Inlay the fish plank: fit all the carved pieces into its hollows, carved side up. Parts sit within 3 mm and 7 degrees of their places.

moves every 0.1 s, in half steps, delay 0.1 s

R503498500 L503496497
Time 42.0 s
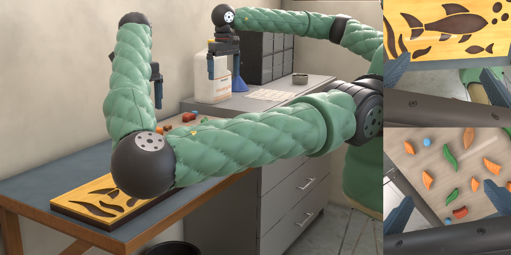C518 R529588672500600500420500440110e649550709 L463587552500600500580500560110e477578436

B500502502
L504498498 B499509507
B499518513
B498525519
B497533525
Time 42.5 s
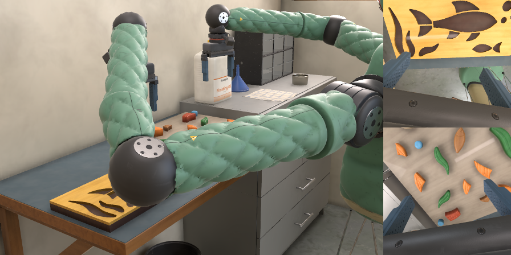C518 R522588666500600500422500438110e642550706 L458586543500600500578500562110e476579430

B496540531
B496544534
B496547537
B495549538
B495549539
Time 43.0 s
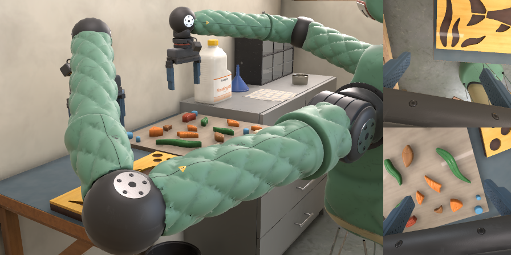C518 R489588633500600500430500429110e607549689 L442587503500600500570500572110e474579395

B496546537
B496543533
B496538529
B497531525
B498523518
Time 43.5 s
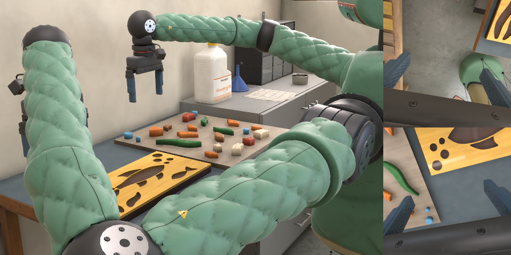C518 R462588596500600500439500421110e570550666 L430587462500600500561500580110e476577357

B499514511
hold
hold
R504498504500500500482 L506496500
R505500510500506500500 L511504488500502500500
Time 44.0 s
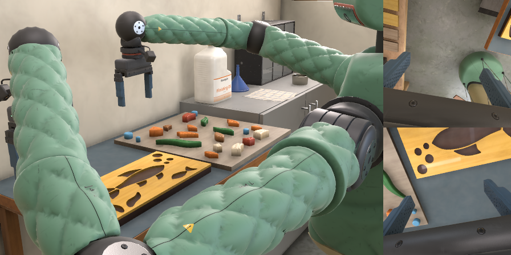C518 R457588588500600500442500419110e560550659 L429586453500600500558500581110e478576346

R505502521499512501464 L516510480
R507504528499512501500 L519510479500504500500e503548500
R508504532500512500500 L519506485e514508488
R510504531500510500500 L519504488e516490485
R510504531500510500500 L518502489500502500500e515494487
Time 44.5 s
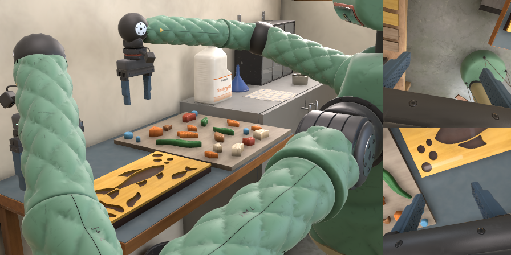C518 R457590594500600500434500425074e564551661 L433589449500600500560500580110e478590346

R508504529500512500500 L517504488500504500500e515496487
R507504528501512501500 L515506487e515496487
R507504531501512501483 L518506487500502500500e515496489
R510506545500518500500 L521504484500504500500e519500485
R515510555500522500500 L523506481500504500500e522500485
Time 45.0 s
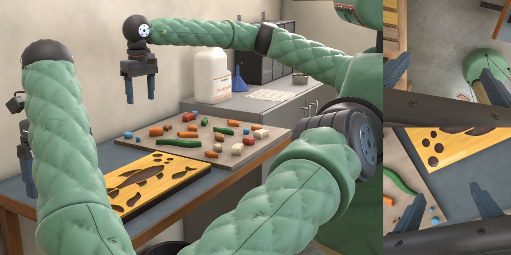C518 R459591603500600500426500433060e568552664 L437591445500600500562500578110e483591343

R515514560500522500500 L526508481500504500500e523506484
R514512565500524500482 L525508482499504501500e523504484
R519520588500534500500 L523510481499504499500e522504485
R524526612500544500500 L520506481499504499500e519498488
R526532625500548500500 L515504489
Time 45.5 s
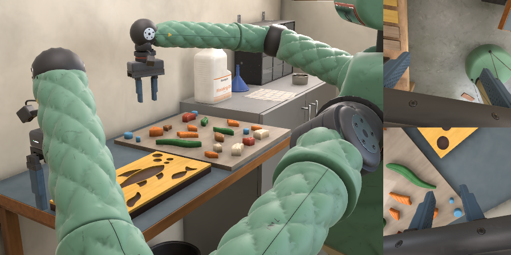C518 R463596623500600500411500455039e578554670 L442594440500600500565500576110e490594338

R526534628500550500500 L508500497
R525538624500548500500
R525542621500548500500e539522517
R524546618501546501500
R526552616501546501500
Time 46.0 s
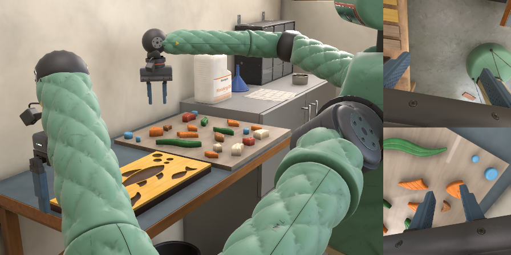C518 R469607656500600499400500499039e593561677 L443595439500600500566500575110e492595337

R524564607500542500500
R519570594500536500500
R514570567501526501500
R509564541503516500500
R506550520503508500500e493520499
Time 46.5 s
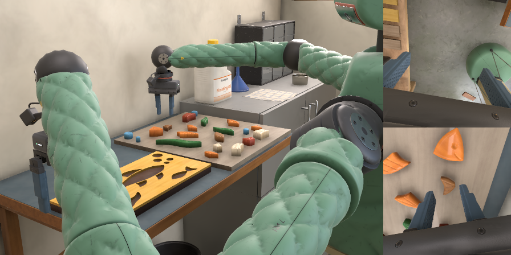C518 R474626681500600499405500531039e601569680 L443595439500600500566500575110e492595337

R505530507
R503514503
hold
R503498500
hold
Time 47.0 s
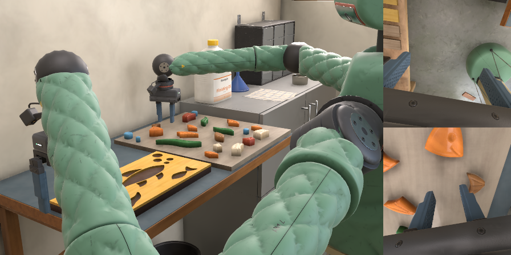C518 R474632682500600500406500534039e601572680 L443595439500600500566500575110e492595337

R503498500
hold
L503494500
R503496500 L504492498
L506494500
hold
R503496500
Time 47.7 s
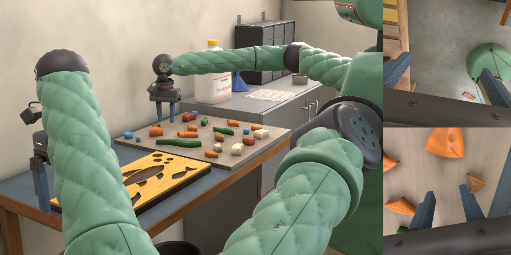C518 R474632682500600500406500533039e601572680 L444595439500600500566500575110e492595337

hold
R499496501499502501500
R489498506 L503496500
R475498512500504500500
R458498519500506500500
R454498520500506500500
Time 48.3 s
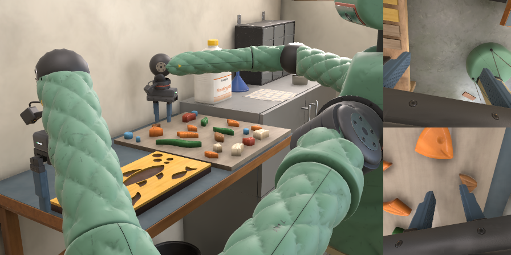C518 R470632684500600500407500536039e598572680 L444594439500600500566500575110e492595337

R462498517500506500500
R479496511
R493496505
hold
hold
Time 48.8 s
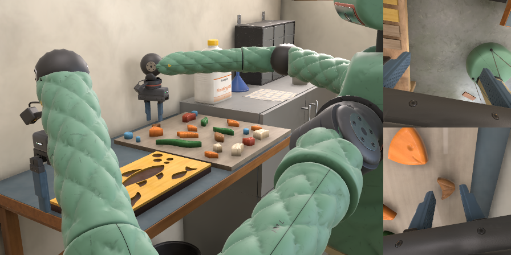C518 R463632687500600500408500539039e590572677 L444595439500600500566500575110e492595337

hold
R500508500500498500500
R500518500500496500500
R500522500
R503520500
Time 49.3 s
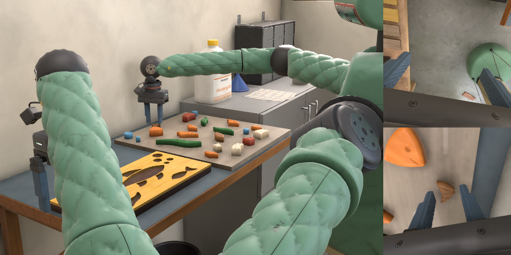C518 R462635687500600500407500537039e589574677 L444595439500600500566500575110e492595337

R503514500
R503508500
hold
hold
R503498500500500500481
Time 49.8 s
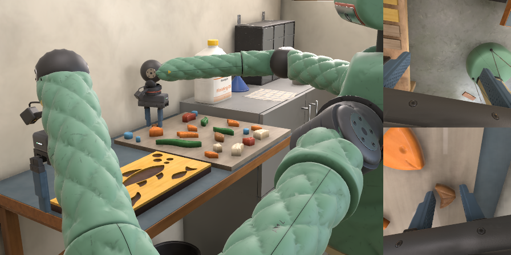C518 R462638687500600500407500537039e589575677 L444595439500600500566500575110e492595337

hold
hold
hold
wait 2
R503484500
R503468497500498500500
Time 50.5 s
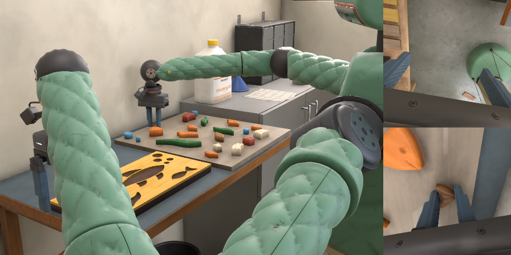C518 R462638687500600500407500537024e589575677 L444595439500600500566500575110e492595337

R510452477501488501500
R519444450500478500500
R528448420499468501500e513476504
R533466397499462501500
R538480382500458500500
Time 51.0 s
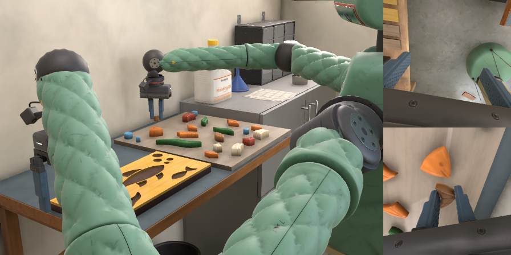C518 R466626674499600500402499519024e593570678 L444595439500600500566500575110e492595337

R538490380499458499500
R536498378499456499500
R536500381499458499500
R538498380499458499500e487500496
R539498381499458499500e481494494
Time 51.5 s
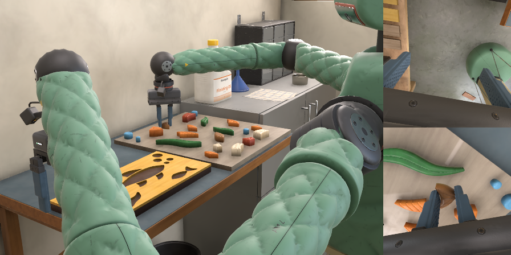C518 R476625642499600501402499480024e597569679 L444595439500600500566500575110e492595337

R539498378499456499500
R538498380497456500500
R536498378497456500500
R536498381499458499500
R538498380499458499500e453498483
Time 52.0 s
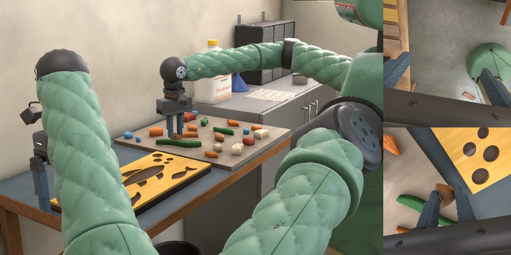C518 R485625609499600500418499443024e593568678 L444595439500600500566500575110e492595337

R538498380499458499500e445498480
R535502388500460500500e445504480
R533508400500464500500e445504477
R528520417499468499500 Le496492502
R519528441499476499500
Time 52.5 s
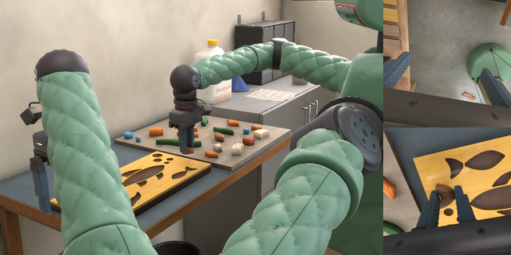C518 R494626579500600500444500417024e581567673 L444595439500600500566500575110e492595337

R512530470499488501500
R507528490499496501500
R503512500
R503502500
hold
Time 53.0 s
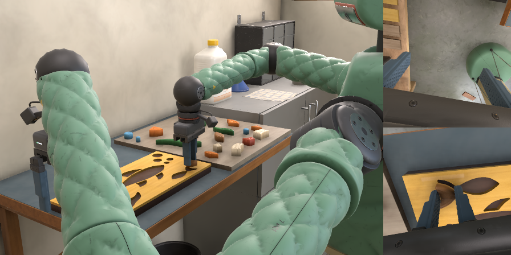C518 R496633574500600500452499412024e576570671 L444594439500600500566500575110e492594337

hold
hold
R503498500500498500500
R501500499
R501502499
R501504499
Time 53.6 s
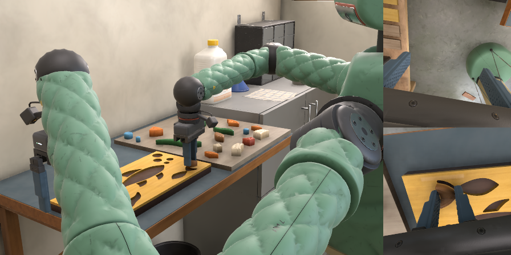C518 R496633573500600500453500412024e576571671 L444595439500600500566500575110e492595337

R503506500
R503508500
R503508500
R503506500
R501506501
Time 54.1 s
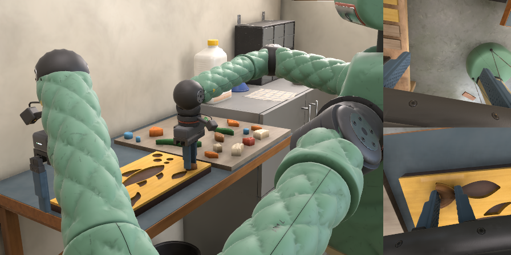C518 R496635573500600500452500412024e575572671 L444595439500600500566500575110e492595337

R503508500
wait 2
R503498500
hold
R503498500500498500510
R503498500500498500508
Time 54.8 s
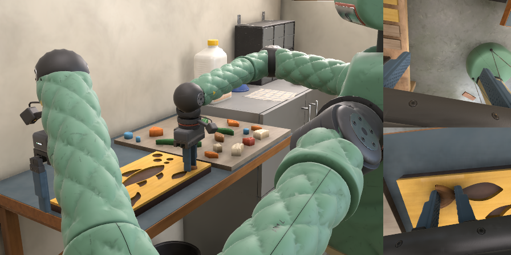C518 R496637573500600500452500412024e575573671 L444595439500600500566500575110e492595337

hold
hold
hold
hold
R501482501
R503466503
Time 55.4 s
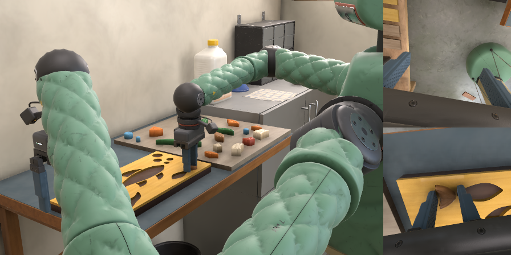C518 R496637573500600500453500412032e575573671 L444595439500600500566500575110e492595337

R503454508500502500500
R504452520500504500503
R504466555500510500500
R505484592500516500506
R506494617500518500500e579504532
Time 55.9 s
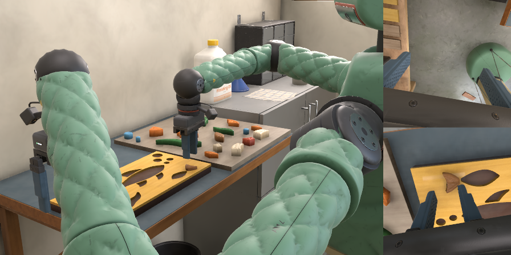C518 R496627579500600500450500413035e580569673 L444595439500600500566500575110e492595337

R505496627500520500503e583500531
R505498630500520500500
R504498631501522501503
R505498630501522501500
R505498633500522500500e561504513
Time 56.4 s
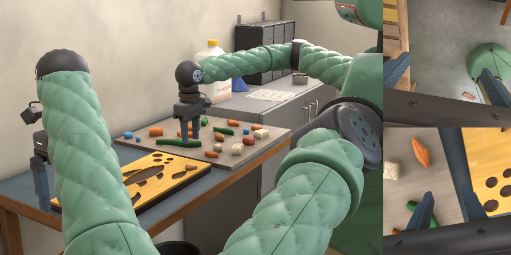C518 R497627612500600500435500424044e603570681 L444594439500600500566500575110e492595337

R505498630500520500500
R505496630501520501500
R505498630501520501500
R504498629500520500500e531504504
R505498624500520500500e520500502
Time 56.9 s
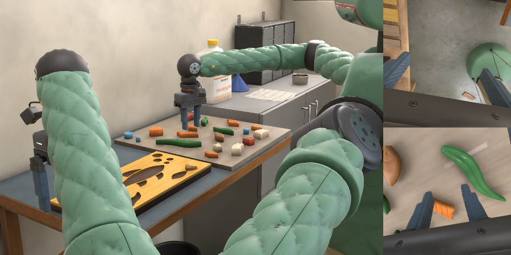C518 R498627651500600499420499440044e621571684 L444594439500600500566500575110e492595337

R505498616503520500500
R505504600503518500500
R504512578501512501500
R503520544501506501500
R502522518
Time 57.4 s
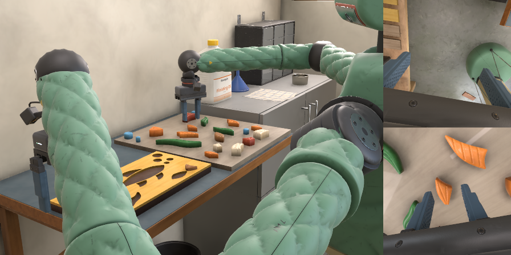C518 R498629676500600499412499452044e625572684 L444595439500600500566500575110e492595337

R501514501
hold
hold
hold
R503510500
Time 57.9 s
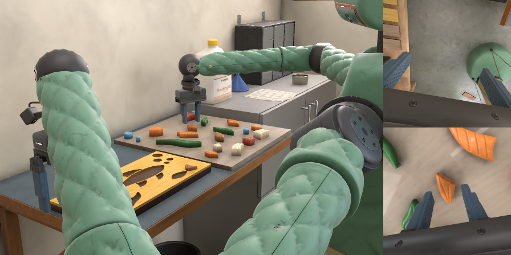C518 R498632678499600500412500453044e625574684 L444595439500600500566500575110e492595337

R503520500
R503524500
R501518501
R501512501
R503508500
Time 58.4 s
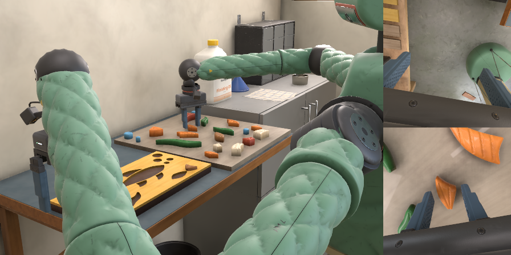C518 R498637678500600500412500453044e625576684 L444595439500600500566500575110e492595337

hold
hold
R501498501500500500481
hold
R501498499
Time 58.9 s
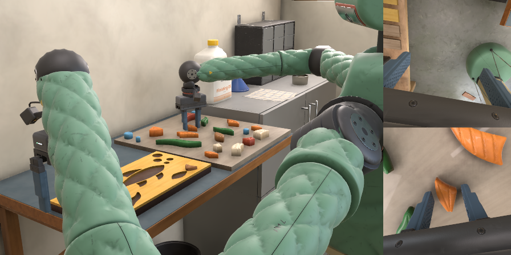C518 R498638678500600500412500453044e625576684 L444595439500600500566500575110e492595337

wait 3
R503498500500500500495
hold
hold
R503482500
R501466496e490486499
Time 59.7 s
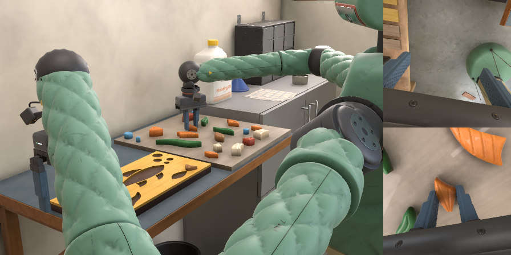C518 R498638678500600500412500453029e625576684 L444595439500600500566500575110e492595337

R492450473500506500500e480480498
R479444443500510500500e463478496
R468452411500514500500e449482494
R462468391500516500500e437486491
R457482381500516500500e422490488
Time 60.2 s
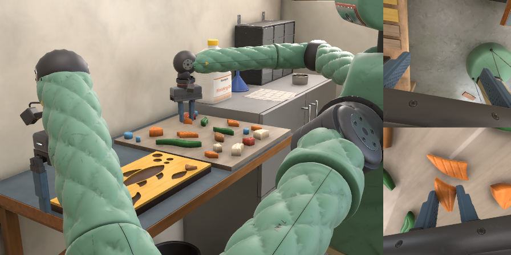C518 R493627664500600500408500460029e620571684 L444595439500600500566500575110e493595337

R457492379497518500500e420498486
R458498380497518500500e416498482
R458498377499518501500
R457496379500518500500
R457496379500516500500
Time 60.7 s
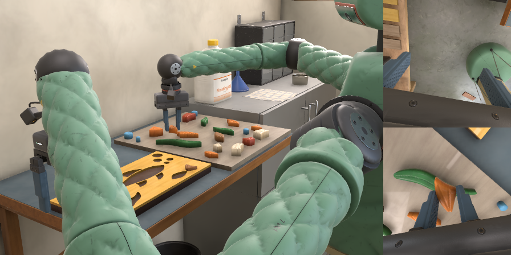C518 R480625631500600500403500476029e600568680 L444595439500600500566500575110e492595337

R456496380499516501500e401496463
R456496377499518501500e404492460
R457496379499518501500
R457498379499518501500
R457496379500518500500
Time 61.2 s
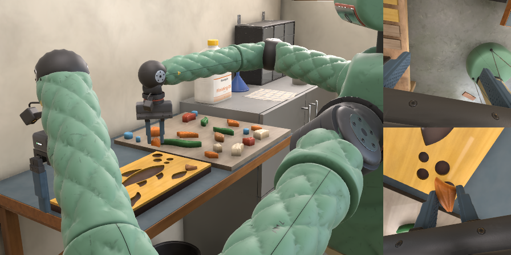C518 R468625597500600500400500493029e575567670 L444595439500600500566500575110e492595337

R457496379500518500500
R457496376499518501500e402494432
R457498379499516501500
R458496380500516500500
R458496380500518500500
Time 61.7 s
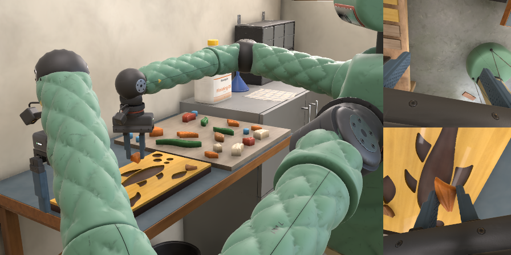C518 R455625564500600500400500509029e549565653 L444595439500600500566500575110e492595337

R459500383500518503500
R462508391500516503500
R470522415499512501500
R479532437499510501500
R490534466
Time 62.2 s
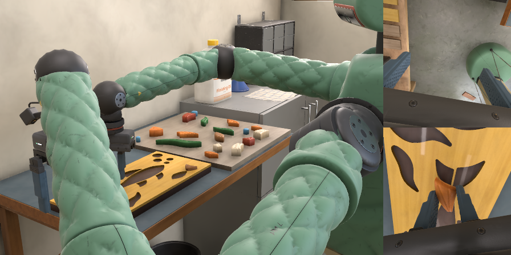C518 R444629536500600500403500523029e529566633 L444595439500600500566500575110e492595337

R498528490
R503514503
hold
R503498500
hold
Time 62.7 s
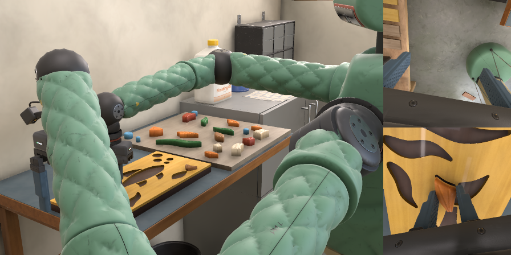C518 R444634534500600500403500525029e526569630 L444594439500600500566500575110e492595337

hold
R503498500
R503502500500502500500
R503504500
R503504500
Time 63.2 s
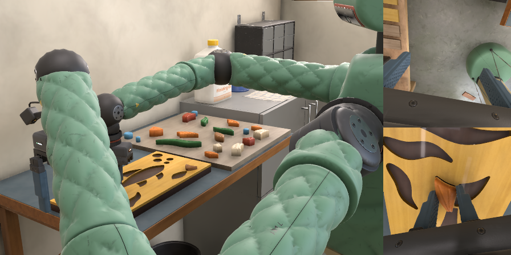C518 R444635533500600500403500525029e526570630 L444595439500600500566500575110e492595337

R503506500
R503506500
R503506500
R503504500
R501502501
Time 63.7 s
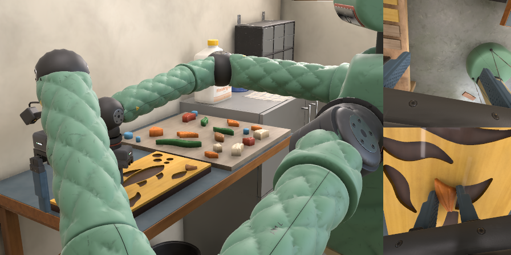C518 R444637533500600500403500526029e526571629 L444595439500600500566500575110e492595337

hold
hold
R503500500500500500510
R503500500500500500508
hold
hold
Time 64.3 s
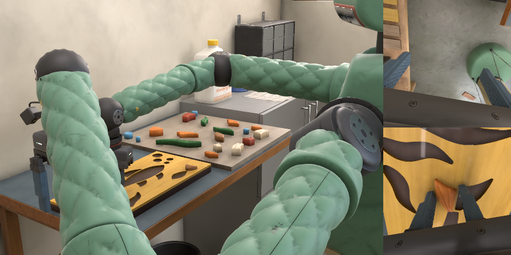C518 R444637533500600500403500526037e526571629 L444595439500600500566500575110e492595337

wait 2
R501484501
R506468505500502500500
R519452526500512500500
R535448554500526500504
R550462582500538500500e555480564
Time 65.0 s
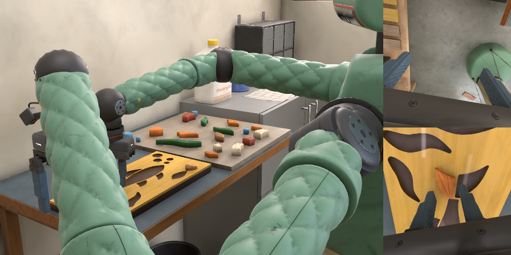C518 R446631537500600500405500532037e528568632 L443595439500600500566500575110e492595337

R562480604500546500504e571484576
R568492612500548500500
R571498615500550500503
R571496612500550500500
R569498610499550499504
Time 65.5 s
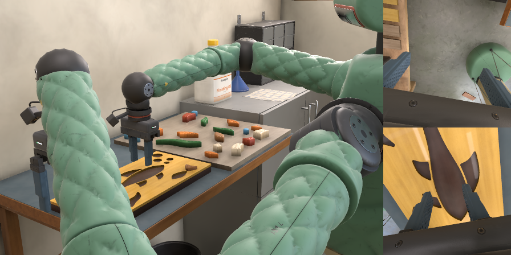C518 R463627565499600500428499569047e549564653 L444594439500600500566500575110e492595337

R570498613500550497500
R570498613501550499500e600496560
R568498612500550500500
R568496612500550500500
R570500613501550499500
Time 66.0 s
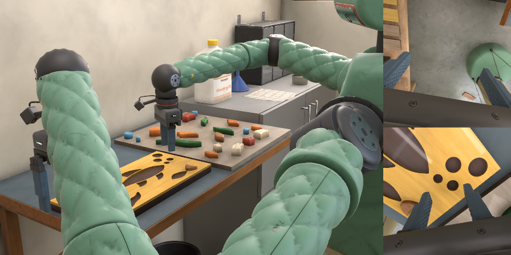C518 R481627596499600500467500594051e578563672 L444595439500600500566500575110e492595337

R568498612501548499500e605502537
R570498613500550500500e609504533
R569496610500548500500e604506526
R570498613501548499500e601506520
R570498616501550499500e603508516
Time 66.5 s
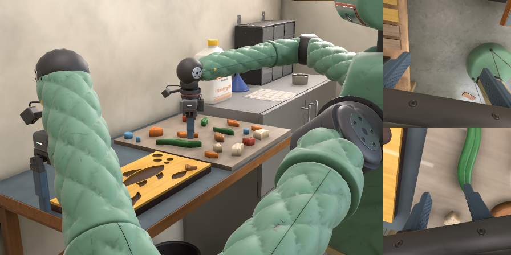C518 R499627626499600500513500599051e610565682 L444594439500600500566500575110e492595337

R568498612500550500500e597512510
R568498612500550500500e595510506
R568498609500548500500
R568498612500548500500
R568498612500550500500
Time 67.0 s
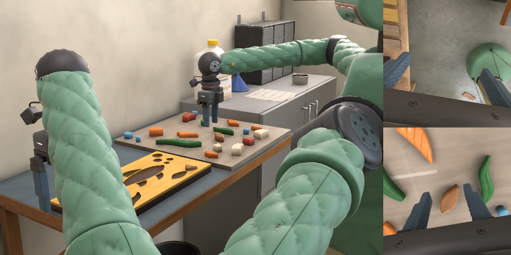C518 R518627657499600500557501582051e639567684 L444595439500600500566500575110e492595337

R568498609501548499500e573506494
R565498606501546499500e562500492
R562498604500546500500
R554506586500538500500
R541510565500530500500
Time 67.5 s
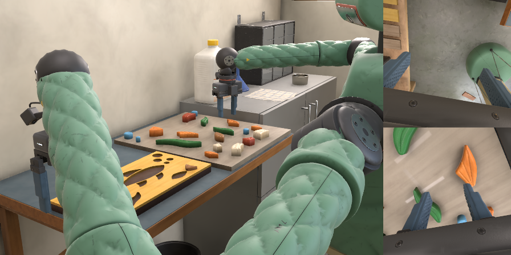C518 R535628686499600499587501550051e660570682 L444595439500600500566500575110e492595337

R524520539501518499500
R509522514
R501514501
R501504499
hold
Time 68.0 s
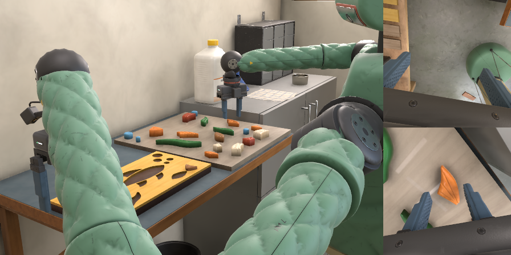C518 R539632693500600500591500540051e665572681 L444594439500600500566500575110e492595337

hold
R503508500
R501518499500498500500
R501522499
R501520499
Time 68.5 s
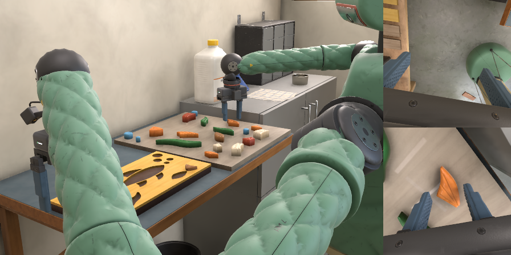C518 R539635693500600500591500541051e665573681 L444594439500600500566500575110e492595337

R503514500
R503508500
hold
hold
R500498500500500500482
hold
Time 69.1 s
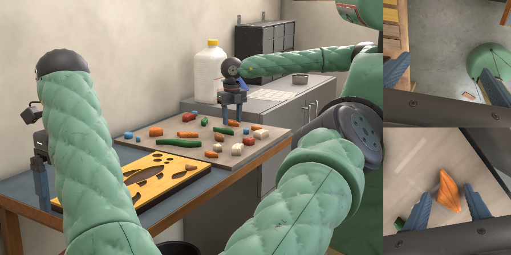C518 R539638693500600500591500541051e665574681 L444594439500600500566500575110e492595337

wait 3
R503498500500500500496
hold
hold
R501482499
R500466494499498501500
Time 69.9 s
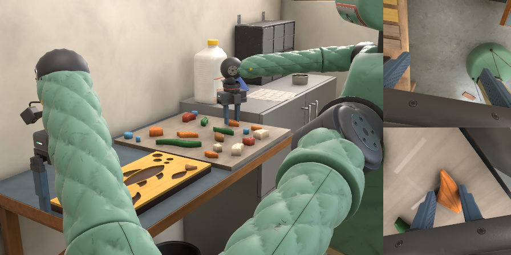C518 R539638693500600500591500541036e664574681 L444594439500600500566500575110e492595337

R485450472499492501500e478480504
R467444445500484500500
R446450417503478500500
R435470402500476500500
R429482391500474500500e414484510
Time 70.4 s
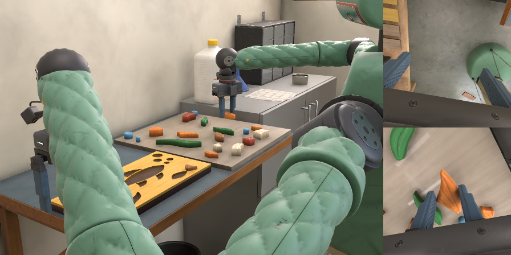C518 R532627682500600500586500551036e658569682 L444594439500600500566500575110e493595337

R431492390499472501500e408486508
R429496388499472501500e403488505
R429498388499472501500e392492501
R429496391500474500500e391488497
R429496388500474500500
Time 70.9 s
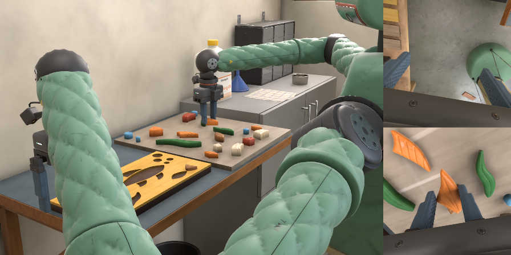C518 R512625652500600500571500571036e635566684 L444595439500600500566500575110e492595337

R431498392499474501500
R431498390499472501500
R431498390500472500500e380492476
R431498390500472500500e378488469
R431496392499474501500e381496464
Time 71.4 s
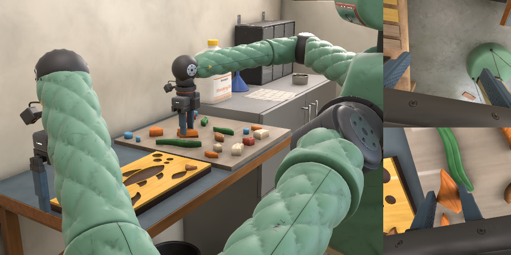C518 R492625622500600501550499587036e604563680 L444595439500600500566500575110e492595337

R429498391499472501500e381500458
R429498391499472501500
R431496392499474501500
R429496388500474500500
R431496390501472501500
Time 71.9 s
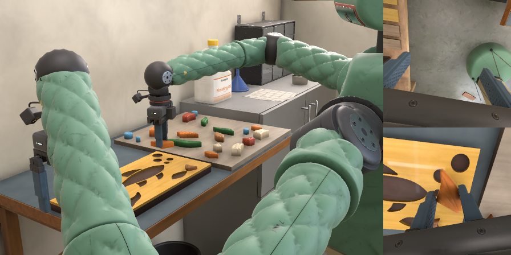C518 R472625592500600500527500596036e573562669 L444595439500600500566500575110e492595337

R431496392500472503500e391504426
R429496391499472501500e394504421
R431496390499474501500e398502413
R432498391499474501500
R432502394499474501500
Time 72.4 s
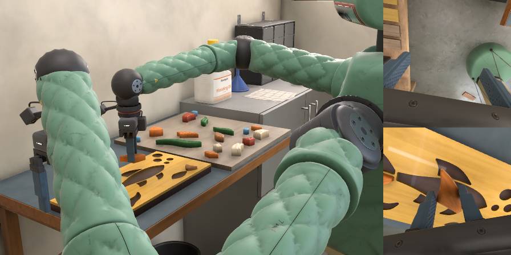C518 R452625563500600500501500600036e544561649 L444595439500600500566500575110e492595337

R437508401500474503500
R450522421500480503500
R465532443500484500500
R483534471
R495528490500496503500
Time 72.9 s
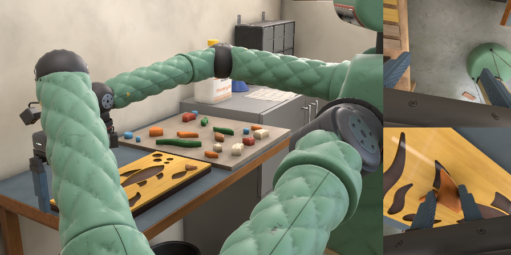C518 R437630539501600500480500598036e526565629 L444595439500600500566500575110e492595337

R503516500
hold
hold
hold
hold
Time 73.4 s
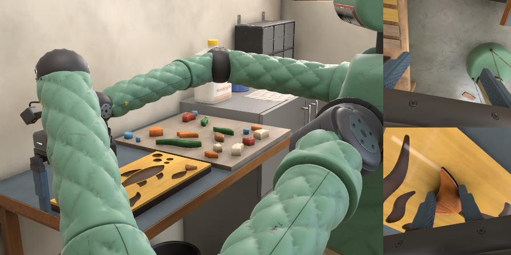C518 R436634538500600500479500598036e525568628 L444594439500600500566500575110e492595337

R501500501
R501502501
R501504501
R503504500
R503504500
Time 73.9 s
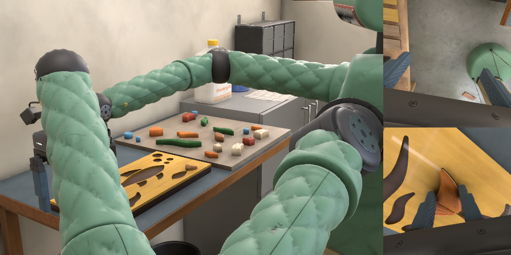C518 R436635538500600500479500598036e525568628 L444595439500600500566500575110e492595337

R503504500
R503504500
R503504500
hold
hold
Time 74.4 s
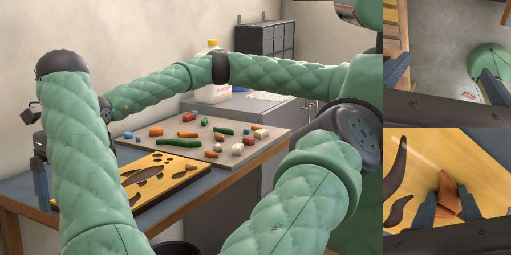C518 R436637538500600500479500598036e524569627 L444595439500600500566500575110e492595337

R501498501500500500510
R501498501500500500508
hold
R503498500
hold
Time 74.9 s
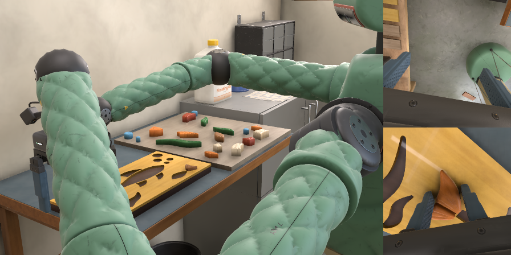C518 R435637538500600500479500598044e524569627 L444595439500600500566500575110e492595337

hold
R503484500
R504468501
R506452508500502500500
R511448518
R526462549500502500500
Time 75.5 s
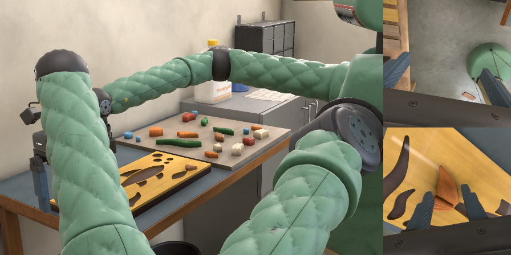C518 R436631539500600500479500598044e525566628 L444595439500600500566500575110e492595337

R542480585500504500500
R551492610500506500500
R554496618500506500500
R556496620499506499500
R557496615499506499500e579500570
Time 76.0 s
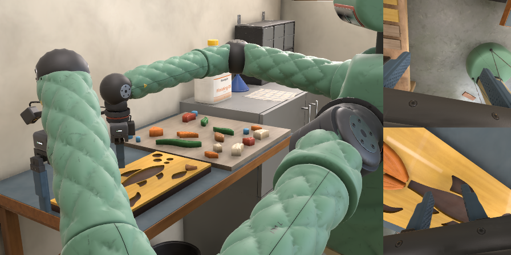C518 R447627564499600500483500599044e541564646 L444594439500600500566500575110e492595337

R558498619500506500500
R557496618501506499500
R557498621501506499500
R556498620500506500500
R557498618500506500500
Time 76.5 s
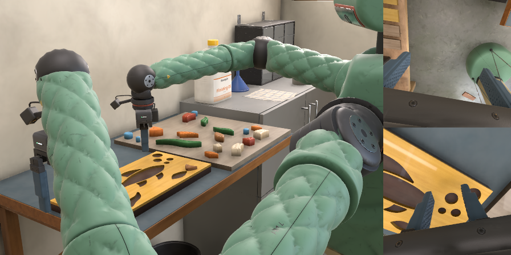C518 R463627596500600500489500599044e565564665 L444595439500600500566500575110e492595337

R556498617500506500500e584506542
R556498620500506500500e585502538
R557496621501506499500
R558498617501506499500
R556498617500506500500
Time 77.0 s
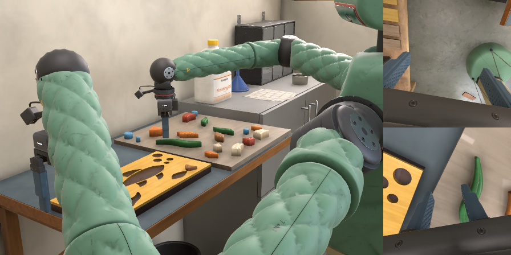C518 R477627628500600500495500600044e592565677 L444595439500600500566500575110e492595337

R553498614500506500500e574504520
R551498607500506500500
R545502590500506500500
R534512569
R520520540
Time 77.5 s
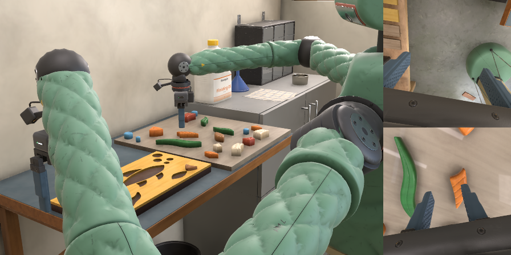C518 R490628656500600499500501600044e613567683 L444594439500600500566500575110e492595337

R508522515
R501514501
hold
hold
R504496501500502500500
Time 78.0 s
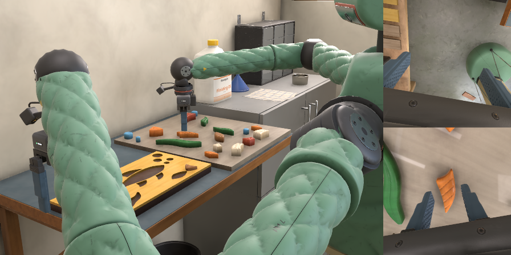C518 R492632659500600500500500600044e616570683 L444595439500600500566500575110e492595337

hold
R503498500
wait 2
R503508500
R503518500
R503524500
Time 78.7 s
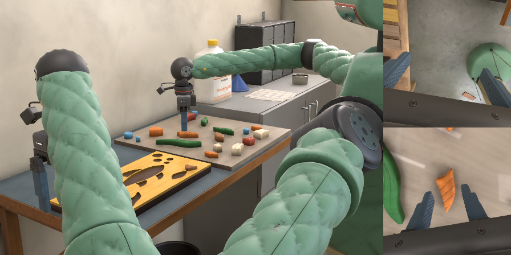C518 R492633659500600500501500600044e616570683 L444595439500600500566500575110e492595337

R501522501
R501516501
R503506500
hold
R503498500
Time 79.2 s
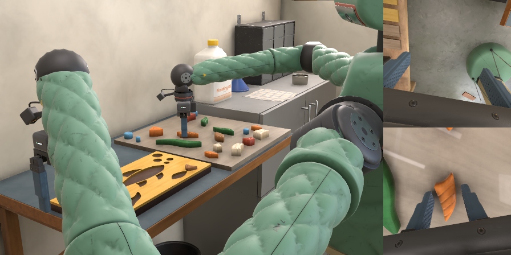C518 R492638659500600500501500600044e616572683 L444595439500600500566500575110e492595337

R501498501501500501481
hold
R503498500
hold
hold
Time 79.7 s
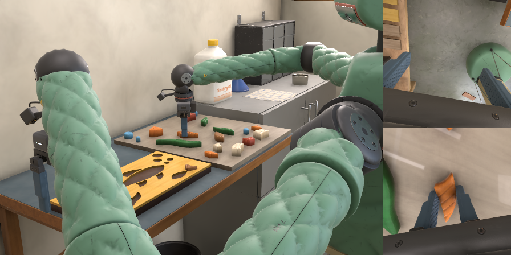C518 R492638659500600500501500600028e616572683 L444595439500600500566500575110e492595337

R503498500500500500496
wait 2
R503482500500498500500
R500464494500496500500e489484498
R489450471500490500500e473474494
R475444442500480500500
R460452411500470500500
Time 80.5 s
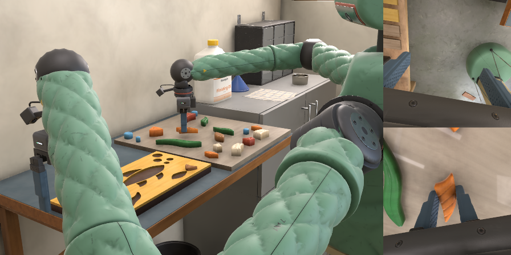C518 R491632657500600500497500600028e615569683 L444594439500600500566500575110e492595337

R452468390500466500500
R446484379500462500500
R447492380499462499500e401494471
R449498379497464500500e398496466
R449496382499464501500e399500461
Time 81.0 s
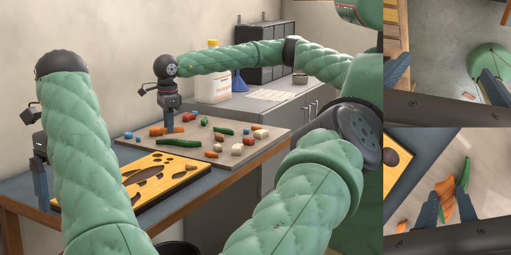C518 R477625628501600500465500594028e593565678 L443595439500600500566500575110e492595337

R449498382499464501500e395504455
R447496380500464500500e396500450
R449498382500464500500
R447498380499462501500
R450502386499464501500
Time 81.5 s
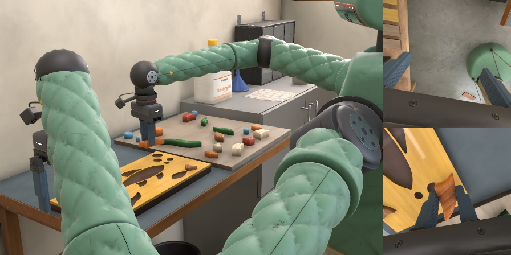C518 R462625595501600500436500577028e567564665 L444595439500600500566500575110e492595337

R453508394499466501500
R463520414500472503500
R473530437500480503500
R487534467499488501500e468518473
R498530487e481516485 Le499496499
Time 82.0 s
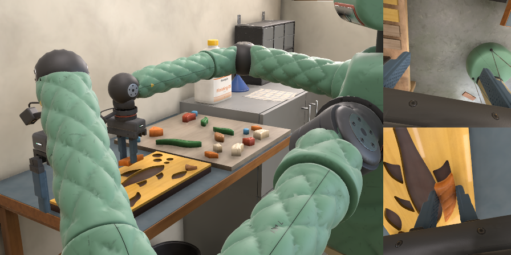C518 R450630569500600500417500555028e546567651 L443595439500600500566500575110e492594337

R503514500500500500500e488516492
Re488512492
hold
hold
R501498501
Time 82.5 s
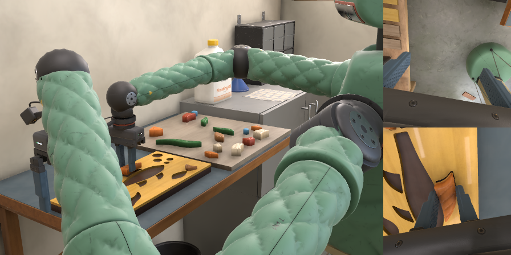C518 R449634568500600500416500554028e545569650 L444595439500600500566500575110e493594337

R501500501
R501502501500498500500
R503504500
R503504500
R503506500
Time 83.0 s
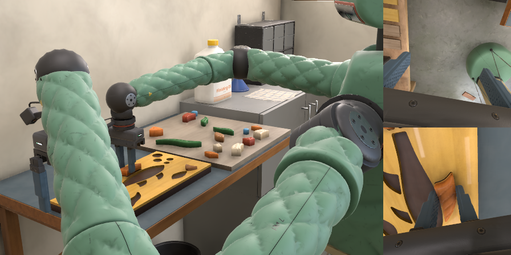C518 R449635568500600500415500553028e545570650 L444595439500600500566500575110e493594337

R503504500
R503504500
R501504501
hold
R503500500
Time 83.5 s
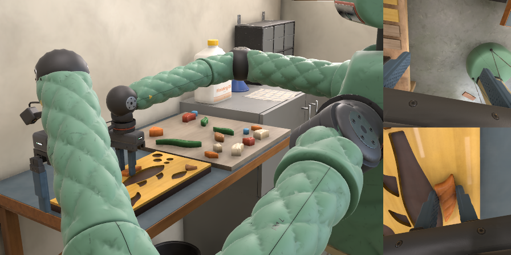C518 R449637568500600500415500553028e545571650 L444595439500600500566500575110e493594337

hold
hold
R503498500
hold
hold
hold
R503496500
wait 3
R503496500500500500510
R503498500500500500508
hold
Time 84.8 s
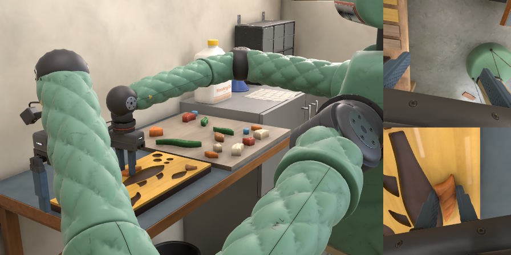C518 R449637568501600500415500553037e545571650 L444595439500600500566500575110e493594337

hold
R501496501
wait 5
R504496501
hold
R504496501
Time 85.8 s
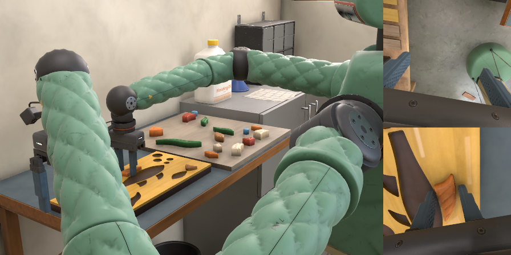C518 R449637568501600500415500553036e545571650 L444595439500600500566500575110e493594337

hold
hold
R503484500
R503468500
R507454504499504501500
R519450515499510501500
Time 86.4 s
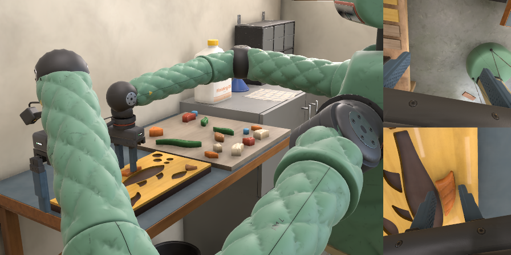C518 R450633568500600500415500553036e545569650 L444595439500600500566500575110e493594337

R547464543500522500500
R572482569500534500500
R588494584500542500500
R597496592500546500503e597498563
R600498592500548500500e607496561
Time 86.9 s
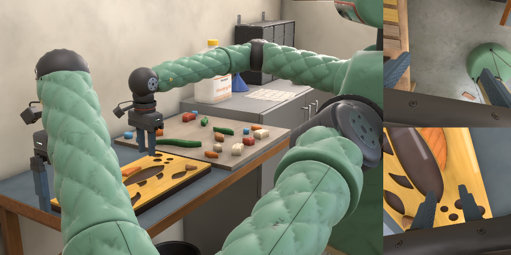C518 R466627584499600500434500575036e561566662 L444594439500600500566500575110e492594337

R598498591500548500500e611500556
R599498594500548497500e614502551
R599496594500546497500
R599498594501546499500
R597498592500546500500
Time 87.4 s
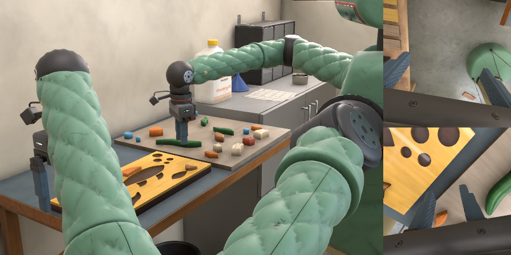C518 R492627609500600500472500596039e594565678 L444595439500600500566500575110e493594337

R600498592499548499500e624510525
R600500592499548499500e630506519
R597498592501546499500e624506511
R596498591501546499500e622508504
R597496592500546500500e623512497
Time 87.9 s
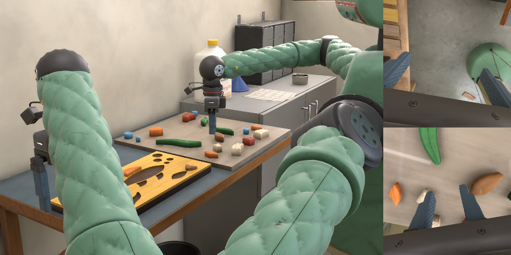C518 R519627634500600500517500599039e631567684 L444595439500600500566500575110e493594337

R600498592500548500500e626514491
R603500595501548499500e625514485
R600498595501548499500e617518480
R591498590500546500500e607514476
R587500586500542500500
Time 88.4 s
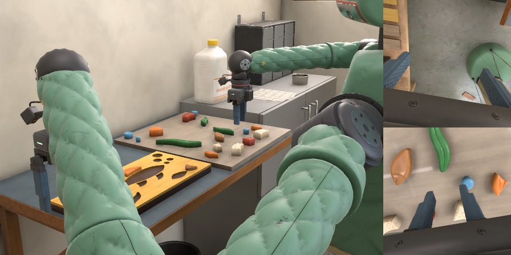C518 R545627659500600500558500581039e667571681 L444594439500600500566500575110e493594337

R578504572501536499500
R560510556501528499500
R535520533500518500500
R515524514
R504516501
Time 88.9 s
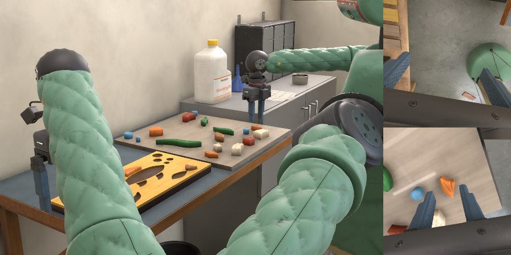C518 R560631674499600500577501564039e687574674 L444594439500600500566500575110e493594337

hold
hold
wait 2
R500498500
R499498499
hold
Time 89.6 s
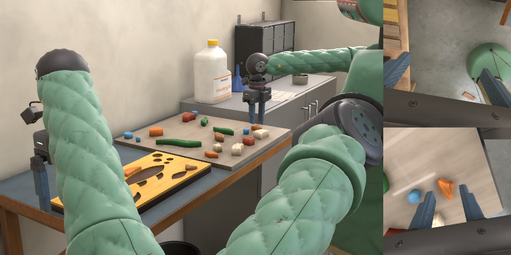C518 R561632674500600500577500564039e687575674 L444594439500600500566500575110e493594337

hold
hold
R503508500500502500500
R503518500500504500500
R503522500
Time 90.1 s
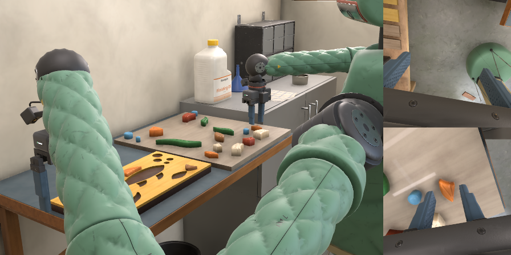C518 R560634674500600500578500563039e687575674 L444594439500600500566500575110e493594337

R503520500
R501516499
R501510499
hold
hold
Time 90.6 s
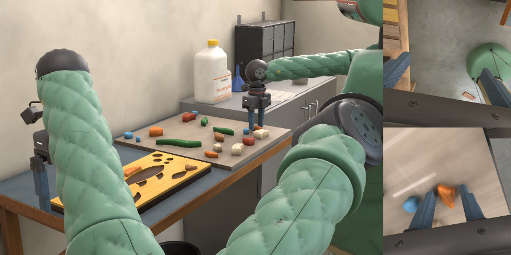C518 R560638674500600500578500562039e686576674 L444594439500600500566500575110e493594337

R501498501500500500482
hold
R501498499
hold
hold
R503496500500500500496
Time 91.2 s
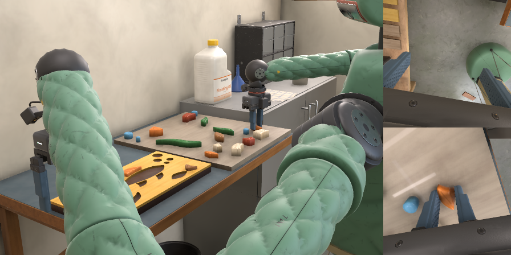C518 R560638674500600500578500562024e686576675 L444594439500600500566500575110e493594337

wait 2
R500498500
R500496500
R501482499
R498466493500496500500
R482452472500486500500
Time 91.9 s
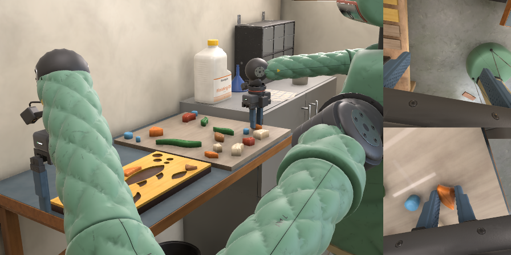C518 R560636674500600500578500563024e686576675 L444594439500600500566500575110e493594337

R461444448500476500500e448478518
R439452422500466500500
R425466404500458500500
R421484397500456500500
R419494396500458500500e381482526
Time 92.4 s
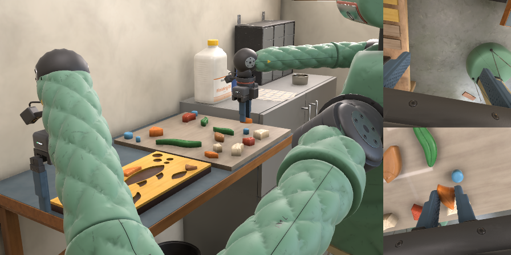C518 R545625655500600501557499582024e672571679 L444595439500600500566500575110e493594337

R417498393499456501500e369480521
R418496394499456501500e369484515
R422498395499456501500e367492508
R421498394499456501500e358494500
R419498396499456501500e355490492
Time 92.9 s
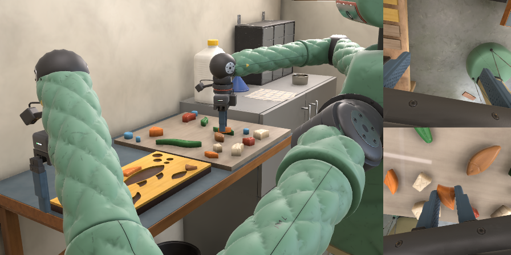C518 R523625627500600500518500598024e639567684 L444595439500600500566500575110e493594337

R421498397500456500500e358490486
R419496396500456500500e355494477
R421496397499456501500e362496470
R419498396499456501500e361496462
R418498394499456501500
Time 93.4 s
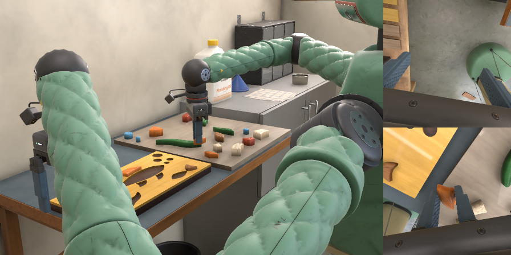C518 R500625599501600500477500597024e601564680 L444595439500600500566500575110e493594337

R418498394499456501500
R421498397499456501500
R421498397499456501500e376504434
R419498396500456503500e378500426
R422500398500458503500e387508422
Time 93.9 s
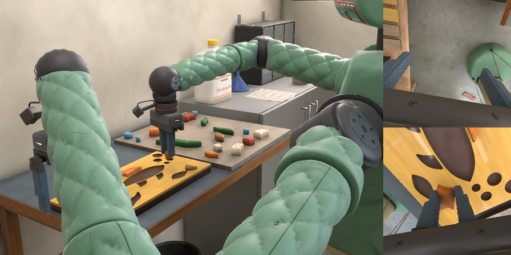C518 R477625570501600500440500580024e566564665 L443594439500600500566500575110e493594337

R428508404499460501500e395512419
R443520426499468501500e420518434
R458530445499474501500e440530450
R478534474500486503500e465530470
R495530493
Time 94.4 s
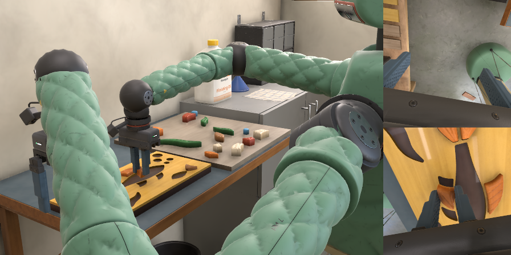C518 R461631549501600500418501558024e542566647 L443595439500600500566500575110e492593337

R503516500500498500500
hold
R501498501500500500500
R501498501
hold
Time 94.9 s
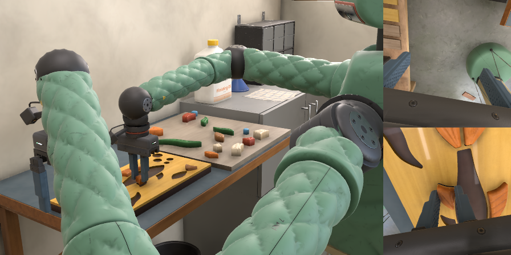C518 R461634549500600500418500557024e540569646 L444595439500600500566500575110e493594337

hold
R504496501
R506496503
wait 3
R503498500
R503500500
R501504499
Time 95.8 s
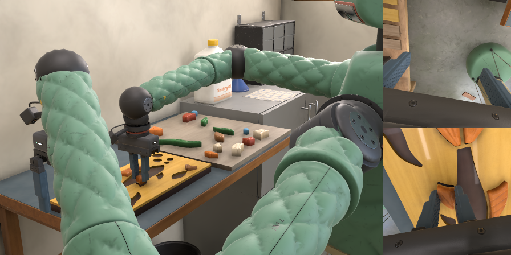C518 R461634549500600500418500557024e541569647 L444595439500600500566500575110e492594337

R501504499
R503504500
R503504500
R503506500
R501506501
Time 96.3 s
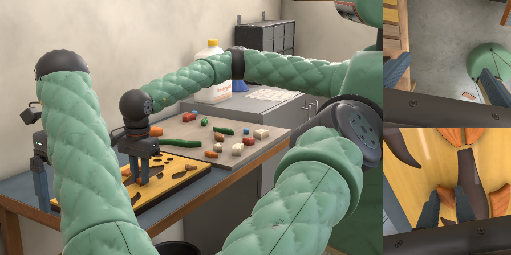C518 R461636549500600500418500557024e541570646 L444595439500600500566500575110e492594337

R501504501
hold
hold
R503498500500502500510
R503498500500502500508
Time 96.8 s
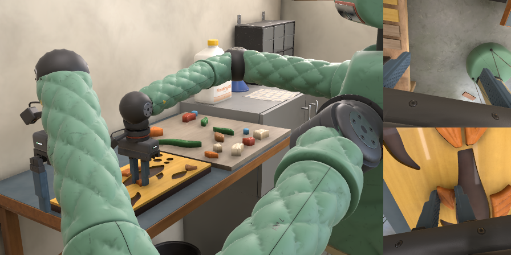C518 R461637549500600500418500557024e540570646 L444595439500600500566500575110e492594337

hold
hold
hold
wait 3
R503482500
R503466503499498501500
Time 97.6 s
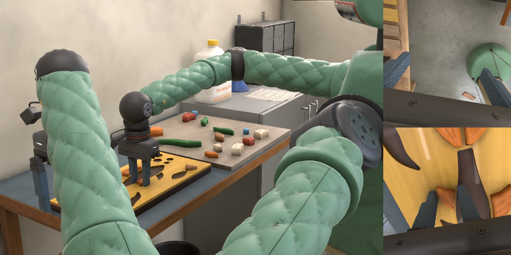C518 R461637549500600500418500557032e540570646 L444595439500600500566500575110e492594337

R506452508499494501500
R511450521500486500503
R521462554500470500500
R532480589500452500504
R540494610500440500500
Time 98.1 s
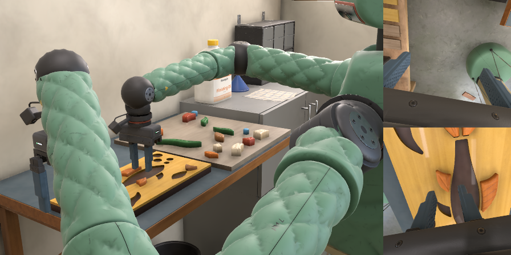C518 R463627555500600500412500547035e546566651 L444595439500600500566500575110e492594337

R543498619500434500500e582510562
R543498619500434500500e586504557
R543496621501434499504
R543498619501434499500
R543496619500434500500
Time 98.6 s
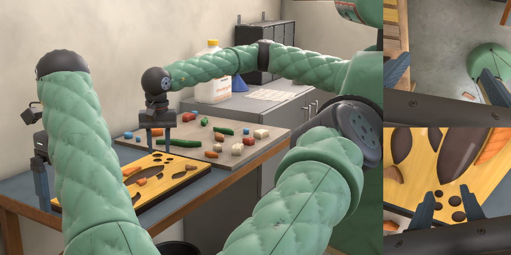C518 R474627586500600500401500489040e570567668 L444595439500600500566500575110e493594337

R544498620500434500500
R543498619500434500500e582506532
R540498613500436500500
R537498608501440501500
R533504594503446500500
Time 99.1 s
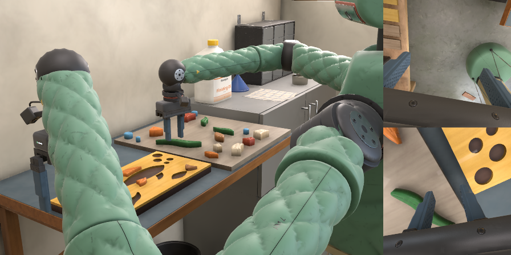C518 R485627618500600499425499434040e596570679 L444594439500600500566500575110e493594337

R528510572501458499500
R516520542500476500500
R508524518500490500500
R503514503
hold
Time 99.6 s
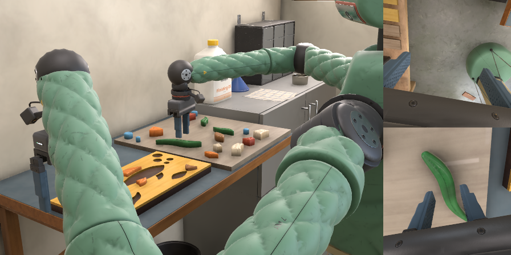C518 R490631634500600499450500413040e607573682 L444595439500600500566500575110e493594337

R503498500
hold
R503500500
R501508499
R501518499e489504498
R501522501
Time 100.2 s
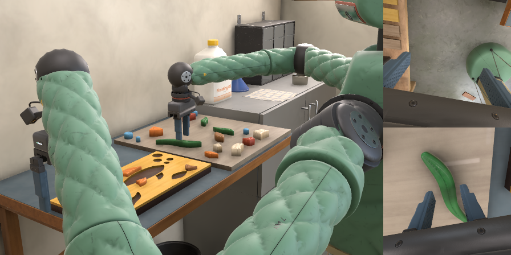C518 R490633634500600500450500413040e607574682 L444595439500600500566500575110e493594337

R501520501
R503516500
R503508500
R503502500
hold
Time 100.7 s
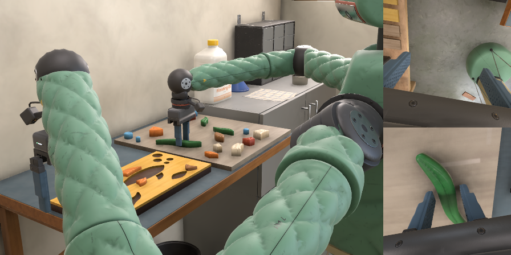C518 R490638634500600500450500413040e607575682 L444595439500600500566500575110e493594337

R503498500500498500481
hold
hold
hold
hold
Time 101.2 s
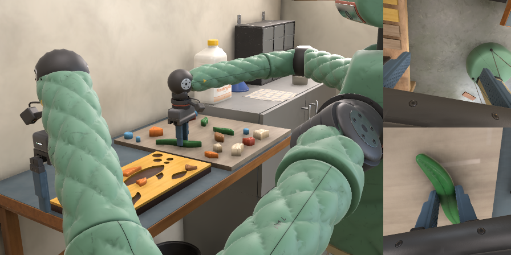C518 R490638634500600500451500413025e607575682 L444595439500600500566500575110e493594337

hold
R503496500501500501495
hold
hold
hold
R501484501
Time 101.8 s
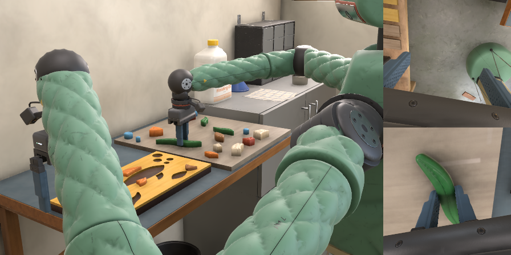C518 R490638634500600500451500413025e607575682 L444595439500600500566500575110e493594337

R500468497500502500500
R491452475500504500500
R481446447500506500500
R467452421500506500500
R456464397500508500500e407478471
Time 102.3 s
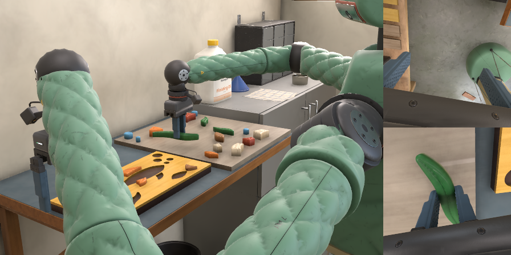C518 R486628626500600501448500415025e603572681 L444595439500600500566500575110e493594337

R455482387499510499500
R455490387499510501500
R453496386499510501500
R452496384499510501500e396496450
R451496382500510500500
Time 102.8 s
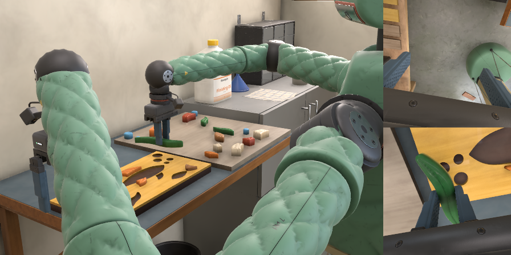C518 R473625596500600500440500420025e578568672 L444595439500600500566500575110e493594337

R453496386500510500500
R453498383499510501500
R452496384499510501500
R453496386499510501500
R453498386500510503500e408498417
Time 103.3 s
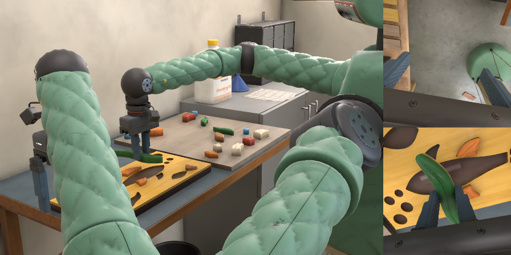C518 R459625564501600500433501426025e551567655 L444595439500600500566500575110e493594337

R453498386500510503500e410496412
R453496383499510501500
R453496386499510501500
R453498386500510500500
R455502393501510501500
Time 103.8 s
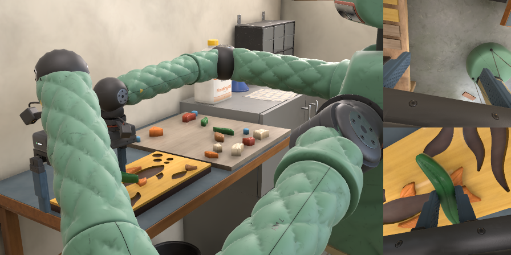C518 R446625533501600500426500433025e528566633 L444595439500600500566500575110e493594337

R458508401500508503500
R467522421499506501500
R478532444499506501500
R490532472
R500528492
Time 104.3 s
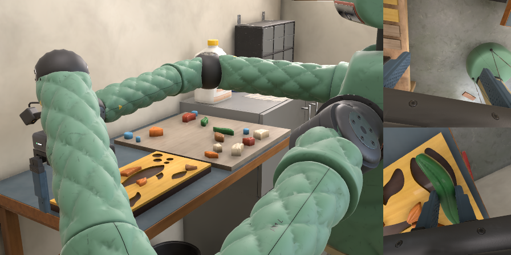C518 R436631511500600500421501438025e515569612 L444595439500600500566500575110e492593337

R501514501
hold
hold
hold
hold
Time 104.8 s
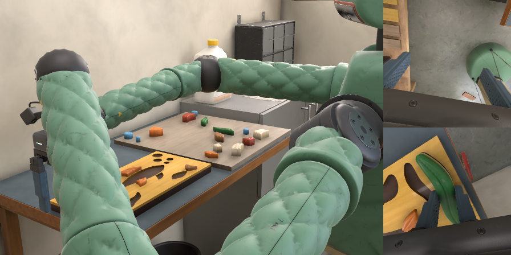C518 R436634511500600500422500438025e514571610 L444595439500600500566500575110e492593337

R503498503
R503502503
R503504500
R503504500
R503504500
R503504500
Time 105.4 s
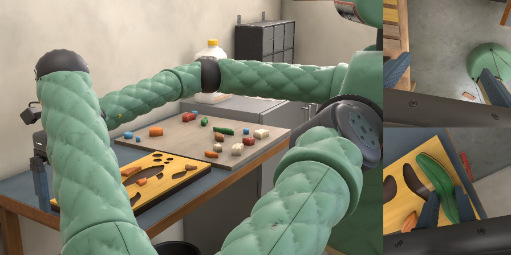C518 R436636511500600500422500438025e514572611 L444595439500600500566500575110e492593337

R503504500
R504504501
R504502501
hold
hold
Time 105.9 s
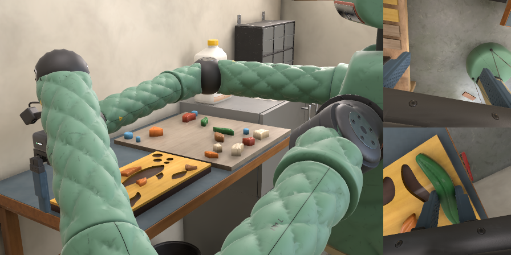C518 R436637511500600500422500438025e514573611 L444595439500600500566500575110e492593337

R503498500500500500510
R503498500500500500508
hold
hold
hold
hold
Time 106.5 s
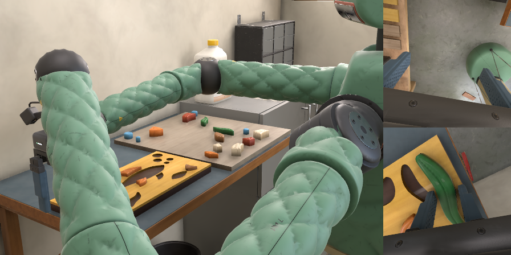C518 R436637511500600500421500438035e514573611 L444595439500600500566500575110e492593337

hold
hold
hold
R501484501
R501470501
R503458500
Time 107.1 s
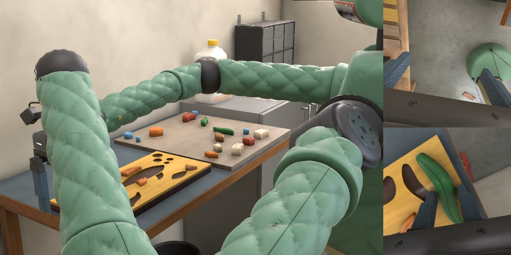C518 R436636511500600500421500438033e514573611 L444595439500600500566500575110e492593337

R504454504
R518462525500498500500
R533474552500496500500
R550486582500494500500
R563494599500492500500
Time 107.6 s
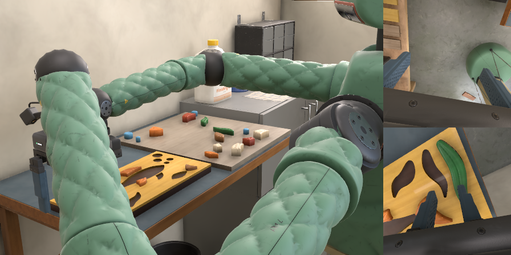C518 R440627519500600500423500436033e518568617 L444595439500600500566500575110e492593337

R569496608500490500500
R569496610500490500503
R568498609500490500500e573500583
R568498609501490499500
R571496612500490497500
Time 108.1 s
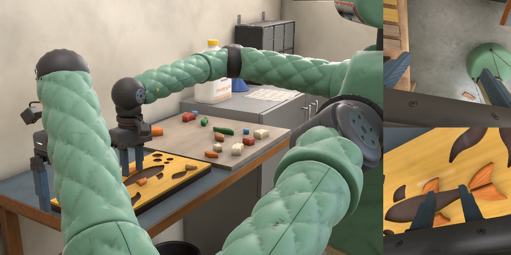C518 R458627548499600500429499430036e537567643 L444595439500600500566500575110e493594337

R568498609499492499500
R570498613500492500500
R569498610501490499500
R571498612501490499500e600504563
R569498610501490499500e603502557
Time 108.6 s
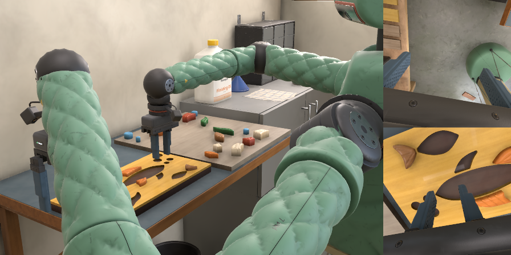C518 R477627578500600500435500424036e564568664 L444595439500600500566500575110e493594337

R568496609500490500500e604506550
R570500613500490500500e612510547
R568496612500492500500e609504538
R571498612501492499500e610508534
R568496609501490499500e604504526
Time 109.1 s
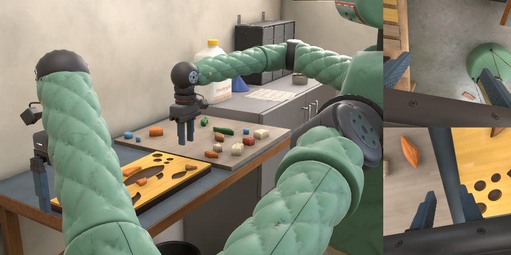C518 R495627608499600500442499418036e596569679 L444595439500600500566500575110e493594337

R569498610501490499500
R569496610500490500500
R569496610500490500500
R568498612500492500500e601508506
R568500609501492499500e596500502
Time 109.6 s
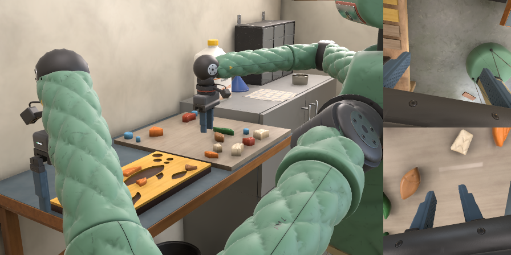C518 R513627637500600500450499413036e628571684 L444594439500600500566500575110e493594337

R567498608501490499500
R562500601500492500500
R553504584500494500500
R542512563500494500500
R523518534
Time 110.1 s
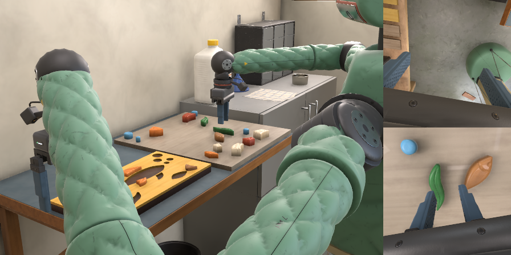C518 R530628665500600499457499410036e655574683 L444594439500600500566500575110e493594337

R509522514
R501516501
hold
hold
R503496500
hold
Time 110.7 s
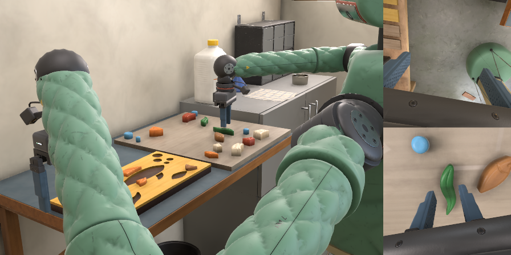C518 R531632666500600499458499409036e656575683 L444595439500600500566500575110e493594337

hold
hold
R501498499
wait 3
R503510500
R503520500501502501500
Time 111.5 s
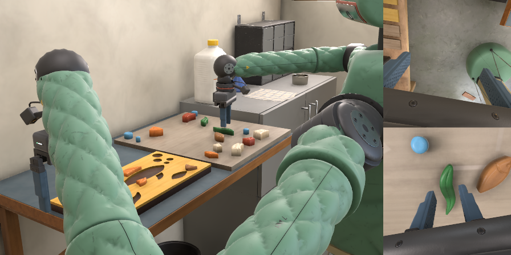C518 R530632666500600499458500409036e656575683 L444595439500600500566500575110e493594337

R503524500
R503522500e492500500
R503514500
R501508499500500500500
hold
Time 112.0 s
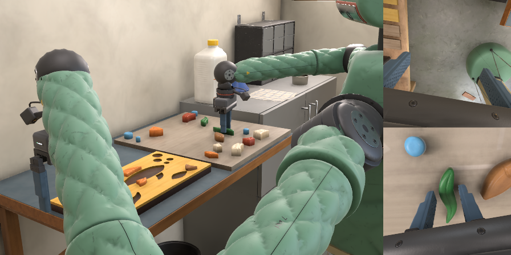C518 R530638666500600500457500410036e656576683 L444595439500600500566500575110e493594337

hold
R501498501500500500482
hold
hold
R503498500
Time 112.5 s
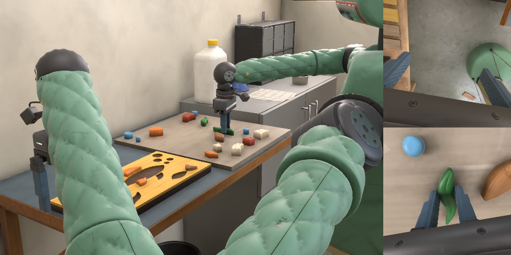C518 R530638666500600500457500410022e655576683 L444595439500600500566500575110e493594337

hold
hold
R503482500500500500495
R500466494
R486450471
R471444443
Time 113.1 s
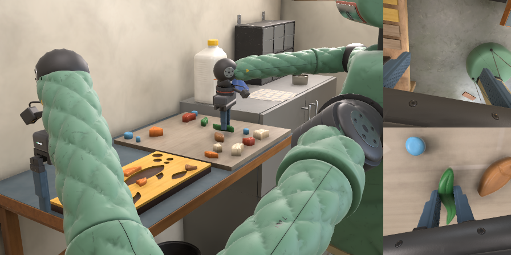C518 R530634665500600500457500410022e655575683 L444594439500600500566500575110e493594337

R454452414500502500500
R444470396e407486506
R439484384e391484503
R439492384e391490500
R439498384e381498493
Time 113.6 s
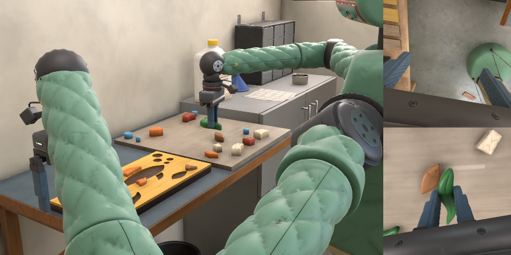C518 R514625636500600501456501410022e630570684 L443595439500600500566500575110e493594337

R439498384499502501500e378498488
R440498385e378496482
R440496385e377494477
R439496384500502500500e373494470
R439498384e370500461
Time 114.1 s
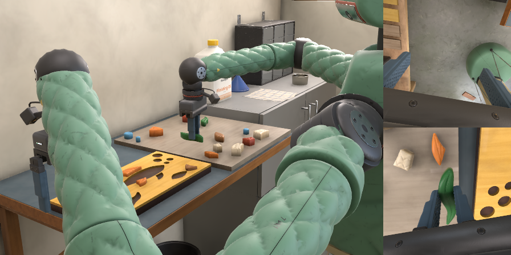C518 R498625607500600500455500411022e604568681 L444595439500600500566500575110e493594337

R440498385e375498455
R440498385499500501500e376500448
R439496384499502501500e377500441
R440496385e380498433
R439498384
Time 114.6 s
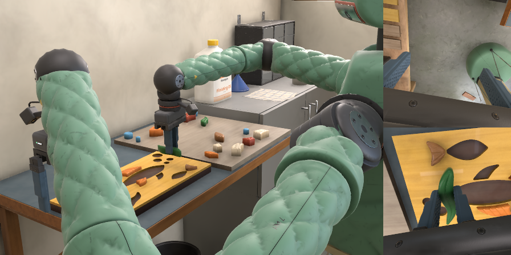C518 R481625576501600500453501411022e571567668 L444595439500600500566500575110e493594337

R437496382
R440498385499502501500
R442498386
R439496386e401498403
R439496386
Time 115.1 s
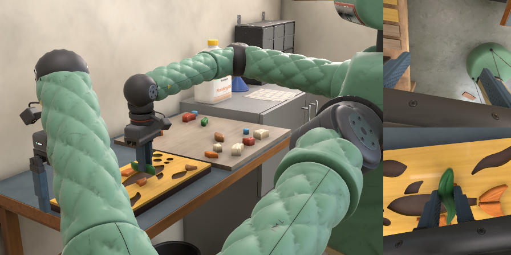C518 R463625544501600500453500412022e542567647 L444595439500600500566500575110e492594337

R442500389500502503500
R445508395
R456520418
R469532442
R485534469
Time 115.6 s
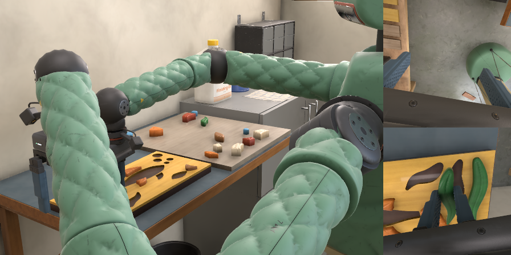C518 R448629517500600500452501412022e521567623 L443595439500600500566500575110e492594337

R497528492
R501516501
hold
R503496500
hold
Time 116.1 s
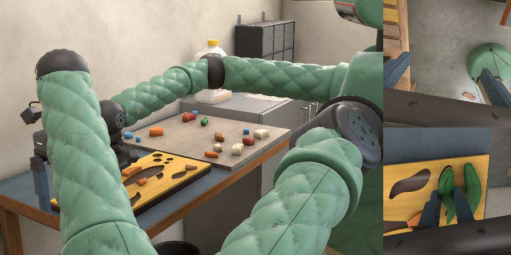C518 R447635515500600500452500412022e519571619 L444595439500600500566500575110e492594337

hold
hold
R503496503
R504496504
hold
hold
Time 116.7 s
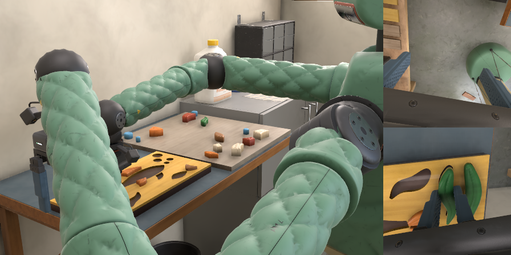C518 R447634515500600500452500412022e519571619 L444595439500600500566500575110e492594337

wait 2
R503500500
R503502500500502500500
R503504500
R503504500
R503506500
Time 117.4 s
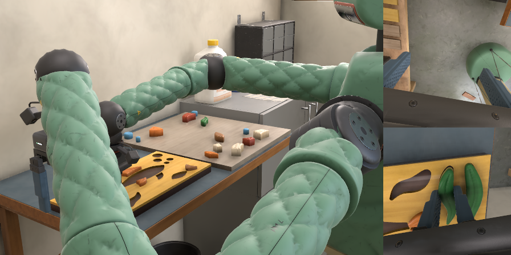C518 R447635515500600500451500413022e519571619 L444595439500600500566500575110e492594337

R501506501
R501506501
hold
hold
hold
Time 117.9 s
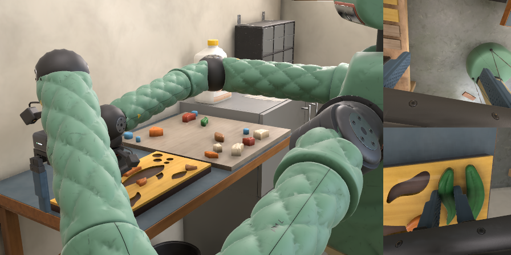C518 R447637515500600500451500413022e519572619 L444595439500600500566500575110e492594337

R503498500500500500510
R503498500500500500508
hold
hold
hold
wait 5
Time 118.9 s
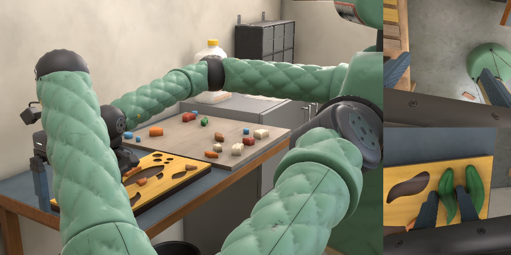C518 R447637515500600500451500413030e519573619 L444595439500600500566500575110e492594337

R503498500
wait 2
R503486500
R503472500
R503458500
R504454504
R512462528500506500500
R522474556500512500503
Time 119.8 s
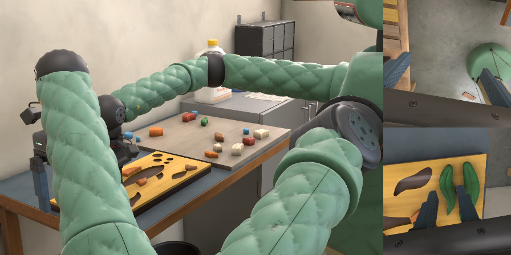C518 R447630515500600500451500413030e519569619 L444595439500600500566500575110e492594337

R532484587500518500500
R540492607500522500505
R541496617500524500500
R543498619500524500500
R544498617500524500500e574498576
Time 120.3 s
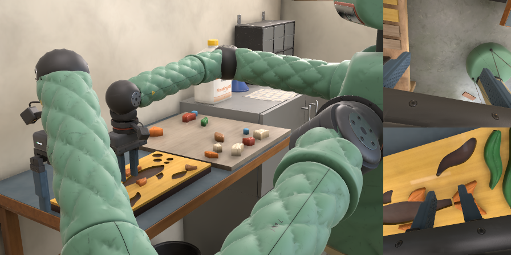C518 R455627539500600500437500423035e533567639 L444594439500600500566500575110e492594337

R544498620500526500504
R544496623500526500500
R544498617500524497500
R544496620501526499500
R544498620500526500500
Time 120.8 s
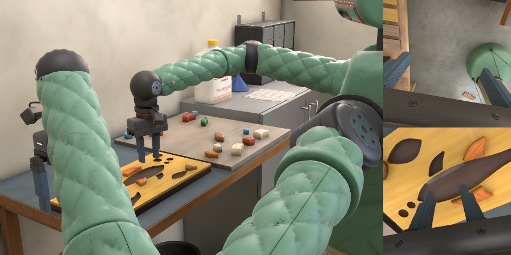C518 R467627571500600500420500439039e557567660 L444595439500600500566500575110e493594337

R544498620500524500500e585504549
R544498623500524500500e587502545
R543496619500524500500e586502539
R544498620501526499500e585504535
R544498623501526499500e583506531
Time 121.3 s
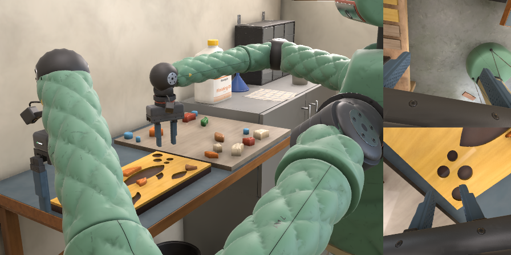C518 R478627604499600500409499460039e584567674 L444595439500600500566500575110e493594337

R543496621500526500500
R546500619500524500500
R546498621500524500500
R543498619500524500500e568506514
R543498621501526499500e566502512
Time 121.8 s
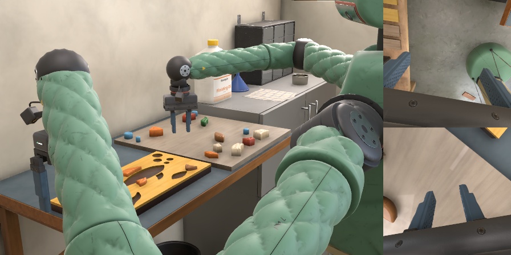C518 R490627637500600499402500482039e608569682 L444594439500600500566500575110e493594337

R544496620503526500500e563502509
R544498620501526501500e557506506
R543496621500524500500e548504504
R543498619500524500500e541504503
R541496612500524500500
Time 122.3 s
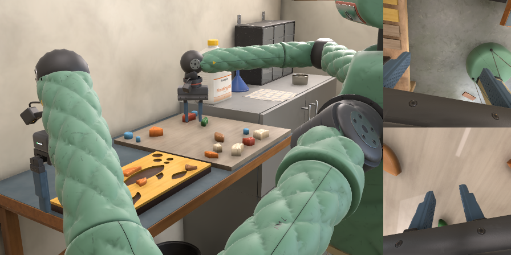C518 R502627670500600500400500506039e627570684 L444595439500600500566500575110e493594337

R540498607501522501500
R535506592503520500500
R527512568501516499500
R516518539
R506522514501502501500
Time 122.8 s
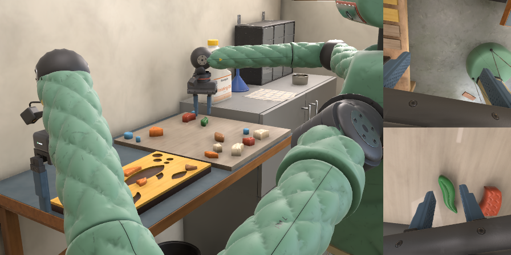C518 R511629697500600499404501527039e637572685 L444594439500600500566500575110e493594337

R501514501
hold
R503498500500500500500
hold
R501500499
R501508499
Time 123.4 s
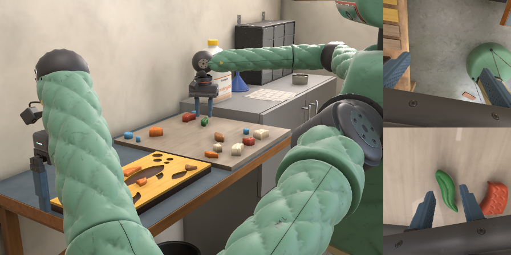C518 R511632698500600500404500527039e638573685 L444595439500600500566500575110e493594337

R501518499
R503522500
R503520500
R503514500
R503508500e489500500
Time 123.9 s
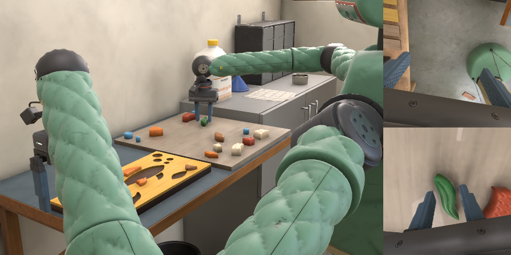C518 R511637697500600500404500527039e637574685 L444595439500600500566500575110e493594337

R501502501
hold
hold
R503498500500500500482
hold
hold
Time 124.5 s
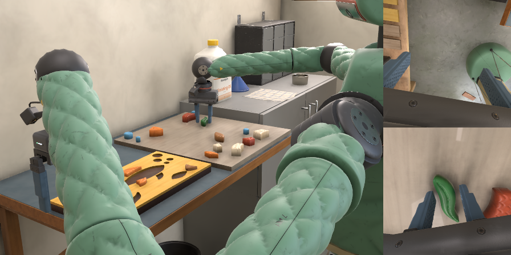C518 R511638698500600500404500527039e637574685 L444595439500600500566500575110e493594336

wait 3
R503498500500500500495
hold
hold
R501482499
R500466494
R492450471
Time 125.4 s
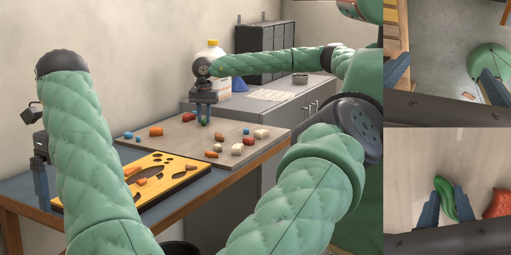C518 R511637697500600500404500527024e637574685 L444595439500600500566500575110e493594336

R484444441
R475450409
R469468389e457486499
R465484378500502500500e448486498
R464492377
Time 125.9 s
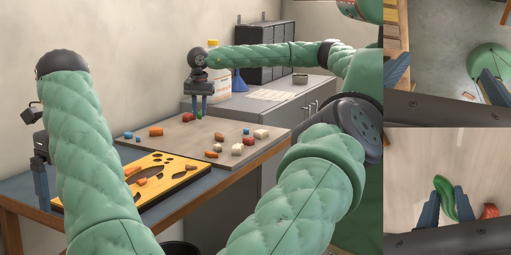C518 R506626679500600501404500527024e632570685 L444595439500600500566500575110e493594336

R464498374
R465498378
R465498375497502500500e426500492
R465498373e419496488
R462496373e412496484
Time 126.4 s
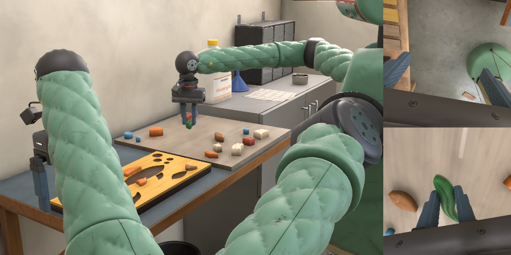C518 R494625642500600500404500529024e612568683 L444594439500600500566500575110e493593336

R464498374e407500480
R465496375e406496475
R465498375e398498469
R464498374499502501500e395500463
R464498377e395498457
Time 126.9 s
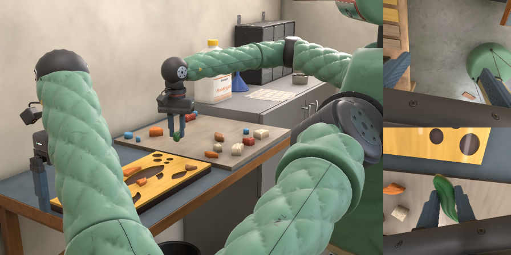C518 R485625611500600500404500529024e592566677 L444595439500600500566500575110e493593336

R467496377
R467496377
R464498374500502500500
R464498377
R464496374e395496428
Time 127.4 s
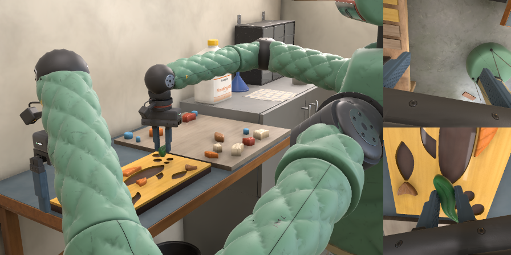C518 R474625577500600500405500530024e565565665 L444595439500600500566500575110e493593337

R465496373e399496423
R465496373e400500416
R465498375e406504413
R467502385499502501500
R470510388
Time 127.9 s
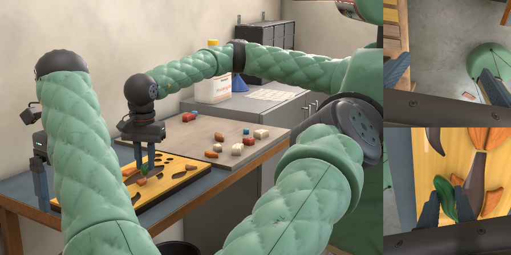C518 R464625543501600500405500530024e539564645 L443595439500600500566500575110e493593337

R475522409
R482532434
R492534468
R500526492
R503514500
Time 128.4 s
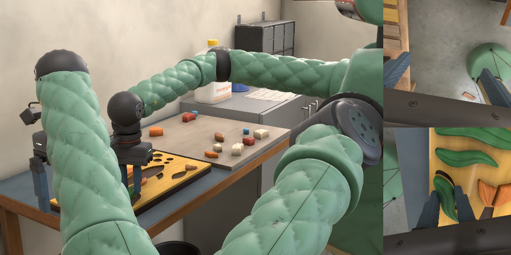C518 R457632522500600500405500531024e525568629 L443595439500600500566500575110e493593337

hold
hold
hold
hold
R503500503500502500500
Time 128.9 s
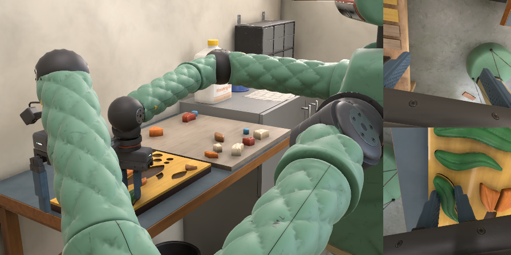C518 R457634522500600500405500531024e525569628 L444595439500600500566500575110e493593337

R503502503
R503504500
R503504500
R503504500
R503504500
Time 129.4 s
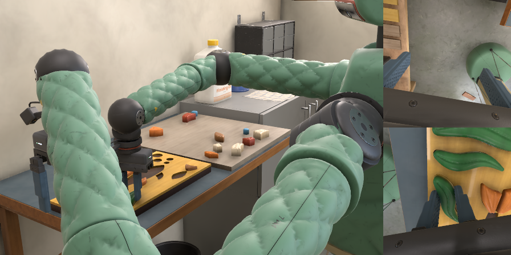C518 R457636522500600500405500532024e525570629 L444595439500600500566500575110e493593337

R503504500
R503504500
hold
hold
R501498501500500500510
R501498501500500500508
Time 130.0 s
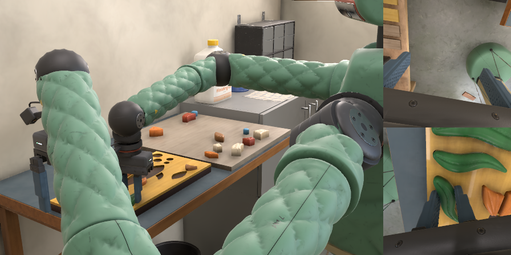C518 R458637522500600500405500532024e525571629 L444595439500600500566500575110e493593337

hold
hold
R503498500
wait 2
R503482500
R504468501
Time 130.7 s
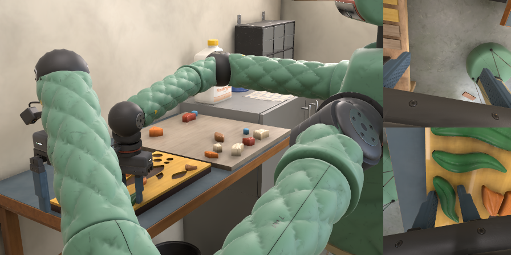C518 R457637522500600500405500532032e525571629 L444595439500600500566500575110e493593337

R503454506
R503450517
R506462552
R508480589500502500508
R507492613
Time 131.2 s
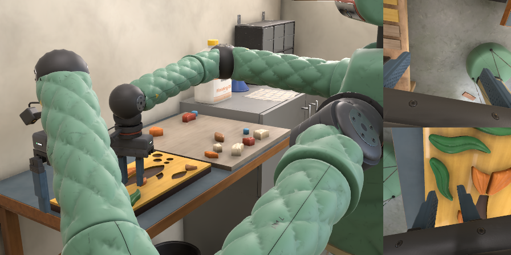C518 R458627530500600500405500532032e528566633 L444595439500600500566500575110e493593337

R508496624500502500516
R511498627
R511496627500502500508e566498561
R509498626e566498555
R508496627501502501508e566504553
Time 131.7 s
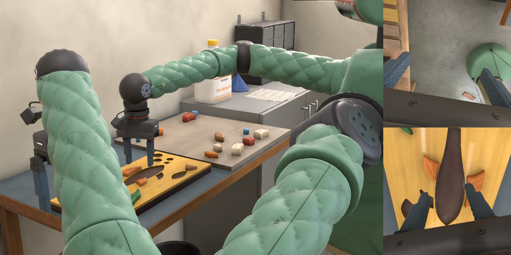C518 R460627563500600499406500534056e547566652 L444595439500600500566500575110e493593337

R509496631
R509496631500502500500
R511500624
R508498627
R509496631
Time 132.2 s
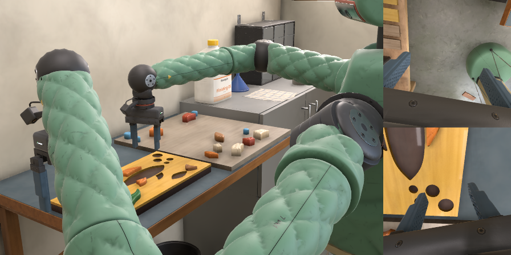C518 R462627598500600499406500535064e567567666 L444595439500600500566500575110e493593337

R509496628503502500500
R511496627e543500521
R509498628500502500500e540500518
R509498628
R509498626500502500500
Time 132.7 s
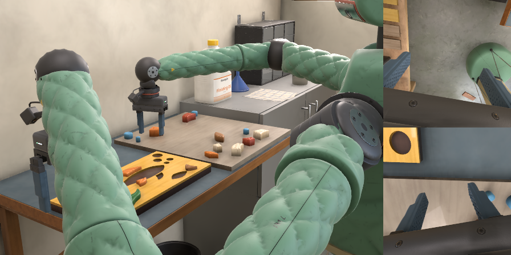C518 R464627633500600499407500536064e583567674 L444595439500600500566500575110e493594337

R509496623
R510498616501502501500
R508498597
R507498578
R503508544
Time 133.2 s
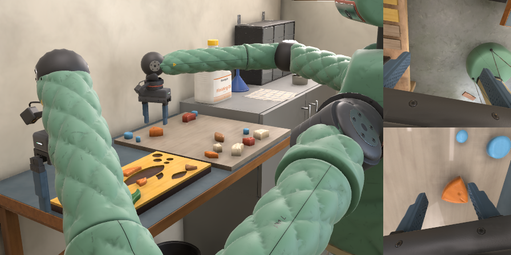C518 R466627663500600499407500537064e592569678 L444594439500600500566500575110e493594337

R502518518
R502514504
hold
hold
hold
R503510500500502500500
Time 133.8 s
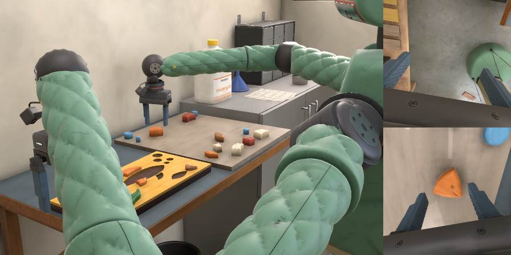C518 R466630667500600500407500537064e593571678 L444595439500600500566500575110e493594337

R503522500500504500500e487510496
R503526500e487510496
R503522500
R503518500
R503510500
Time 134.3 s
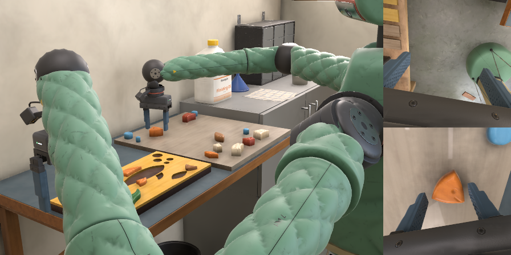C518 R466635667500600500408500539064e592572678 L444595439500600500566500575110e493593336

hold
hold
R503498500500500500481
hold
hold
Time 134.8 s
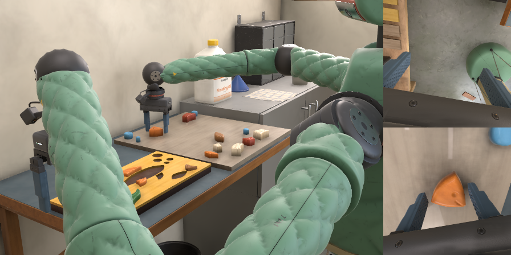C518 R466637667500600500408500539058e592573678 L444595439500600500566500575110e493593336

hold
hold
R503496500500500500495
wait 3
R503484500
R501470496500502500500
R503452476500510500500
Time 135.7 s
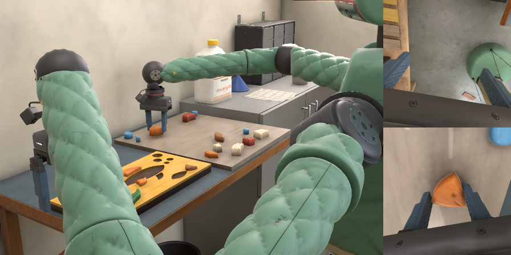C518 R466635667500600500408500539049e592573678 L444595439500600500566500575110e493593336

R506444449500518500500
R509450416500526500500
R510464392500532500500
R509480381500534500500e470488488
R509490378499534501500e464488486
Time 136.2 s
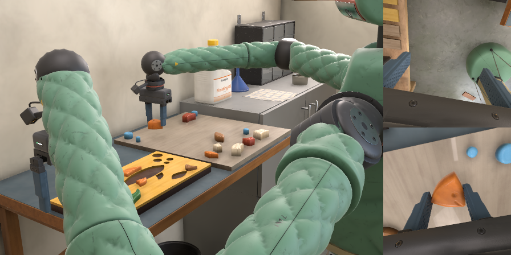C518 R467624647500600501419500558049e591568677 L444595439500600500566500575110e493594336

R511496376499536501500
R512498378499536499500
R512496375499536499500
R511498379499534501500
R511498376499534501500
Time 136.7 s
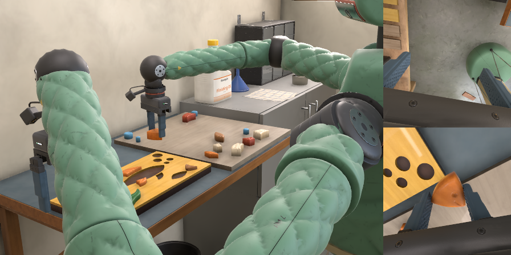C518 R469624613500600501442500582049e582565674 L444595439500600500566500575110e493593337

R512498375499536499500e436494469
R511504385499534499500e438492467
R510512395500530500500e441500467
R508522420500524500500
R506532440499520501500
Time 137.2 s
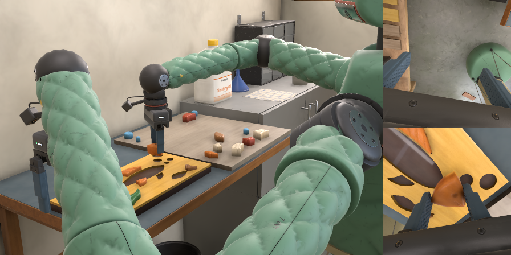C518 R472626582500600501469500595049e568563666 L444595439500600500566500575110e493594337

R504532469
R504526490500504500500
R503514500
hold
hold
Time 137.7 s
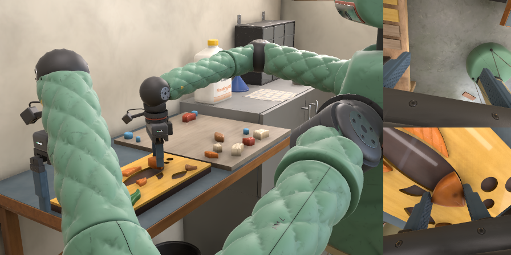C518 R472633576500600500477500597049e563567664 L444595439500600500566500575110e493594337

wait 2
R503500503
R503504503
R503504500
R503504500
R503504500
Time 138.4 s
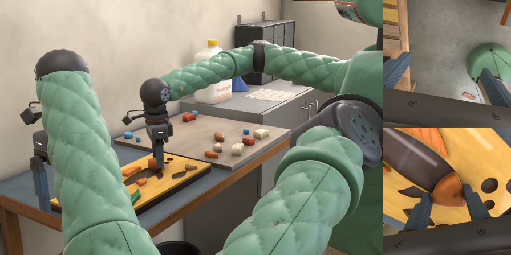C518 R472634577500600500476500597049e563567664 L444595439500600500566500575110e493594337

R503506500
R503506500
hold
hold
hold
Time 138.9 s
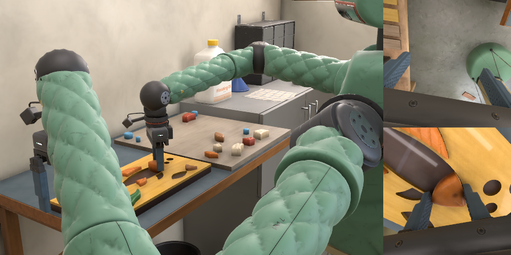C518 R472636576500600500476500597049e563568664 L444595439500600500566500575110e493594337

R501498501500498500510
R501498501500498500508
R503498500
hold
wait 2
R503482500
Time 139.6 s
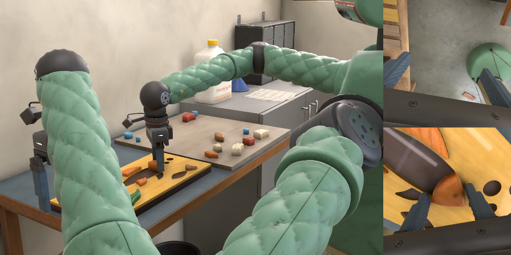C518 R472636576500600500476500597057e563569664 L444595439500600500566500575110e493594337

R503468500
R501458501
R500456508
R491468536
R482484570499500501494
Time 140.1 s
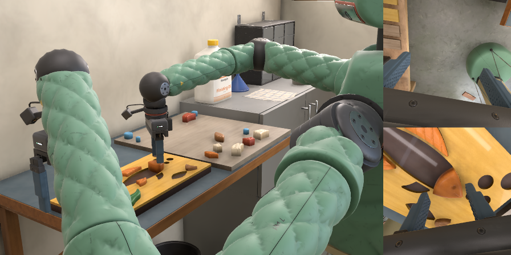C518 R472629577500600500476500597057e563565664 L444595439500600500566500575110e493594337

R473494597499498501500
R466498619500498500487e526504516
R464498625
R463496629501498501494
R464498625
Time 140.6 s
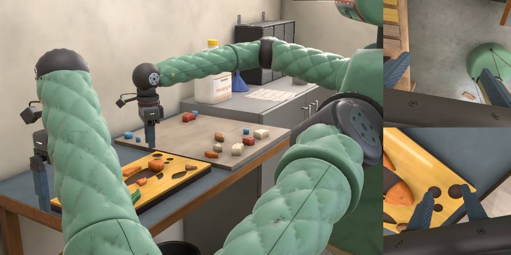C518 R463627604500600500475500597044e572565669 L444594439500600500566500575110e493593337

R464498627501498501493
R465498623500496500500
R468498617e494508497
R473502597501498501500e488506495
R478506580e483506492
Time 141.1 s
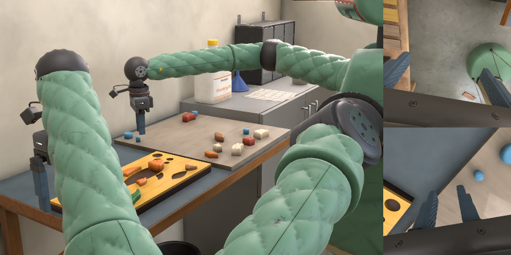C518 R454627637501600499472501596031e576567671 L444595439500600500566500575110e493593336

R488516543
R495522517
R500514503
R503504500
hold
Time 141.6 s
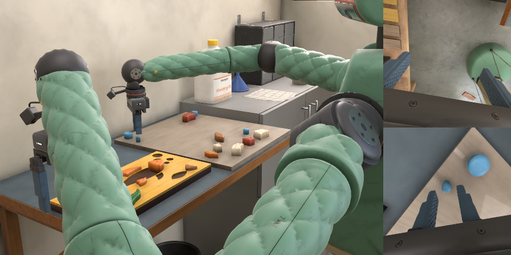C518 R450631649500600500472500596031e575569671 L444595439500600500566500575110e493594337

hold
R501508499
R501520499
R503526500
R503522500
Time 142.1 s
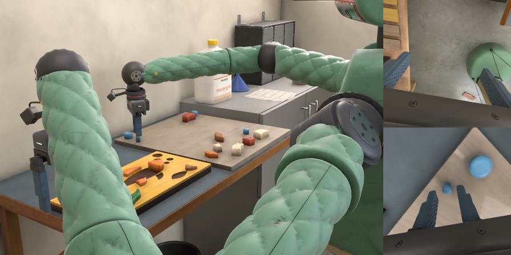C518 R450634648500600500472500596031e575570671 L444595439500600500566500575110e493594337

R503514500
R503506500
hold
hold
R503498500500500500482
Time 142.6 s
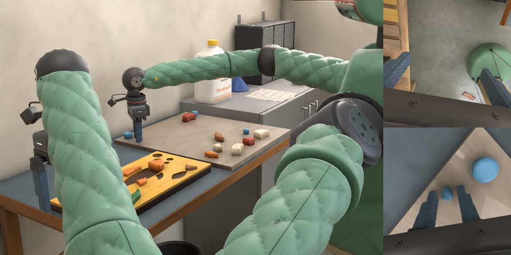C518 R450638648500600500472500596031e575572671 L444595439500600500566500575110e493594337

hold
hold
hold
hold
hold
R501484501500500500496
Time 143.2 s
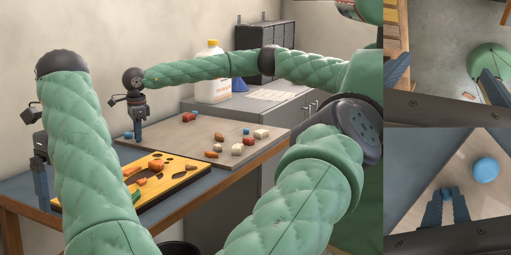C518 R450638648500600500472500596016e575572671 L444595439500600500566500575110e493594337

R504468496
R515452475500498500500
R528444449500496500500
R539450419500494500500
R548464398500494500500
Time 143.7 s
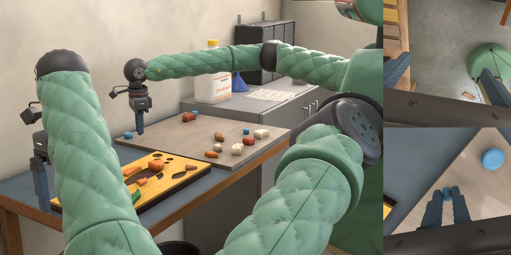C518 R454628641500600500470500595016e576568671 L444595439500600500566500575110e493594336

R555480387499494499500e499490499
R556492386499494499500e493492496
R556498383499494499500
R556500386497492500500
R555504390497492500500
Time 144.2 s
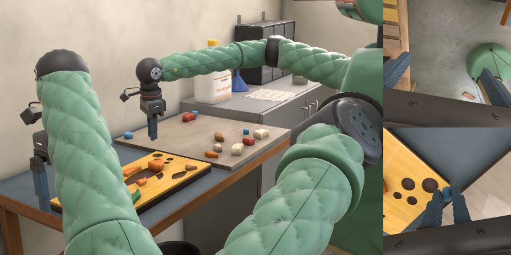C518 R467625610500600501464499593016e578564672 L444595439500600500566500575110e493593336

R551510398499494499500
R539524419499496499500e470512486
R528534444e477512490
R516534471500498500500e484518494
R507528490
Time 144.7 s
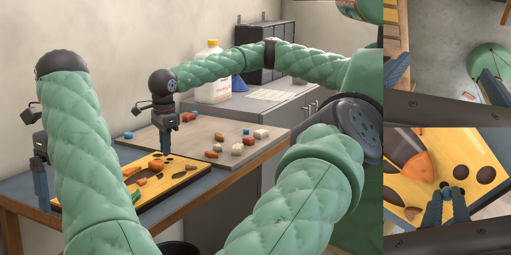C518 R477631588500600500460500592016e574566670 L444595439500600500566500575110e493593337

R503516500
hold
hold
hold
hold
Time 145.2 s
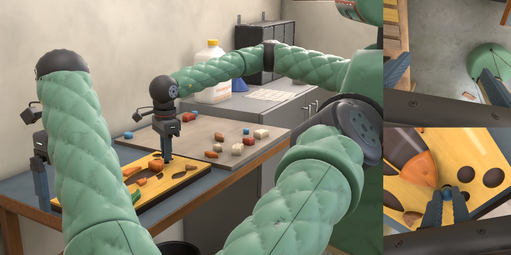C518 R478634588500600500460500591016e573568670 L444595439500600500566500575110e493594337

R503500500
R503502500
R503504500
R501504501
R501506501
R503506500
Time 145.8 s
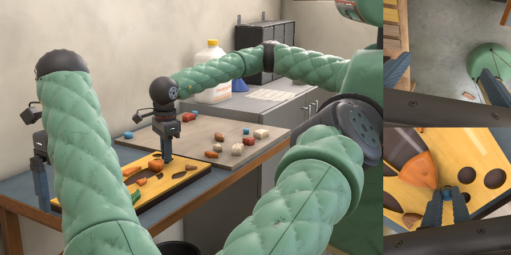C518 R478635588500600500460500591016e573569670 L444595439500600500566500575110e493594337

R503506500
R503504500
hold
hold
R501498501499500501510
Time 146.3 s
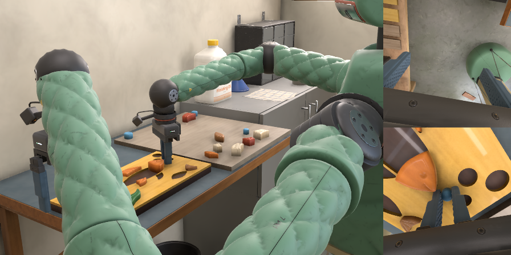C518 R478637588500600500460500591016e573570670 L444595439500600500566500575110e493594337

R501498501499500501508
R503498500500500500500
hold
hold
hold
hold
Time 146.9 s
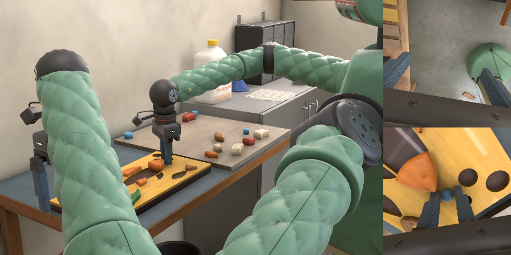C518 R478637588500600500460500591024e573570670 L444595439500600500566500575110e493594337

hold
R503484500
R503468500
R506454505
R515450514
R538462538500496500500
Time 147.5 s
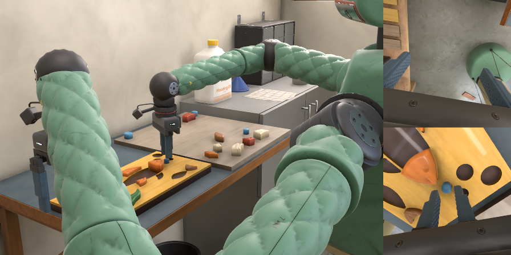C518 R478631589500600500459500591024e574567670 L444595439500600500566500575110e493594337

R565480565500494500503e573496532
R581494583500494500500e599500540
R589496593500492500503e613504539
R591500593499492499500e620508535
R590496594500492500503
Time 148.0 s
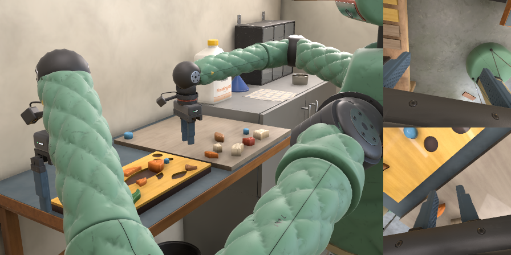C518 R497627608500600500454500589030e598565679 L444594439500600500566500575110e493593337

R590498591500492500500
R593498594501492499504
R590498594501492499500e622510509
R590498594500492500500e619508501
R592496595500492500500e622510495
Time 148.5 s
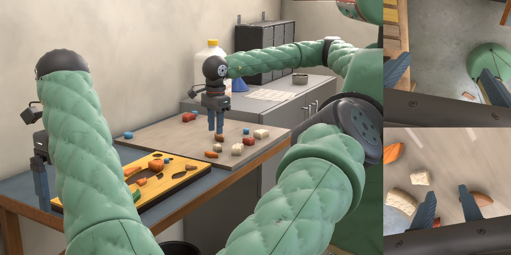C518 R521627633499600500447500585037e633568684 L444594439500600500566500575110e493593336

R592498595501492499500e616514490
R587498591501494499500e604512485
R580498582500494500500e596510482
R568504571500494500500e579510483
R555512556
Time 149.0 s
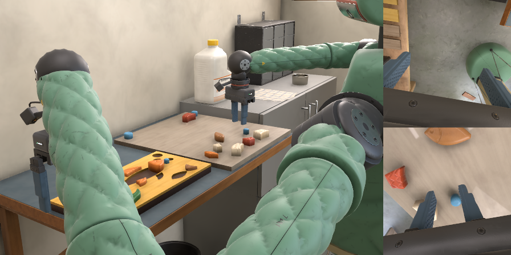C518 R544627657499600500442500581037e666571681 L444594439500600500566500575110e493594336

R531520531501498499500
R513522512
R503514500500498500500
R501504499
R501498499500500500500
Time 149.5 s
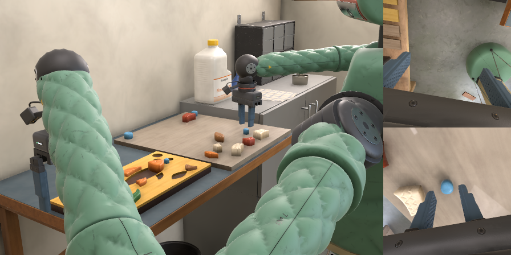C518 R549632663500600500440500580037e675573679 L444595439500600500566500575110e493593337

hold
R503500500
R503510500
R503518500
R503522500
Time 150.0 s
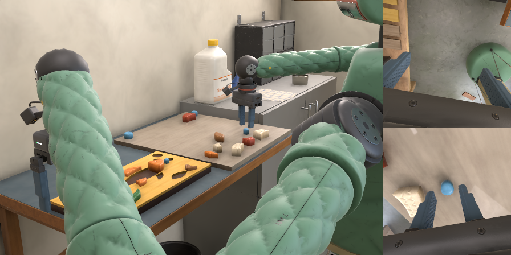C518 R550633663500600500440500580037e675573679 L444594439500600500566500575110e493593337

R501520499
R500516500
R500510500
R503502500
hold
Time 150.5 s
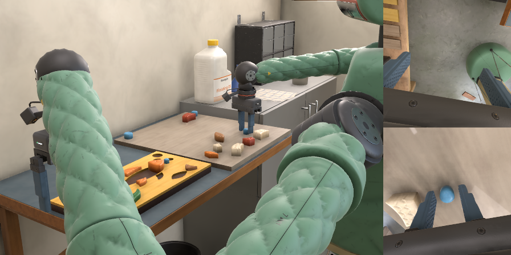C518 R549638663500600500440500580037e674575679 L444594439500600500566500575110e493593337

R503498500500500500481
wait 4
R503498500500500500496
hold
hold
R501482499
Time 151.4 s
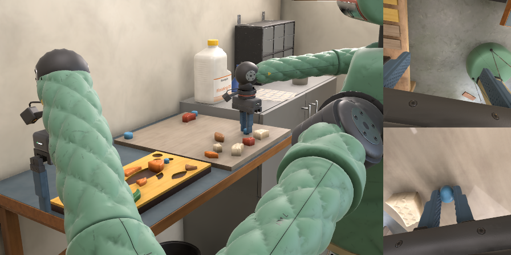C518 R550638663500600500440500580021e674575679 L444594439500600500566500575110e493593337

R498466496
R481452480500496500500
R457446458500494500500e444480516
R435454435500492500500e410476521
R418466418500490500500e385476522
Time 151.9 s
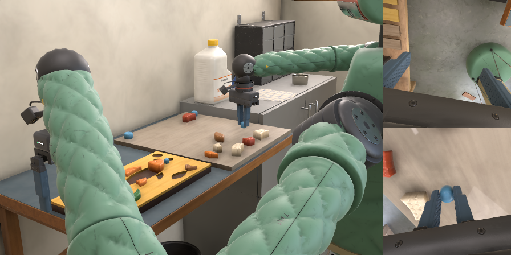C518 R545629659500600500438500579021e669572680 L444594439500600500566500575110e493593336

R412482410500488500500e376482519
R410490409499488501500e369486512
R412496410499490501500e369490507
R413498411499490501500e363496498
R410498409500488500500e360494493
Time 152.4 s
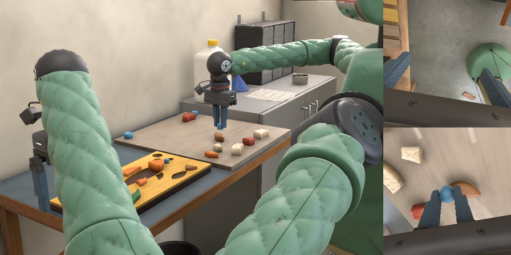C518 R521625635500600500431500572021e637567684 L443595439500600500566500575110e493593337

R410498412499488501500e362494484
R412498410500488503500e368496478
R410498409500490503500e366498471
R414502413499490501500e371502465
R420510421499490501500e382506462
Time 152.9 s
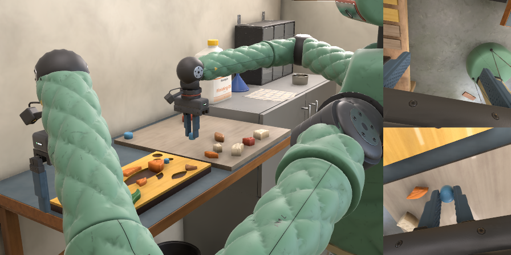C518 R496625611500600500424500565021e601565680 L444595439500600500566500575110e493593337

R438522437501492501500
R456532454501494501500
R478532477499496501500
R495528493
R503516500
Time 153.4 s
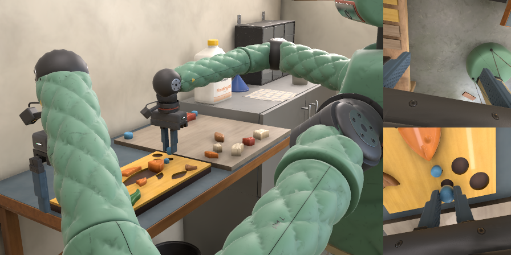C518 R480632596501600500419500559021e580568673 L443595439500600500566500575110e493593337

hold
hold
hold
R501500501
R501502501
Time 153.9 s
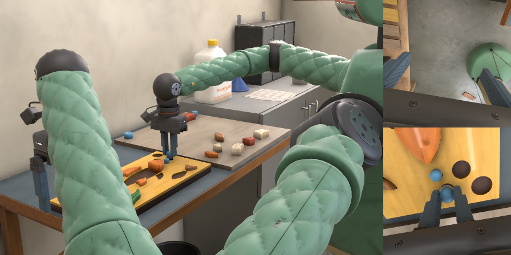C518 R480634595500600500419500559021e580569673 L444595439500600500566500575110e493594337

R503504500
R503506500
R503506500
R503506500
R503506500
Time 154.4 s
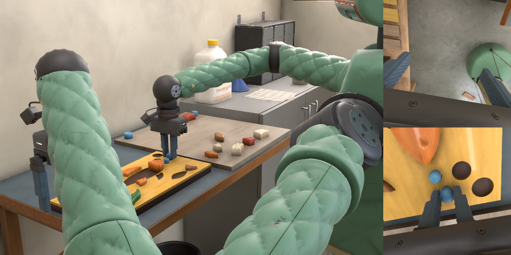C518 R480636595500600500419500559021e579570673 L444595439500600500566500575110e493594337

R501504501
R501502501
hold
hold
R503498500500500500510
R503498500500500500508
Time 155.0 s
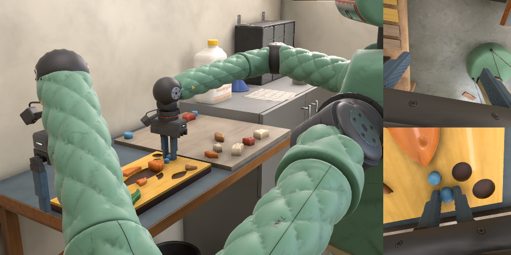C518 R480637596500600500419500559021e579571673 L444595439500600500566500575110e493594337

hold
hold
hold
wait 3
R503486500
R503472500
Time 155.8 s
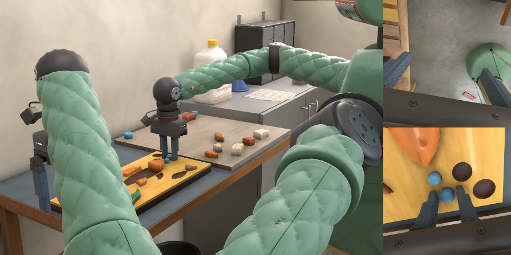C518 R480637595500600500419500559029e579571673 L444595439500600500566500575110e493594337

R503460500
R503456506
R507462528
R511472556500500500503e533490514
R518486587500498500500e552494521
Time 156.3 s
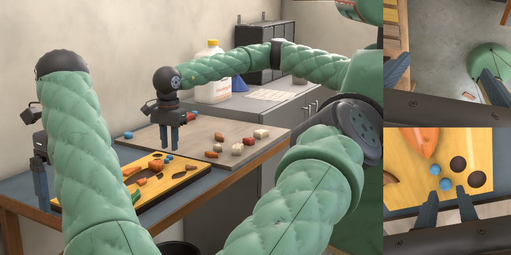C518 R480628598500600500419500559029e582567674 L444595439500600500566500575110e493594337

R521494610500498500506e565500524
R525498624
R523496625500500500503
R522498624
R522498627501498501503
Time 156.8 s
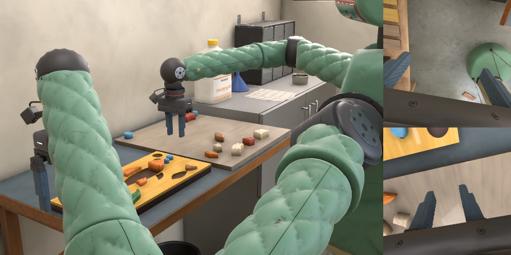C518 R485627626500600500419500558038e600567680 L444594439500600500566500575110e493594337

R523498625e550502511
R525498626
R525496626
R523498625500498500500
R522498624
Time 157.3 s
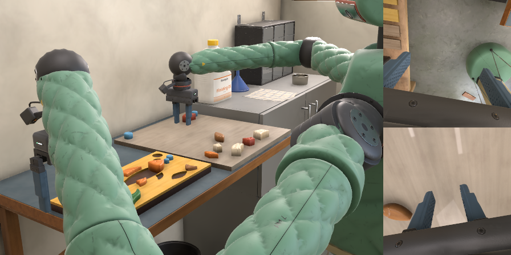C518 R491627661500600500418500557041e616568683 L444595439500600500566500575110e493594337

R522498624e514502502
R525498626e513496501
R523496625503498500500e504504501
R525498626e500506500
R523496625
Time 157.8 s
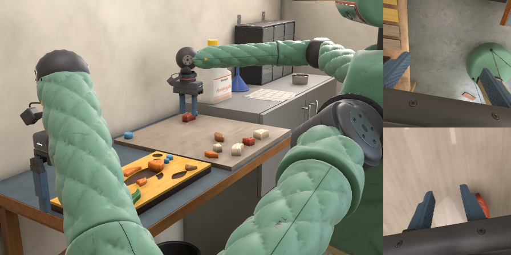C518 R497627694500600500417501556041e623569684 L444595439500600500566500575110e493594336

R522500618
R519496612501498501500
R516504591
R516510572
R509518541
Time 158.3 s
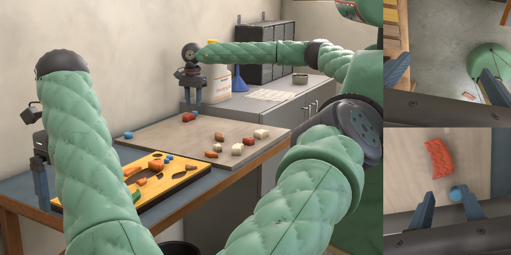C518 R502628725500600500416500555041e622570684 L444595439500600500566500575110e493594337

R502520513
R500512500
R501504499
R503500500500500500500
R503498500
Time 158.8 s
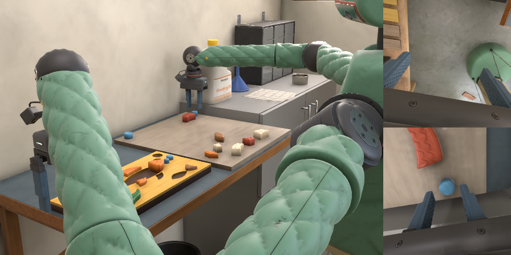C518 R503632730500600500417500555041e621572684 L444595439500600500566500575110e493594337

R503500500
R501508499
R501520499
R501524499
R503522500
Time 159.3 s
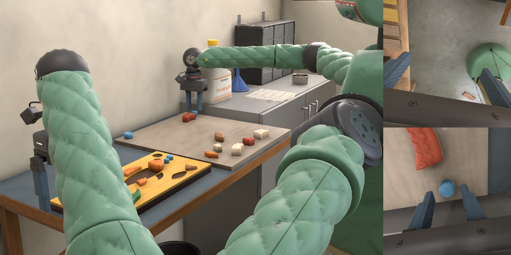C518 R503634730500600500417500555041e621573684 L444595439500600500566500575110e493594337

R503514500
R503508500
hold
hold
R503498500500500500482
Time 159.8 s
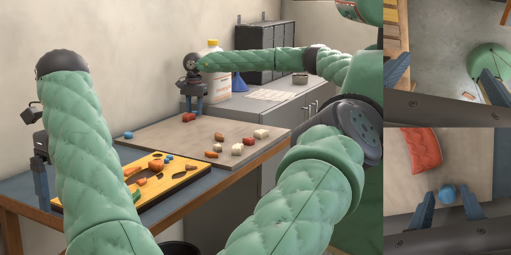C518 R503638730500600500417500555041e621575684 L444595439500600500566500575110e493594337

hold
hold
hold
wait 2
R501482499500500500496
R500466494e489488498
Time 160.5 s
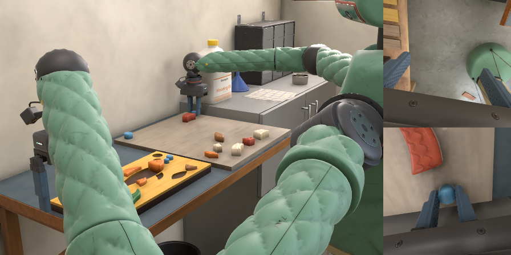C518 R503638730500600500417500555026e621575684 L444595439500600500566500575110e493594337

R495450470500496500500e487478499
R489444441500490500500e493480499
R481450409500486500500e493486499
R476468388499484501500e487490499
R471480375499482501500
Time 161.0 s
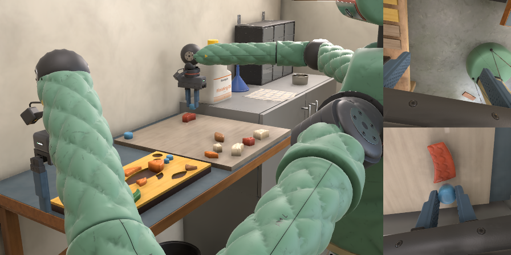C518 R500627718500600501413500550026e622570684 L444595439500600500566500575110e494594336

R472492371497482500500
R472496374499484499500
R471498372499484499500e466498496
R472498374499484501500e459496495
R472498371499482501500e454500493
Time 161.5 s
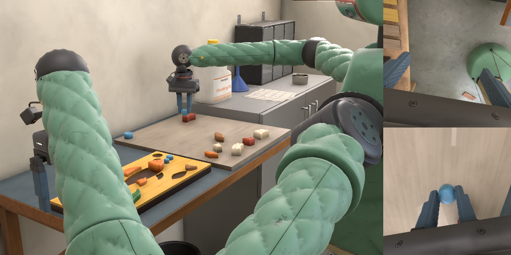C518 R492625684500600501406500535026e618568684 L444595439500600500566500575110e493593336

R472500371499482499500e446500491
R472498371499482499500
R473498377499484501500
R472496374499484501500
R474498375499484499500
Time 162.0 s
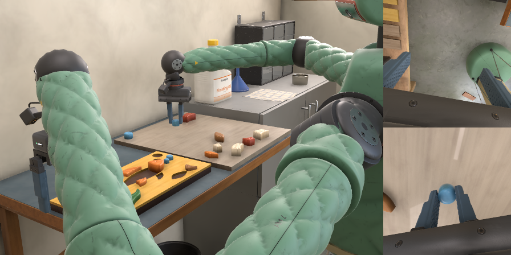C518 R483625650500600501402500520026e606567681 L443595439500600500566500575110e493594336

R472498374499482499500e418496476
R472498374499482501500e417492472
R472498371499484501500
R474504378499484501500
R476508388500484500500
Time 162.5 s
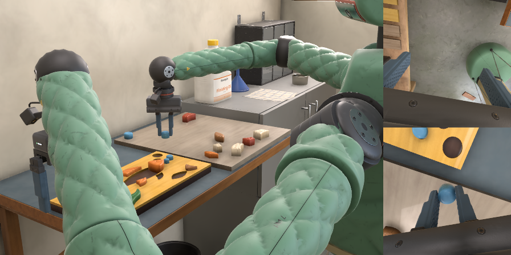C518 R475625615500600500400500504026e586565675 L444595439500600500566500575110e493594336

R482522413500488500500
R488532437499490501500
R496534466
R501528490
R503516500
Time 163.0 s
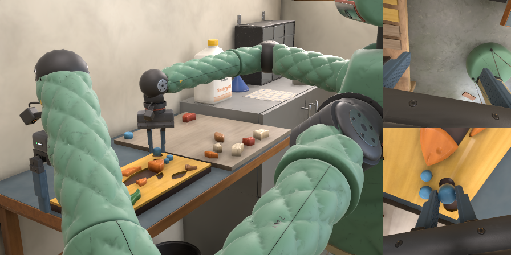C518 R470632594500600500400500494026e572569669 L443595439500600500566500575110e493593337

hold
hold
hold
R503498500
R503500500
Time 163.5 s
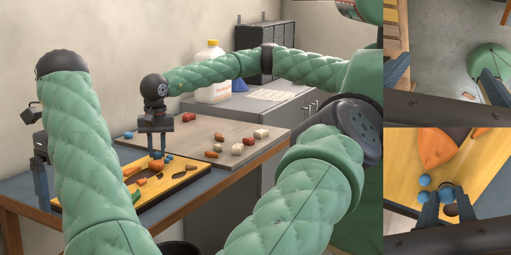C518 R470634594500600500400500494026e572570669 L444595439500600500566500575110e493593337

R503502500
R503504500
R503504500e491498495
R501504501e488500495
R501504501
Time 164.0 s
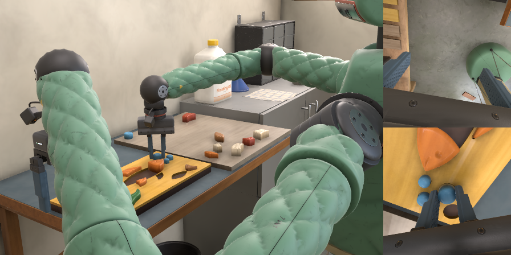C518 R470636594500600500400500494026e572570669 L444595439500600500566500575110e493594337

R503506500
R503508500
hold
hold
R503498500
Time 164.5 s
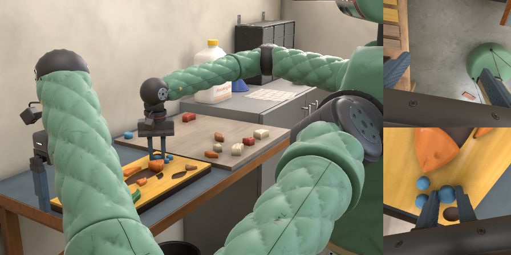C518 R470637594500600500400500494026e572571669 L444595439500600500566500575110e493593336

hold
R503498500500500500510
R503498500500500500508
hold
hold
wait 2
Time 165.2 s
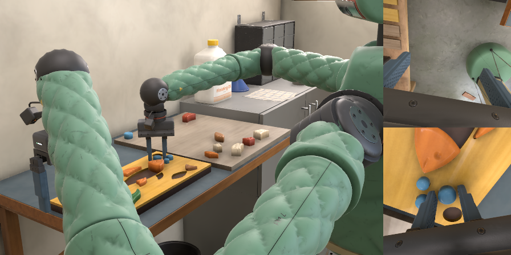C518 R470637594500600500400500494034e572571669 L444595439500600500566500575110e493593336

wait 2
R501484501
R503468500
R507456501500496500500
R514452502500490500500
R537462510500476500500
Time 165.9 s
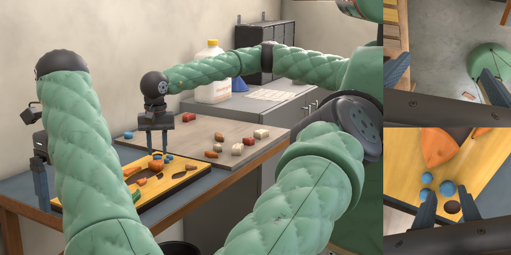C518 R471631594500600500400500491034e572569669 L444595439500600500566500575110e493593336

R561478516500460500500
R581490521500448500500
R591496522500442500500
R597498524500440500500e579502529
R596498523500440500500e577500525
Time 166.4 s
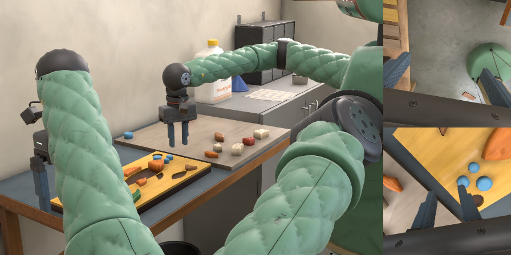C518 R490627599499600500413499450034e587567676 L444594439500600500566500575110e493593336

R589496522500444497500
R577498520500450497503
R567506516500456500500
R553512513500466500500
R533520509499480499500
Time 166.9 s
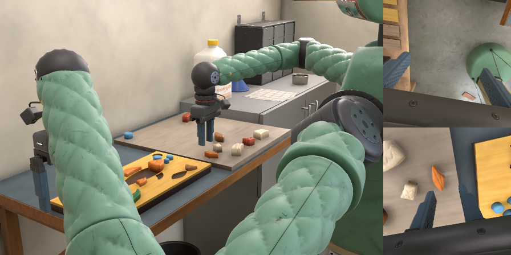C518 R510628604499600500446500416037e608568682 L444595439500600500566500575110e493593336

R511524502499492499500
R503516500
hold
hold
hold
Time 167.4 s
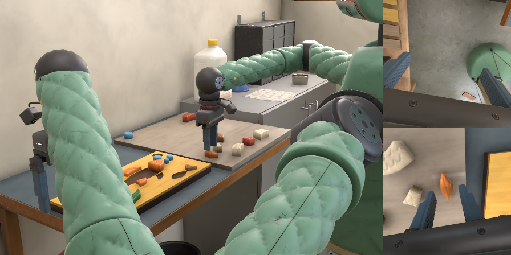C518 R513632604500600499451500413037e612571683 L443595439500600500566500575110e493593336

R503508500501498501500
R503520500501496501500
R504524498
R503520500e493506499
R503514500
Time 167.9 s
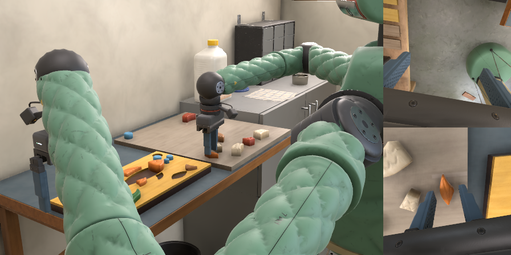C518 R513636604500600500452500412037e612573683 L444595439500600500566500575110e493593336

R503506500
R503504500
hold
hold
R503496500500500500480
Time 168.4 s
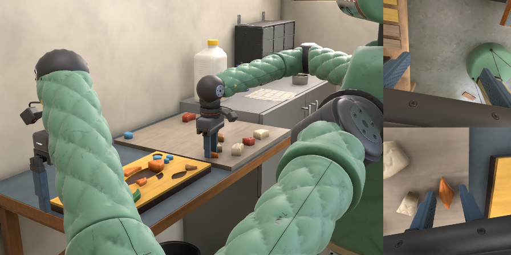C518 R513638604500600500452500412037e611573683 L444595439500600500566500575110e493593336

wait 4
R503498500500500500495
hold
hold
R501486501
R499470499500504500500
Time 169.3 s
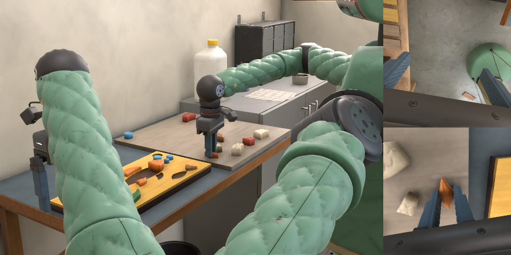C518 R513638604500600500452500412021e611573683 L444595439500600500566500575110e493593336

R487454482500516500500
R470446464500532500500
R448452444500546500500e410476477
R432464429500556500500e388478468
R428478422500560500500e385482462
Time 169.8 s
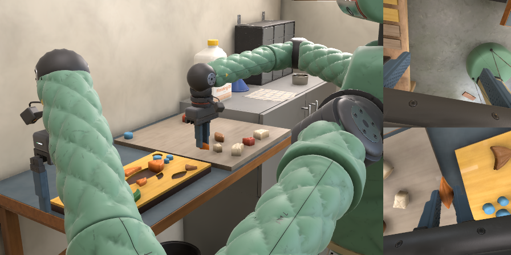C518 R504627595500600500430501428021e600568680 L444595439500600500566500575110e494593336

R426488421499560501500
R427494419499560501500
R430496422500558503500
R433504428500556503500
R438514432499552501500e410506447
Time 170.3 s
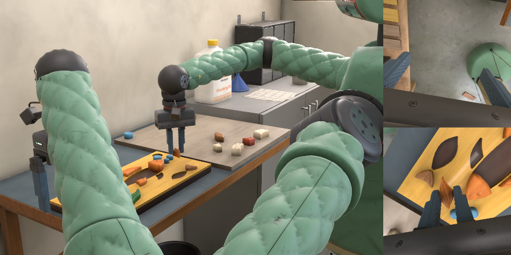C518 R484625573500600500403500477021e571565668 L444595439500600500566500575110e493593336

R451524447500544500500e427506452
R466532460501534501500e445516463
R484534479500520503500
R496522496
R504516501
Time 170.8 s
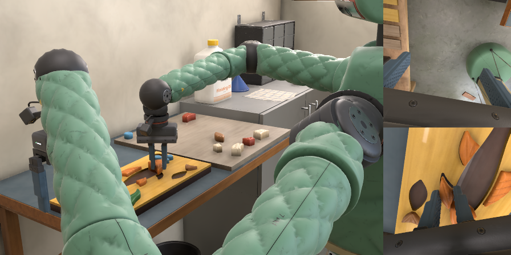C518 R473633563500600500400500508021e555567658 L443595439500600500566500575110e493592337

hold
hold
hold
hold
R503500500500502500500
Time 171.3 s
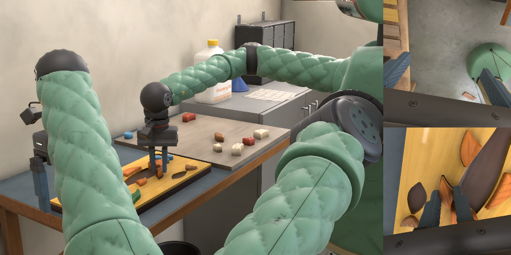C518 R473634562500600500400500507021e555568658 L444595439500600500566500575110e493592336

R503502500500504500500
R501504501
R501504501
R503504500
R503504500
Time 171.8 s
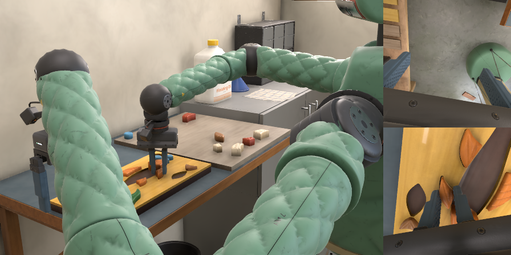C518 R473636563500600500400500509021e555569658 L444595439500600500566500575110e493592336

R503506500
R503506500
hold
hold
R503498500500500500510
R503498500500500500508
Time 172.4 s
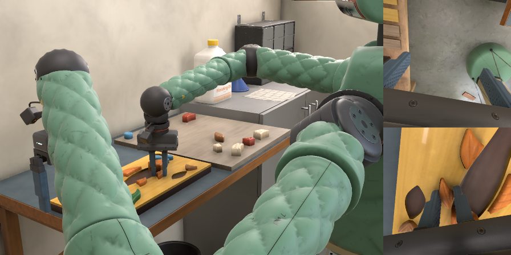C518 R473637562500600500400500509021e555570658 L444595439500600500566500575110e493592336

hold
hold
hold
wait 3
R501484501
R501468501
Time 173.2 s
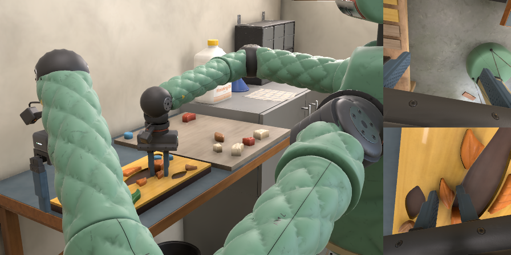C518 R473637562500600500400500509029e554570658 L444595439500600500566500575110e493592336

R500454506500498500500
R498450517500494500500
R486464550500486500500
R474482585500478500504
R466494607500474500500e535504524
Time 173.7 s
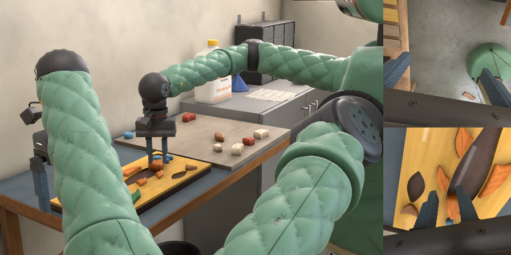C518 R471628567500600501400500504029e557565660 L444595439500600500566500575110e493592336

R462496618500470500509e532506521
R461496622500468500500e529508519
R461496622500468500504e526508516
R461498619500468500500e517508511
R461496619501468501505
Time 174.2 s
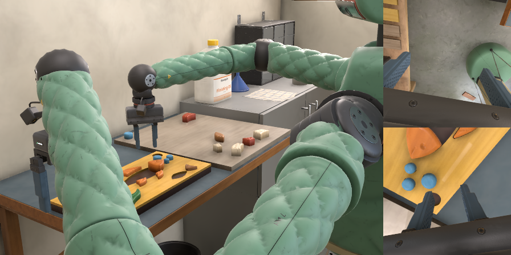C518 R461627599501600500403500476042e568566667 L444595439500600500566500575110e493593336

R461498622501468501500
R462500623501468501500
R461498622501468501500
R460496623501468501500
R462498615501470501500
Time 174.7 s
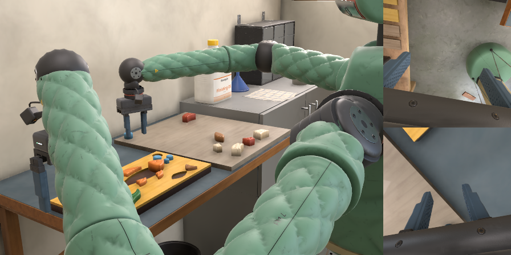C518 R450627632500600500415500448047e571568669 L444595439500600500566500575110e493593336

R466498605501472501500
R471502590501476501500
R477508572501480501500
R487518540501488501500
R496522513
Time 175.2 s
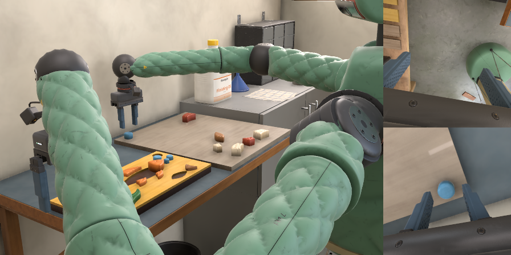C518 R441628659500600500430500429047e567570667 L444595439500600500566500575110e494593336

R501514501
hold
hold
hold
R503510500
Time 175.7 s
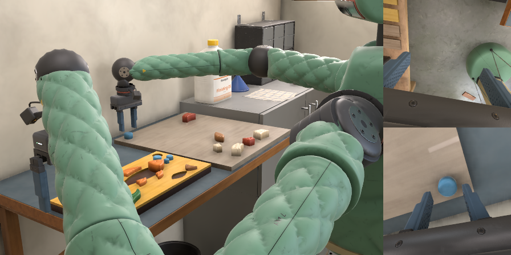C518 R440632660500600500431500428047e567572667 L444595439500600500566500575110e494593336

R501520499
R501524499
R503520500
R503514500
R503508500
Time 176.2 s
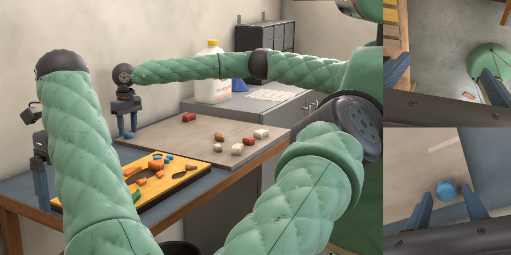C518 R440637660500600500431500428047e567574666 L444595439500600500566500575110e494593336

R503504500
hold
hold
R503496500500498500481
hold
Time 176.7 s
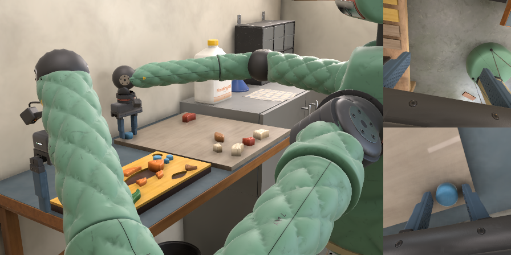C518 R440638660500600500431500428047e567575666 L444595439500600500566500575110e494593336

hold
hold
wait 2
R501498501500500500495
Re486498492
R503496500
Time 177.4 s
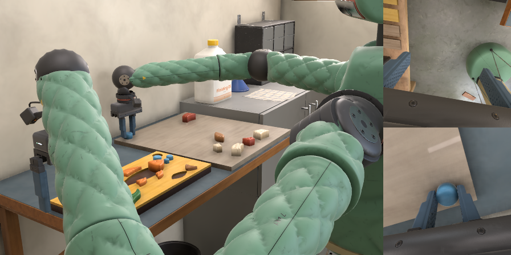C518 R440638660500600500432500427032e566575666 L444595439500600500566500575110e494593336

hold
hold
R504484501
R506468497500502500500
R515452478499504501500
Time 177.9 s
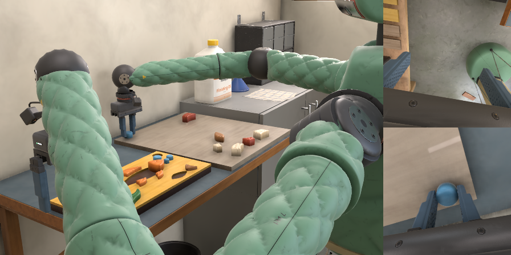C518 R440637660500600500431500427032e567574666 L444595439500600500566500575110e494593336

R525446455499506501500
R542450428500508500500
R554464406499510499500
R560478394499512499500
R560490394499512499500
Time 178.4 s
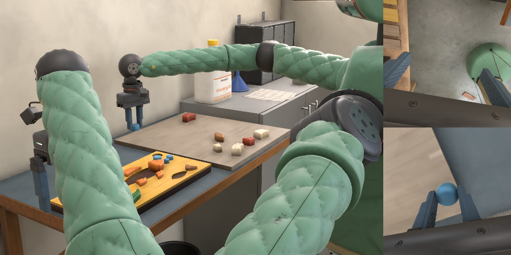C518 R449625642500600500426500433032e573568670 L444595439500600500566500575110e494593336

R561496393499512499500e506494503
R560500394499512499500
R558504396500512500500
R553512407500510500500
R541524429497508500500
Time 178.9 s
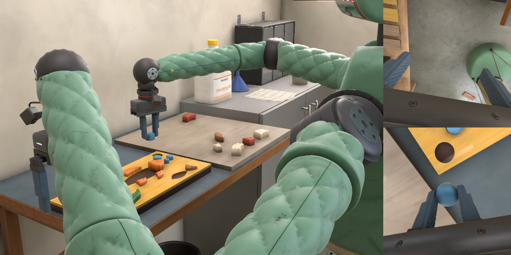C518 R465626614500600501419500441032e577566672 L444595439500600500566500575110e494593336

R529534448497506500500
R516534474499504499500
R510528490
R504514498
hold
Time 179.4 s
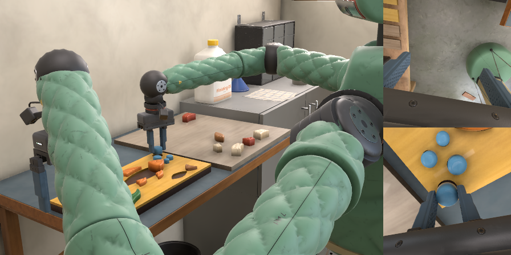C518 R470634605500600500417500444032e577571672 L444595439500600500566500575110e493593336

hold
hold
R501500501
R501502501
R501504501
R501504501
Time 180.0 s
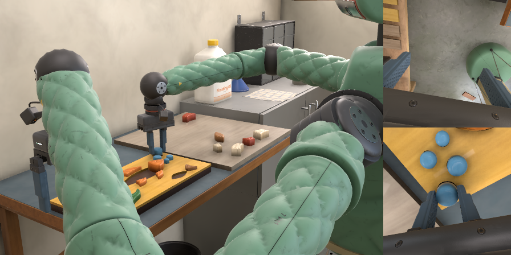C518 R470635605500600500417500444032e577571672 L444595439500600500566500575110e494593336

R503506500
R503506500
R503504500
R503504500
hold
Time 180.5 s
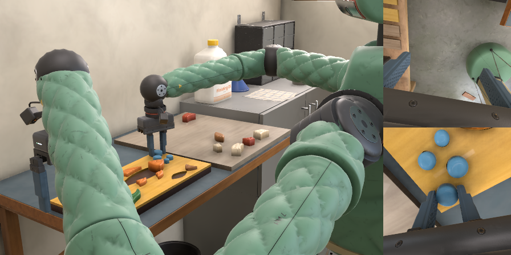C518 R470637605500600500417500444032e577572672 L444595439500600500566500575110e493593336

hold
R501498501500500500510
R501498501500500500508
hold
hold
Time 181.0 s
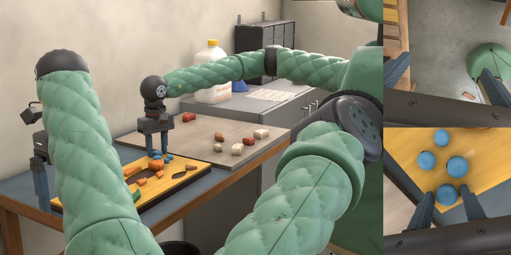C518 R470637605500600500417500444042e577573672 L444595439500600500566500575110e493593336

R503498500
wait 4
R503486500
R503470500
R504456501
R510450507500502500500e504476501
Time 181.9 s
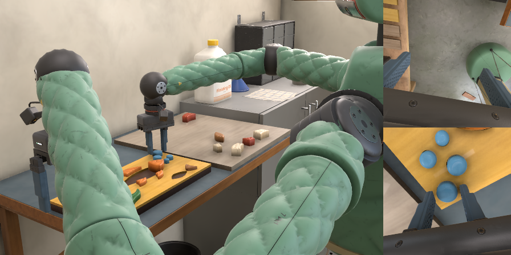C518 R470634605500600500417500444040e577571672 L444595439500600500566500575110e493593336

R535462527500506500500e533478514
R561478549500510500500
R583490566500512500500
R592494574500512500503
R595496577500514500500
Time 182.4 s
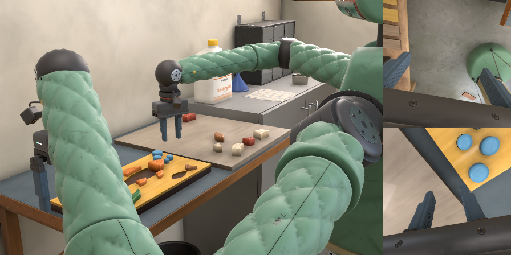C518 R484627616500600500413500451040e591567677 L444594439500600500566500575110e493593336

R595498574500514500504e607502526
R596498575500514500500
R595498574500514500500
R591498573499514499500
R585498567499512499500e596506505
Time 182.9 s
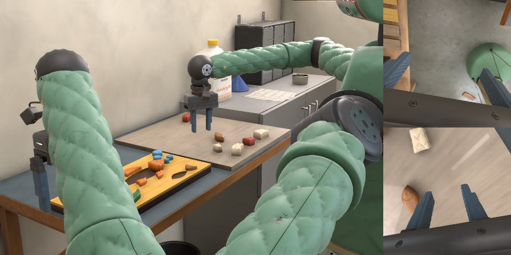C518 R509627636499600500407499463044e623569684 L444595439500600500566500575110e494593336

R570504557500510500500e576500500
R554510542501508499503e555506499
R531518523501506499500
R512520508500502500500
R503514503
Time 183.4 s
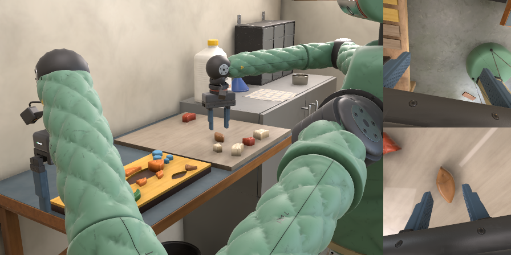C518 R523630648500600500405500470047e643570684 L444594439500600500566500575110e494593336

hold
R503498500
hold
hold
hold
hold
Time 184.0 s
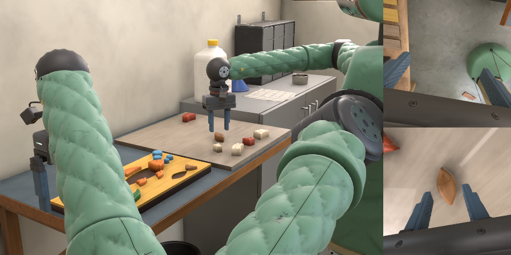C518 R523631648500600500405500470047e644571684 L444595439500600500566500575110e494593336

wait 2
R501500499
hold
R501498501
hold
R503500500
R503510500
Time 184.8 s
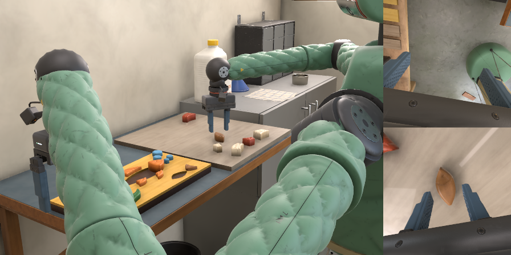C518 R523632648500600500405500470047e644571684 L444595439500600500566500575110e494593336

R504520501
R504522501
R503522500
R503516500
R503510500
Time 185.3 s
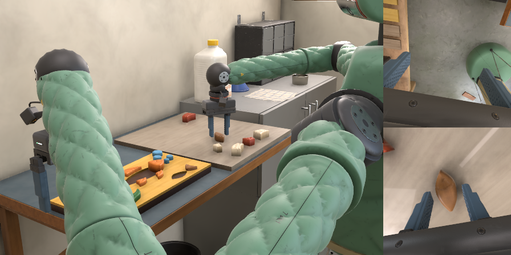C518 R523637648500600500405500470047e644573684 L444595439500600500566500575110e494593336

hold
hold
R503498500500498500480
hold
R501498501500500500500
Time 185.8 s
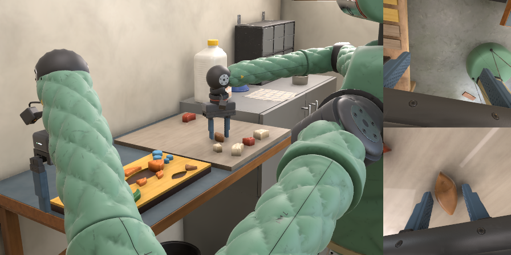C518 R523638648500600500405500469047e643574684 L444595439500600500566500575110e494593336

hold
R503498500
hold
R503498500500500500496
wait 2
R503484500
R501466496500502500500
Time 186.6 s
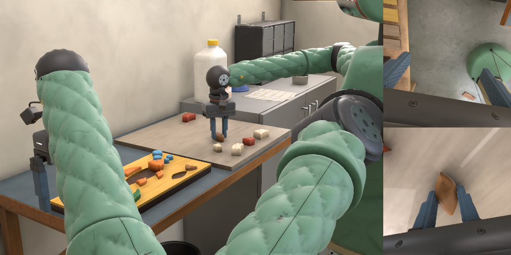C518 R523638648500600500405500469031e643574684 L444595439500600500566500575110e494593336

R490450472500512500500e475476501
R478446444500520500500
R464452415500528500500
R458464393500534500500
R453482383500536500500
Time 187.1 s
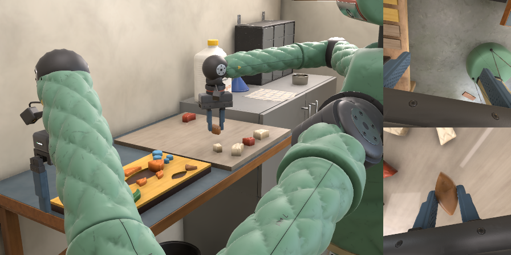C518 R518627637500600500402500483031e635569685 L444594439500600500566500575110e493593336

R451492382499538501500e383490488
R454498381499538501500e385486483
R456498380499536501500
R454498381499536501500
R453496383500538500500
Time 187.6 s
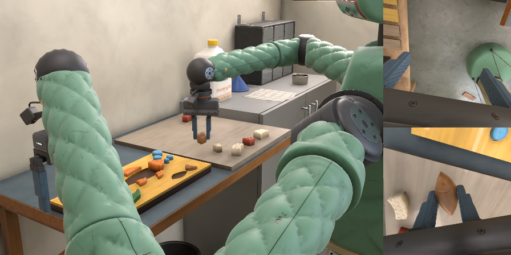C518 R505625604500600500402500518031e605565681 L444595439500600500566500575110e493593336

R453498383500538500500e377490457
R453498383499536501500
R459496391499532501500
R464498407499528501500
R475506436499522501500
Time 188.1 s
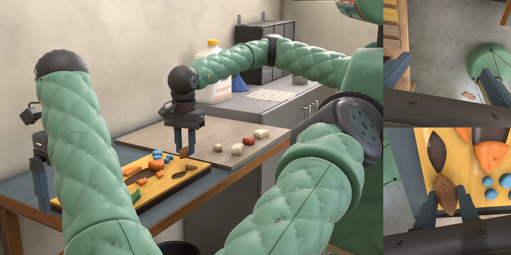C518 R491625573501600500413501549031e573563669 L443595439500600500566500575110e493593337

R487514464499512501500
R497524486
R503530497500502500500
R503530500
R501524501
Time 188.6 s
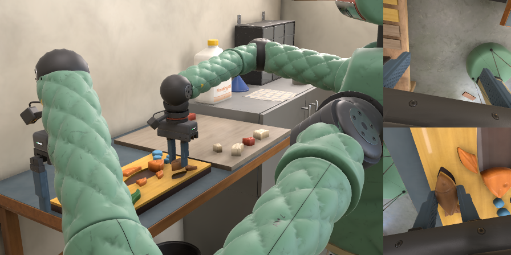C518 R487630563500600500419501558031e563566664 L444594439500600500566500575110e493593337

R503514500
hold
hold
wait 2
R501498501
R501500501
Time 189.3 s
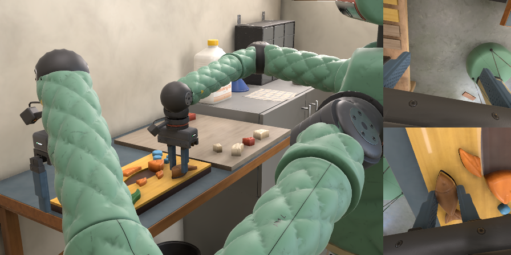C518 R487634563500600500419500559031e563568664 L444595439500600500566500575110e493593336

R501502501501502501500
R503504500
R503504500e493502496
R503506500e494504497
R503506500e494508497
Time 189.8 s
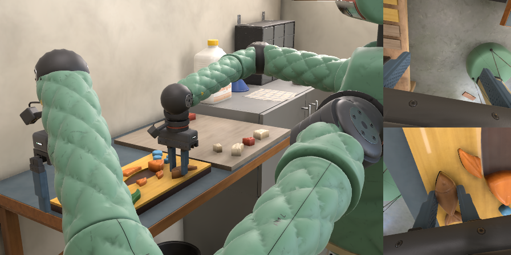C518 R487636563500600500419500559031e563569664 L444594439500600500566500575110e493593336

R503508500e494510497
R501504501e496508499
Re496504499
Le496498502
hold
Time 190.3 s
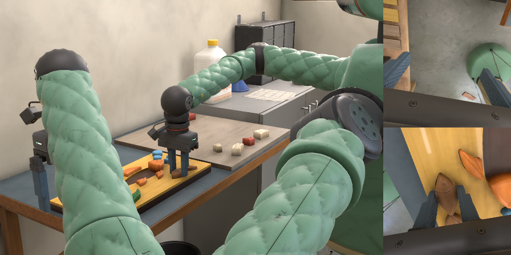C518 R487637563500600500419500559031e562569664 L444594439500600500566500575110e494592336

hold
hold
hold
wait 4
R503498500500500500510
R503498500500500500508
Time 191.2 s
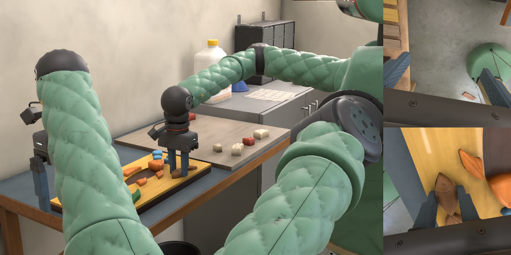C518 R487637563500600500419500559031e562570664 L444595439500600500566500575110e493593336

hold
hold
hold
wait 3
R501486501
R501472501
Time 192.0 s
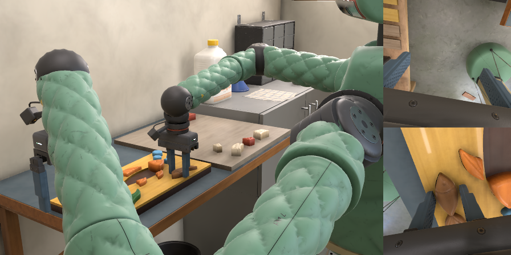C518 R487637563500600500419500559039e562570664 L444595439500600500566500575110e493593336

R503462500
R506458503
R516464518500506500500
R534472537500510500500
R555484562500516500500e569494540
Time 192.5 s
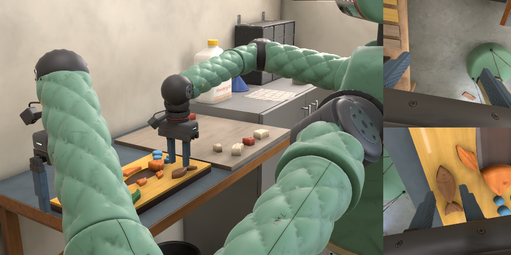C518 R489628566500600500421500562039e568565667 L444595439500600500566500575110e493593337

R573492581500520500500e595498550
R581498589500522500500e612502552
R581500592500522500503e616508545
R579498592500524500500e623508540
R582496594500524500500e633504536
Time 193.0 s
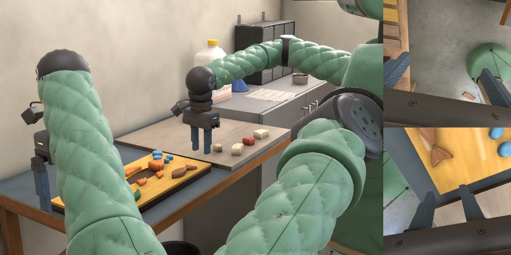C518 R507627585500600500433500574039e592565678 L444595439500600500566500575110e494592336

R583500593499524499500e631510526
R583496593500522497500e630508519
R583498593501522499500e635506513
R581498592500524500500
R576498586500522500500
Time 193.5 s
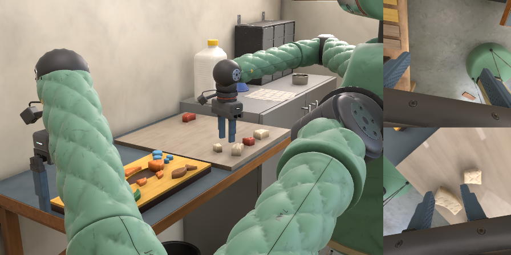C518 R529627611500600500451500587042e631566684 L444594439500600500566500575110e494592336

R571498579501520499500
R561502567501516499500
R547506555500514500500e569502487
R528514531500508500500e537500493
R512518511e507506498
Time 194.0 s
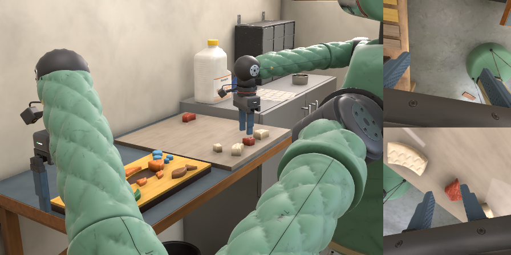C518 R546628631500600500466500594042e661569682 L444594439500600500566500575110e494593336

R504514501e492508500
hold
L503496500
hold
R501500499
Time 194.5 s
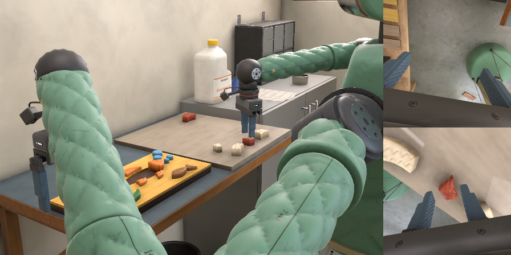C518 R547631632500600500467500595042e663570682 L443595439500600500566500575110e494592336

R501510499500502500500
R501522499500504500500
R503526500
R503524500
R503516500
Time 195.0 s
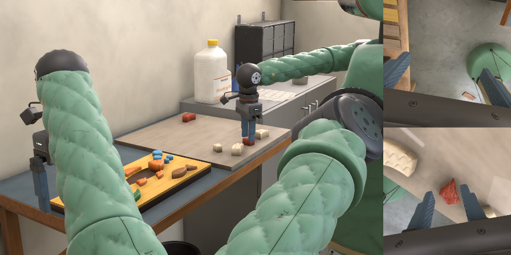C518 R547635632500600500469500595042e662572682 L444595439500600500566500575110e494592336

R503510500
R501504501
hold
hold
R503498500500500500482
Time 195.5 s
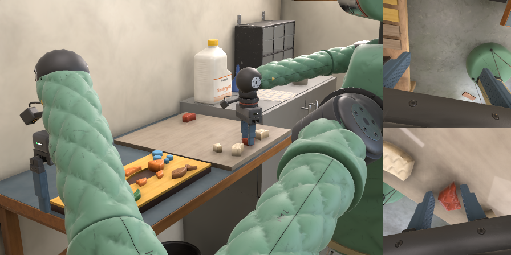C518 R547638632500600500469500595042e662573682 L444595439500600500566500575110e494592336

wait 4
R503498500500500500495
hold
hold
R501484501
R499466499501502501500
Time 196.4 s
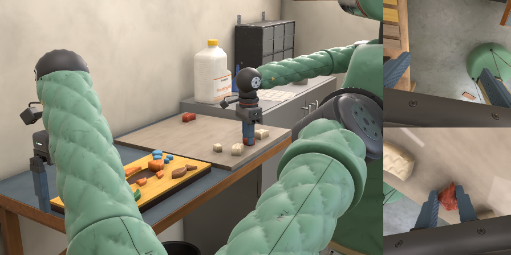C518 R547638632500600500469500595027e662573682 L444595439500600500566500575110e494592336

R481452482500510500500
R456446462500518500500e428476513
R428452442500526500500e384472513
R411466426500530500500e357474510
R402482418500532500500e346486505
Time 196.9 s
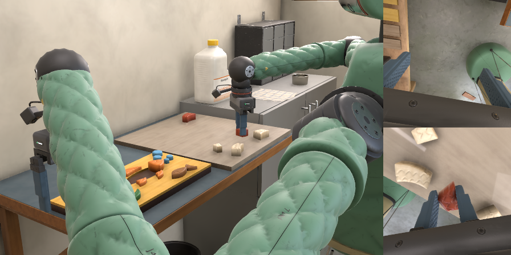C518 R538627625500600500481500598027e648567684 L444594439500600500566500575110e494592336

R403490419499534501500e353488494
R405496417499534501500e346492483
R403498416500534503500e346494475
R402498418500534503500e353492468
R402498418499534501500e360494460
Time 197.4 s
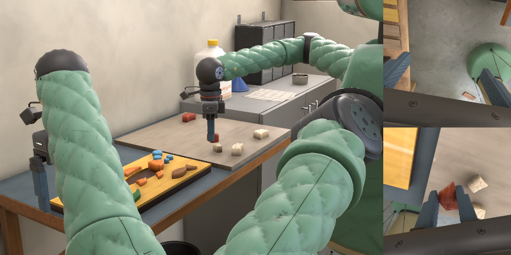C518 R511625602501600500512500599027e608564682 L443594439500600500566500575110e494592336

R403498419499534501500
R399496418501534501500
R403496419501532501500
R403498419500534503500e379496434
R405498420500534503500
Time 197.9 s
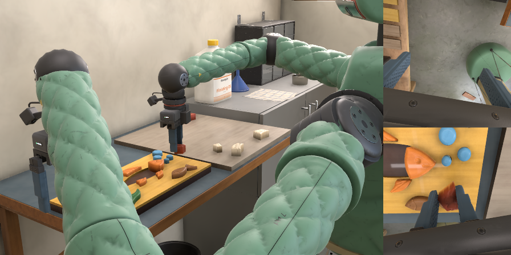C518 R483625580501600500543499590027e572562669 L443595439500600500566500575110e493593336

R405498420499532501500
R408502423499530501500
R414510431500530503500
R431522445500526503500
R453532462500518500500
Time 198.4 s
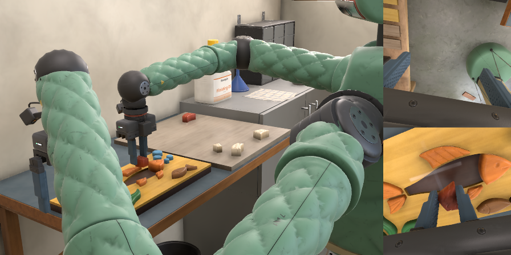C518 R457626558501600500568500573027e544562649 L443595439500600500566500575110e493593336

R477534481500510500500
R494528495500504503500
R501514501
hold
hold
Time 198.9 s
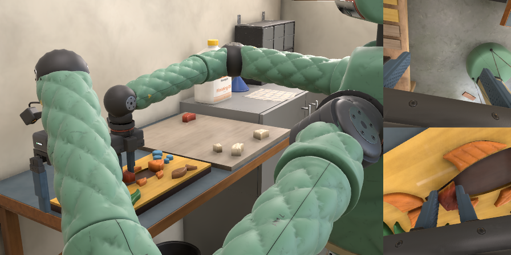C518 R450634553500600500575500567027e538566644 L444595439500600500566500575110e493592337

R503498500
hold
R501500501
R501502501
R503506500
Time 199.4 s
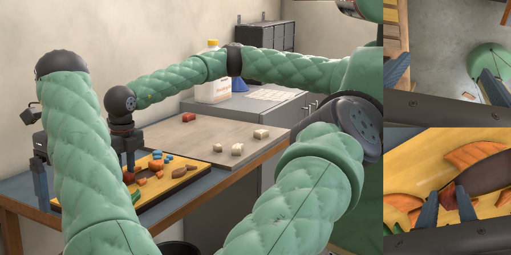C518 R450634553500600500575500567027e538566643 L444595439500600500566500575110e493593336

R504508501
R504508501
R503506500
R503504500
hold
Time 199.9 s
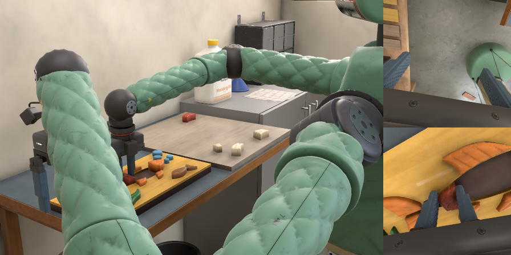C518 R450637553500600500575500567027e538568644 L444595439500600500566500575110e493593336

hold
R501498501500500500510
R501498501500500500508
hold
hold
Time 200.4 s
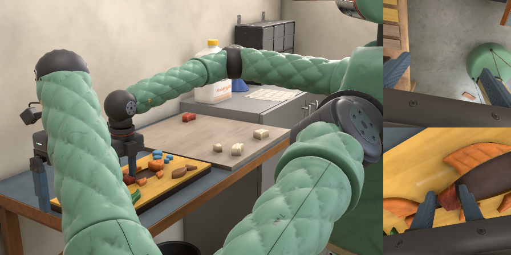C518 R450637553500600500575500567036e538568644 L444595439500600500566500575110e493593336

hold
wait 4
R503484500
R503470500
R503458500
R504456501500498500500
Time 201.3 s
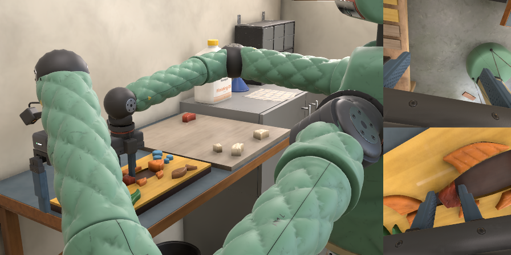C518 R450634553500600500575500567035e538567644 L443595439500600500566500575110e493593336

R515464511500486500500
R526478522500472500500
R537490534500460500500e525500526
R544494544500452500500e535498533
R551496548500444500500
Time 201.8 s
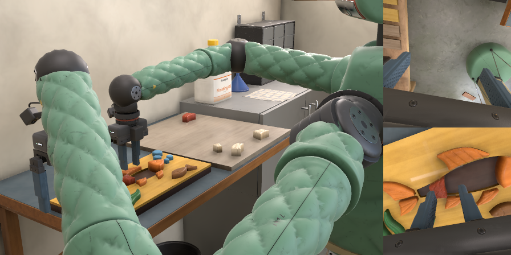C518 R454627557500600500561500579035e543563648 L443595439500600500566500575110e493592336

R556500549500438500503
R556494552500438500500
R560498553500438500500
R560498553500436500500
R559498554500434497500
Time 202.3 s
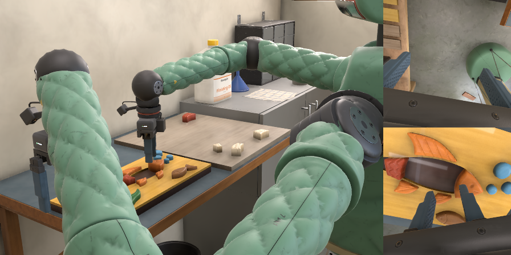C518 R469627571499600500509500600038e558564660 L444595439500600500566500575110e493593336

R557498553500436497500e557504536
R557498553500436500500
R559496554500436500500
R560498553500438500500
R557496553500436500500
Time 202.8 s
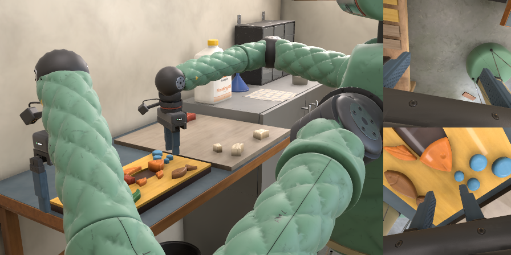C518 R484627585500600500451500587038e576565671 L444595439500600500566500575110e494592336

R557498553500434500500
R557498553500436500500e567504524
R560498553500436500500e572502523
R560496553501436499500e569504520
R557496553501436499500e572506520
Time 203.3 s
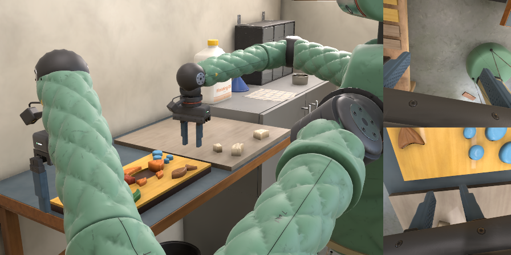C518 R499627599499600500410500544038e597566679 L444595439500600500566500575110e494592336

R554498550500438500500e571508517
R554500550499442499500e571506514
R548496542500448500500e560502509
R543498539500454500500
R538502532501460499500
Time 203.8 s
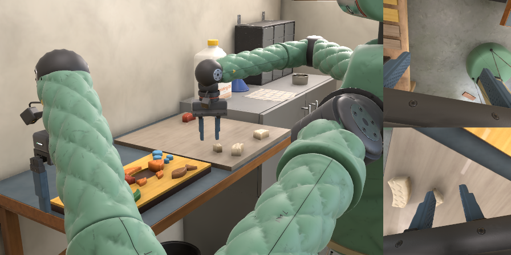C518 R513627612500600500401500490038e618567683 L444595439500600500566500575110e494592336

R531506526501466499500
R518514516500480500500
R509520508500492500500
R504514501
R503504500
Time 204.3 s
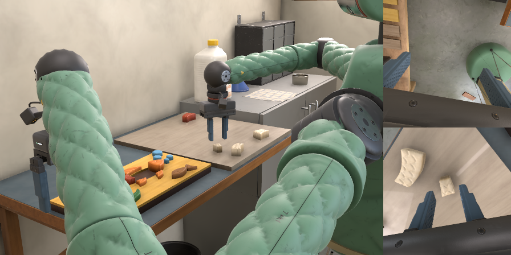C518 R520630618500600500406500465038e627569684 L444595439500600500566500575110e494592336

hold
hold
R503510500
R503522500
R501528501
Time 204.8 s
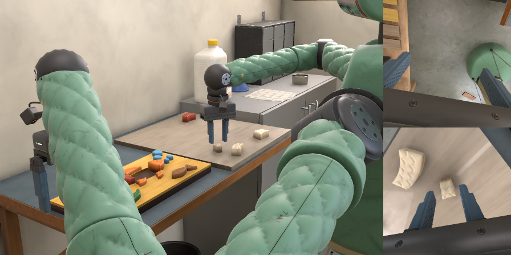C518 R520633618500600500406500465038e627570684 L444595439500600500566500575110e494592336

R501522501
R503516500
R503510500
R503504500
hold
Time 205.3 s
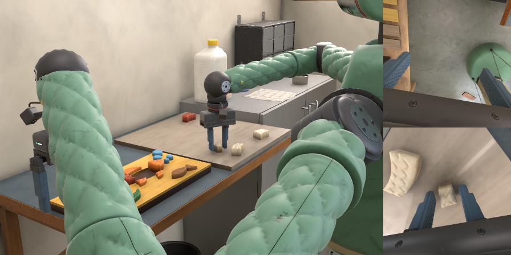C518 R520638618500600500406500465038e627573684 L444595439500600500566500575110e494592336

R503498500500500500481
hold
hold
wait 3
R501498501500500500495
hold
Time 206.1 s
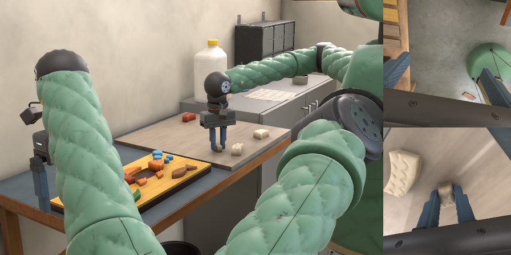C518 R520638618500600500406500465023e626573684 L444595439500600500566500575110e494592336

hold
hold
R503482500
R498466496499502501500
R481450477499510501500e463476496
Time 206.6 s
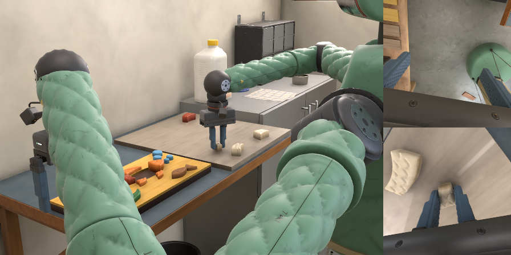C518 R520636618500600500406500465023e626573684 L444595439500600500566500575110e494592336

R456444454500520500500e423468492
R431452431501530499500e386472485
R416468414500534500500e362484473
R411484407500536500500e360492466
R408492405499536501500e360492457
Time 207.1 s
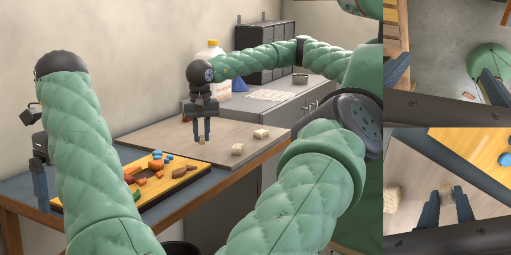C518 R503625602501600500401501488023e605566681 L443595439500600500566500575110e494592336

R411498407500536503500
R408494405500538503500
R410498403499538501500
R408498405499536501500
R409498407501536501500e379496421
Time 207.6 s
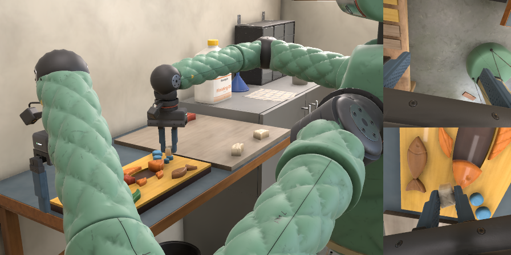C518 R478625576501600500403501523023e569565668 L443595439500600500566500575110e494592336

R409498407501536501500e383492414
R414496410500534503500
R417498413500534503500
R429504426500530503500
R445512444499522501500
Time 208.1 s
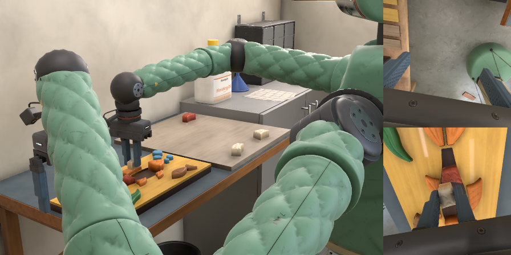C518 R454625552501600501415501553023e541563646 L443595439500600500566500575110e493592336

R471520470499512501500
R491524492500506503500
R501514501
hold
R501498501
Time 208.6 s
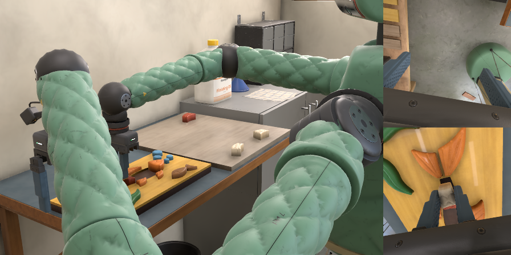C518 R448630546500600500420500560023e533566639 L444595439500600500566500575110e493592336

hold
hold
R504500501
R504502501500498500500
R503504500
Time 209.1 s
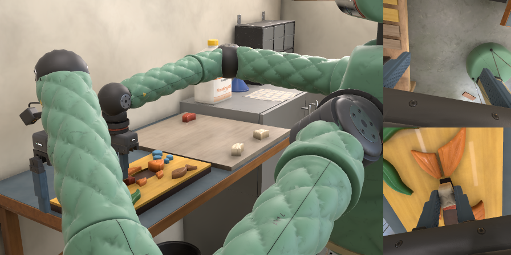C518 R447631546500600500420500560023e533566639 L444595439500600500566500575110e493592336

R501506501
R501508501
R503508500
R503506500
R503506500
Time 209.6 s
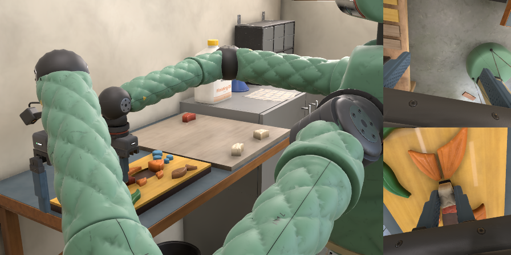C518 R447633546500600500420500560023e533568638 L444595439500600500566500575110e493592336

R503506500
R503506500
R503506500
R503508500
R503508500
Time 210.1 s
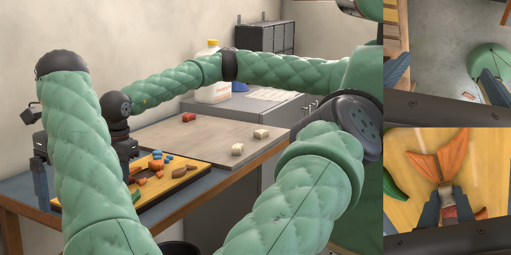C518 R447636546500600500420500560023e533569638 L444595439500600500566500575110e493592336

R503506500
hold
hold
R503500500500500500510
R503500500500500500508
hold
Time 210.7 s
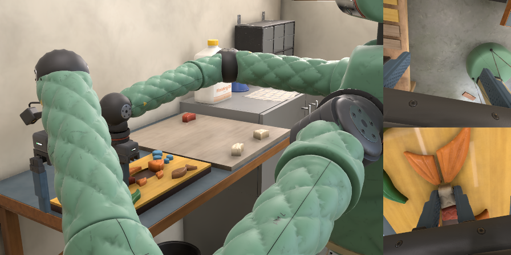C518 R447637546500600500420500560031e533570638 L444595439500600500566500575110e493592336

hold
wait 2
R501486501
R501470501
R503458500
R507456504499502501500
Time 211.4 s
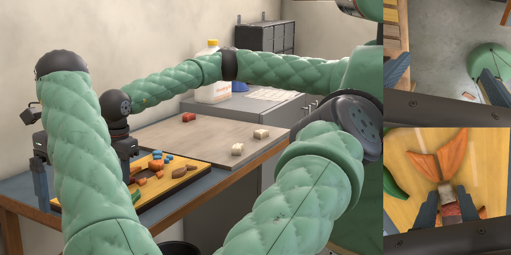C518 R447634546500600500420500560031e533569638 L443595439500600500566500575110e493592336

R525462520500512500500
R547474543500524500509
R572486567500534500500
R588494579500540500518e575492569
R595496585500544500500
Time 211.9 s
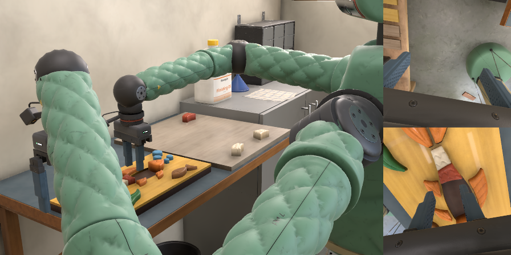C518 R459627556500600500433500574048e542565648 L444595439500600500566500575110e493592337

R598496588499546499510
R598498588499548499500
R600498589501548499509
R598498588501546499500e608498559
R600498589500546497500e615498555
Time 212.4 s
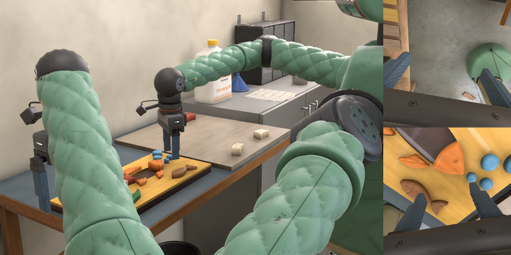C518 R485627580499600500471500596068e570563668 L444595439500600500566500575110e494592336

R597498587499546499500e621500549
R598500588500548500500
R600498589501548499500
R598498588501546499500
R597498590501546499500e637504523
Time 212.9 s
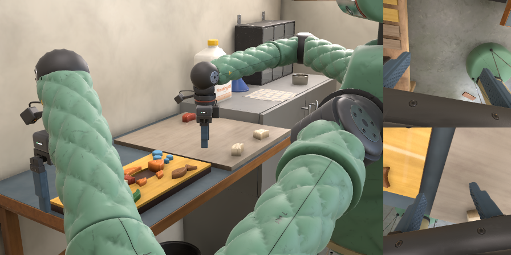C518 R511627604500600500514500599068e606564681 L444595439500600500566500575110e494593336

R597498590500546500500
R598496588499546499500
R598498588500546497500
R597498590501546499500e635510489
R597498590501546499500e637510482
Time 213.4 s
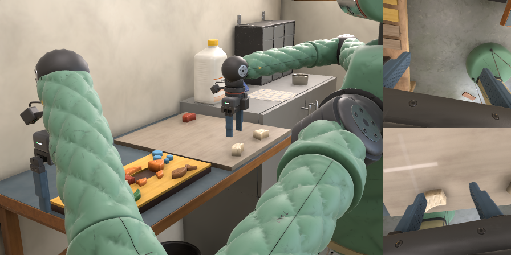C518 R537627627500600500554500584068e646567684 L444595439500600500566500575110e494593336

R595498585500544500500e631510474
R588500579500542500500
R575498566501536499500
R560502553501528499500
R534512531500516500500
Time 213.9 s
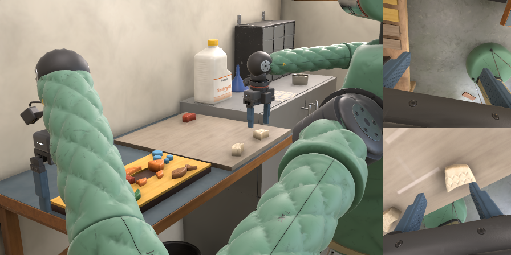C518 R560627648500600500582500557068e680570677 L444594439500600500566500575110e494592336

R513520512500506500500
R503514503
hold
hold
hold
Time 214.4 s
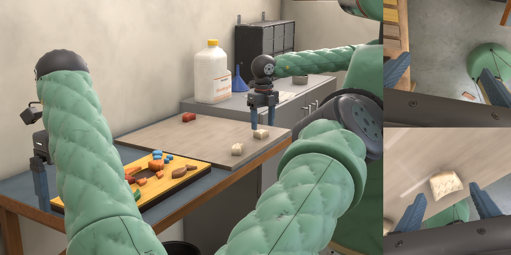C518 R563630651500600500585500553068e686572674 L444595439500600500566500575110e494592336

hold
R503508500500502500500
R504516498
R504520498500502500500
R503518500
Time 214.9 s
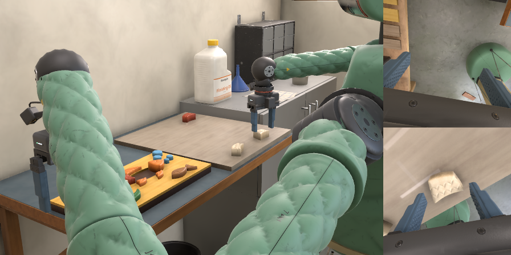C518 R563633651500600500585500552068e686572674 L444595439500600500566500575110e494592336

R501512501
R501506501
R501502499
hold
hold
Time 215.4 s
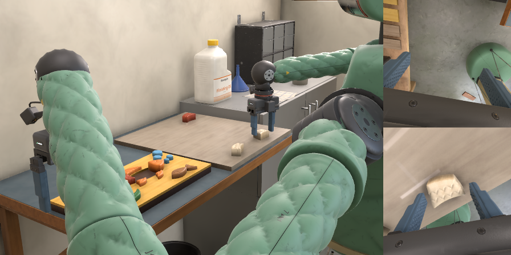C518 R563636651500600500585500552068e686573675 L444595439500600500566500575110e494592336

R503498500500500500481
hold
hold
hold
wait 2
R503484500
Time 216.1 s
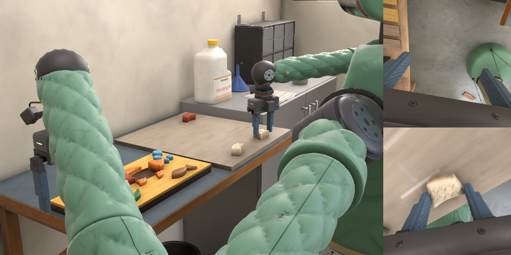C518 R563636651500600500585500552053e686573675 L444595439500600500566500575110e494592336

R498468496500496500500
R479452481500486500500
R456444462500476500500e437478524
R431452439500466500500e399470532
R413466423500456500500e370472535
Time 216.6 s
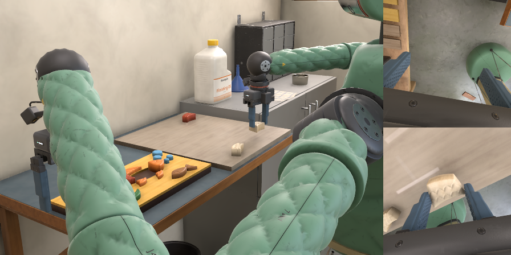C518 R556626645500600500578500563053e680570677 L444594439500600500566500575110e494592336

R408482417500454500500e360476531
R408492417499454501500e355480521
R406496416499454501500
R405498415499454501500
R405498415499454501500
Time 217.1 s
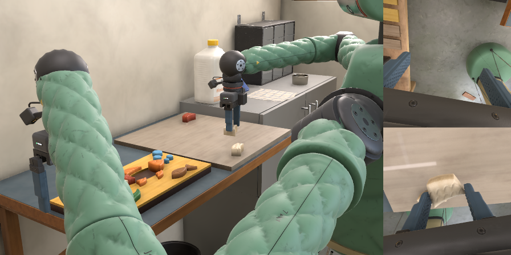C518 R530622623501600500544499590053e644564684 L444595439500600500566500575110e494592336

R406498416499452501500e354490490
R403498416500452503500e354488482
R405496415500454503500e352496472
R406496416499454501500e360498466
R408498417499454501500e362502457
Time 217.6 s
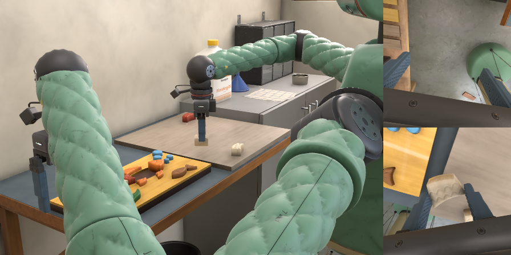C518 R503622600501600500501500600053e604561681 L443595439500600500566500575110e494592336

R406498419499454501500e368504451
R405496417500454503500e368504443
R409500419500454503500e379506440
R408498417499454501500
R411498420500456500500
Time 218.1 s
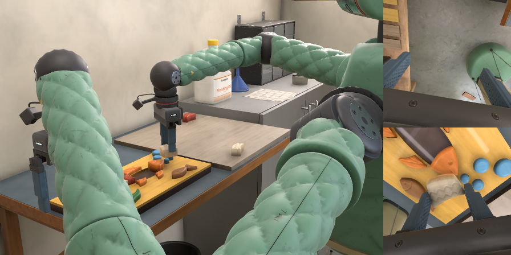C518 R477623577501600500458500591053e570561667 L444595439500600500566500575110e494592336

R415496427500460503500
R430504438500464503500
R446512453499472501500
R472520477499484501500
R491522492
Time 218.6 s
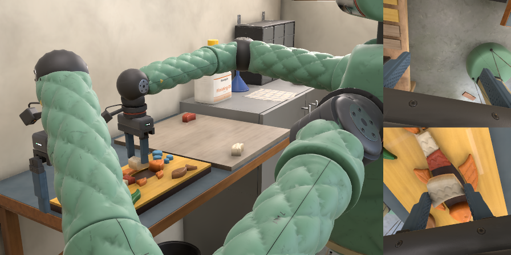C518 R458625560501600500432501573053e547563652 L443595439500600500566500575110e494592336

R501514501
hold
hold
hold
R503498500
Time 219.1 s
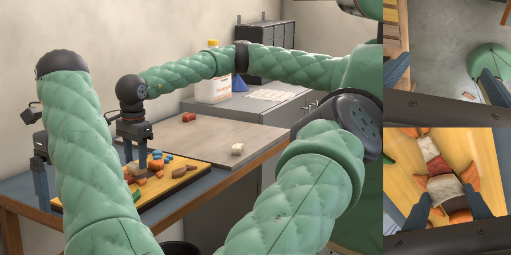C518 R457628560500600500431500572053e545565651 L444595439500600500566500575110e494592336

R503500500
R504504501
R503506503
R501506501
R503508500
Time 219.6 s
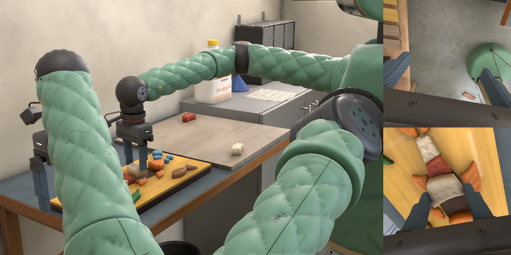C518 R457629560500600500431500572053e545566651 L444595439500600500566500575110e494592336

R503508500
R503508500
R503506500
R503506500
R501506501
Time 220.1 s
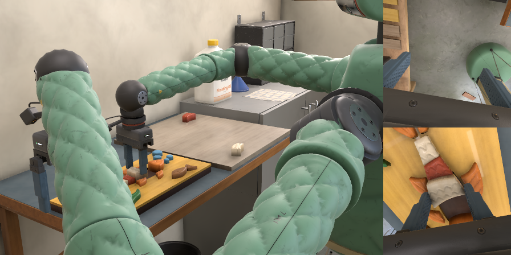C518 R457632560500600500431500572053e545568651 L444595439500600500566500575110e494592336

R501506501e491500492
R503506500e491500492
R503506500e491506492
R503506500e491510492
Re491510495
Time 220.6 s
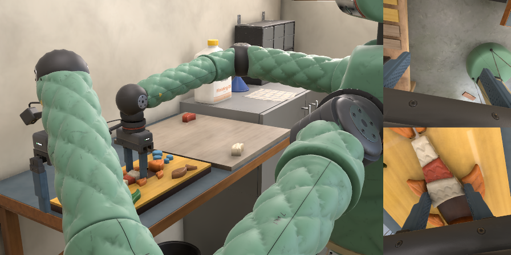C518 R457635560500600500431500572053e545567650 L444595439500600500566500575110e494592336

hold
hold
hold
R503496500
hold
hold
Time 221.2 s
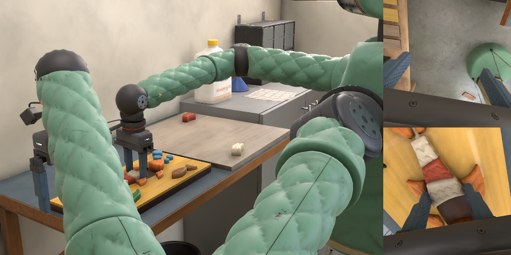C518 R457635560500600500431500572053e545568650 L443595439500600500566500575110e494591336

hold
R503496500500500500510
R501496501500500500508
hold
R503498500
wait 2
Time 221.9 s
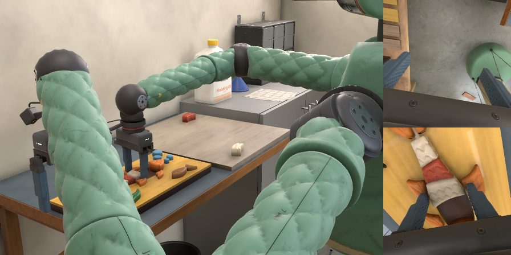C518 R457635560500600500431501572061e545568650 L444595439500600500566500575110e494591336

hold
R503482500
R504468501
R513462507501502501500
R525464515501508501503
R552476535500518500500
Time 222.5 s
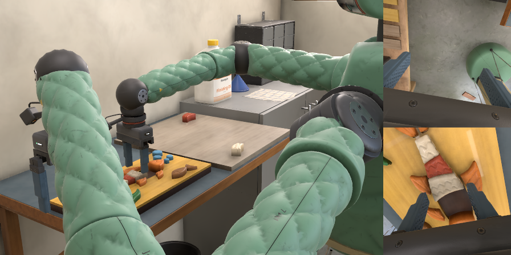C518 R458630560500600500431500573061e546565651 L443595439500600500566500575110e494591336

R580490555499526499500
R599498570500532500500
R608498572500534500505e597496563
R612498573500536500500e606498562
R612496573500538500503e613500558
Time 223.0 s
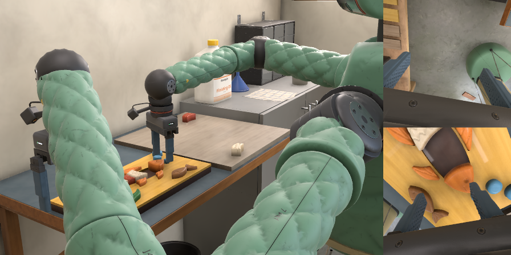C518 R482627577499600500454500589069e573563669 L444595439500600500566500575110e494592336

R612496573500538497500e617500553
R613500575500536497500e622506548
R609496574500536500500e626504540
R611500575500536500500e632508534
R606500571500534497500e631508526 Le494496503
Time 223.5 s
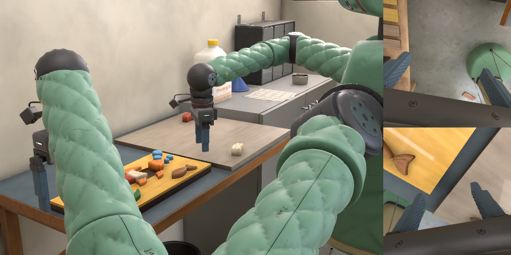C518 R509627595499600500484500599072e601563680 L444595439500600500566500575110e494591336

R602498567500534497500e629506516
R586500557500528497500e612512508 Le490504505
R566494547500522500500e588506505
R541506527500514500500 Le497484500
R520522511e516512501
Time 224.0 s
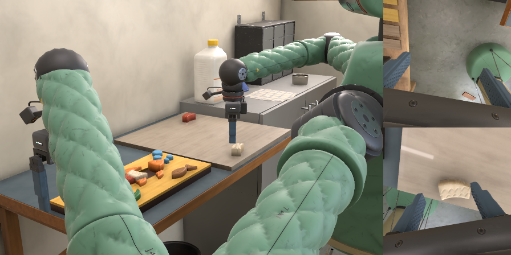C518 R532627611500600500512500599072e635565685 L443594439500600500566500575110e495590336

R506516503 Le490502505
hold
hold
hold
hold
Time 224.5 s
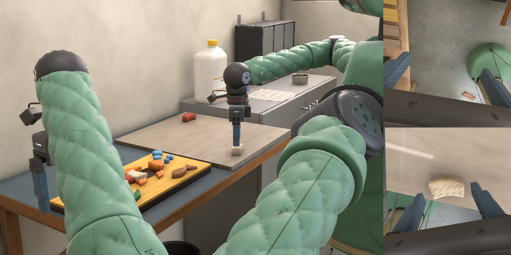C518 R535630612500600500514500599072e638567685 L443595439500600500566500575110e494591336

hold
R501508501e492498500
R501518501 Le494494503
R503522500
R503522500
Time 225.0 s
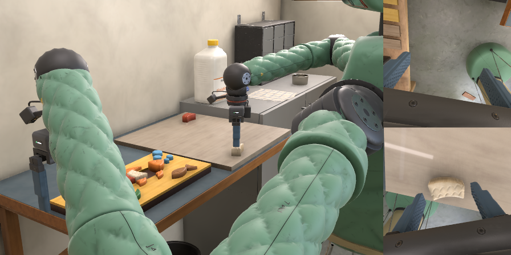C518 R535632612500600500514500599072e638567685 L444594439500600500566500575110e495590336

R500510500e492494500
R503508500
R503502500
hold
R503498500500500500482
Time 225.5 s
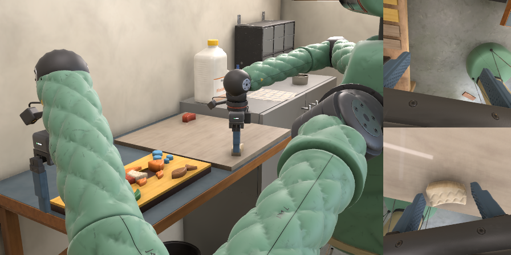C518 R535636612500600500514500599072e637568685 L444595439500600500566500575110e494591336

hold
hold
hold
hold
hold
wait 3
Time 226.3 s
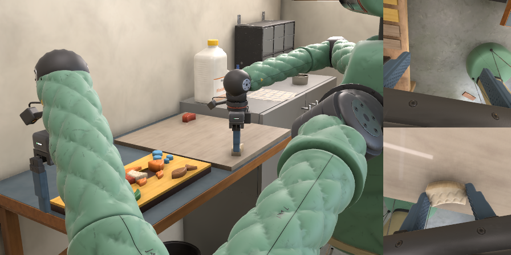C518 R535636612500600500514500599057e637568685 L444595439500600500566500575110e494591336

R503498500500500500496
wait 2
R501484501
R499468499500496500500
R480454487500486500500
R455446472500474500500
R426452456500464500500e394474491
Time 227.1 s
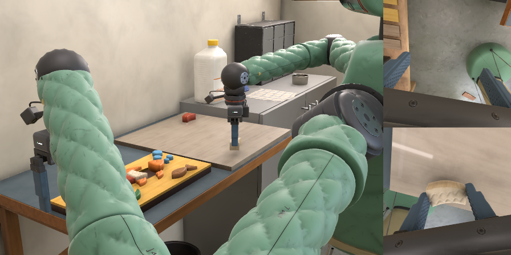C518 R532629610500600500507500600057e635566685 L444594439500600500566500575110e494591336

R406466443500456500500e366476485 Le494490503
R396480436500450500500e356486479
R394488435500450503500e359492470
R400500437500452503500e368504466
R397496438499450501500e372504458
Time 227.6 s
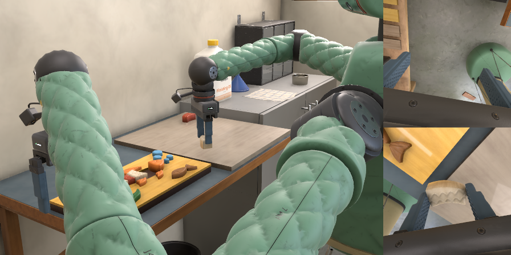C518 R505623595501600501465500594057e601561680 L443595439500600500566500575110e494591336

R396498436499450501500e375502453
R396502436499450501500
R397494438500452503500
R407500441500456503500
R422504452500462503500
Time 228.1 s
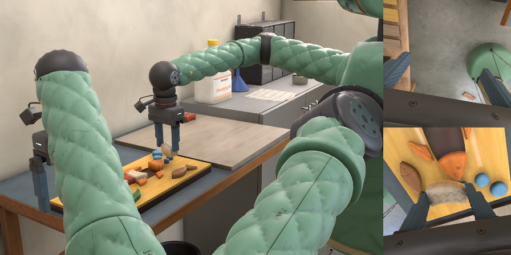C518 R477622577501600500427501568057e569561667 L443595439500600500566500575110e494591336

R442510465499472501500
R468516481499484501500
R491520495500494503500
R501514501
hold
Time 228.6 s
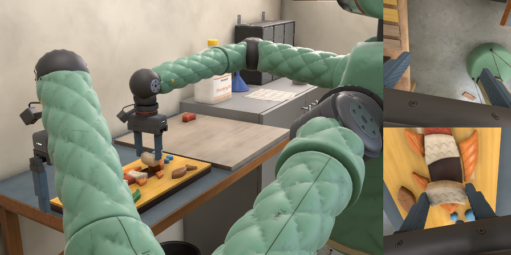C518 R466627571500600500416500554057e556564659 L444595439500600500566500575110e494591336

hold
hold
R503500500
R503502500
R503504500
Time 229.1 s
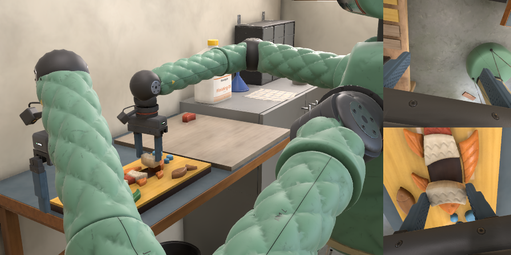C518 R466627571500600500416500554057e556565659 L444595439500600500566500575110e494591336

R501506501
R503508503
R504508501e491502495
R503508500 Le497492500
R503506500500500500500e490506493
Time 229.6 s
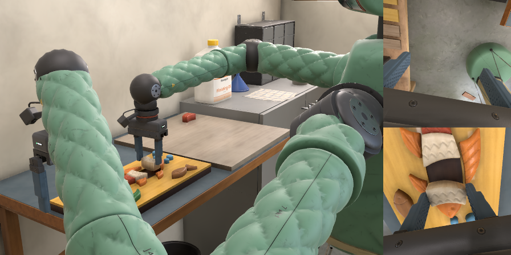C518 R466630571500600500416500554057e556566659 L443594439500600500566500575110e495590336

R503510500 Le492504503
R500502500e491502495
R504514501 Le494504503
R501502501
R504514501
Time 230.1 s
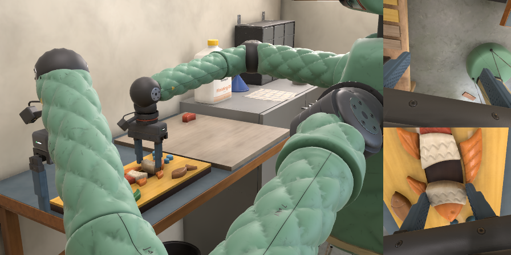C518 R466633571500600500416500554057e556567659 L444595439500600500566500575110e494590336

R501506499
R503506500
hold
R503500500
hold
hold
R503498500
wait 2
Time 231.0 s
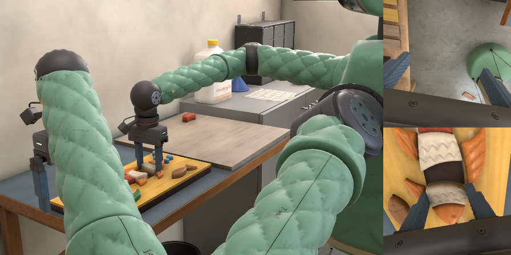C518 R466635571500600500416500554057e556568659 L444595439500600500566500575110e494591336

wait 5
R503496500500500500510
R503496500500500500508
hold
hold
hold
hold
R501486501
R501474501
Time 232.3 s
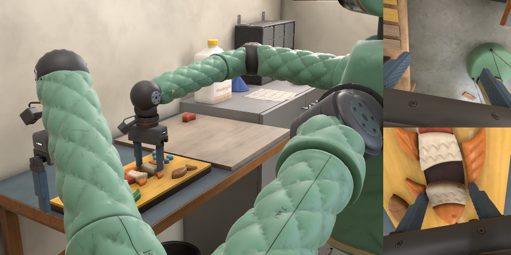C518 R466635571500600500416500554065e556568659 L444595439500600500566500575110e494591336

R503462503
R506460508500502500500
R511470535500510500500
R517488567500520500503
R522496600500530500500
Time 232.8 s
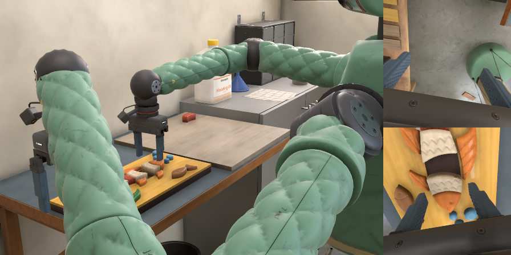C518 R467627576500600500419500558065e561565663 L443595439500600500566500575110e494591336

R527498618500536500504
R528498626500538500500e578500542
R529498625500538500500
R529496628500538500500
R528494629501538501504
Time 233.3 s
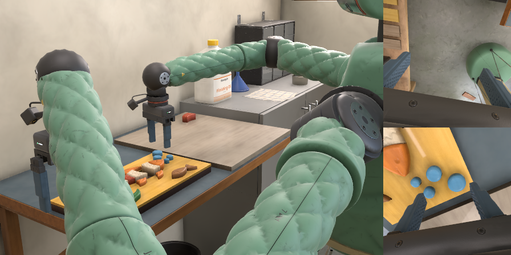C518 R473627605500600500440500580069e579565673 L444595439500600500566500575110e494592336

R528498632501540501500e568502527
R529498630500540500500e562500522
R531498629500538500500 Le496492502
R531502629501538499500
R528496626501538499500e547502511
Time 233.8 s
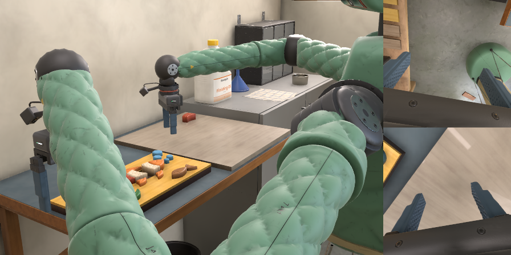C518 R480627640500600499473501596073e600566680 L444595439500600500566500575110e495591336

R526494628501538501500e541496508
R529498630501538501500e539504508 Le493490505
R531496629500538500500e530506506
R529496628500538500500e521502503
R529500628503538500500
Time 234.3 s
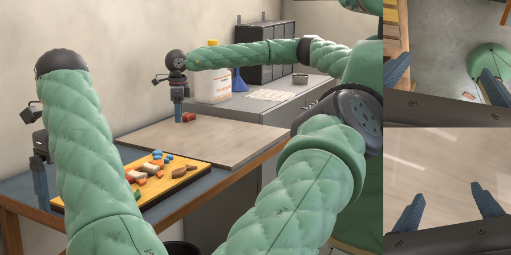C518 R487626674500600499508501600073e614566683 L444594439500600500566500575110e494591336

R527496623503538500500
R526496616500536500500
R524498598500530500500
R520502578501524501500
R510512545503514500500
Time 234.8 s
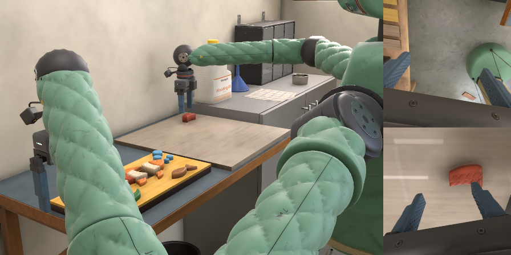C518 R494627706500600499541501591073e619567684 L444595439500600500566500575110e494592336

R505520518
R503514503
hold
hold
hold
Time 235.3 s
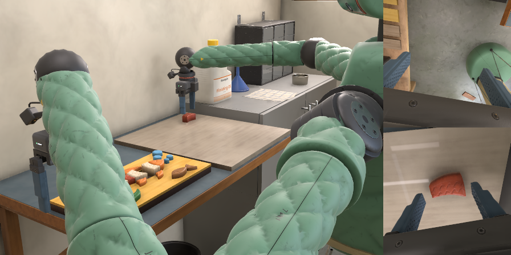C518 R496630713500600500546500589073e619569684 L444595439500600500566500575110e494592336

R501508499
R500518500
R501520501
R503516500
R503512500
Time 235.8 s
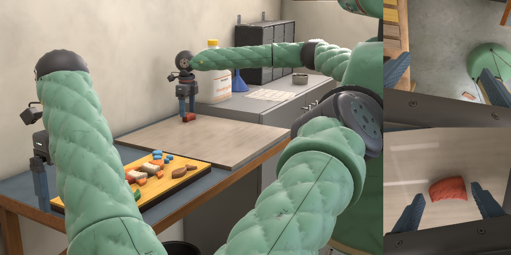C518 R495634713500600500546499589073e618570684 L443595439500600500566500575110e494592336

R503508500
hold
hold
R503498500499500501481
hold
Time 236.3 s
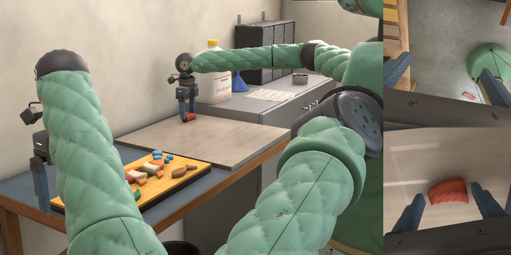C518 R495636712500600500546500589073e618571684 L444595439500600500566500575110e494592336

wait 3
R503498500500500500496
hold
hold
R503484500
R501468496500498500500
R496450475500490500500
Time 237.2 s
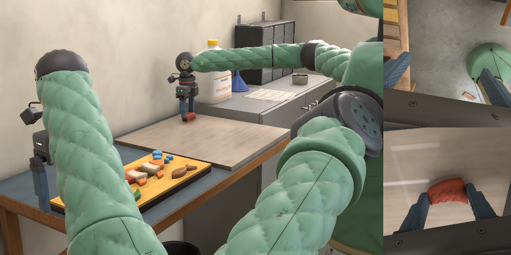C518 R495634712500600500546500589058e619571684 L444595439500600500566500575110e494592336

R491444445500482500500
R481450412500474500500
R477466389500470500500
R474482378500466500500
R474492375500466500500
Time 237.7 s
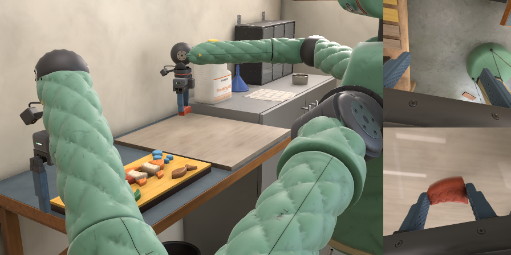C518 R491623692500600501527499596058e618567684 L444595439500600500566500575110e494592336

R474496375499466499500
R474496378497466500500e452488491
R472498374497464500500
R474496378500466500500
R475498374499466501500
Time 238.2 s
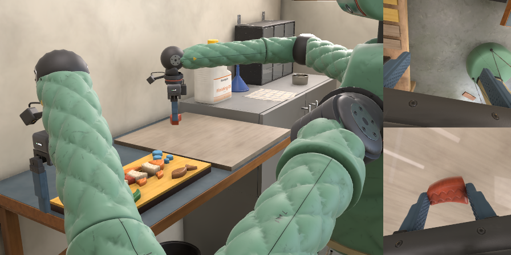C518 R483622658500600500494500600058e609565682 L444595439500600500566500575110e494593336

R475498374499466501500
R474498378499466499500e428498480
R474498378499466499500e423496475
R474498378499466501500e421500473 Le496490502
R475498379499468501500e420504469
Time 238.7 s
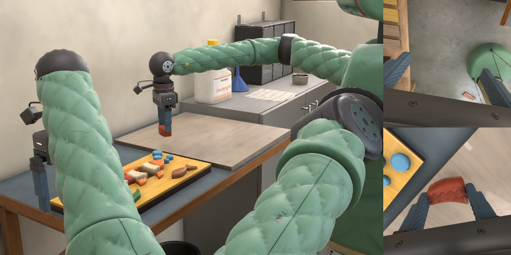C518 R475623624500600500463500593058e592564677 L444595439500600500566500575110e494593336

R474494375499466501500e415498465
R475502374500466500500
R473494377500466500500
R475498379500466500500
R477496383499468501500
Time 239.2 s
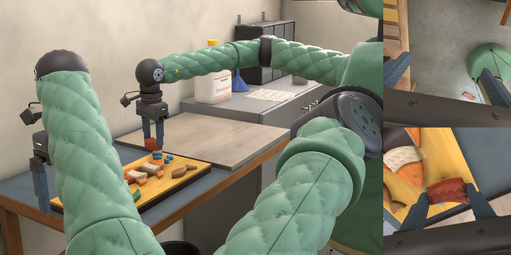C518 R467623591500600500436500576058e570563668 L443595439500600500566500575110e494592336

R479496390499470501500
R484502409500474500500e430502452
R487508428500480500500
R494516459499488501500
R500524489
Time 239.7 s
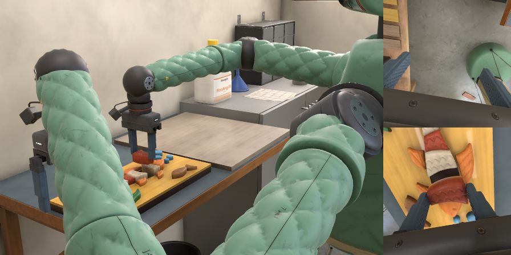C518 R462624566500600500419500559058e551563656 L444595439500600500566500575110e494591336

R501514499
hold
hold
hold
hold
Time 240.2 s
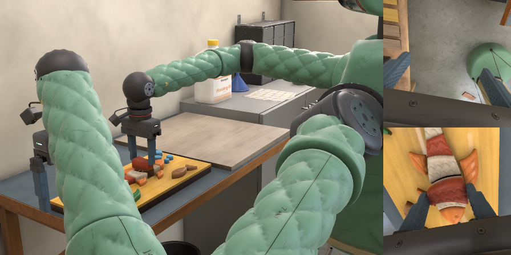C518 R461627565500600500419500558058e550566655 L444595439500600500566500575110e494591336

R503496503
hold
hold
R503496500
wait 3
R503500500
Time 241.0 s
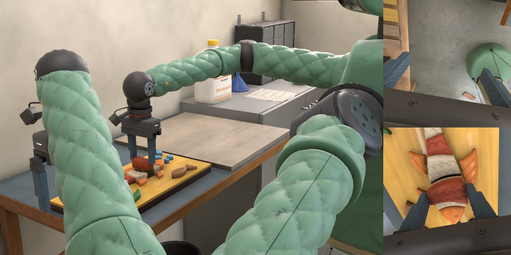C518 R461627565500600500419500558058e550566655 L444595439500600500566500575110e494591336

R503504500
R503506500
R503508500
R503508500
R501508501
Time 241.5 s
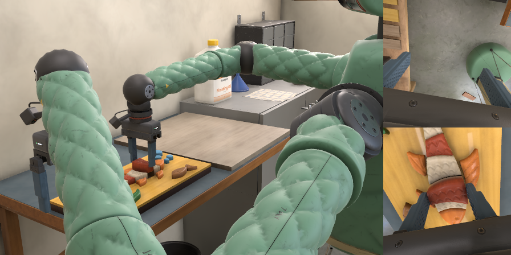C518 R461629565500600500419500558058e550567655 L444595439500600500566500575110e494591336

R501508501
R503508500
R504508501
R504508501
R503508500
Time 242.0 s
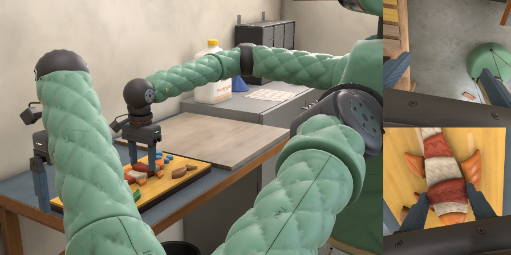C518 R461632565500600500419500558058e550568655 L444595439500600500566500575110e494591336

R503508500
R503508500
R503506500
hold
R501498501
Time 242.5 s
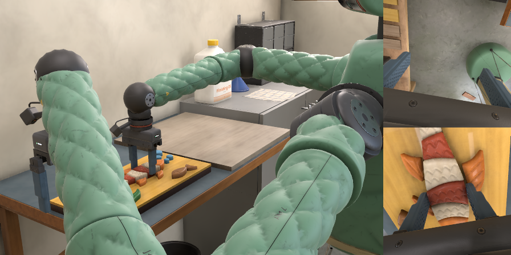C518 R462635565500600500419500558058e550570655 L444595439500600500566500575110e494591336

hold
hold
R503498500500500500510
R503498500500500500508
hold
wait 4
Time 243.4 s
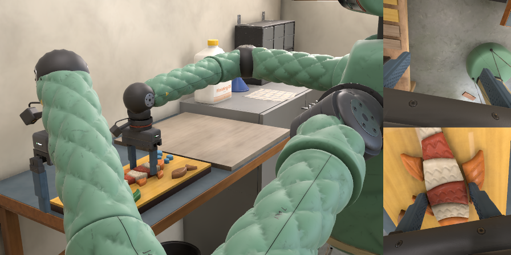C518 R461635565500600500419500558066e550570655 L444595439500600500566500575110e494591336

hold
R501484501
R501466501
R501440499
R498420493500500500509
R489406479
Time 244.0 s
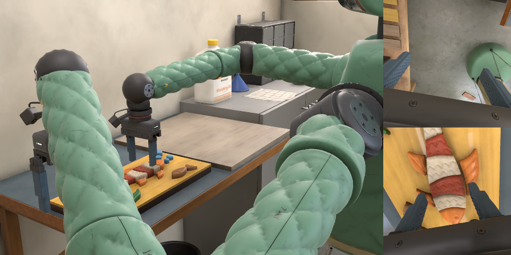C518 R461626565500600500419500558066e550566655 L444595439500600500566500575110e494591336

R480398465500500500517
R474406451
R470410445500500500509e451450447
R468420443
R473434450501500501508
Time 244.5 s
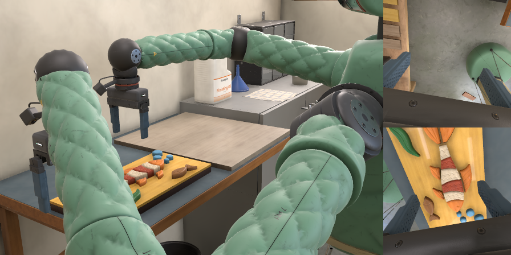C518 R454601553500600500419500559092e542553646 L443595439500600500566500575110e494591336

R479452461
R486470476
R495486490
hold
R503496500
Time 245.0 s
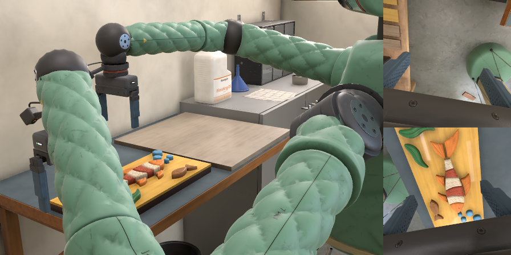C518 R449593546500600501419500558100e536546638 L444595439500600500566500575110e494591336

hold
hold
hold
hold
hold
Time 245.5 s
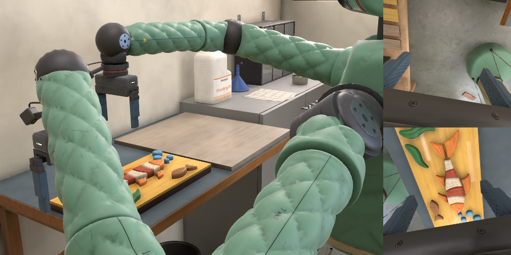C518 R449593546500600500419500558100e536546638 L444595439500600500566500575110e494591336

hold
hold
hold
hold
hold
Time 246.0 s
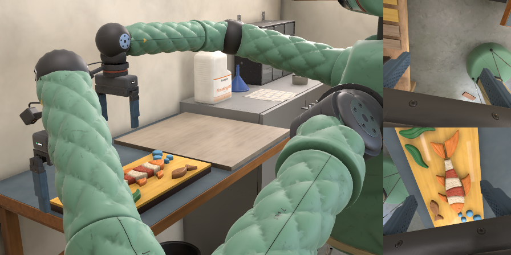C518 R449593546500600500419500558100e536546638 L444595439500600500566500575110e494591336

done
